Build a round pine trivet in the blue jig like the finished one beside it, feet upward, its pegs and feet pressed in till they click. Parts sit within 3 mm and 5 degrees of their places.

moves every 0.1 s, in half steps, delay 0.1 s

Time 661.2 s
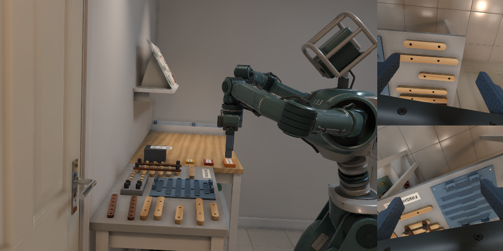C508 R556552663501600500485500401110e594507728 L537564571500600499486499401110e572525507

hold
B503498501
B511494504
B523489507
B534483511
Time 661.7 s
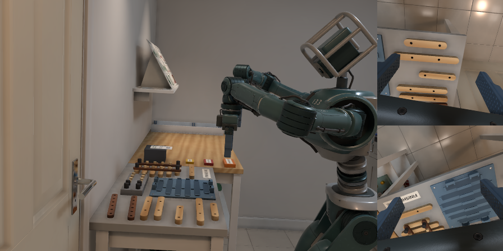C508 R553552665501600500486500401110e589507730 L534564573499600499487499401110e569525509

B544479514
B552475516
B557472518
B560471519
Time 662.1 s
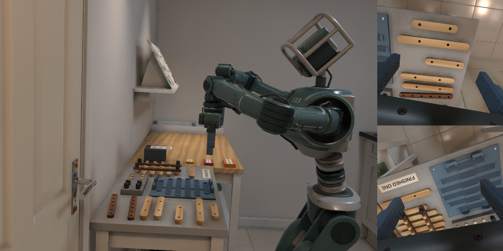C508 R531552673501600500491500400110e565507740 L517564581500600499491499400110e555525519

B560471519
B558472518
B553474517
B546477515
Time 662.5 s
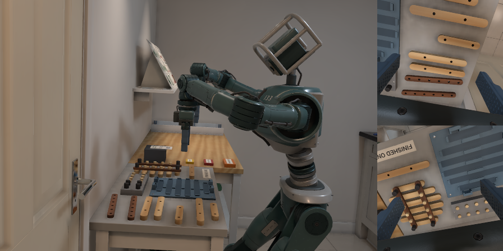C508 R505553682501600500496500400110e536507750 L496564589500600499496499400110e538525529

B538482512
B528487509
B516492505
hold
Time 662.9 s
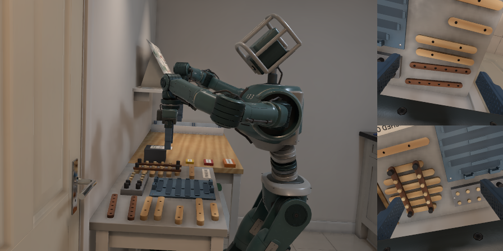C508 R492553686501600500499500400110e522508754 L486564592500600499499499400110e530525533

hold
hold
hold
hold
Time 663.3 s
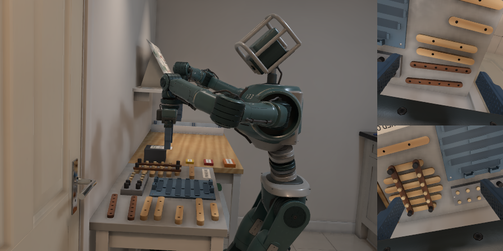C508 R493552686501600500499500400110e521508755 L486564592500600499499499400110e529525534

hold
hold
hold
R511502521500514500460 L524502496500486498460
R525506546500530500460 L550504491500470498460
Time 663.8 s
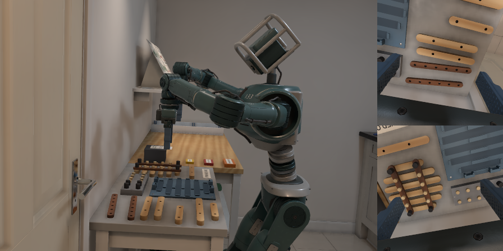C508 R493553687501600500495500400110e522508756 L487564592500600499503499400104e530525533

R541518569500546500460 L579508487500454498460
R547532581500556500460 L593516484500444496460
R545550581500562500460 L597530484500438494460
R541566573500562500460 L593542484498436494460
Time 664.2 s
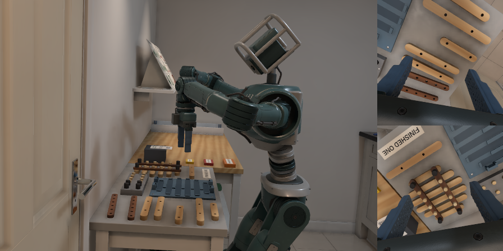C508 R501557701500600500464500407078e531511766 L502567589502600500534499406073e537526528

R534582560500562500463e563540550 L583558485498436494468
R527592550500562500500e554536537 L567572486498438494500
R521598539500562500500 L539588483498438494500
R516602531500560500500 L515598483496438496500
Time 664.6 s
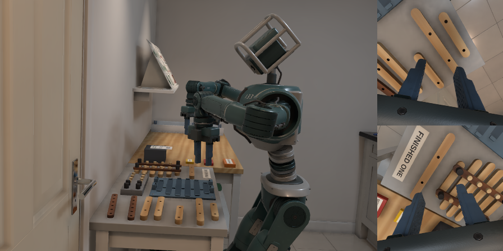C508 R508575713500600500427500432042e544519777 L518580586505600500571496430037e550530521

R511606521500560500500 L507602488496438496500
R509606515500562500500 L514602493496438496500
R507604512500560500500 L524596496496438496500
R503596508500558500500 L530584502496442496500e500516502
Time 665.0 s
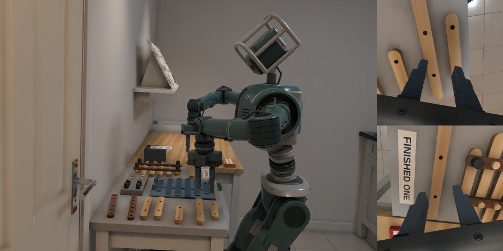C508 R510597717500600500405500469036e549528780 L521601584508600500594492468036e554536520

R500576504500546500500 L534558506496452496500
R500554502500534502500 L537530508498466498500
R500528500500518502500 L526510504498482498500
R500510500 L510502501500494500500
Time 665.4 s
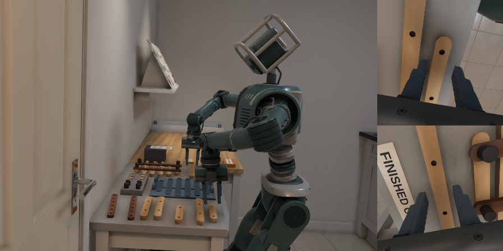C508 R511612718500600500400500500036e547534780 L529611585510599500599490499036e555538520

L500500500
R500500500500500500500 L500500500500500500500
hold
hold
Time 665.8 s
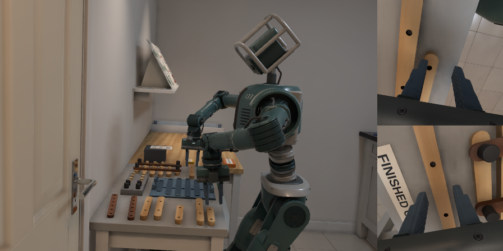C508 R511612718500600500400500500036e547534780 L529611585510599500599490500036e555538520

L482494493500500504491
L467488482501502508500
L477486457501502510500
L500490438499500512500
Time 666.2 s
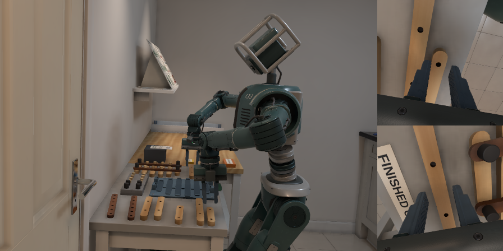C508 R511612718500600500400500500036e547534780 L524610583507600500600493499027e556538520

L510504443499500510500
L508516463501502508500
L501516484500502504500
L500506494
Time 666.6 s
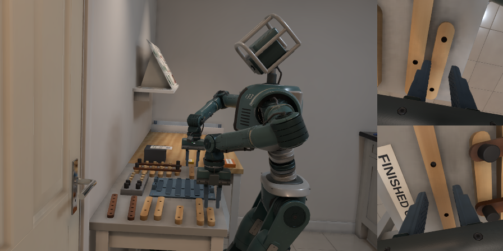C508 R511612718500600500400500500036e547534780 L526611573500600500600500498027e570534517

hold
hold
L498512494500498500500
L495524490
L497528492
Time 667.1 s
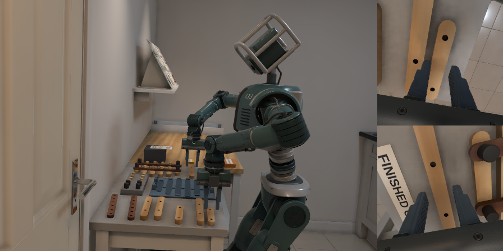C508 R511612718500600500400500500036e547534780 L526612572500600500600500499027e571534517

L500526496
L500518500
R500500500 L500518500
hold
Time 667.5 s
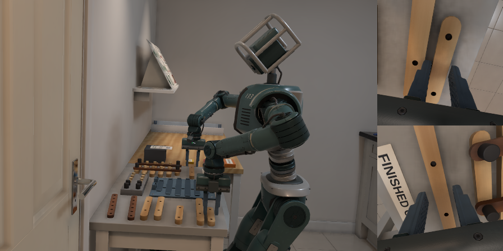C508 R511612718500600500400500500036e547533780 L525616571499600500600501499027e570534517

hold
L500500500
L500484500
L500470500
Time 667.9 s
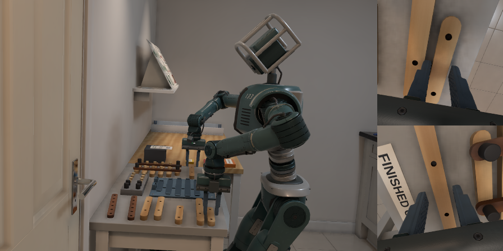C508 R511612718500600500400500500036e547534780 L525616571499600500600501499027e570534517

L502468500
L502480500
hold
hold
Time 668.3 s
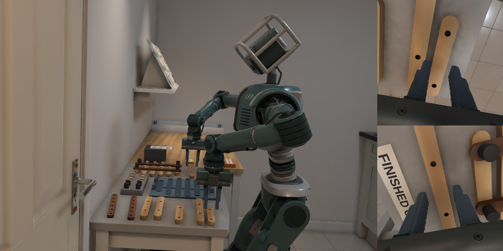C508 R511612718500600500400500500036e547534780 L525611571500600500600500499027e572533517

hold
L500514500
L498526500
L500534502
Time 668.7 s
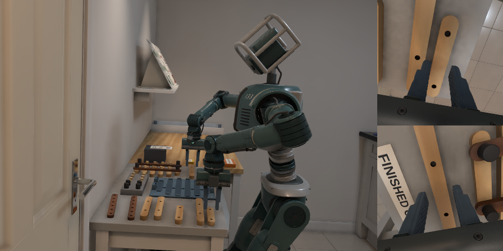C508 R511612718500600500400500500036e547534780 L525612571500600500600500499027e572534517

L500530500
L500522500
L500514500
hold
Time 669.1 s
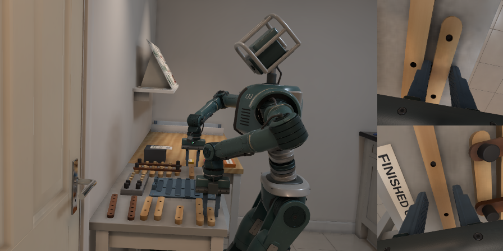C508 R511612718500600500400500500036e547534780 L525618571500600500600500499027e569535517

hold
hold
L500500500500500500486
hold
hold
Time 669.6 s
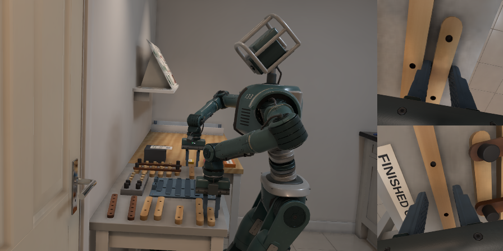C508 R511612718500600500400500500036e547534780 L525618571500600500600500499024e569535517

hold
L500478500
L500442500
L493422512
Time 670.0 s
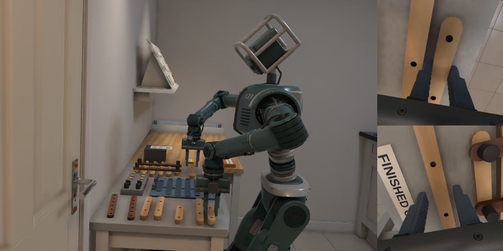C508 R511612718500600500400500500036e547534780 L525615571500600500600500499023e570535517

L480426537
L472448566500500500500
L472472590e387516521
L481490603e370516537
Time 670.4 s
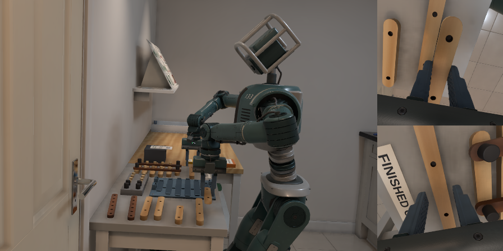C508 R511612718500600500400500500036e547534780 L521602580500600500600500499023e565535518

L491496609
L503500610
L513500609
L519500607
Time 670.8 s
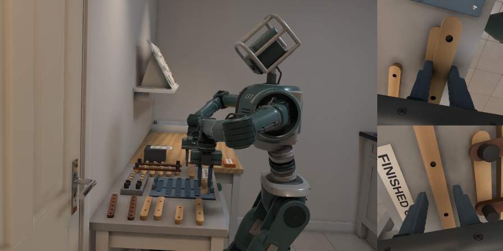C508 R511612718500600500400500500036e547534780 L521601606499600500600501499023e532540532

L521500607e398522595
L515500607e407520608
L507500608e417514618
L499502610502498498500
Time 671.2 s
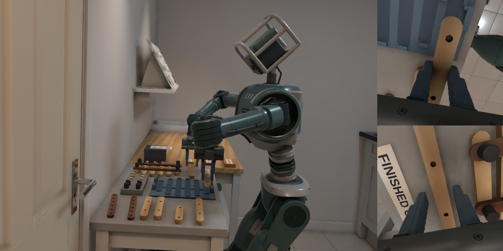C508 R511612718500600500400500500036e547533780 L524601625499600500600501499023e516544548

L497508608
L498522596
L499540576
L497552550
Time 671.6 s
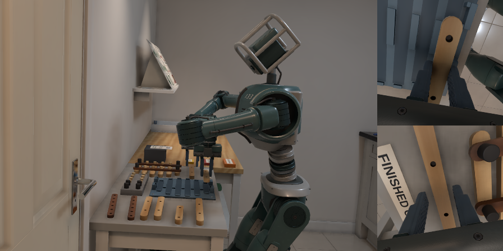C508 R511612718500600500400500500036e547534780 L523604646500600500600500500023e505548572

L497554522
L498540504
L500518498
L500504500
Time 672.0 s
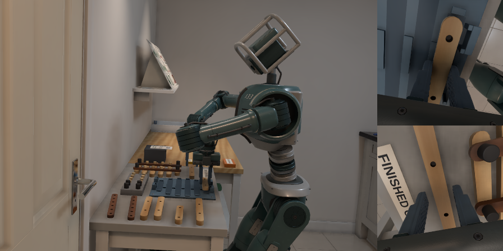C508 R511612718500600500400500500036e547534780 L523614650500600500600500500023e505554578

hold
hold
R501512508 L506500502501500492500
R501524512 L510500505503500486500
R501532510 L508504505503500484500
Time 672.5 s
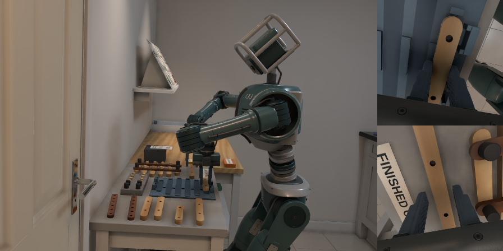C508 R511614719500600500400500500036e548534780 L524614651505600501600495500023e505555577

R500530504e492500497 L502508502503500488500
R500522500e492500497 L498508496
R500510500 L496504494500500502500
L500506498495502514500
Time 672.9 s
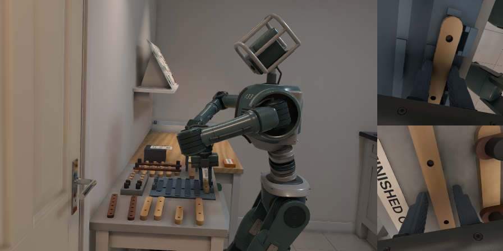C508 R511619720500600500400500500036e547535779 L524615651510599503600490500023e506556576

R500500500 L500508502491500523500
L500508502495500518500
L500502500
hold
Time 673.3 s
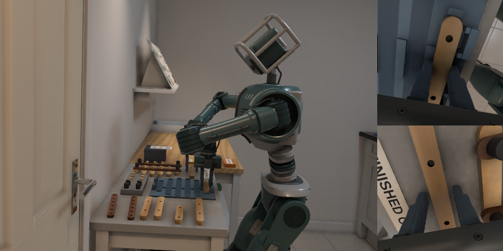C508 R511619720500600500400500500036e547535780 L524616651498600500600502500023e505555579

hold
R500500500500500500477 L500502500500500500510
L500502500500500500504
hold
hold
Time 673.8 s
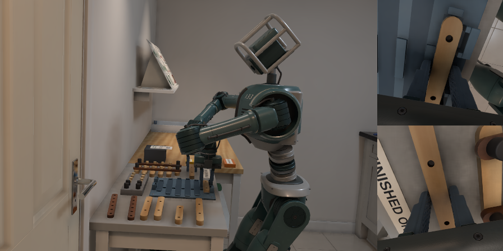C508 R511619720500600500400500500024e547535779 L524616651498600500600502500032e505556579

hold
hold
hold
hold
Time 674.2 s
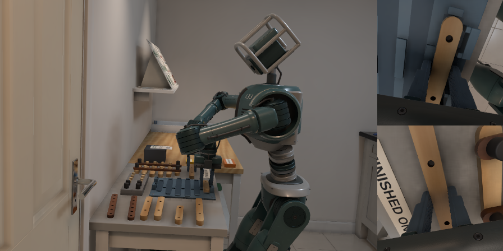C508 R511619720500600500400500500023e547535779 L524616651499600500600501500027e505556579

R500494500 L500494500
R500462500 L500472500498500500500
R500428496 L500448496
R496420474 L494438474
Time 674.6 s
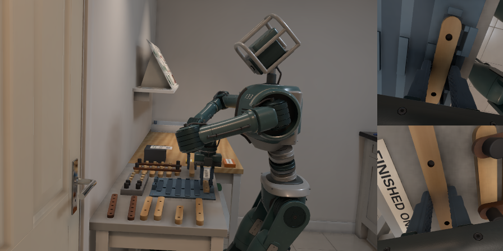C508 R511614720500600500400500500023e548534780 L524613651499600499600501500027e504554580

R490432445 L485440451
R483458417500500498500 L475458423
R480478401e400484436 L470478408
R479494393e397486427 L469494400500502500500
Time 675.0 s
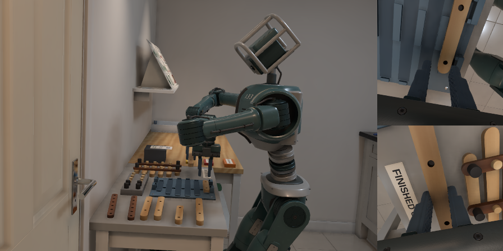C508 R508602707500600500400500500023e540530776 L521602639498600499600502500027e505547569

R477498391 L467498400
R477500391 L467500400
R477500391 L467500400
R479500393 L467502400
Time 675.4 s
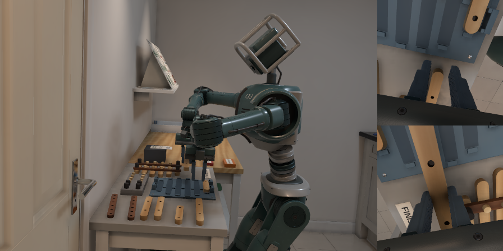C508 R503601685500600501400500500023e519529759 L514602619498600499600502499027e517543547

R479500393 L467500400
R479506393 L467500400
R479516397e460510402 L469500400500502500500
R483536417 L469504400
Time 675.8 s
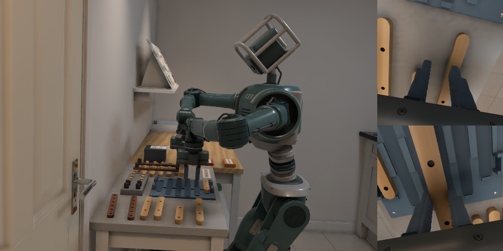C508 R499602662501600501400501500023e507531738 L507602598499600499600501499027e534540530

R486552443 L470508402
R492552470 L470522410
R495538490 L475534423
R500520500 L485542449
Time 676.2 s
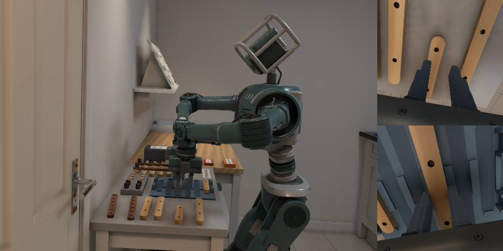C508 R497612652500600500400500500023e503536724 L501605578499600500600501498027e548537522

L492542474e502500500
R500500502 L497526490e496498502
L498508498
hold
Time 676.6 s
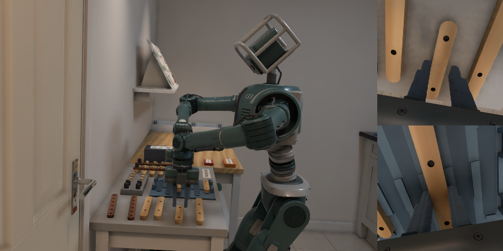C508 R497613652500600500400500500023e503537724 L499611573499600499600501498027e551538521

hold
R500510498497500514500 L500512494500500500509
R500516498496500524500 L499522490
R504512500497500518500 L499528490
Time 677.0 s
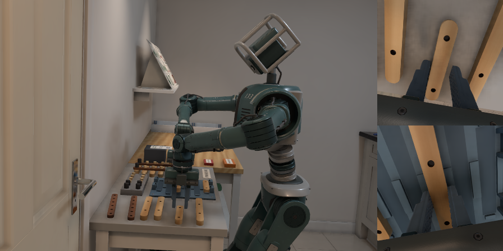C508 R497615652494600499400494500023e503538724 L499613572499600499600501498034e551538521

R504506504500500504500 L500526496
R500506504503500486500 L500520500
R498510500504500476500 L500512500
R498508498503500482500
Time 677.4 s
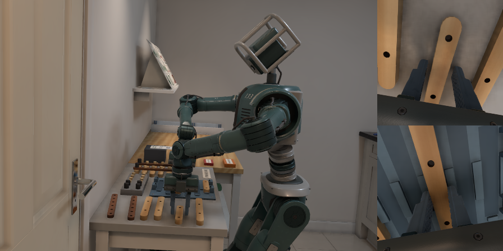C508 R497616652495600500400495500023e503538725 L499618571499600500600501498036e550539522

L500502500
hold
hold
R500500500500500500510 L500500500498500500477
R500500500500500500504
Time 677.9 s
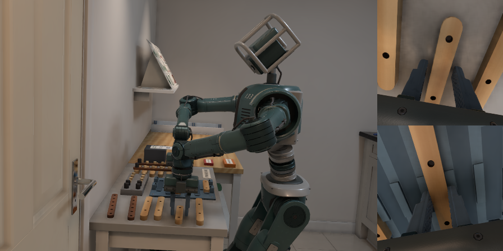C508 R497617652500600500400500500023e503539723 L499618571499600499600501498036e550539522

L500500500500500500500
hold
hold
hold
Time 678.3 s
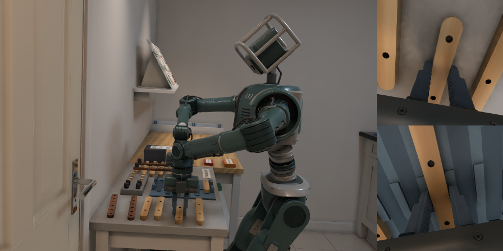C508 R497617652500600500400500500027e503539723 L499618571499600499600501498023e550539522

R500486500 L500478500
R500460500 L500442500
R497434508500490500500 L495420516
R487418521500472500500 L489426543
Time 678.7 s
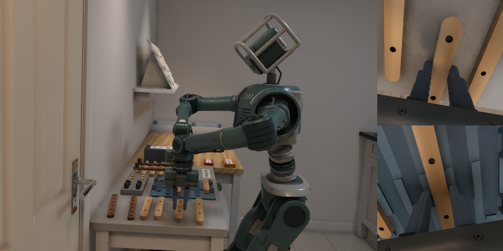C508 R497611652500600500400500500027e503538724 L499610572499600499600501498023e551538521

R471426544500452500500 L483448571500500498500
R454446567500434500500 L476472594
R445468584500424500500 L473490604e405506552
R440486592500422500500 L471496608e406506560
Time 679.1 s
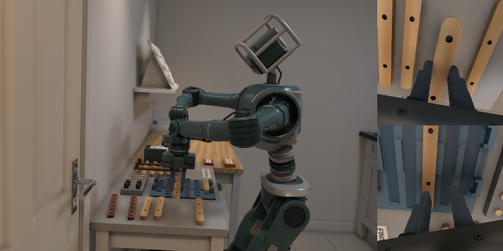C508 R490598662500600500407500463027e505529733 L495601587500600499600500498023e541537526

R438496592500420500500 L471500608e410508568
R438500592502420500500 L471500606e417512576
R438500594502420500500 L471500606500498500500e421508583
R438500594502420500500 L473500606
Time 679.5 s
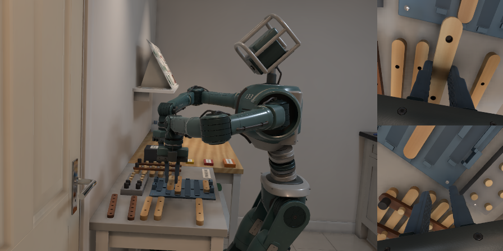C508 R477597682500600500441500419027e511528746 L489601609500600498600500498023e522539540

R442502592500420500500 L473500606
R443500586500422500500 L473500606
R451500575500432500500 L473504606
R462500557502446502500 L473506606
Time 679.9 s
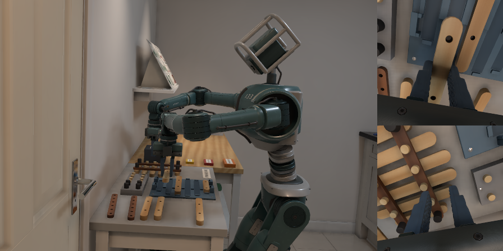C508 R465597700501600499493500400027e515529754 L483601631500600498600500499023e508541559

R476500536502466502500 L474518596
R489500517500484500500 L479536578502498502500
R498500504500496500500 L487550549
L493554520
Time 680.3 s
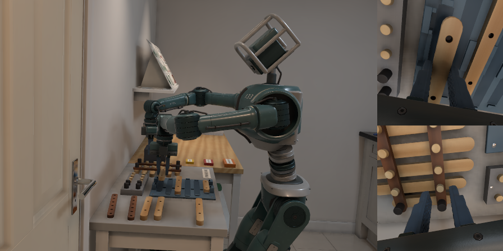C508 R461597707501600500513499401027e517530756 L479608651499600498600501500023e502545581

L498540504
L500520498
hold
hold
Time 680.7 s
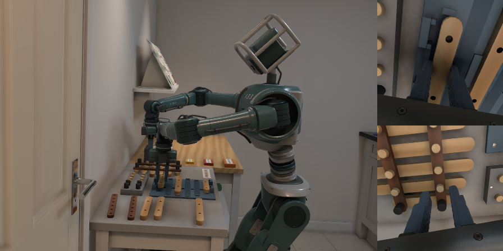C508 R461597707501600500513500401027e517530756 L478613651499600499600501500023e502548582

hold
L496500500503500510500
L490502501505500518500
L492506501505500518500
L496508500505500512500
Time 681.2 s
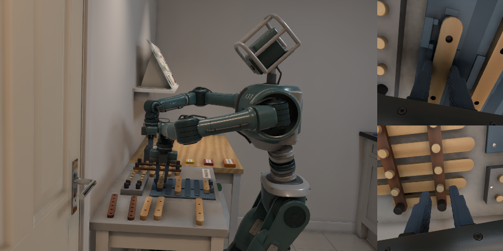C508 R461597707501600500513500401027e517530756 L477613651493600501600507500023e503548580

L502508498
L504506494498500498500
L502506496495500486500
L498510500493500478500
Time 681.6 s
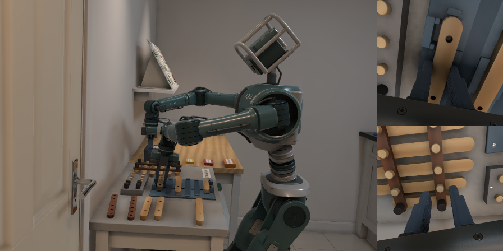C508 R461597707501600500513500401027e517530756 L477615651488599502599512500023e503548578

L498508502495500482500
hold
hold
hold
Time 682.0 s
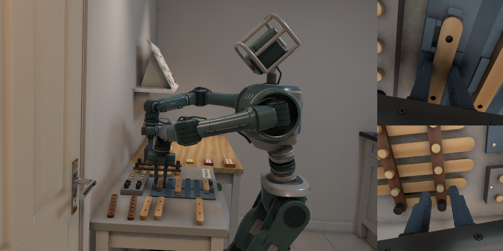C508 R461597707501600500513500401027e517530756 L477616651499600499600501500023e502549582

L500500500500500500510
L500500500500500500504
hold
hold
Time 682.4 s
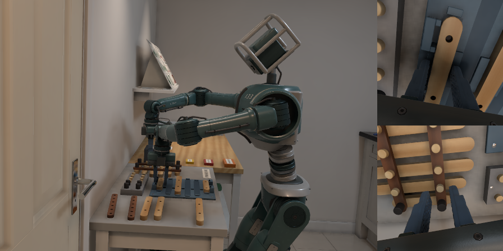C508 R461597707501600500513500401027e517530756 L477616651499600499600501500027e502549582

L500486500
L500460500
L501440484
L503436456
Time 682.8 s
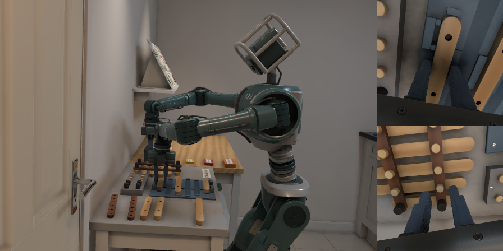C508 R461597707501600500513500401027e517530756 L477612651499600499600501500027e502547582

L505448428
L506470405
L507490393
L507498389
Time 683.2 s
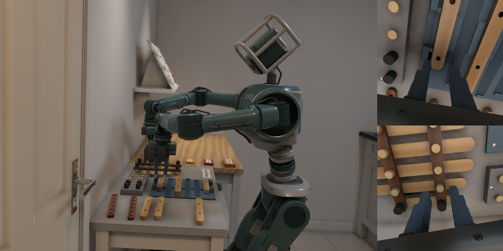C508 R461597707501600500513500401027e517530756 L478602638499600499600501500027e505542568

L509500389
L509500389
L509502389e557486422
L509504389
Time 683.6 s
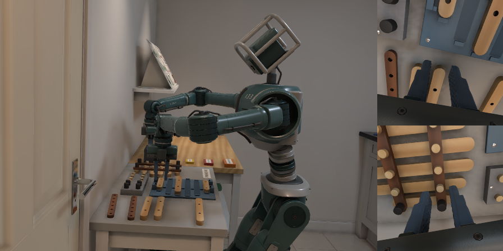C508 R461597707501600500513500401027e517530756 L480602615499600499600501500027e515541549

L507512393
L508528403
L505540428
L503546458
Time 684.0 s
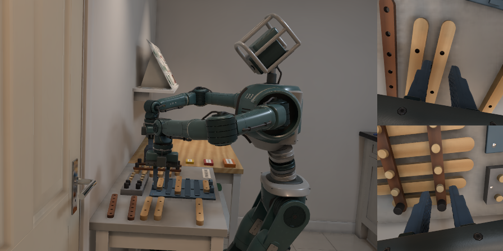C508 R461597707501600500513500401027e517530756 L481604593499600500600501500027e528539535

L501536482
L500518494
L500504498
hold
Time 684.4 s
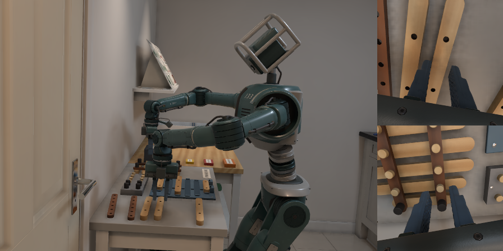C508 R461597707501600500513500401027e517530756 L482611587499600499600501500027e531541533

hold
L500512494500500498508
L499522488
L499528490500500500500
L500526496
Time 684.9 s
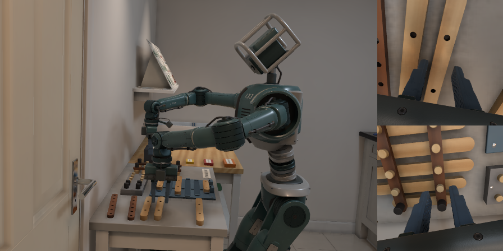C508 R461597707501600500513500401027e517530756 L482614586500600499600500500035e531542533

L500520500
L500512500
hold
hold
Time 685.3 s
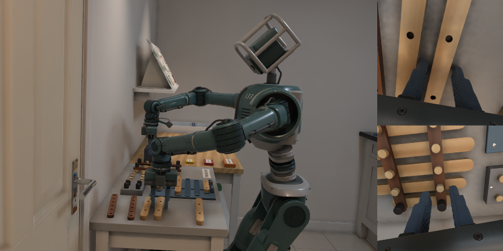C508 R461597707501600500513500401027e517530756 L481618585500600499600500500035e531544533

hold
L500500500500500500478
hold
hold
hold
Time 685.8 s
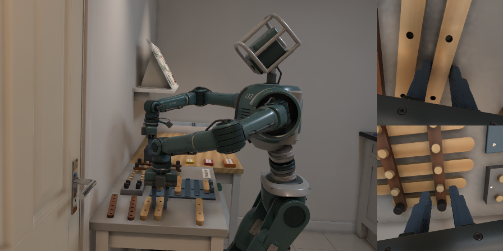C508 R461597707501600500513500401027e517530756 L482618585500600499600500500024e531544533

hold
hold
L500478500
L500442500
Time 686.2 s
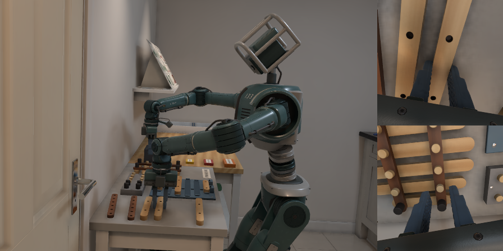C508 R461597707501600500513500401027e517530756 L482618585500600499600500500023e531544533

L507420516
L521424541
L535446570e473480518
L544472591
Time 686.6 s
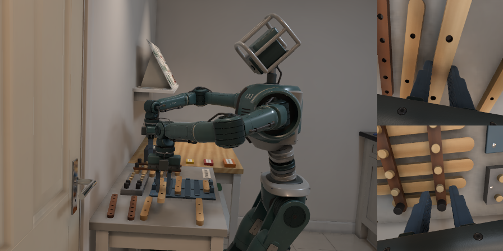C508 R461597707501600500513500401027e517530756 L484603591499600499600501500023e531539532

L551490601
L553498603
L553500603
L553500605
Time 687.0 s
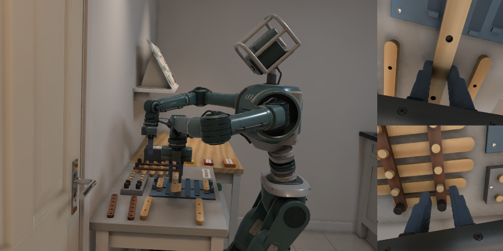C508 R461597707501600500513500401027e517530756 L495601611499600499600501500023e522539540

L553500605
L553500603
L553502603e450510591
L553508601
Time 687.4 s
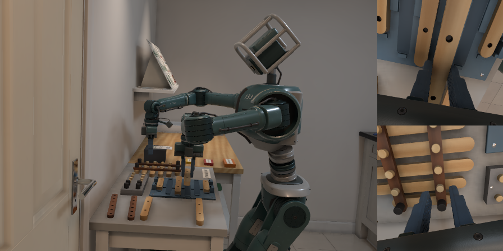C508 R461597707501600500513500401027e517530756 L507601635499600499600501500023e508543561

L546524591
L535546572502500498500
L521554545
L509546519
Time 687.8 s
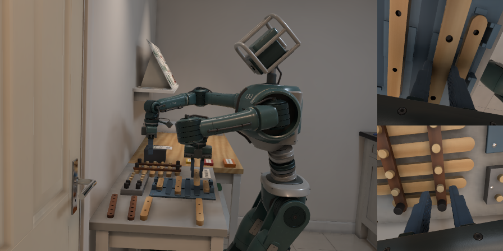C508 R461597707501600500513500401027e517530756 L514608650500600499600500500023e503547575

L502530504
hold
hold
hold
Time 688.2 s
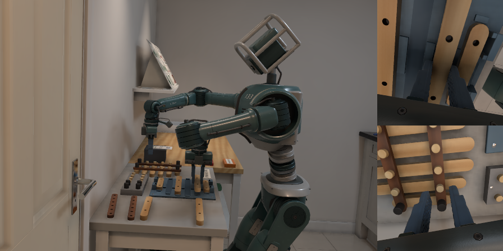C508 R461597707501600500513500401027e517530756 L515613651500600500600500500023e504551577

L500508500501500514500
L498516500504500526500
L502512500503502520500
L504504496500500504500
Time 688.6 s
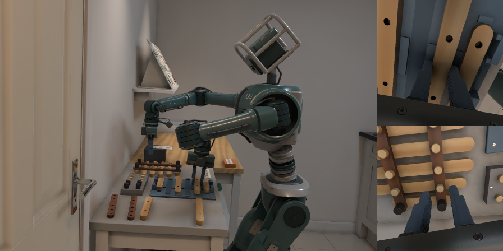C508 R461597707501600500513500401027e517530756 L515615651489599501599511500023e504551578

L502504498497500488500
L498508500497500478500
L498508502497500482500
hold
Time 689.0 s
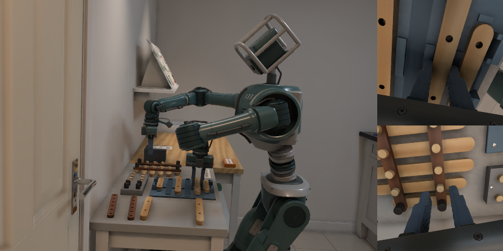C508 R461597707501600500513500401027e517530756 L515616651498600500600502500023e504552578

hold
hold
L500500498500500500510
L500500498500500500504
hold
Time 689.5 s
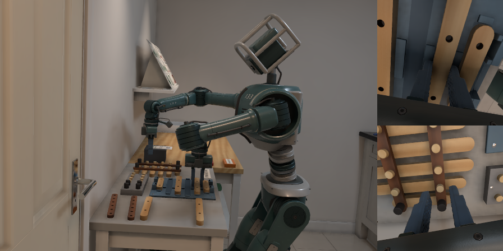C508 R461597707501600500513500401027e517530756 L515616651499600499600501500027e504552578

hold
L500486500
L500460500
L501440484
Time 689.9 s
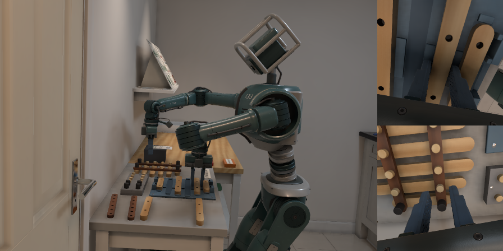C508 R461597707501600500513500401027e517530756 L515614651499600499600501500027e504551578

L501434456
L501448426
L502470402
L503488390
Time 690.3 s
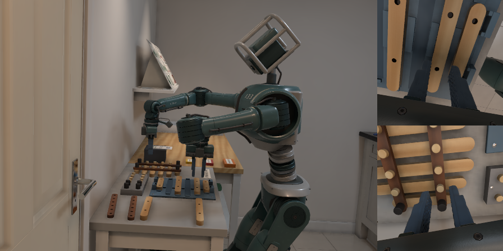C508 R461597707501600500513500401027e517530756 L515603643499600499600501500027e505545569

L503498386
L503500386e577478389
L503502386e589476394
L503502386
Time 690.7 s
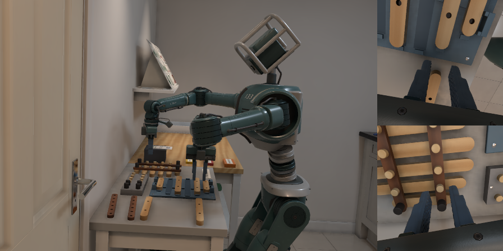C508 R461597707501600500513500401027e517530756 L516602616499600500600501500027e523540539

L504504383
L503512390
L501526398
L503540422
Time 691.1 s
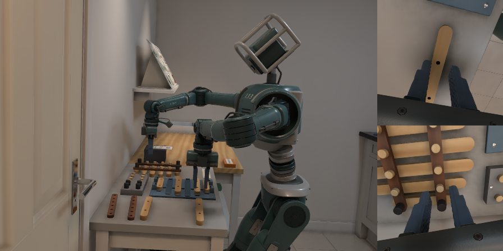C508 R461597707501600500513500401027e517530756 L516603596499600500600501500027e541538526

L501546454
L501536480
L500518494
hold
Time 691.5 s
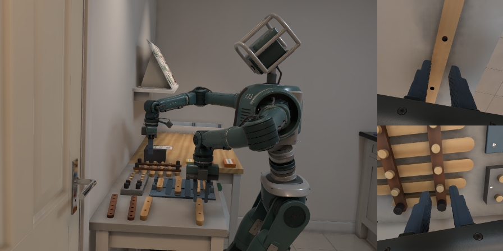C508 R461597707501600500513500401027e517530756 L517611585499600500600500499027e552538521

hold
hold
L498512494500500500509
L497522490
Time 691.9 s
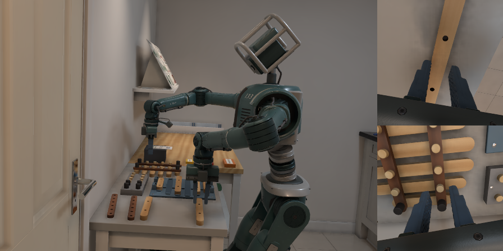C508 R461597707501600500513500401027e517530756 L517611584499600499600501499028e552538521

L497528490
L500526496
L500520500
L498510502
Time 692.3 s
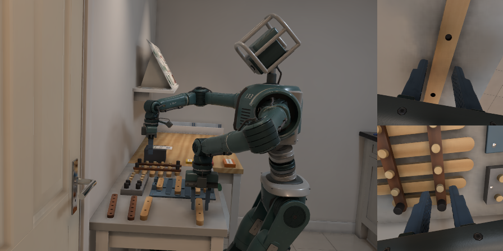C508 R461597707501600500513500401027e517530756 L516617583499600499600501500036e552540521

L500504500
hold
hold
hold
L500500500500500500477
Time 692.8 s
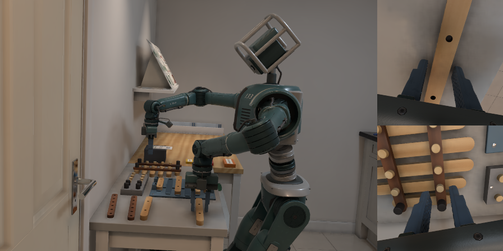C508 R461597707501600500513500401027e517530756 L516618583499600499600501500036e552540521

hold
hold
hold
hold
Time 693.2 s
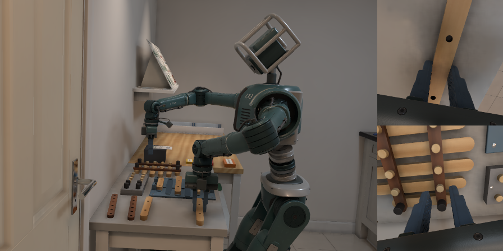C508 R461597707501600500513500401027e517530756 L516618583499600499600501500023e552540521

hold
L500478500
L500442500
L497422516
L493426543e461482513
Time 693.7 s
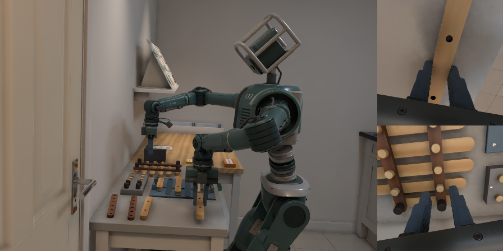C508 R461597707501600500513500401027e517530756 L516610583499600499600501500023e553539521

L489448573
L484472593
L483490603
L483498607
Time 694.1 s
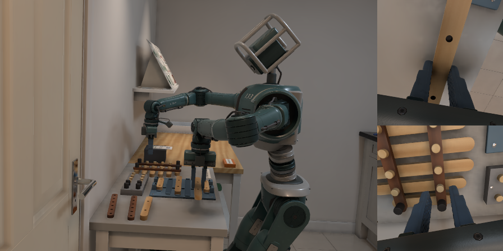C508 R461597707501600500513500401027e517530756 L513601601499600499600501499023e534538530

L483500607e399512585
L483500609e408508592
L483500607
L483500607
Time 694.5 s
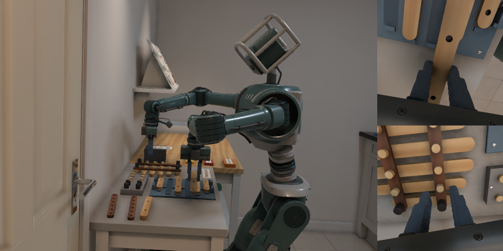C508 R461597707501600500513500401027e517530756 L510601624499600499600501500023e514540550

L483502607
L483508607
L486524595
L489544573
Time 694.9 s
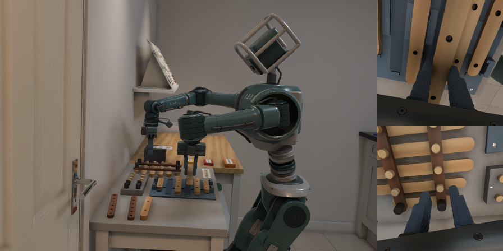C508 R461597707501600500513500401027e517530756 L506602643499600499600501500023e505543566

L493554545
L495546518
L498530502
hold
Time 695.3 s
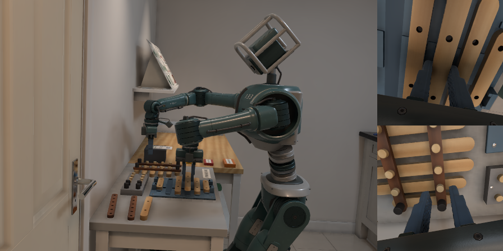C508 R461597707501600500513500401027e517530756 L505612651499600499600501500023e503548577

hold
R500500500
L500500500
L500504500500500506500
L500512500503498520500
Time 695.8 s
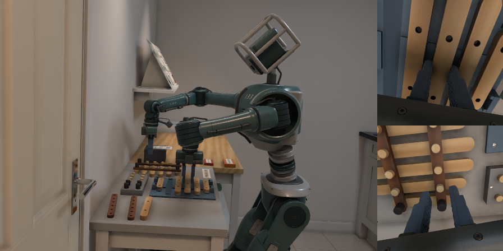C508 R461597707501600500513500401027e517530756 L505613651498600499600502500023e503549577

L502514500503500522500
L504508496
L504506496500500494500
L500508500497498480500
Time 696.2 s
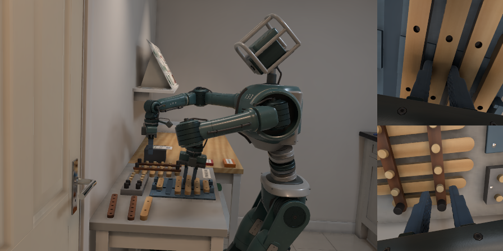C508 R461597707501600500513500401027e517530756 L506615651488599501599512500023e504550577

L498508502497500478500
hold
L500502500500500496500
hold
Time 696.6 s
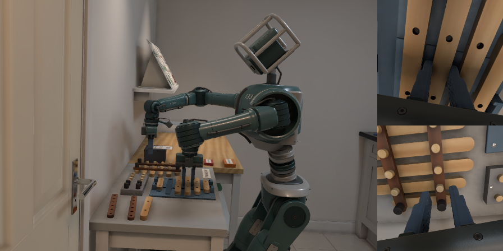C508 R461597707501600500513500401027e517530756 L505616651499600499600501500023e504551577

hold
L500502500500500500510
L500502500500500500504
hold
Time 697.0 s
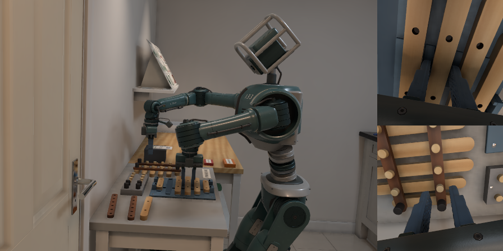C508 R461597707501600500513500401027e517530756 L505616651499600499600501500032e504551577

hold
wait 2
L500486500
L500460500
L491440487
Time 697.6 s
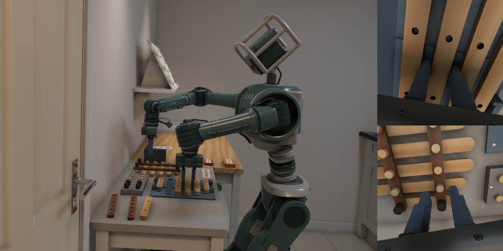C508 R461597707501600500513500401027e517530756 L505615651500600499600500500027e504550577

L480434463
L468448436
L456470417
L450490407e531476420
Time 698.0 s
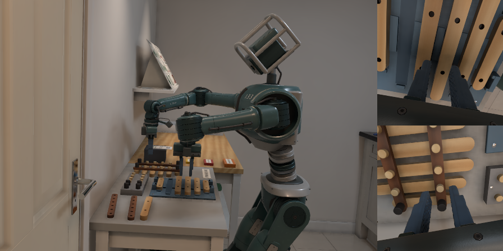C508 R461597707501600500513500401027e517530756 L502603644499600499600501500027e504544570

L450498405
L450500403
L449500401
L447500401
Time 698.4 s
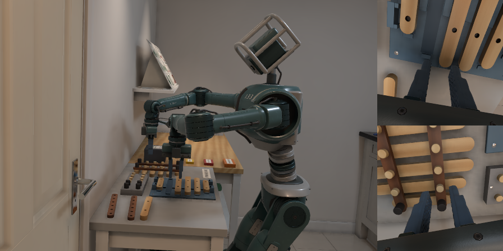C508 R461597707501600500513500401027e517530756 L491602625500600500600500500027e512540553

L448500403
L448502403
L450504403
L452514409
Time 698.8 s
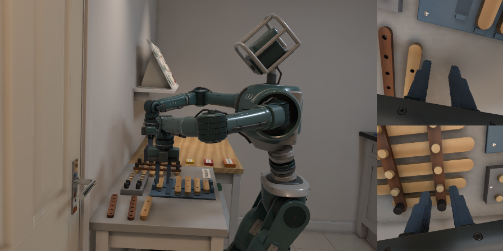C508 R461597707501600500513500401027e517530756 L479602602500600499600500500027e522538540

L457528419
L466540436498500502500
L479544461
L493536484
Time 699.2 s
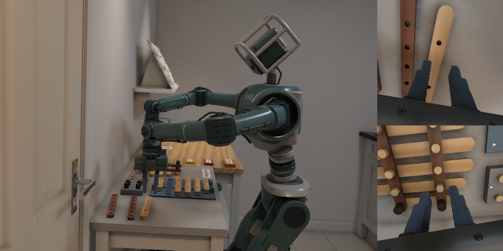C508 R461597707501600500513500401027e517530756 L472607587500600499600500500027e525540537

L498518496
hold
hold
hold
L500510494500500500509
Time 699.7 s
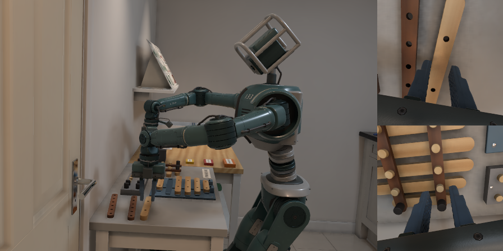C508 R461597707501600500513500401027e517530756 L471612585499600499600501500027e526542537

L499522490
L499528490
L500526496
L502520500
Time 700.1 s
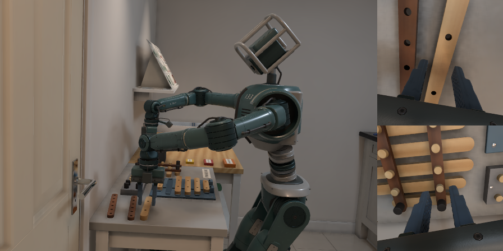C508 R461597707501600500513500401027e517530756 L470616584500600499600500500036e526543537

L500512500
hold
hold
hold
L500500500502500500477
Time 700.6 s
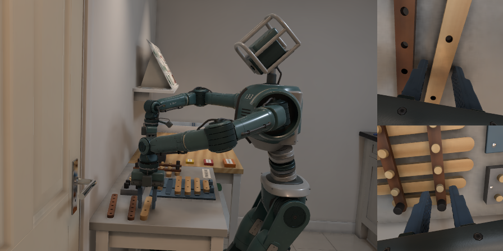C508 R461597707501600500513500401027e517530756 L470618584500600499600500500036e526544537

Le498492500
L500500500
hold
hold
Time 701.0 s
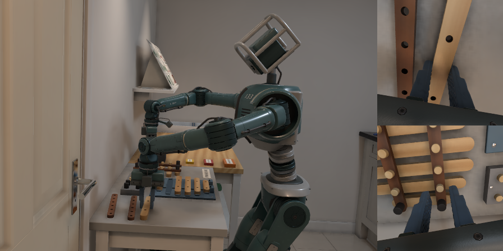C508 R461597707501600500513500401027e517530756 L470618584500600500600500500023e526543537

hold
L500478500
L500442500
L503420514
L511424541
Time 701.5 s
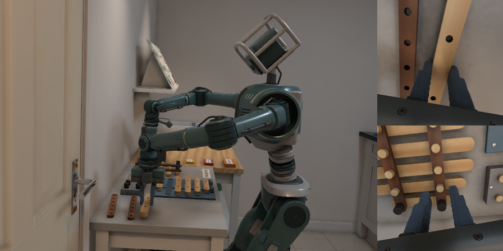C508 R461597707501600500513500401027e517530756 L470611584499600500600501500023e526540536

L517448571
L520472593
L523488603
L525496607
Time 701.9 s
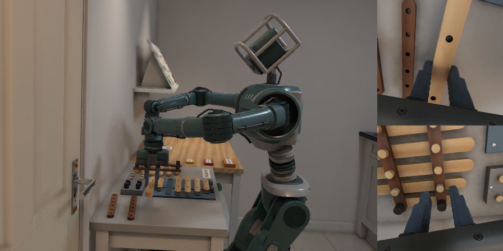C508 R461597707501600500513500401027e517530756 L473601596499600500600501500023e522538540

L525500607
L525500607
L525500607e455500571
L525500607
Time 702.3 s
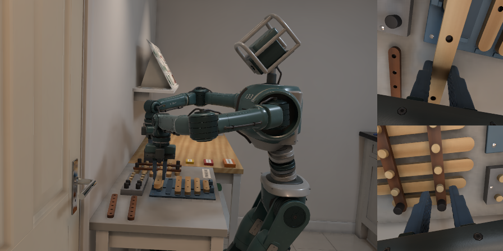C508 R461597707501600500513500401027e517530756 L478601618499600499600501500023e512539552

L525502607
L525508605
L522524593
L517546571
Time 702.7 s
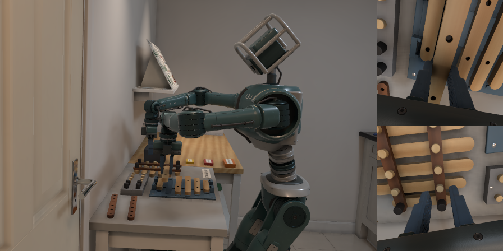C508 R461597707501600500513500401027e517530756 L484602641499600499600501500023e504540569

L511552545
L505546520
L500528504
L500514498
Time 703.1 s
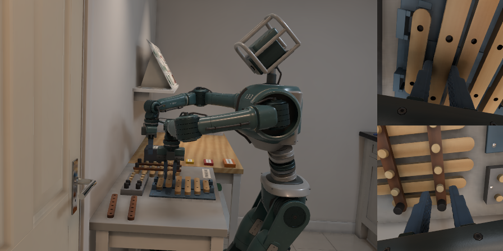C508 R461597707501600500513500401027e517530756 L486611651499600500600501500023e502546579

hold
hold
hold
L498508500503500514500
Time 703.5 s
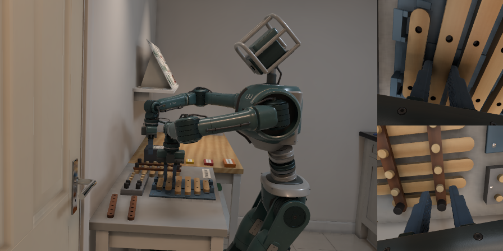C508 R461597707501600500513500401027e517530756 L486613651499600500600501500023e502547579

L498516500504500524500
L504512498503500518500
L504506496502500504500
L502506498497500488500
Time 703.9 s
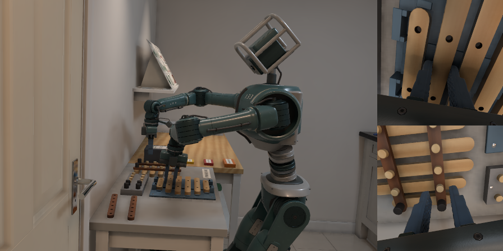C508 R461597707501600500513500401027e517530756 L486615651488599502599512500023e503547577

L498510500494500476500
hold
L498502500499500492500
L500500500
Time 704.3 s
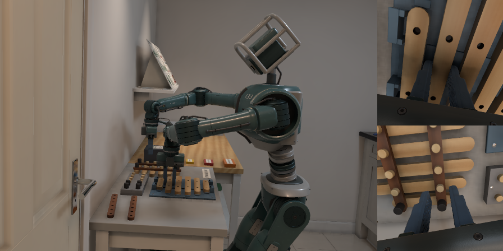C508 R461597707501600500513500401027e517530756 L486616651499600500600501500023e503548579

hold
L500500500500500502510
L500500500500500500504
hold
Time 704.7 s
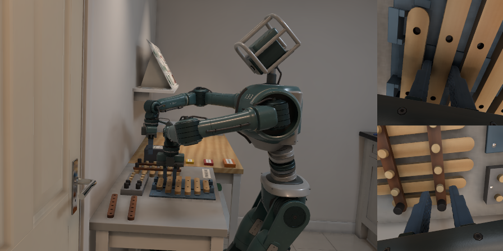C508 R461597707501600500513500401027e517530756 L486616651499600500600501500029e503548579

hold
L500496500
L500472500
L498448496
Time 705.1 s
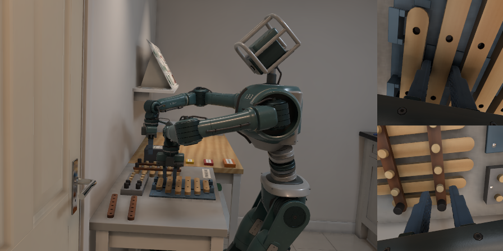C508 R461597707501600500513500401027e517530756 L486614651500600499600500500027e503547579

L488434473500498502500
L474438444500496500500
L460458416
L455480401500498500500
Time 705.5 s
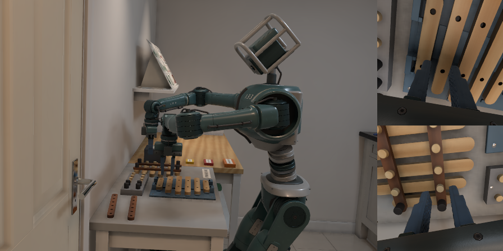C508 R461597707501600500513500401027e517530756 L481602641499600500600501502027e504541570

L453494393500496500500
L451500393
L451502391500496500500
L451502391498496500500
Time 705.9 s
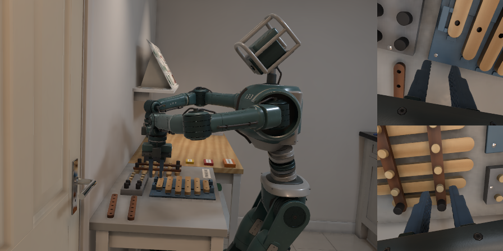C508 R461597707501600500513500401027e517530756 L473602621500600500600500504027e509540558

L451504391498496500500
L451508395
L456524405500496500500e520498473
L463542418
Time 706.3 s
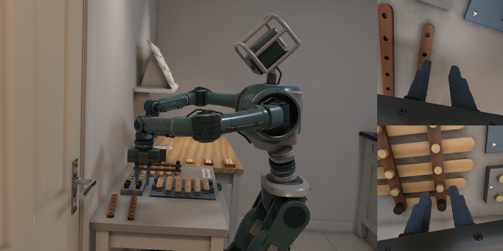C508 R461597707501600500513500401027e517530756 L463603599500600500600500506027e515539548

L477550447500496500500
L490548473
L497530492
hold
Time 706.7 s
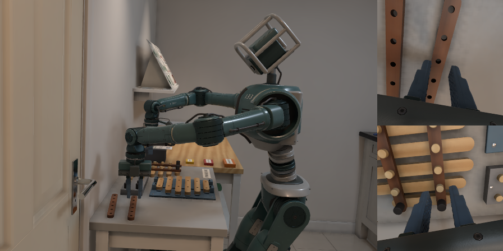C508 R461597707501600500513500401027e517530756 L458612589500600500600500508027e517542546

hold
L500500502
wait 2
L497510492500500500507
L497520486
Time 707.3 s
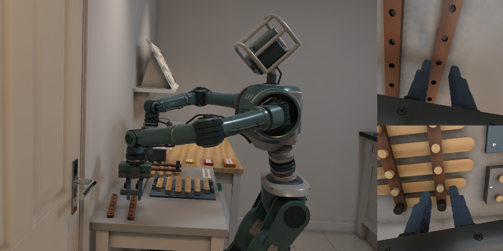C508 R461597707501600500513500401027e517530756 L458613589500600500600500508027e517543546

L497526488
L500524496
L500518502
L500512500
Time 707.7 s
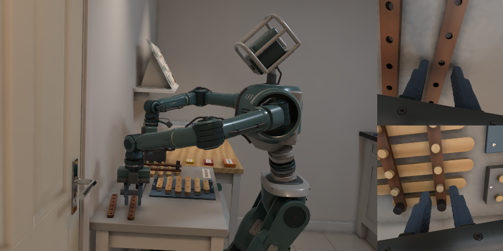C508 R461597707501600500513500401027e517530756 L458617588500600500600500508034e517544546

hold
hold
hold
L500500500498500500477
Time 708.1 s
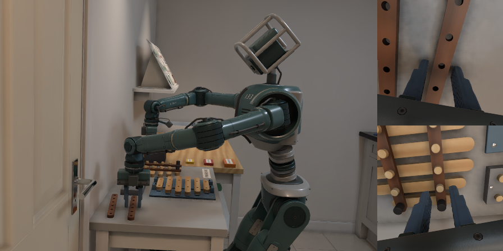C508 R461597707501600500513500401027e517530756 L458619588500600500600500508034e517545546

hold
L500500502500500500500
hold
hold
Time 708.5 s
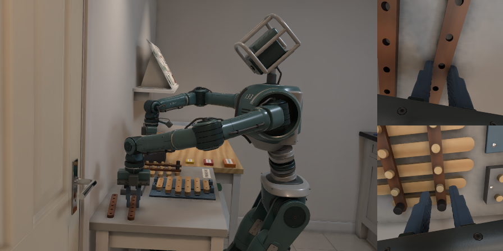C508 R461597707501600500513500401027e517530756 L458619588500600499600500508021e517545547

L500500500
L500478500
L500442500
L509418509500508500500
L524420529500526500500
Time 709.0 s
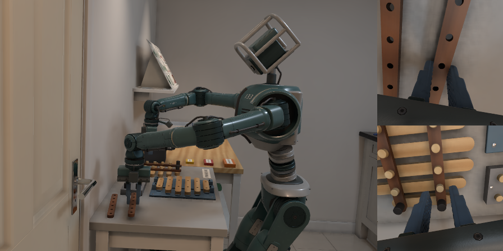C508 R461597707501600500513500401027e517530756 L458614588500600500600500508021e518543546

L543442551500546500500
L556468566500564500500
L567486576500574498500
L569496582500576498500
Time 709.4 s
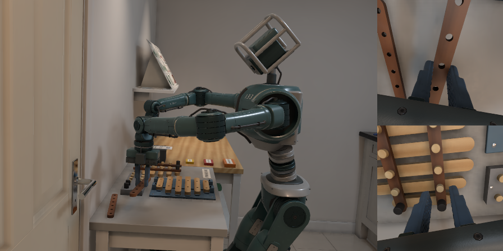C508 R461597707501600500513500401027e517530756 L466601597499600499598501479021e518538544

L569500582500576500500
L569500582500576500500
L569500582500576500500e474498536
L569500582500576498500e471496542
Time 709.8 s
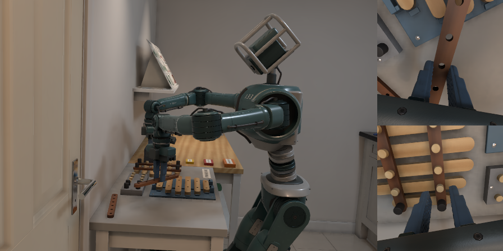C508 R461597707501600500513500401027e517530756 L482601616499600499567500426021e514538550

L569502582500574498500e469500548
L569504582500572498500e468504556
L565516574500564500500e471510554
L554530561502550500500
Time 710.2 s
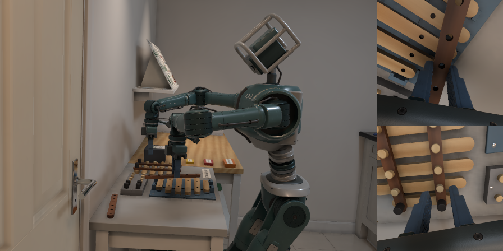C508 R461597707501600500513500401027e517530756 L496602633500600499520499402021e507539561

L537540542502532500500
L517538521
L504528506500504500500
hold
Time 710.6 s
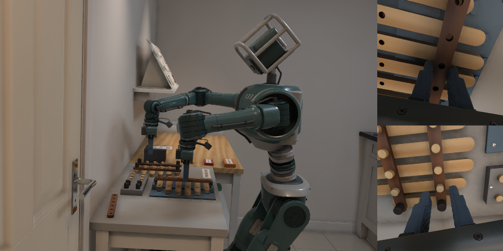C508 R461597707501600500513500401027e517530756 L503608640499600499500499400021e506542566

hold
hold
L500508498500498502500
L500514498500498506500
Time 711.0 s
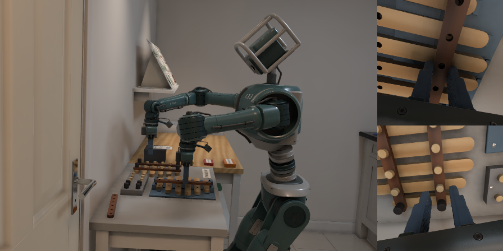C508 R461597707501600500513500401027e517530756 L503610640499600499500499400021e506543566

L502512498
L504504500
L502506500500500496500
L500510500500500494500
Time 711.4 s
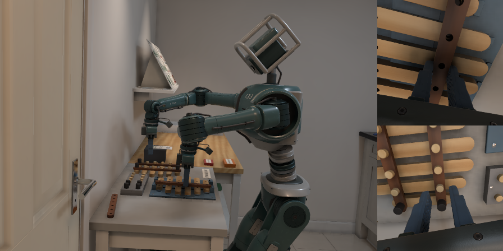C508 R461597707501600500513500401027e517530756 L503612639498600499500499400021e506544566

L498508500
hold
hold
L500502500500500500510
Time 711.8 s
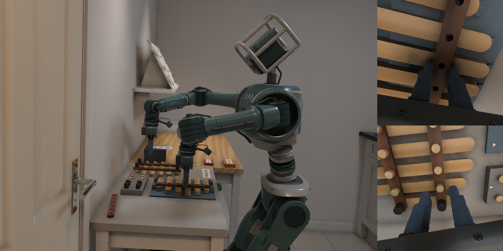C508 R461597707501600500513500401027e517530756 L503613639499600499500499400021e506545566

L500502500500500500507
hold
hold
L500486500
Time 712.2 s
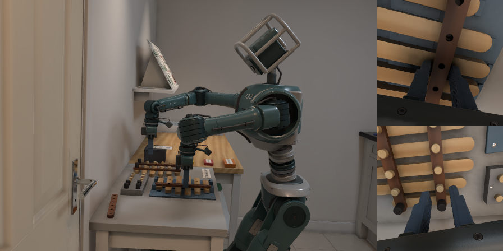C508 R461597707501600500513500401027e517530756 L503614639499600499500499400028e506545566

L500460500
L485444489500492500500
L458448469500478502500
L432464448500460504500
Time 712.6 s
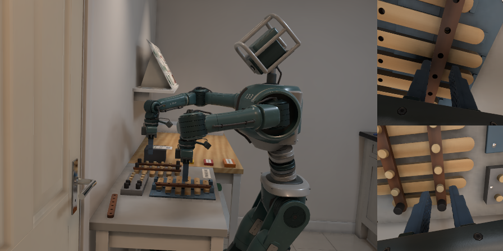C508 R461597707501600500513500401027e517530756 L501605638499600499504499400028e506542565

L418482435500444506500
L413494432501436508500
L411498430503434508500
L409500430505434508500
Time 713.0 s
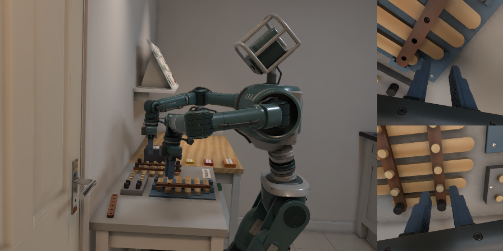C508 R461597707501600500513500401027e517530756 L484602625495600499543501410028e510538556

L409500430505432508500
L411500430505432508500
L411500432505434510500
L411502432507434510500
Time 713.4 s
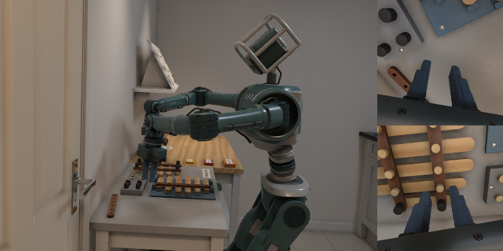C508 R461597707501600500513500401027e517530756 L466602610490600499580507441028e513539550

L411504430509434507500
L417516433509436507500
L426532443509438509500e497512508
L443546458509444507500
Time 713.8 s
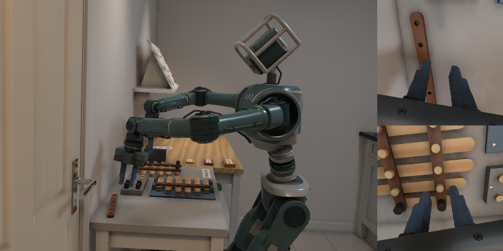C508 R461597707501600500513500401027e517530756 L446605595484599499598516490028e514541551

L466548476506456506500
L488538493504474504500
L498518498502488504500
hold
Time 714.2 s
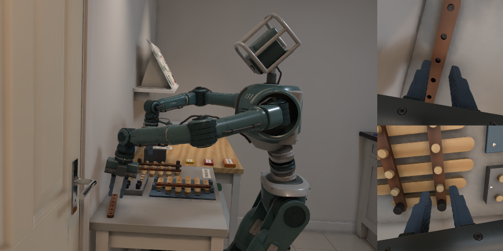C508 R461597707501600500513500401027e517530756 L442612592482598499598518512028e513544552

L500500500
hold
L498502498500502500500
L495506492
L493512490500502500500
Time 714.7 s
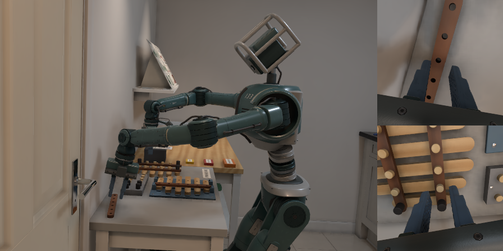C508 R461597707501600500513500401027e517530756 L441613592481598499597519512028e513544552

L496518494
L496520498
L496520500
L496516500
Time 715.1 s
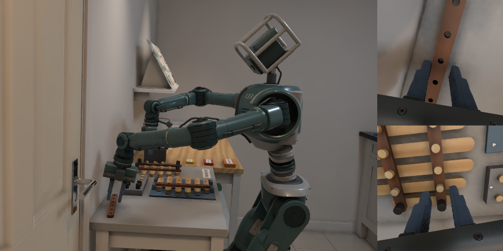C508 R461597707501600500513500401027e517530756 L440616590481598499598519511028e513546553

L498512500
hold
hold
hold
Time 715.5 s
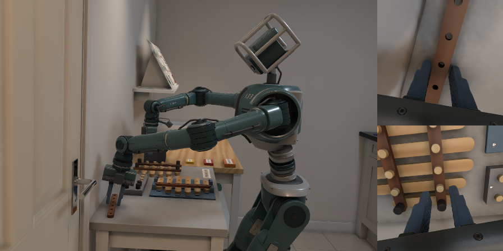C508 R461597707501600500513500401027e517530756 L440618590481598499598519511028e513547554

L500500500500500500483
hold
hold
hold
hold
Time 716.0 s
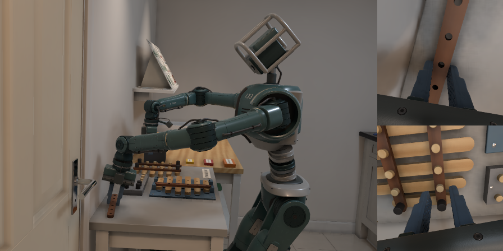C508 R461597707501600500513500401027e517530756 L440618590481598499598519511021e513547554

hold
L500482500
L500444500
L509420511498508498500
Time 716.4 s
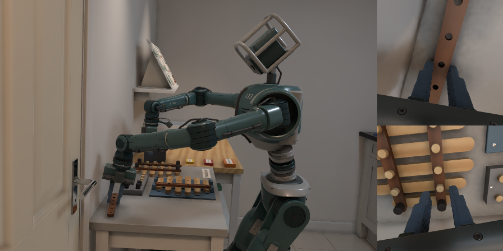C508 R461597707501600500513500401027e517530756 L440616590481598499598519511021e513547553

L528422532496520496500
L548446555494534496500
L561470572492548495500
L571488582491556493500
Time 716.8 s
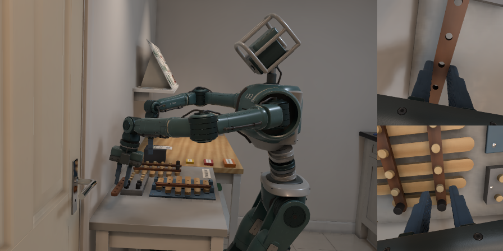C508 R461597707501600500513500401027e517530756 L449601600483599499598517488021e513539551

L574496585491558493500
L574500585493558492500
L574500585493558492500
L574500585493556492500
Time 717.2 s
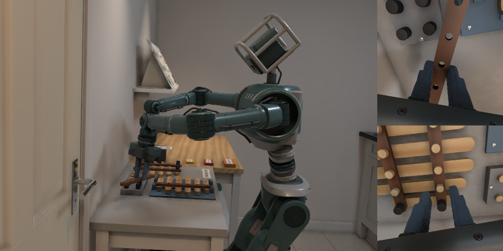C508 R461597707501600500513500401027e517530756 L464601618488599499585510448021e510539555

L574500583493556492500e477492542
L574500583495558492500
L572500584495558492500
L574500585495558492500
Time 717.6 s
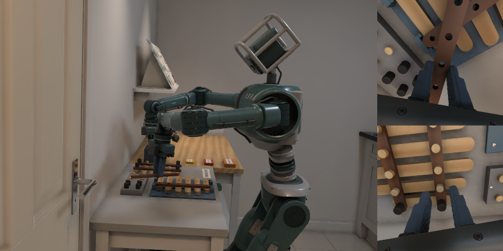C508 R461597707501600500513500401027e517530756 L477601633492600499561504421021e507538562

L574500585497558492500
L574502585499558492500
L574504583499556492500
L567514578500548494500
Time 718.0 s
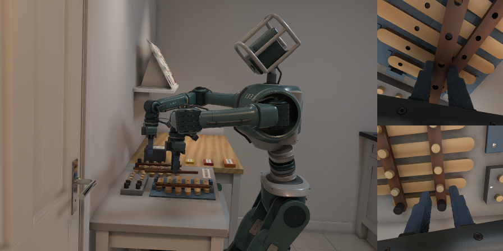C508 R461597707501600500513500401027e517530756 L493601651497600499524500403021e502539575

L556528566500538496500
L539538546500524498500
L519536521
L504526506
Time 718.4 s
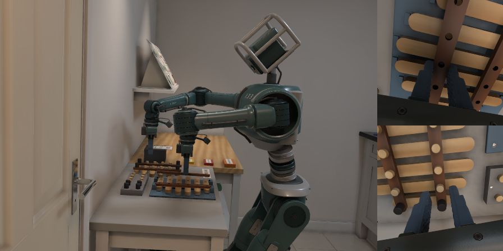C508 R461597707501600500513500401027e517530756 L503607663499600498500498400021e500542589

L498514500
hold
hold
hold
L500500498508502501500
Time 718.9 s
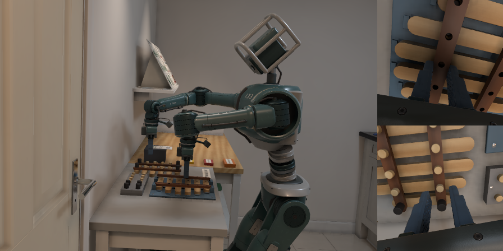C508 R461597707501600500513500401027e517530756 L503610663499600499500499400021e501544589

L498502498514502503500
L498504498512500503500
L498506500
L502506500
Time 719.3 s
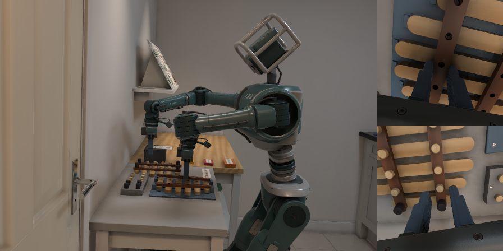C508 R461597707501600500513500401027e517530756 L503610662498600505499505400021e501545585

L504504500
L502506500500500498500
L500510500500500496500
L500510500500500496500
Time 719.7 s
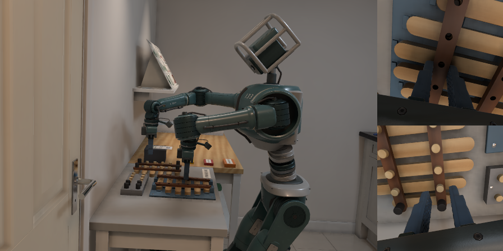C508 R461597707501600500513500401027e517530756 L503611662498600506500506400021e501546585

hold
hold
R500500500500500500496 L498502500500500500510
L498502500500500500507
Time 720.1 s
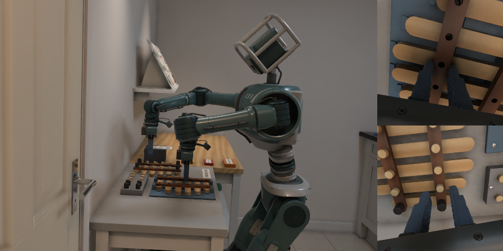C508 R461597707501600500513500401027e517530756 L503612662500600506500506400021e502546585

hold
hold
R495496486 L500484500
R490490465 L500458500
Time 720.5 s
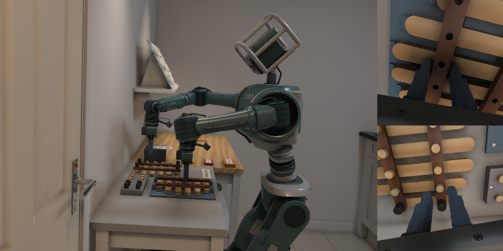C508 R461597707501600500513500401023e516530755 L503613662500600506500506400028e501546585

R482488433 L493438488500502500500
R474492408e457492427 L482430465498504500500
R469496392 L464440438498504500500
R469498388 L450462417498506500500
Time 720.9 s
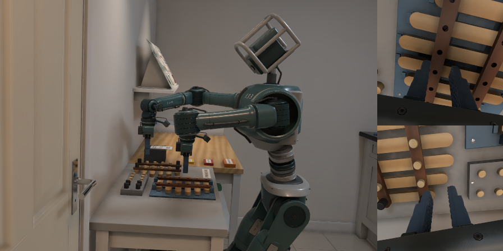C508 R458595695501600500513500401023e511529746 L501602660499600505498505400028e501541582

R471502388 L444484405496506500500
R471508388 L441496402496506500500e527482420
R471522396 L439500400496506500500
R474542411 L441502400
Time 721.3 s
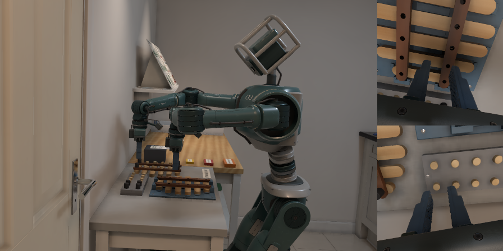C508 R450596668501600500513500401023e501531719 L489596638500600503494503400028e507536562

R480558437 L443504399496504500500
R488556467 L441502402496506500500
R495542488 L442500404496506500500
L444500407498506500500
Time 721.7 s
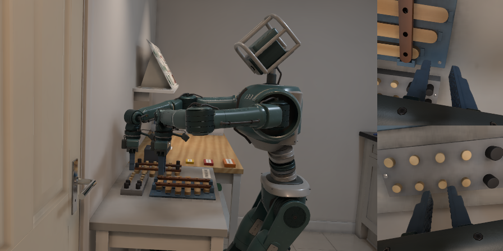C508 R447606657501600500513500401023e501537707 L478597620500600501490501400028e511535553

L453500419498506502500
L464500438496504502500
R500500500 L477500461496504500500
L489500483498502500500
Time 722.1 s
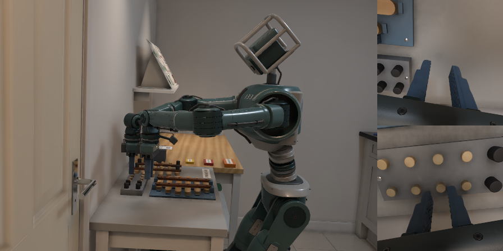C508 R447608657501600500513500401023e501538707 L468597604500600500487500401028e516535546

hold
hold
hold
hold
R500512500
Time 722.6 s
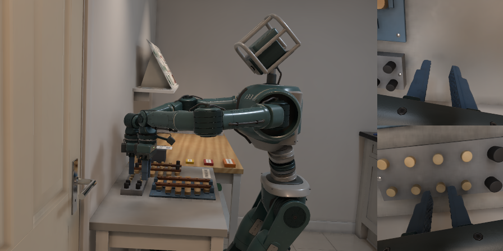C508 R447608657500600500513500401023e501538707 L467597601500600499486499401028e516535546

R500524498
R500530498
R500528500
R500522500
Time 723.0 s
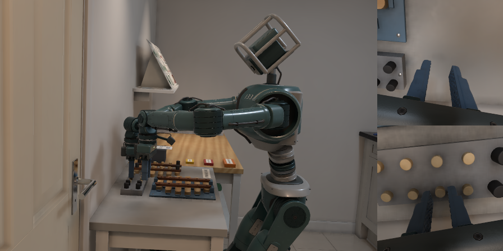C508 R447613657501600500513500401023e501540706 L467597601500600499486499401028e516535546

R500512500
hold
hold
hold
R500500500500500500484 L500500500500500500495
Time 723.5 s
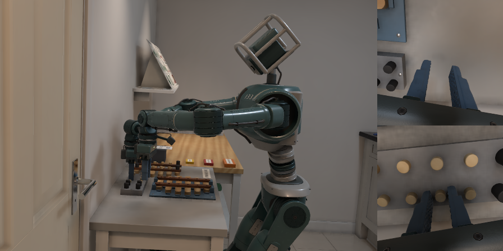C508 R447615657500600500513500401023e502542705 L467597601500600499486499401028e516535546

hold
hold
hold
R500482500
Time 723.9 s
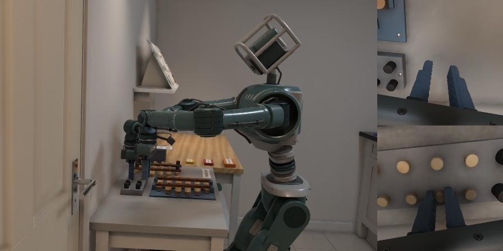C508 R447615657500600500513500401014e502542705 L467597601500600499486499401023e516535546

R500452500
R512430495
R537432490
R565450484
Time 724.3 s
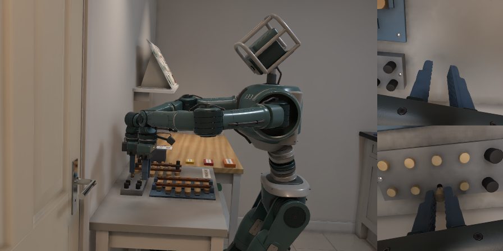C508 R448605656500600500513500401013e501538707 L467597601500600499486499401023e516535546

R585472478
R596488474
R600498471
R600500473 L493496511
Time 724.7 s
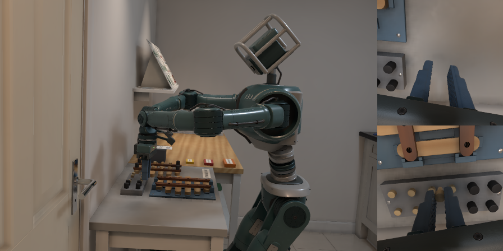C508 R466599651500600500513500401013e501532716 L467597601500600499486499401023e516535546

R600502473 L482490529
R600502473 L467488554
R600502473 L455492577
R596506474 L448496594
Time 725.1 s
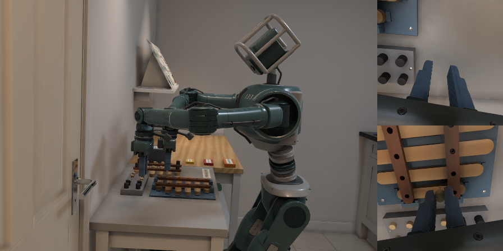C508 R487599646500600500513500401013e501530718 L462595609500600499486499401023e513535551

R590512474 L451498601
R575520479e497506478 L455504601
R551528487e497508482 L456510601
R528526492 L460524595
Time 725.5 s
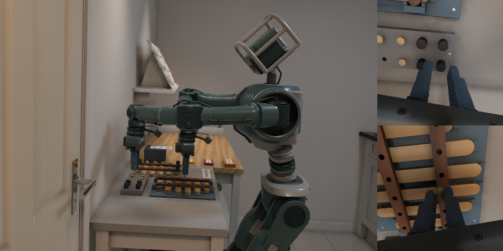C508 R504602641500600500513500401013e501531715 L452595630500600499486499401023e503535572

L467544584
R502502500 L476554562
R500500500 L486554535
L495540512
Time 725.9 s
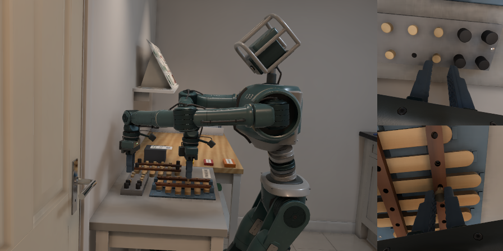C508 R507605640500600500513500401013e501532713 L446605646500600499486499401023e500541595

L498518504
hold
L500500500
hold
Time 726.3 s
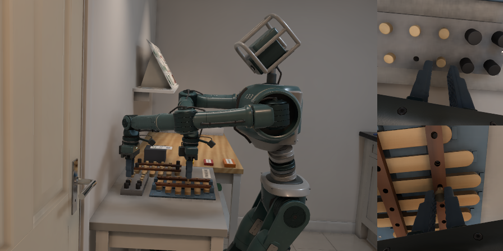C508 R506605640500600500513500401013e501532713 L446607646499600499486499401023e500542596

R500504500 L500506498
R500512500 L500516498
R498522500 L500526498
R498530500 L502528500
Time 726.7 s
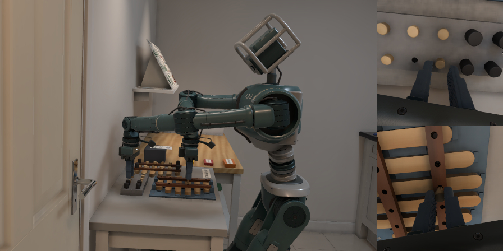C508 R506607640500600500513500401013e501533713 L446609646499600499486499401023e500543596

R500526500 L502524500
R500516502 L500514500
L498508500
hold
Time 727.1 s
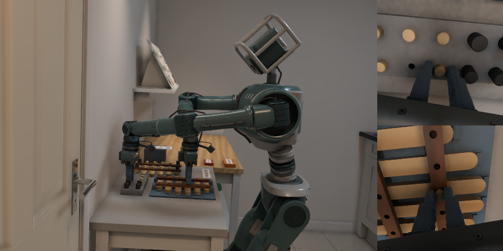C508 R506610640500600500513500401013e501535713 L446613646499600499486499401023e501545597

hold
hold
R500504502500500498510 L500500500500500500484
hold
hold
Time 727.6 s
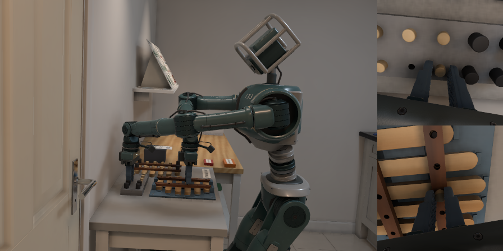C508 R506610640501600500513499401013e501535713 L446614646499600499486499401018e501545597

hold
hold
hold
hold
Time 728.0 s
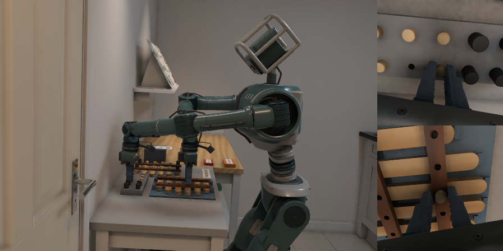C508 R506611640501600500513500401023e501535713 L446614646499600499486499401014e501545597

hold
R500492498 L500490500
R500478498 L500476500
R499474508 L500466500
R498484524 L500468498
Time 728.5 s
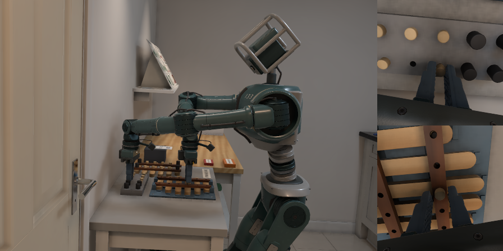C508 R506607641501600500513500401023e501534714 L446610646499600499486499401014e500543596

R496504528 L500472500
R497524516 L500474500
R498534504 L500480500
R500534500 L500490500
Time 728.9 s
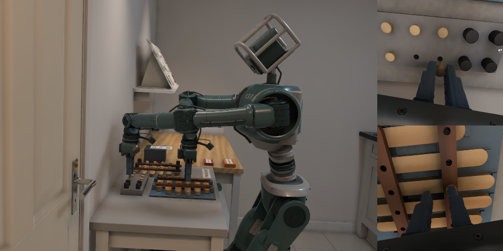C508 R506609644501600499513499401023e501534717 L446605646499600499486499401014e500541595

R500530502502500500500 L498496500
L498498500
R500508502 L498498498
R500476502 L498498498
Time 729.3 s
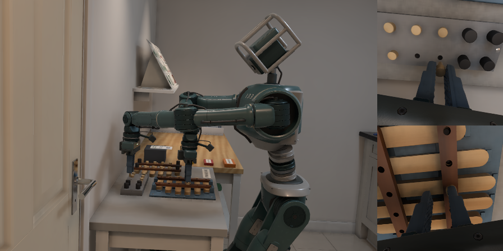C508 R506610644501600498513498401023e501535718 L446603646499600499486499401014e500540595

R487456517 L507490482
R461456547 L525480448
R439476572 L543478419
R425492581 L558486410
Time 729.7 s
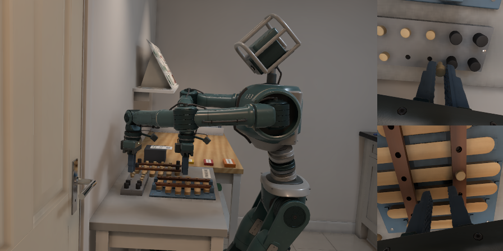C508 R499602653501600500513500401023e503530726 L450600637499600499486499401014e501538582

R419498579 L575492419
R413500574 L590496434
R406500566 L598500468e529490428
R402500561 L601504509
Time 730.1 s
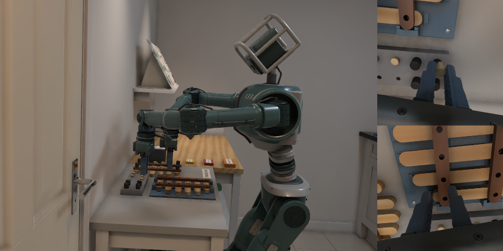C508 R483602666501600500513500401023e506530736 L465599624498600499486499401014e506537564

R401504551 L593508546
R402512536 L579514567
R419522521e490510473 L559520568
R444532508 L536524554
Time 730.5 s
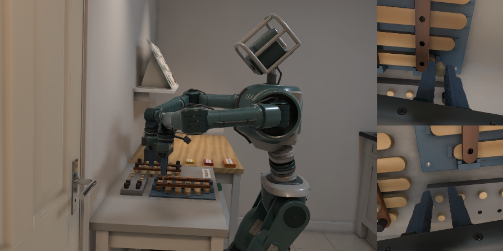C508 R463604676502600500513500401023e506532737 L483601633499600499486499401014e507537562

R472530500 L518520535
R490518497 L507512516
hold
hold
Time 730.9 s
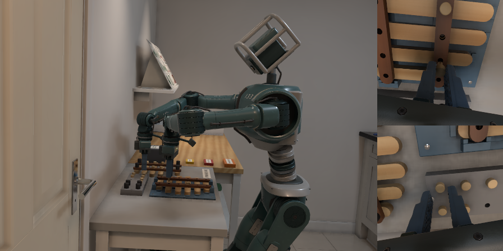C508 R458609677501600500513500401023e505535732 L486604639499600499486499401014e504539568

hold
hold
R500510502 L500508500
R500522502 L502516500
R500530502 L502526500
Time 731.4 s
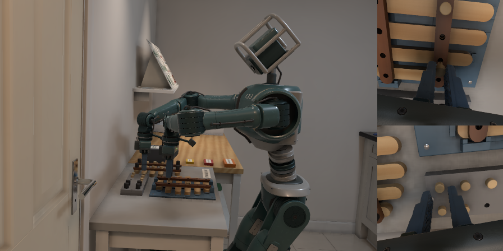C508 R458609676501600500513500401023e505535732 L486605639499600499486499401014e504539568

R500526500500498502500 L500530500
R500518498 L500522500
R500512498500500500500
R500506500
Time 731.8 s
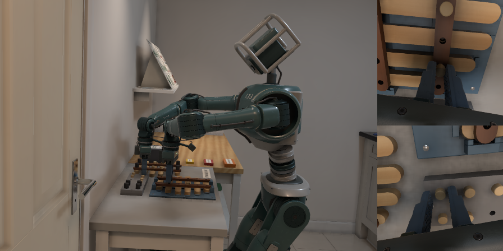C508 R458614677500600500514500401023e505537732 L486609639499600499486499401014e505542568

hold
hold
hold
R500500500500500500483 L500506498500500498513
hold
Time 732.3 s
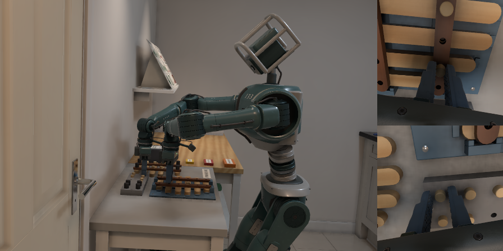C508 R458615677501600500514500401023e505538732 L486610639499600499486499401014e505542568

hold
hold
L500498502
hold
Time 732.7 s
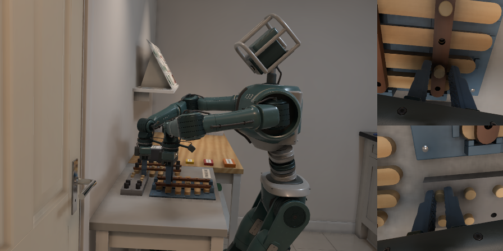C508 R458615677501600500514500401014e505538732 L486610639500600499486499401027e505542568

R500492500 L500490500
R500476500 L500476500
R500466500 L499472490
R500466500 L496484472
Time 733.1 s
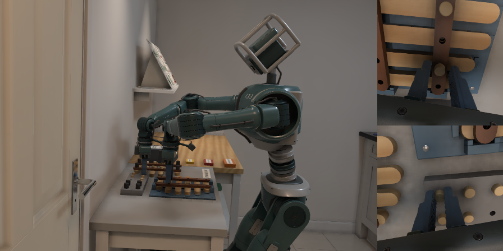C508 R458612677501600500514500401013e505536732 L486607639500600499486499401027e505540567

R500470500 L494506468
R500474500 L497526482
R500482500 L500534496
R500490500 L502534500
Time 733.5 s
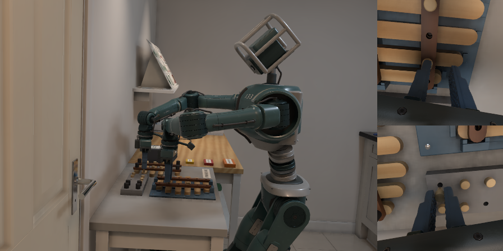C508 R458606677501600500514500401013e505533733 L485608635499600500486500401026e506541564

R514486507 L502532500
R540472523
R568468532 L502508498
R590480526 L502476498
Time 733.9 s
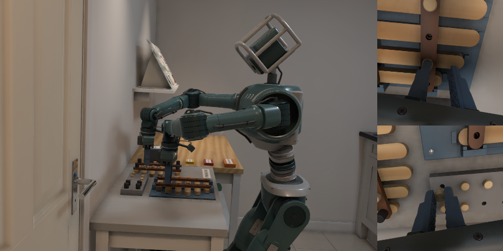C508 R462602678500600500514500401013e506531737 L486609635499600501486501401026e506541564

R603492507 L484456499
R609496487 L452456501
R606502469e505490508 L424478503
R597506454e491492483 L410494504
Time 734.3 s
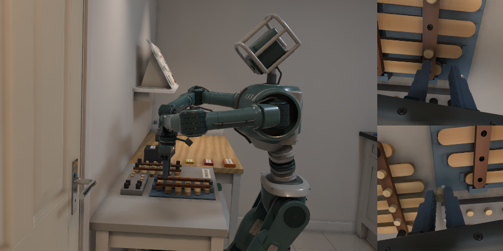C508 R482599681500600500514500401013e512528748 L481603635500600500486499401027e506538565

R588508442 L410502504
R580514437 L414512504
R562522442 L430522503
R539528457 L454528501
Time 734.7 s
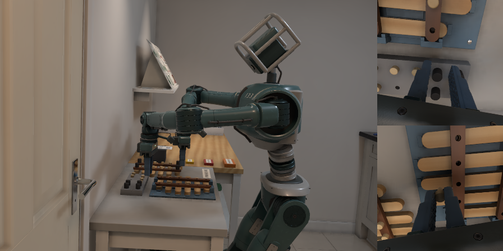C508 R501601670500600500514500401013e509528742 L463602635500600499486499401027e503538573

R520524475 L476524500
R509512489 L492514501
R502502496
hold
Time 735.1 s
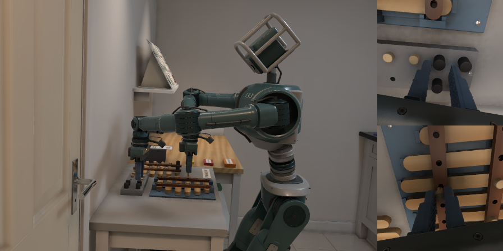C508 R507605663501600500514500401013e506531736 L457607636500600499486499401027e502540578

hold
R498508500 L500510500
R498516500 L500518502
R500526498 L500524502
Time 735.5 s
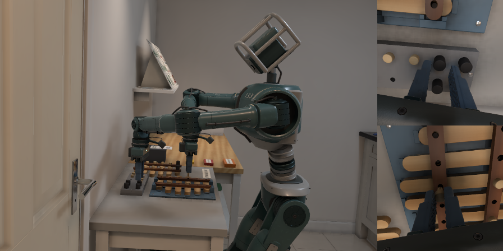C508 R506606663501600500514500401013e506532736 L457608636500600499486499401027e502541578

R500530500 L500520500
R500522500 L500516500
L500510500
L500506502
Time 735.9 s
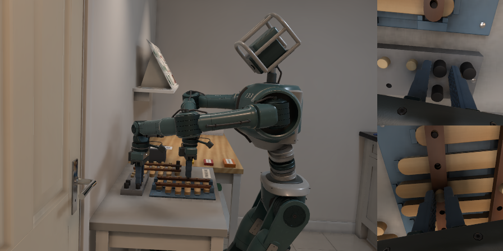C508 R506610663501600500514500401013e506534736 L457612636500600499486499401027e502543578

L500502500
hold
hold
R500504500500500500510 L500500500500500500483
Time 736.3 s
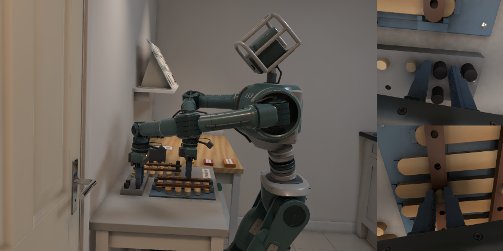C508 R506610663501600500514500401013e506534735 L457612636500600499486499401027e502543578

hold
hold
hold
R500492500 L500492500
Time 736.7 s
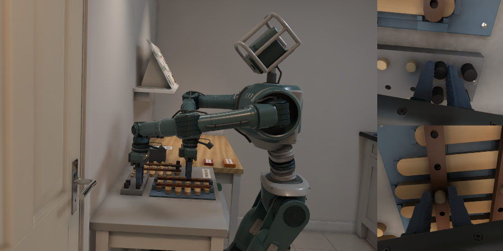C508 R506611663501600500514500401023e506534735 L457612636500600499486499401018e502543578

R500476500 L500476500
R499472508 L500466500
R496484524 L500468500
R496506528 L500472500
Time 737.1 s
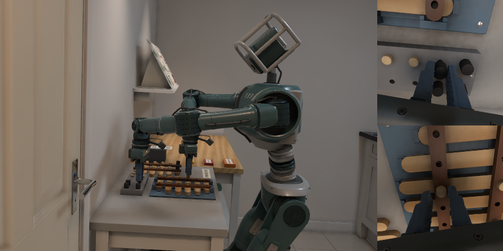C508 R506607664500600500514500401023e506532736 L457608636500600499486499401018e502541578

R497526516 L500474500
R500532504 L513472489
R500532502 L536466470
R498528502 L559468454
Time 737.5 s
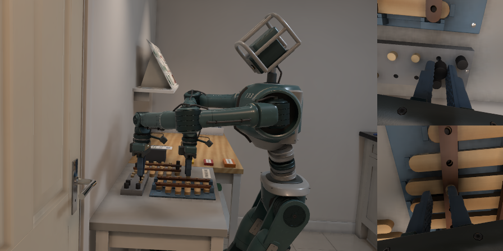C508 R506609667500600499514499401023e507533740 L459602634500600499486499401018e502538576

L579480451
R498508502 L589492456
R500476502e498478496 L596500466e521498459
R478456501 L601500477e529498448
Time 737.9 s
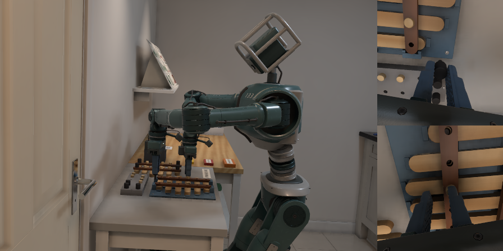C508 R506609667501600499514499401024e508534740 L476598625499600499486499401018e508536560

R438456500 L606498491e523498460
R404476498 L604500503e515498477
R385490491 L601502519
R383498482 L600504532
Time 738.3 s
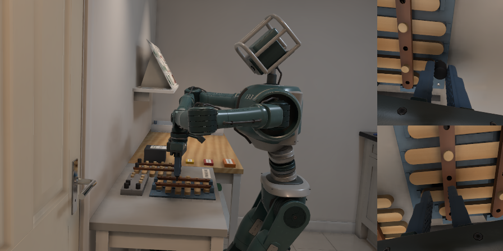C508 R489602667501600500514500401023e506530738 L500598625499600499486499401018e512535552

R384498474 L597502542
R392504467 L589506548
R397514463 L580512555
R417524463 L563520550
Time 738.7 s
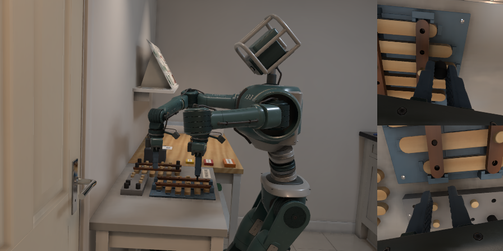C508 R466603660501600500514500401023e502533724 L518599634499600499486499401018e507538561

R444532474 L543524537
R471530484 L524522523
L509512511
hold
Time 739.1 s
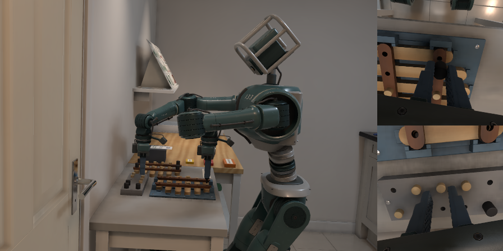C508 R458608657501600500514500401023e501536716 L524603640499600499486499401018e505541568

R500500500 L500500500
hold
R500508500502500500500 L500504500
R500518500 L500510498
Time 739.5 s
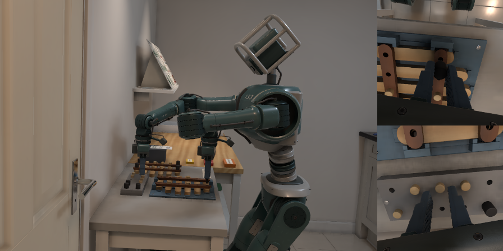C508 R458609657501600501514500401023e501537715 L524603640499600499486499401018e505541568

R500526500 L500520498
R500528500 L500530498
R500524500 L500528500
R500516500
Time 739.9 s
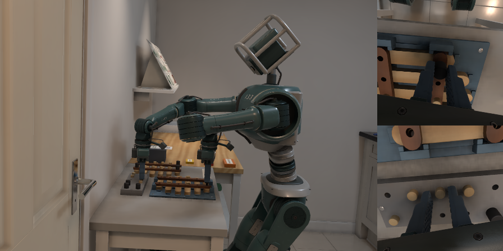C508 R458613657501600501514501401023e501539715 L524608639500600499486499401018e505543568

R500508500
L500500500
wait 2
R500500500500500500483 L500500500500500500510
hold
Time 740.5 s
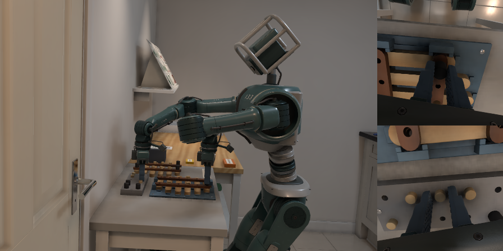C508 R458615657501600501514501401023e501540714 L524609639500600499486499401018e505545568

hold
hold
R500492500 L500490500
R500476500 L500470500
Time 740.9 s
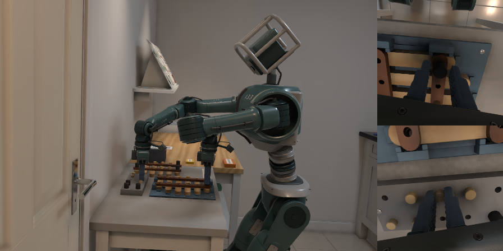C508 R458615657501600501514501401014e501540714 L524609639500600499486499401028e505545568

R500466500 L497466490
R500466500 L496480474
R500472500 L496506470
R500474498 L497528482
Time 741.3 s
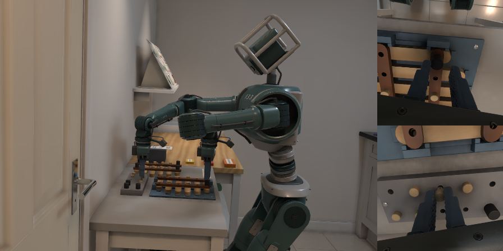C508 R458609657501600501514501401013e501537715 L524603637499600499486499401028e506541565

R500480500 L500538496
R500488502 L500532500
R514486505 L500532500
R539472509e502472536 L500532498496498498500
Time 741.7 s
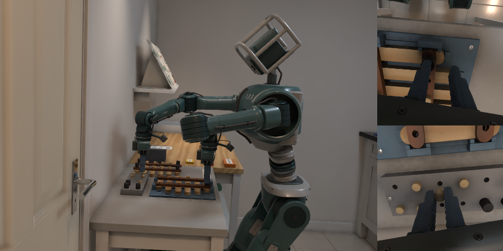C508 R458605656500600501514501401013e501535716 L524606635499600501486500401027e507543562

R565468516e508466554 L500512498e501516510
R586480520e512474557 L500478498e495484508
R594498522 L481456485
R593508520 L449456463
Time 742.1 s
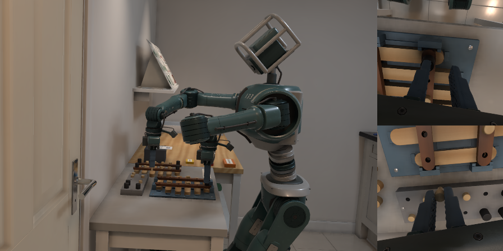C508 R470600659500600501514501401013e503530725 L524605635500600500486500401028e507543562

R577518515 L422476445
R551528509 L404492442500500500500
R524528506 L394498449
R508516503 L391500459
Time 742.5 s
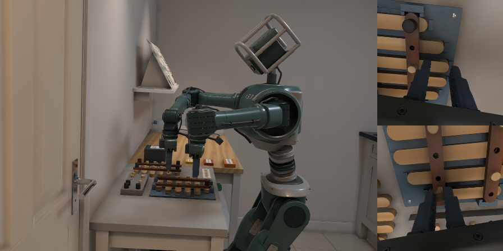C508 R487604663501600501514501401013e505531733 L507599624500600499486499401028e514536550

L388500471
L385500483
L383500496
R500500500 L384502508500500502500e469494548
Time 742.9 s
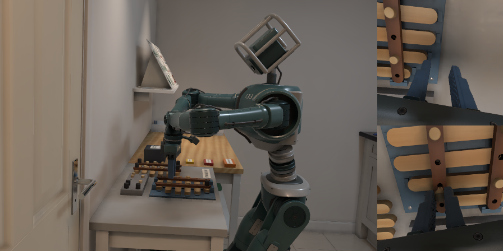C508 R487605663501600501514501401013e505531733 L486599619500600499486499401028e513536550

L391510521
L400520531
L422532531
L454540525
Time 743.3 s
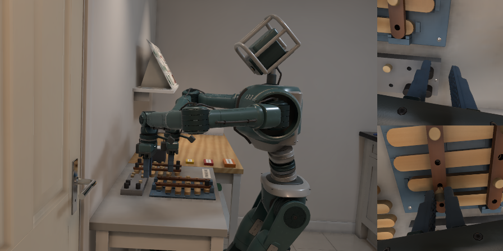C508 R487605663501600501514501401013e505531733 L464601622500600499487499401028e507536562

L479536515
hold
hold
L500500502
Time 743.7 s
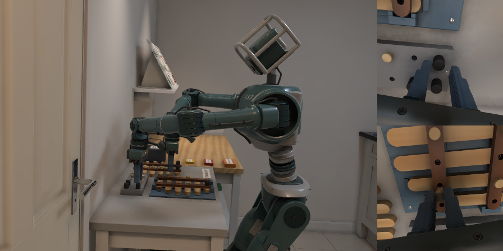C508 R487605663501600501514501401013e505531733 L457607625500600499486499401028e504540569

hold
hold
R500508500 L502510502
R500518500 L502520502
R500528500 L500524502
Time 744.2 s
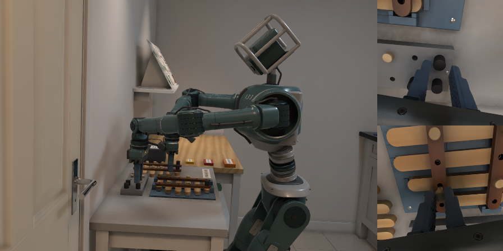C508 R487606663501600501514501401013e505532733 L457608626500600499486499401028e504541569

R500532500 L500520502
R500522502 L500516500
L500512498
hold
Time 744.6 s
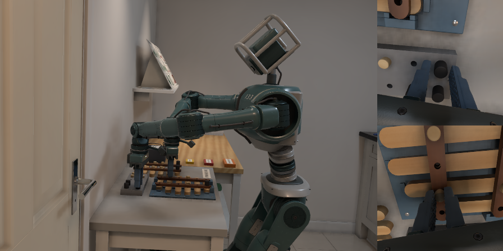C508 R487610663501600501514501401013e505534733 L457612626500600499486499401028e504542570

hold
hold
R500506500500500500510 L498500500500500500482
hold
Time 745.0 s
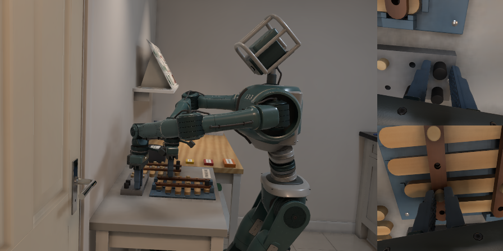C508 R487610663501600501514501401014e505534733 L457613626500600499486499401028e504542570

hold
hold
hold
hold
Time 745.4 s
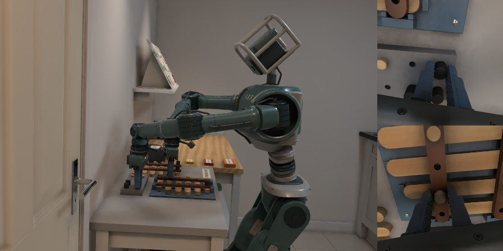C508 R487611663501600501514501401023e505535733 L457613626500600499486499401018e504542570

R500490500 L500492500
R502474500 L502476500
R501472510 L500466500
R498484524 L500466500
R496506528 L500472502
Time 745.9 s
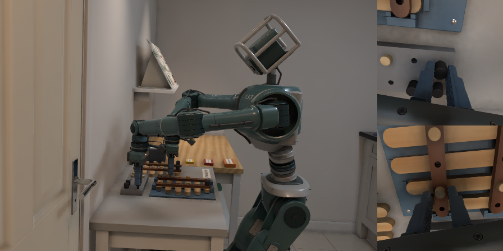C508 R487607664500600501514501401023e505532734 L457608626499600499486499401018e504540569

R497524516 L500474500
R500534504 L500480500
R500534500e497510492 L500488500
R500530500
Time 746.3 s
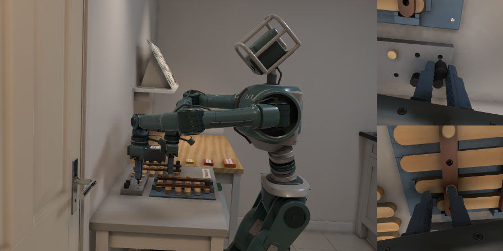C508 R487610667500600500514500401023e506533737 L457603626499600499486499401018e504537569

L498500500
R500508502 L516492497
R500476502 L548476495
R485456513 L580472499
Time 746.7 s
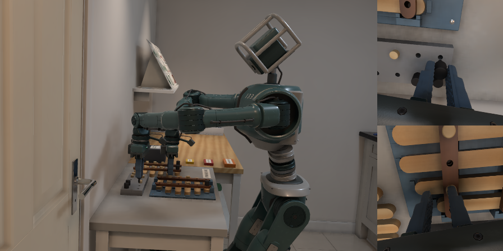C508 R487610667500600500514500401024e506533737 L459602626500600499486499401018e504537568

R456456531 L601480509
R426478539 L606494523
R408494526 L604500533
R404504500 L603502541
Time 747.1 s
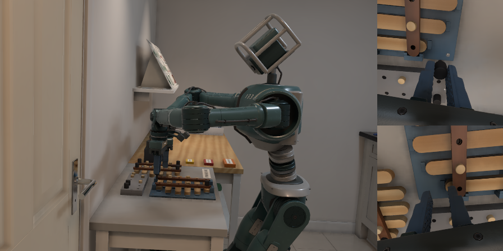C508 R479603672501600501514501401023e507530739 L477598628499600499486499401018e508535560

R412512474 L599500550
R431522462 L596500558
R456530467 L590502564
R479528479 L587502568
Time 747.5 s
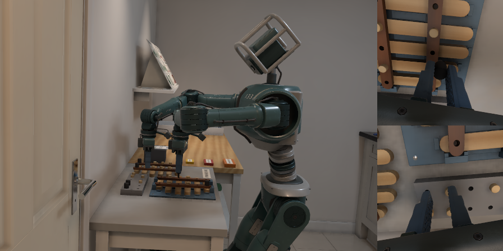C508 R461605669501600501514501401023e503533728 L498598637499600499486499401018e506536564

L585502573500500498500
L579504573
L571510574
L558518562
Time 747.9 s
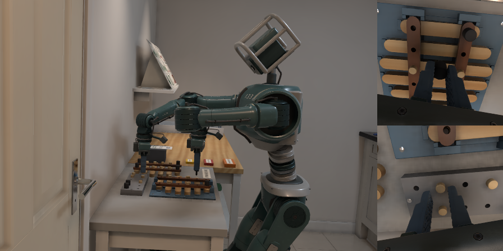C508 R458608667501600501514501401023e502535724 L515598652499600499486499401018e501538580

L539526546
L520522527
L509512511
hold
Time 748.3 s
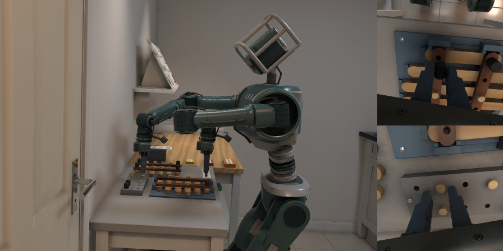C508 R458608667501600501514501401023e502535724 L524603662499600499487499401018e500541592

hold
hold
R500512500 L498504500
R500524500 L496510500
R500530498 L496516500
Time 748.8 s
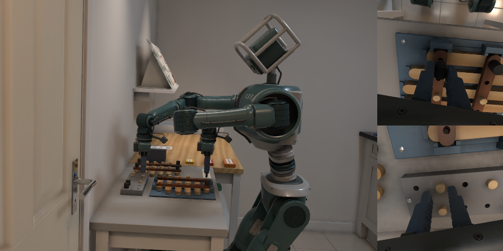C508 R458610667501600501514501401023e503537724 L524604662499600499486499401018e500542593

R498526498 L498520500
R500520500 L500522500
R500512500500502500500 L500520500
R500504500 L500512500
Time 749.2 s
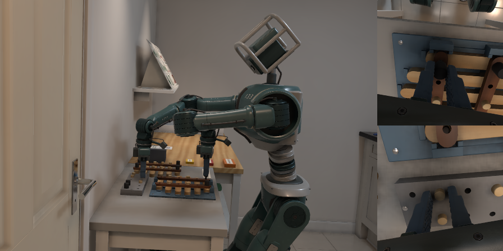C508 R458615667501600501514501401023e503539723 L524608662500600499486499401018e501544593

hold
hold
hold
R500500500498500500483 L500500500500500500510
hold
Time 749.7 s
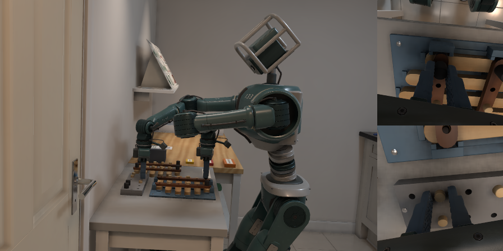C508 R458615666501600501513500401019e503539723 L524609662500600499486499401019e501545593

hold
hold
R500492500 L500490500
R500478500 L502470500
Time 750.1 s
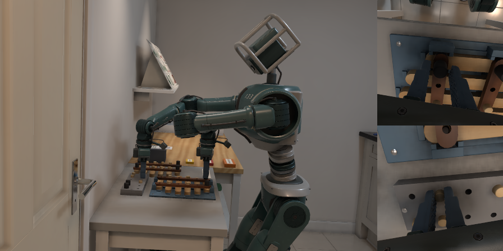C508 R458615666501600500513500401013e503539723 L524609662500600499486499401028e501545593

R498466500 L499466490
R500466500 L496480472
R502472500 L496504468
R500474500 L499528482
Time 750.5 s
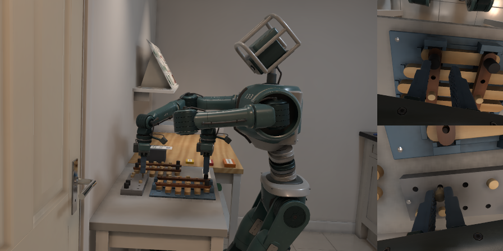C508 R458609667501600500513500401013e503536724 L524604659499600499486499401028e500542590

R500478500 L500538496
R500488500 L500532500
R498496500 L498532500
hold
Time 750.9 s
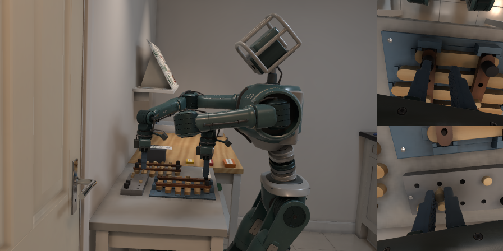C508 R458605666501600500513500401013e503534725 L524606658499600501486501401027e501543587

R498498502 L498512500
R498496502 L500476498
R511488513 L487456483
R538474534 L465458452
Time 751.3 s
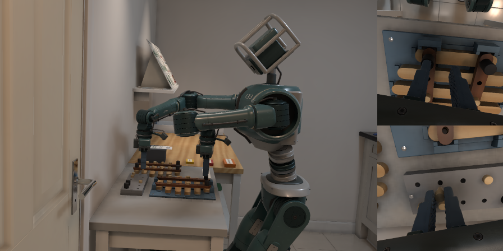C508 R458604667501600500513500401013e503534725 L523603658500600500486500401028e501543587

R565472550e523468577 L441478428
R584482555 L427492421
R595492546 L417496425
R602500533 L411498432
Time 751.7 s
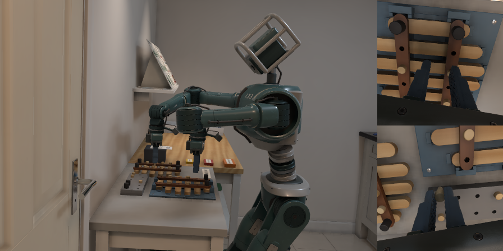C508 R472600676500600500513500401013e507529739 L511599643500600499486499401028e503537572

R607502515 L404500442500500502500
R608502495 L399502455
R605502475 L394500475e500488498
R600504459e489496479 L389500493
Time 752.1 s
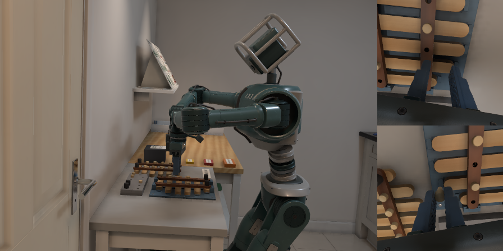C508 R494599678500600500513500401013e512527749 L491599632500600499486499401028e507536560

R593510450 L391502515
R582516443 L396504533
R563520446 L405510548
R541526459 L418524557
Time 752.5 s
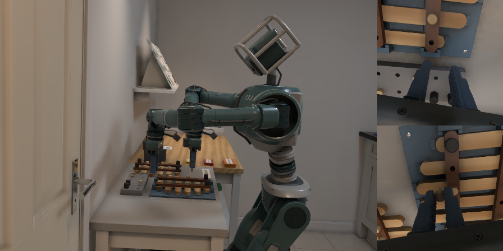C508 R512602667500600501513500401013e508528742 L469599636500600499486499401028e504536569

R523524476 L437534552
R507514489 L465540540
L483532523
R500500500 L497518510
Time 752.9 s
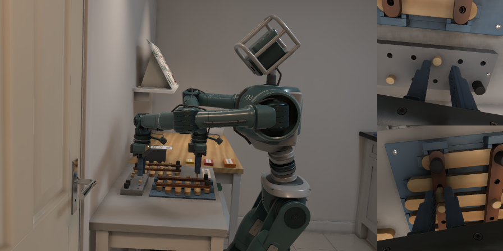C508 R516605663501600500513500401013e505531735 L457607646500600499486499401028e500541586

hold
hold
L500500500
R500504500 L500506500500502500495
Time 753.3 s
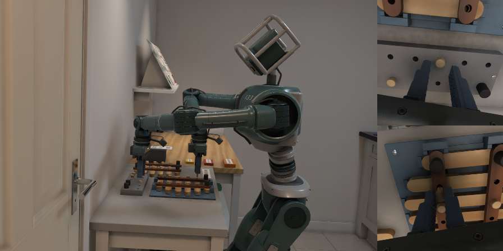C508 R516605663501600500513500401013e505531735 L457607646499600499486499401028e500541586

R498512502 L500516500
R498522502 L500526500
R498530502 L500528500
R500526500 L500524502
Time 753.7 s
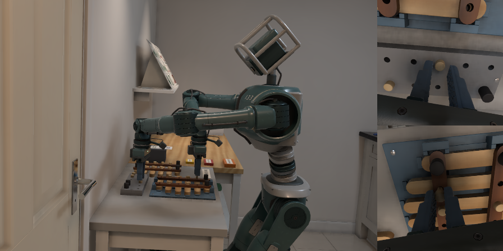C508 R516608663501600500513500401013e505532735 L457611646500600499485499401023e500542587

R500516500 L500516500
L500508500
hold
hold
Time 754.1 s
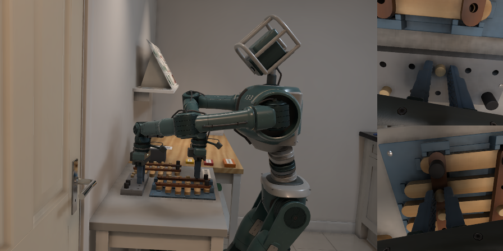C508 R516610663500600500513500401013e505534735 L457614646499600499485499401023e501544587

R500506500500500500510 L498500500502500500484
hold
hold
hold
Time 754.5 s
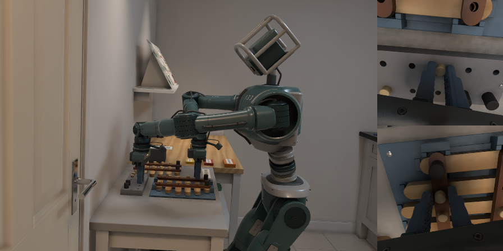C508 R516611663501600500513500401023e505535735 L457614646500600500485500401014e501544587

R500496500 L500498500
R500482500 L500486500
R500470502 L500470500
R499476516 L500464500
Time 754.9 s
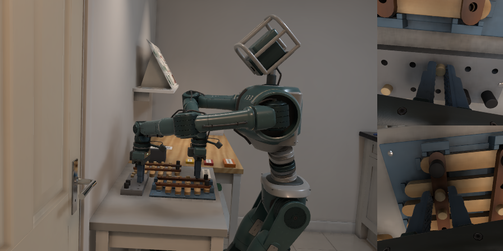C508 R516609663500600500513500401023e505534735 L457612646499600500485500401014e501544587

R496494528 L502468500
R498516524 L502474500
R499532510 L500478500
R500532500 L498484500
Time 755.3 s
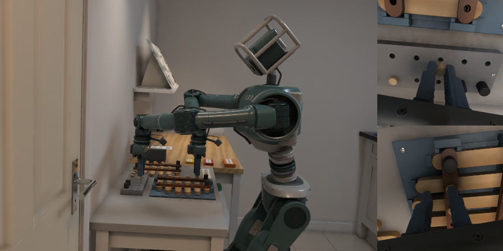C508 R515608667500600500513500401023e507532739 L457605646499600500485500401014e500540585

R500534502 L498492500
R500528502502500498500
R500522502 L498498500
R500492502
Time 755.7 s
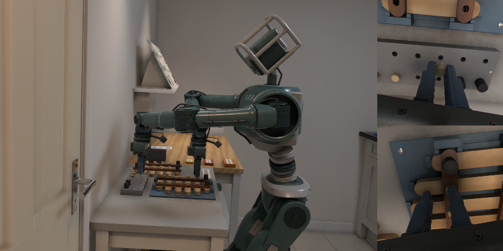C508 R515610667500600499514499401023e507534740 L457604646499600500485500401014e500539586

R494464504 L502494496
R463454518 L524484470
R430466539 L550474445
R405484544 L572480433
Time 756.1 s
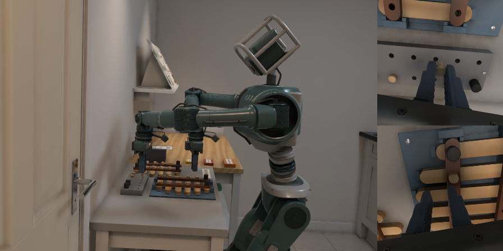C508 R511603670501600500513500401023e508530742 L460601642499600500485500401014e501538582

R392494539e514490525 L586490440
R388498529e502496504 L600498461
R385498518e493498488 L605502487
R384500504 L601508515498500498500
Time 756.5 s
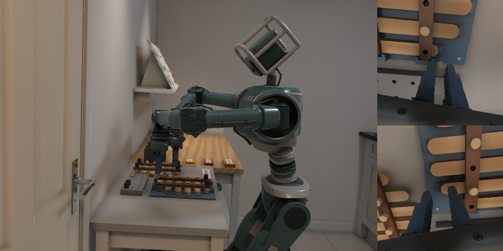C508 R488602677502600500513500401023e511529747 L478599632499600500485500401014e506536564

R385502491 L588516534
R386502479 L563524538
R390502469 L538526530
R397508459 L517518517
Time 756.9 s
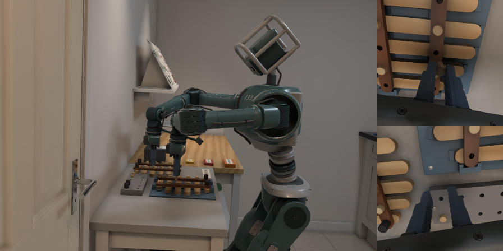C508 R462602675502600500513500401023e505531734 L495604639499600499486499401014e505539566

R409518456 L506506506
R435528462
R462532472
R483522485
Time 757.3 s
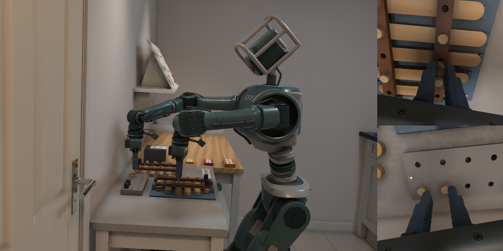C508 R448606668502600500513500401023e502535719 L496604639499600499486499401014e505539566

R494510494
R500502498
hold
R500502500 L500502500
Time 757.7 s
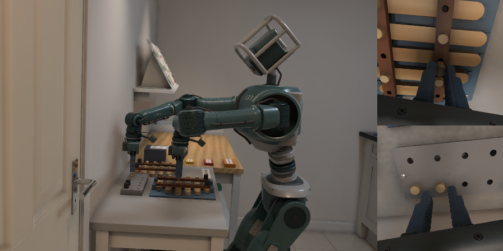C508 R447608666501600500514500401023e501538715 L496604640499600500486499401014e505539566

R500512500500500502500 L500508500
R500522500 L500518500
R500528500 L500526500
R500528500 L500530500
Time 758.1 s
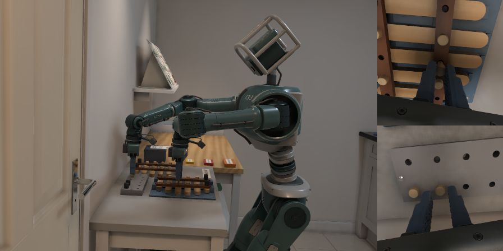C508 R447611667500600500513500401023e501539715 L496607639499600499486499401014e505540566

R500520500 L500520500
R500512500
hold
hold
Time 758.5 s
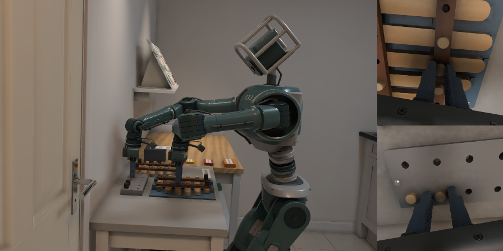C508 R447615667500600500513500401023e502541715 L496609640499600500486499401014e505542567

hold
R500500498500500500483 L500506500500500500513
hold
L500502500
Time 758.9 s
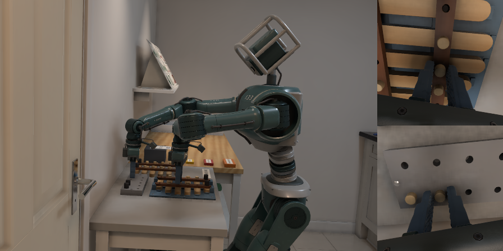C508 R447615666500600500514500401017e502541715 L496610640499600499485499401024e505542567

hold
hold
hold
R500492500 L500492500
R500478500 L500476500
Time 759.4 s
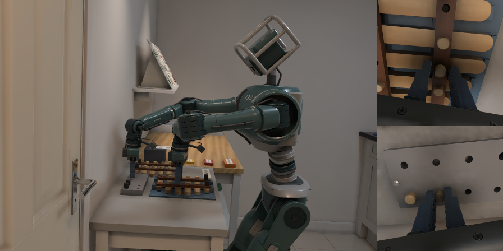C508 R447614666500600500514500401013e501541715 L496610639499600500486499401027e505542567

R500468500 L499474490
R500466502 L498484472
R500470500 L496506468
R500474500 L497524482
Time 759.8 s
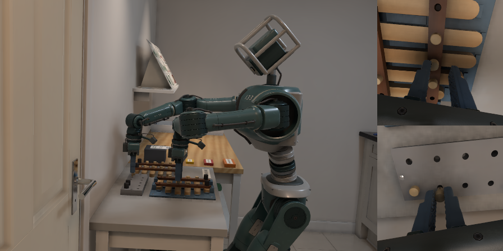C508 R447609667500600500513500401013e501538716 L495606636499600500486499401027e506540564

R500480500 L500534496
R498488502 L500534500
R498496500 L500528500
R498500500
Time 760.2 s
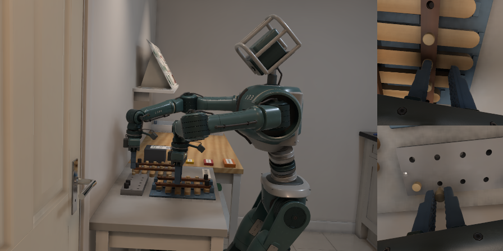C508 R447605666500600500513500401013e501536716 L495609635499600501485500401026e507541562

R498500500 L500510498
R498498500 L500478498
R514488503 L483458487
R545472509 L456458469
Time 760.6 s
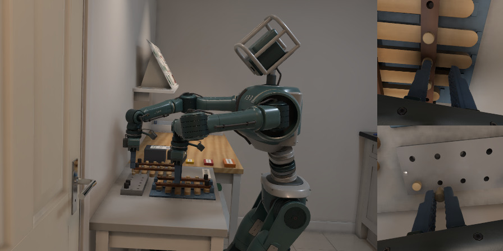C508 R447605667500600500513500401013e501536716 L495606635500600500485500401027e507541562

R573470513 L431476454
R589482510e517470571 L415490453
R599494506e516478559 L407498460
R602500501e515486549 L404500468
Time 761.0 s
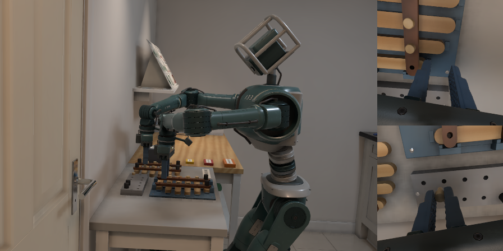C508 R462600668499600500514500401013e503530728 L480602626500600500486500401027e509537558

R602502495e512488535 L401502480
R600502489 L399500491
R597508484 L404506502
R591514480 L409512512
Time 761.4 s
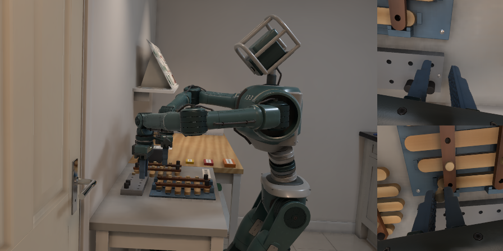C508 R483600667500600500513500401013e506527736 L460602622500600500486500401027e506537563

R573522481 L425522519
R549528485 L451528517
R525524488 L475526512
R512514493 L490514507
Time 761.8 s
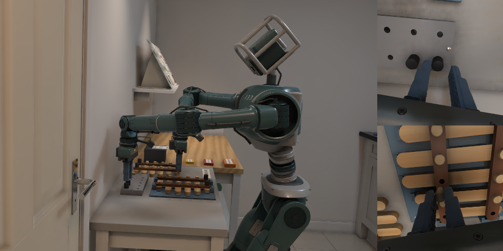C508 R496604664500600500513500401013e506529736 L446606625500600499486499401027e502540576

hold
hold
hold
R496508500 L500510500
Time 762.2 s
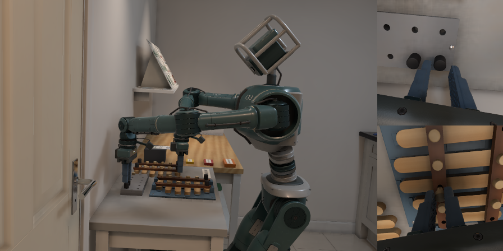C508 R497605663500600500513500401013e505530735 L446607626500600499485499401027e502541578

R496516500 L502520502500498500500
R498526500 L502524502
R500530500 L500520500
R500522500 L500516500
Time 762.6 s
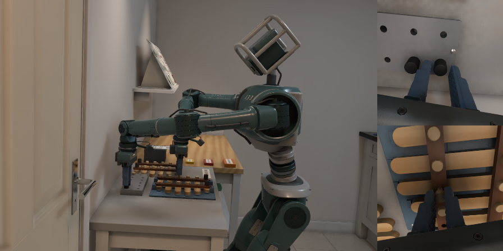C508 R497609663500600500513500401013e505532735 L446611626500600499486499401027e502543578

L500510500
L500506500
hold
hold
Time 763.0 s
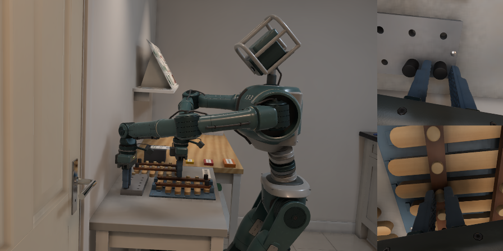C508 R497610663500600500513500401013e505533734 L446613626500600499486499401027e502544578

hold
R500504500500500500510 L500500500500500500483
hold
hold
R500500500
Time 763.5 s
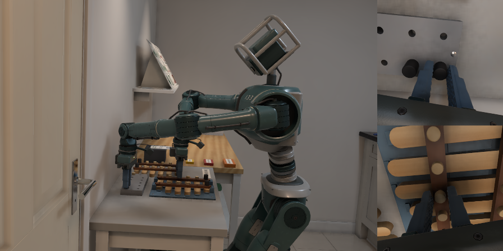C508 R497611663500600501514501401023e505533734 L446613626500600499486499401019e502544578

hold
hold
R500492502 L500492500
R500476502 L500476500
R499472508 L500466500
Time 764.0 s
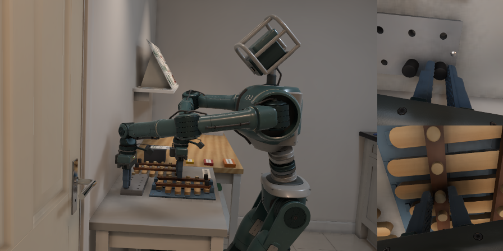C508 R497610663500600500514500401023e505533735 L446612626500600499486499401018e502544578

R495484522 L500466500
R496506526 L500472500
R497526516 L498474500
R500534504 L498480500
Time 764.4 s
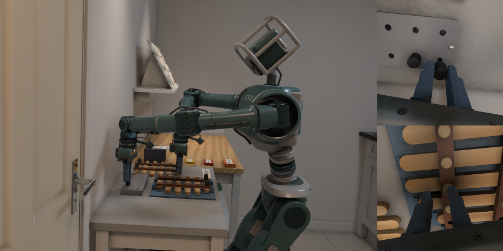C508 R496608667500600500513500401023e507532739 L446605626500600499486499401018e502540577

R500534502 L500488500
R498528502 L500496500
L498498500
R500508502
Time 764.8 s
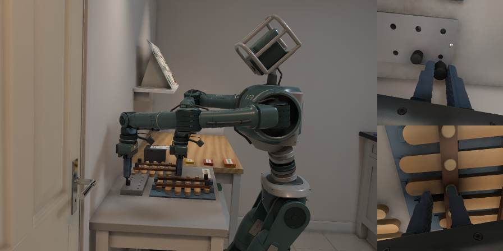C508 R496610667500600499514499401023e507533739 L446602626499600499486499401018e502539577

R500476502 L496498500
R482456505502500500500 L498496500
R449456509 L502492500
R423476515e500484498 L500494500
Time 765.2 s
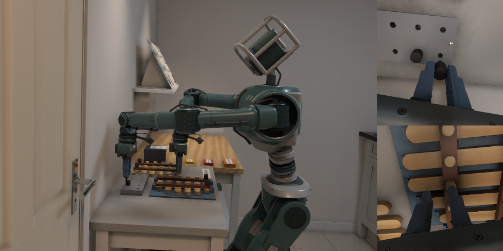C508 R495605668500600500514500401023e507531740 L446602626500600499486499401018e502539577

R409492516e495494488
R405498516e493500482 L518492503
R403498516 L557482506
R405500516500500500500 L585482514e513480451
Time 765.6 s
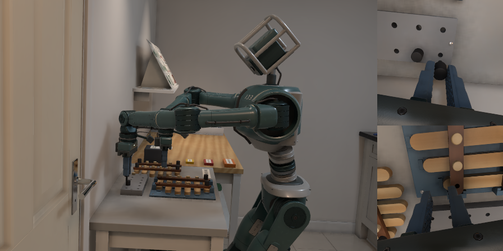C508 R477602671501600500514500401023e507529738 L447600626500600499486499401018e502538576

R405500518 L598490528e513484459
R407508518 L599502542
R411514518 L591510550
R431524513 L573518547
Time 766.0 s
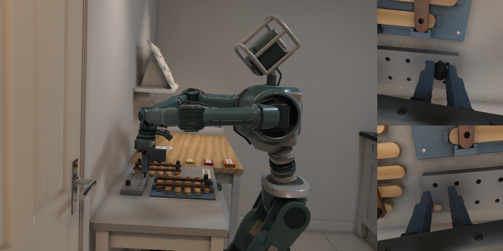C508 R455603675501600500514500401023e503533729 L468598633499600499486499401018e504535568

R454530507 L549526537
R476528504 L526524524
hold
hold
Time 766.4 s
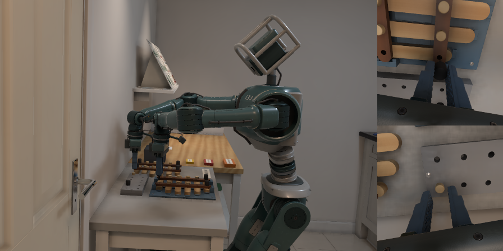C508 R447608677501600500514500401023e502536724 L477603639499600499486499401018e503537570

L500500500
hold
R500506500 L500506500
R500518500 L500512498
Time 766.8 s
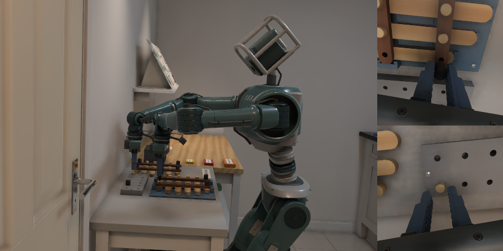C508 R447608677501600500514500401023e502536724 L477603639499600499486499401018e503538570

R500526500 L500522498
R498528500 L500530498
R498524500 L500526500
R500516500 L500514500
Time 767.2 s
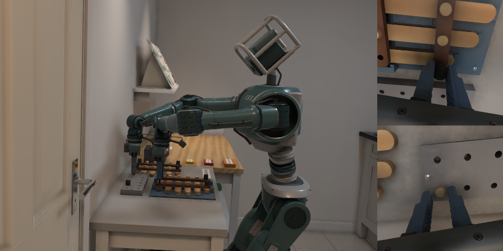C508 R447613677501600500514500401023e502539723 L477608639500600499486499401018e503540571

R500506500
R500502500
hold
hold
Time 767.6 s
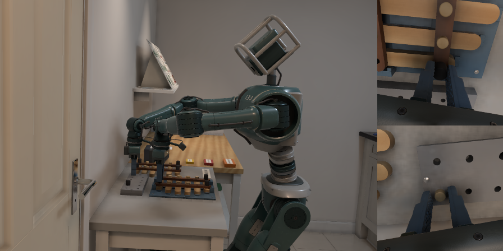C508 R447615677501600500514500401023e502540723 L477609639499600499486499401018e504541571

hold
R500500500502500500483 L500500500500500500510
hold
R500500500500500500500
hold
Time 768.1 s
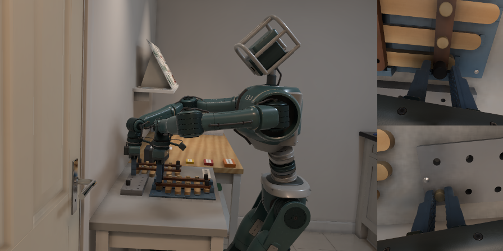C508 R447615677501600501514501401014e502540722 L477609639499600499486499401028e504541571

R500492500 L500488500
R500476500 L500470500
R500466500 L497464490
R500466500 L496480474
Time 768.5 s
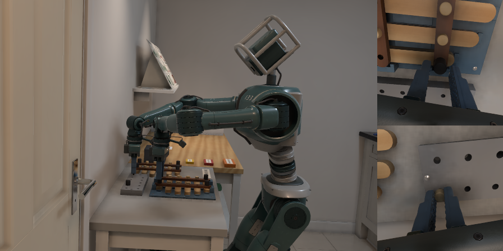C508 R446612677501600500514500401013e502539723 L477605639499600500486500401028e503539570

R500472498 L494506470
R500474498 L497528482
R502480500 L500536494
R500488500 L500532500
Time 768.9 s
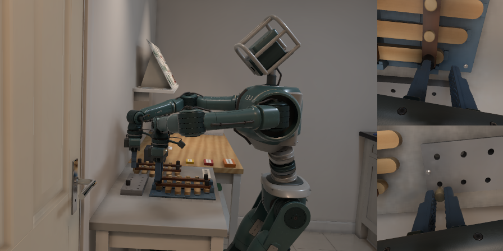C508 R447606676501600500514500401013e502536724 L476606635499600500486500401027e505539567

R516486505 L500534498
R545472513 L500532498
R577468517 L502512498
R601480507 L502478498
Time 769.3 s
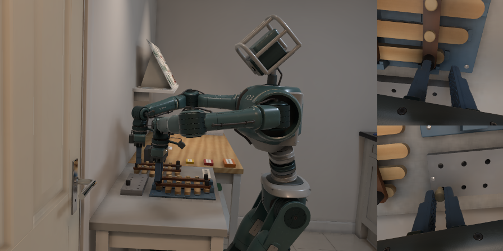C508 R456600678500600500514500401013e505531733 L476606635499600501486501401028e505540566

R612494491 L483458487496500500500
R615498476e514480531 L450456467
R612500463 L419476461
R605502449 L398494477
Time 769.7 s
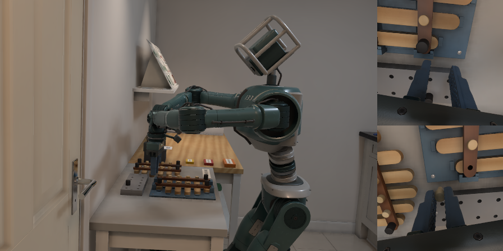C508 R476599676500600500514500401013e508528741 L470600631499600499486499401028e505536566

R600502437 L396506505
R596502430 L408520532
R589502424 L430532539
R585504420 L458540533
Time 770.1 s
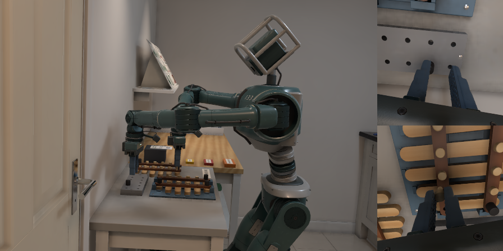C508 R496599662500600501514501401013e506527736 L450602633500600499486499401028e502538577

R579508419 L479534519
R573512419
R558520430
R537528447
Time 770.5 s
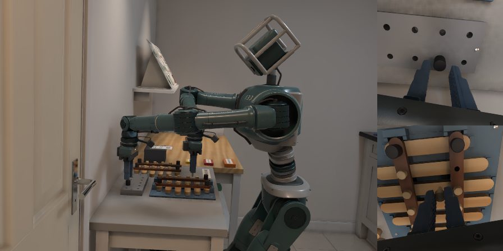C508 R512601646500600501514501401013e502528720 L446607636500600499486499401028e500541586

R520526471
R507512488 L500502502
hold
hold
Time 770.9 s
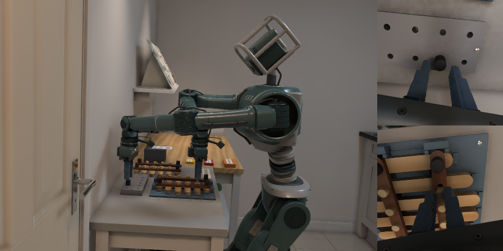C508 R516605640500600501514501401013e501531712 L446607636499600499486499401028e500541586

hold
R500508500 L500508500
R500516502 L500518500
R500526502 L500522500
R498530500 L500522498
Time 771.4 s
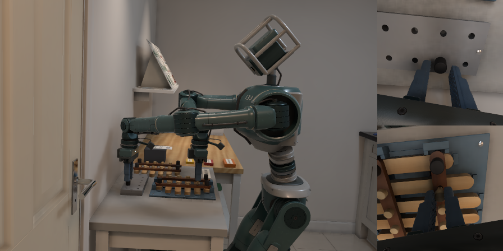C508 R516607640501600500514500401013e501532711 L446609636499600499486499401028e500542586

R500522500 L500516498
L500510500
hold
L500502500
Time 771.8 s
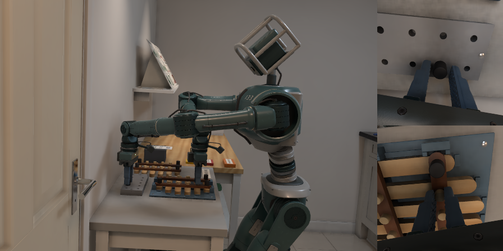C508 R516610640500600500514500401013e501534711 L446612636499600499486499401028e501544587

hold
hold
R500504500500500498510 L500500500500500500482
hold
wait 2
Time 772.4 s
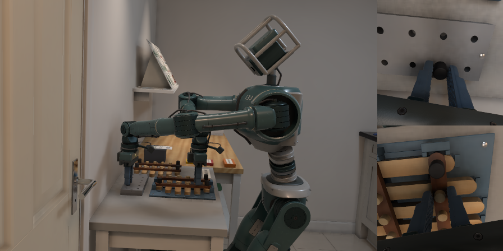C508 R516611640501600500514500401024e501535711 L446612636499600499486499401019e501544587

hold
hold
R500492500 L500492500
R500476500e498480502 L500476500
R499472508e501476510 L500466500e498488496
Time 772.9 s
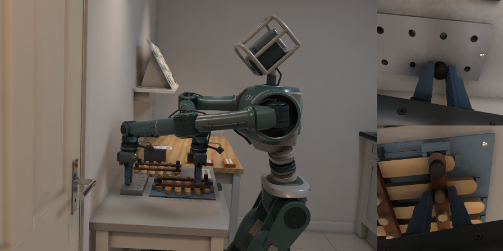C508 R516610640501600500514500401023e501533711 L446611636499600499486499401018e501543586

R498484524 L500466500e496480498
R498506528 L500474500
R497524516 L498474500
R500532504 L500480500
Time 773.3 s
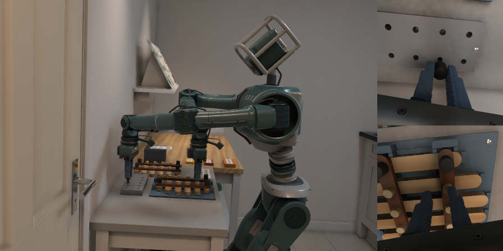C508 R515607644501600500514500401023e501532715 L446605636499600499486499401018e500540586

R500532500 L500488500
R500530500 L500496500
L498498498
R500508502 L511490509
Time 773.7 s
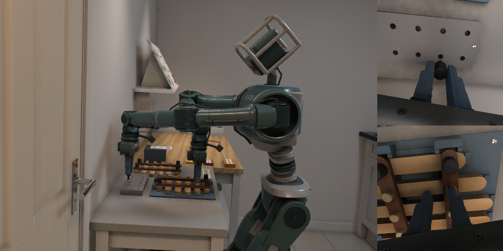C508 R515610644501600499514499401023e501533716 L446602636499600499486499401018e500538585

R500476502 L532478528
R500438502 L555472548
R500404502500498502500 L570480560
R502394506 L576492565500500498500
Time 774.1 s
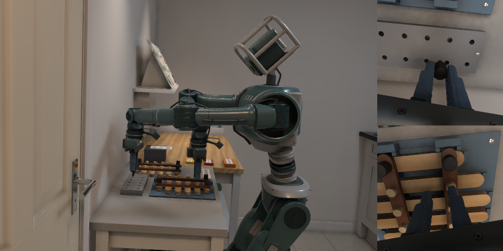C508 R515601645501600500514500401023e501527717 L454598643499600499486499401018e500536585

R501390512 L576500565
R503390520502498500500 L574506563
R506392530 L570510560
R507398544500498500500e523444549 L559518548
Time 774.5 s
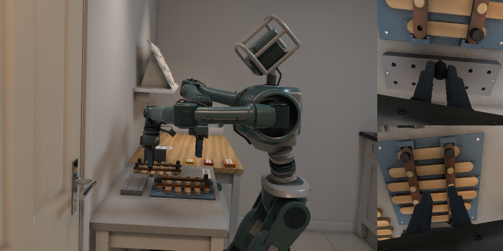C508 R515581647501600500515500401023e503518721 L468598654499600499486499401018e500536588

R508408560 L540526533
R511426577500498498500 L521524519
R512450593 L507514508
R515472605502498500500
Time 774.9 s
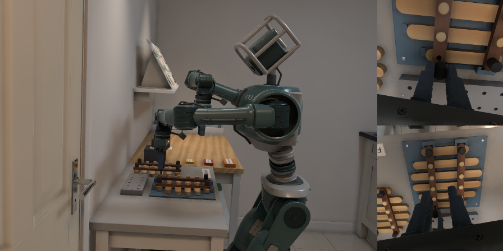C508 R517562659501600499516499401023e509509734 L477602662500600499486499401018e500538592

R515488611502498500500e559508608 L500500500
R515498611
R515502605500498500500
R512502591
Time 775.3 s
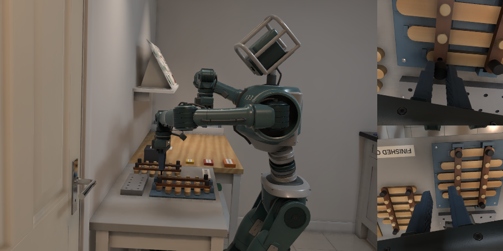C508 R520558681501600500518500402023e521510756 L477603662500600499486499401018e500538592

R509502572502498500500
R507502544
R503502518
hold
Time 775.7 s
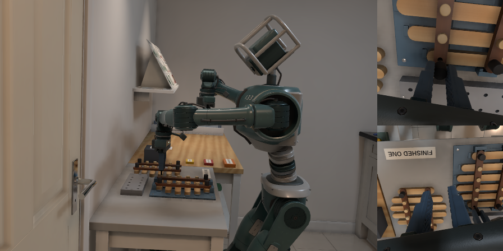C508 R523558696500600500519500402023e533516770 L477603662500600499486499401018e500538592

hold
hold
L500508500
L500516500
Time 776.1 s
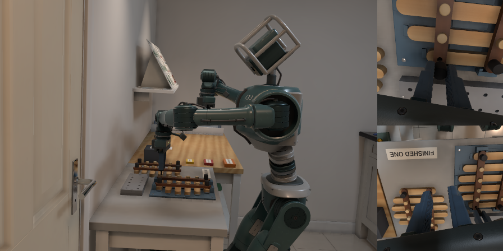C508 R523558696501600500519500402023e533516770 L477603662500600499486499401018e500538592

L500528500
L500530502
L500522502
L500508500
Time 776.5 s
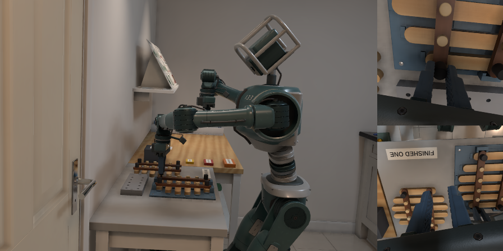C508 R523558696501600500519500402023e533516770 L477608662500600499486499401018e500541593

hold
hold
L500500500500500500510
hold
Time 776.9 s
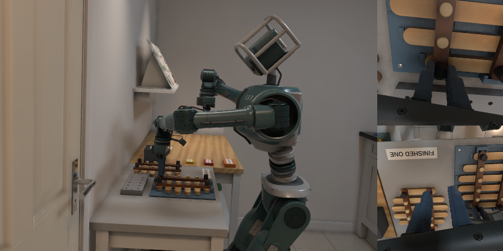C508 R523558696501600500519500402023e533516770 L477609662500600499486499401019e500541593

hold
hold
L500496500
L500480500
L498466498
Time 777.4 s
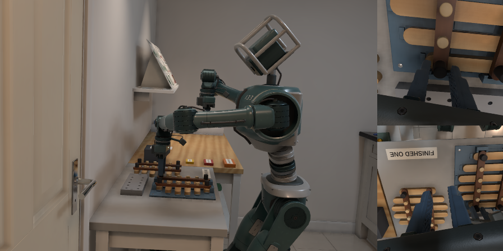C508 R523558696501600500519500402023e533516770 L477608662500600499486499401028e500541593

L495472482
L496492468
L496518474
L499534490
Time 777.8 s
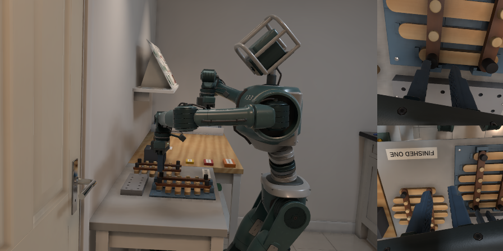C508 R523558696500600500519500402023e533516770 L476605658500600499486499401028e500539588

R500500502 L500536500
L500532500
hold
L500526498
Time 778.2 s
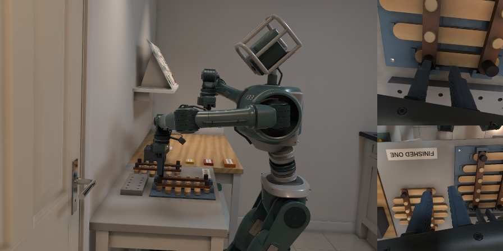C508 R523558696500600500519500402023e533516770 L476606658499600500486500401027e500540588

L500496498
L502460498
L502418500496502500500
L506396496
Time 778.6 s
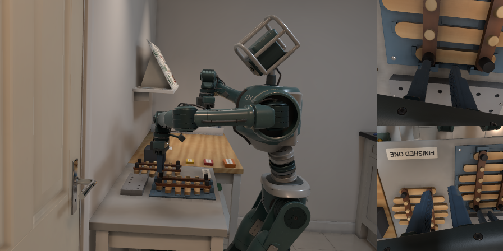C508 R522558697501600500519500402023e533516770 L476601658500600499486499401028e500539588

L509392489500502500500
L515392483500502500500
L524394472
L536400464
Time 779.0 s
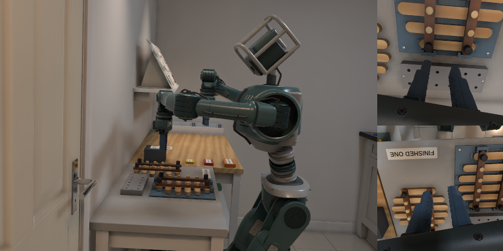C508 R523558696501600500519500402023e533516770 L479576654499600499484499401028e501525583

L545412449500502500500
L554426438
L565446428500502498500
L573466421
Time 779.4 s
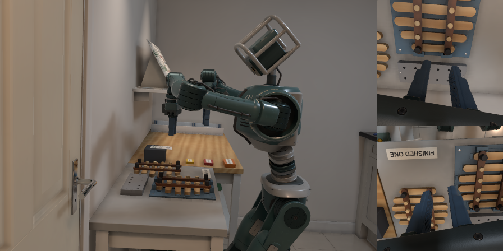C508 R523558696501600500519500402023e533516770 L488561644499600499484499401028e504518574

L575482417498502498500e539490415
L575492415e545494415
L577498415500502498500e552502412
L577502415
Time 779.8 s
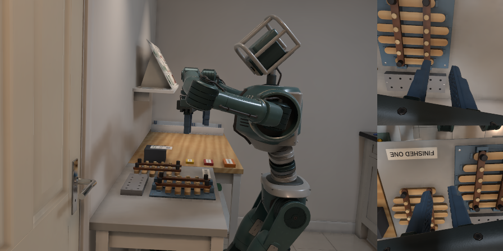C508 R523558696501600500519500402023e533516770 L506558625499600499482499402028e514516552

L575502419
L569502425498502500500
L556502440
L539502455500502498500
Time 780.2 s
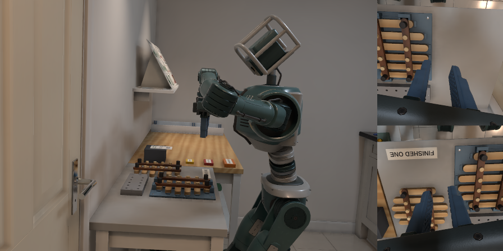C508 R523558696501600500519500402023e533516770 L520558609498600499481498402028e526518537

L521502477
hold
L500500500
hold
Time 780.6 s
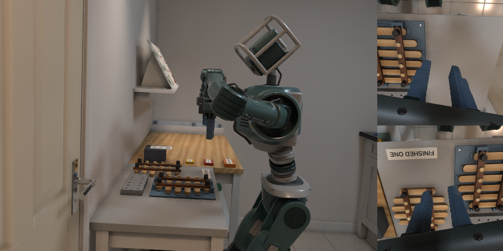C508 R523558696501600500519500402023e533516770 L522558606500600499480499402028e530519534

L500500500
hold
hold
hold
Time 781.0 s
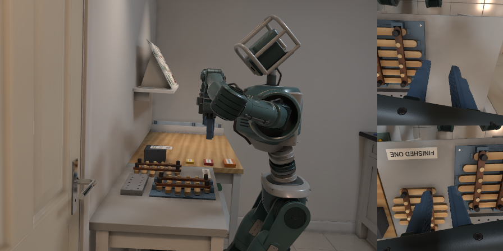C508 R523558696501600500519500402023e533516770 L522558606500600499480499402028e530519534

hold
hold
hold
hold
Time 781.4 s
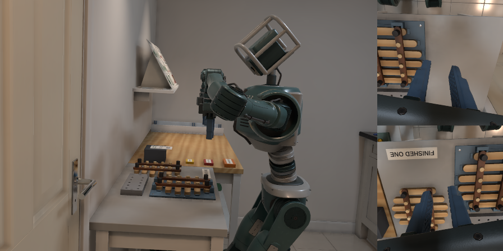C508 R523558696500600500519500402023e533516770 L522558606500600499480499402028e530519534

done
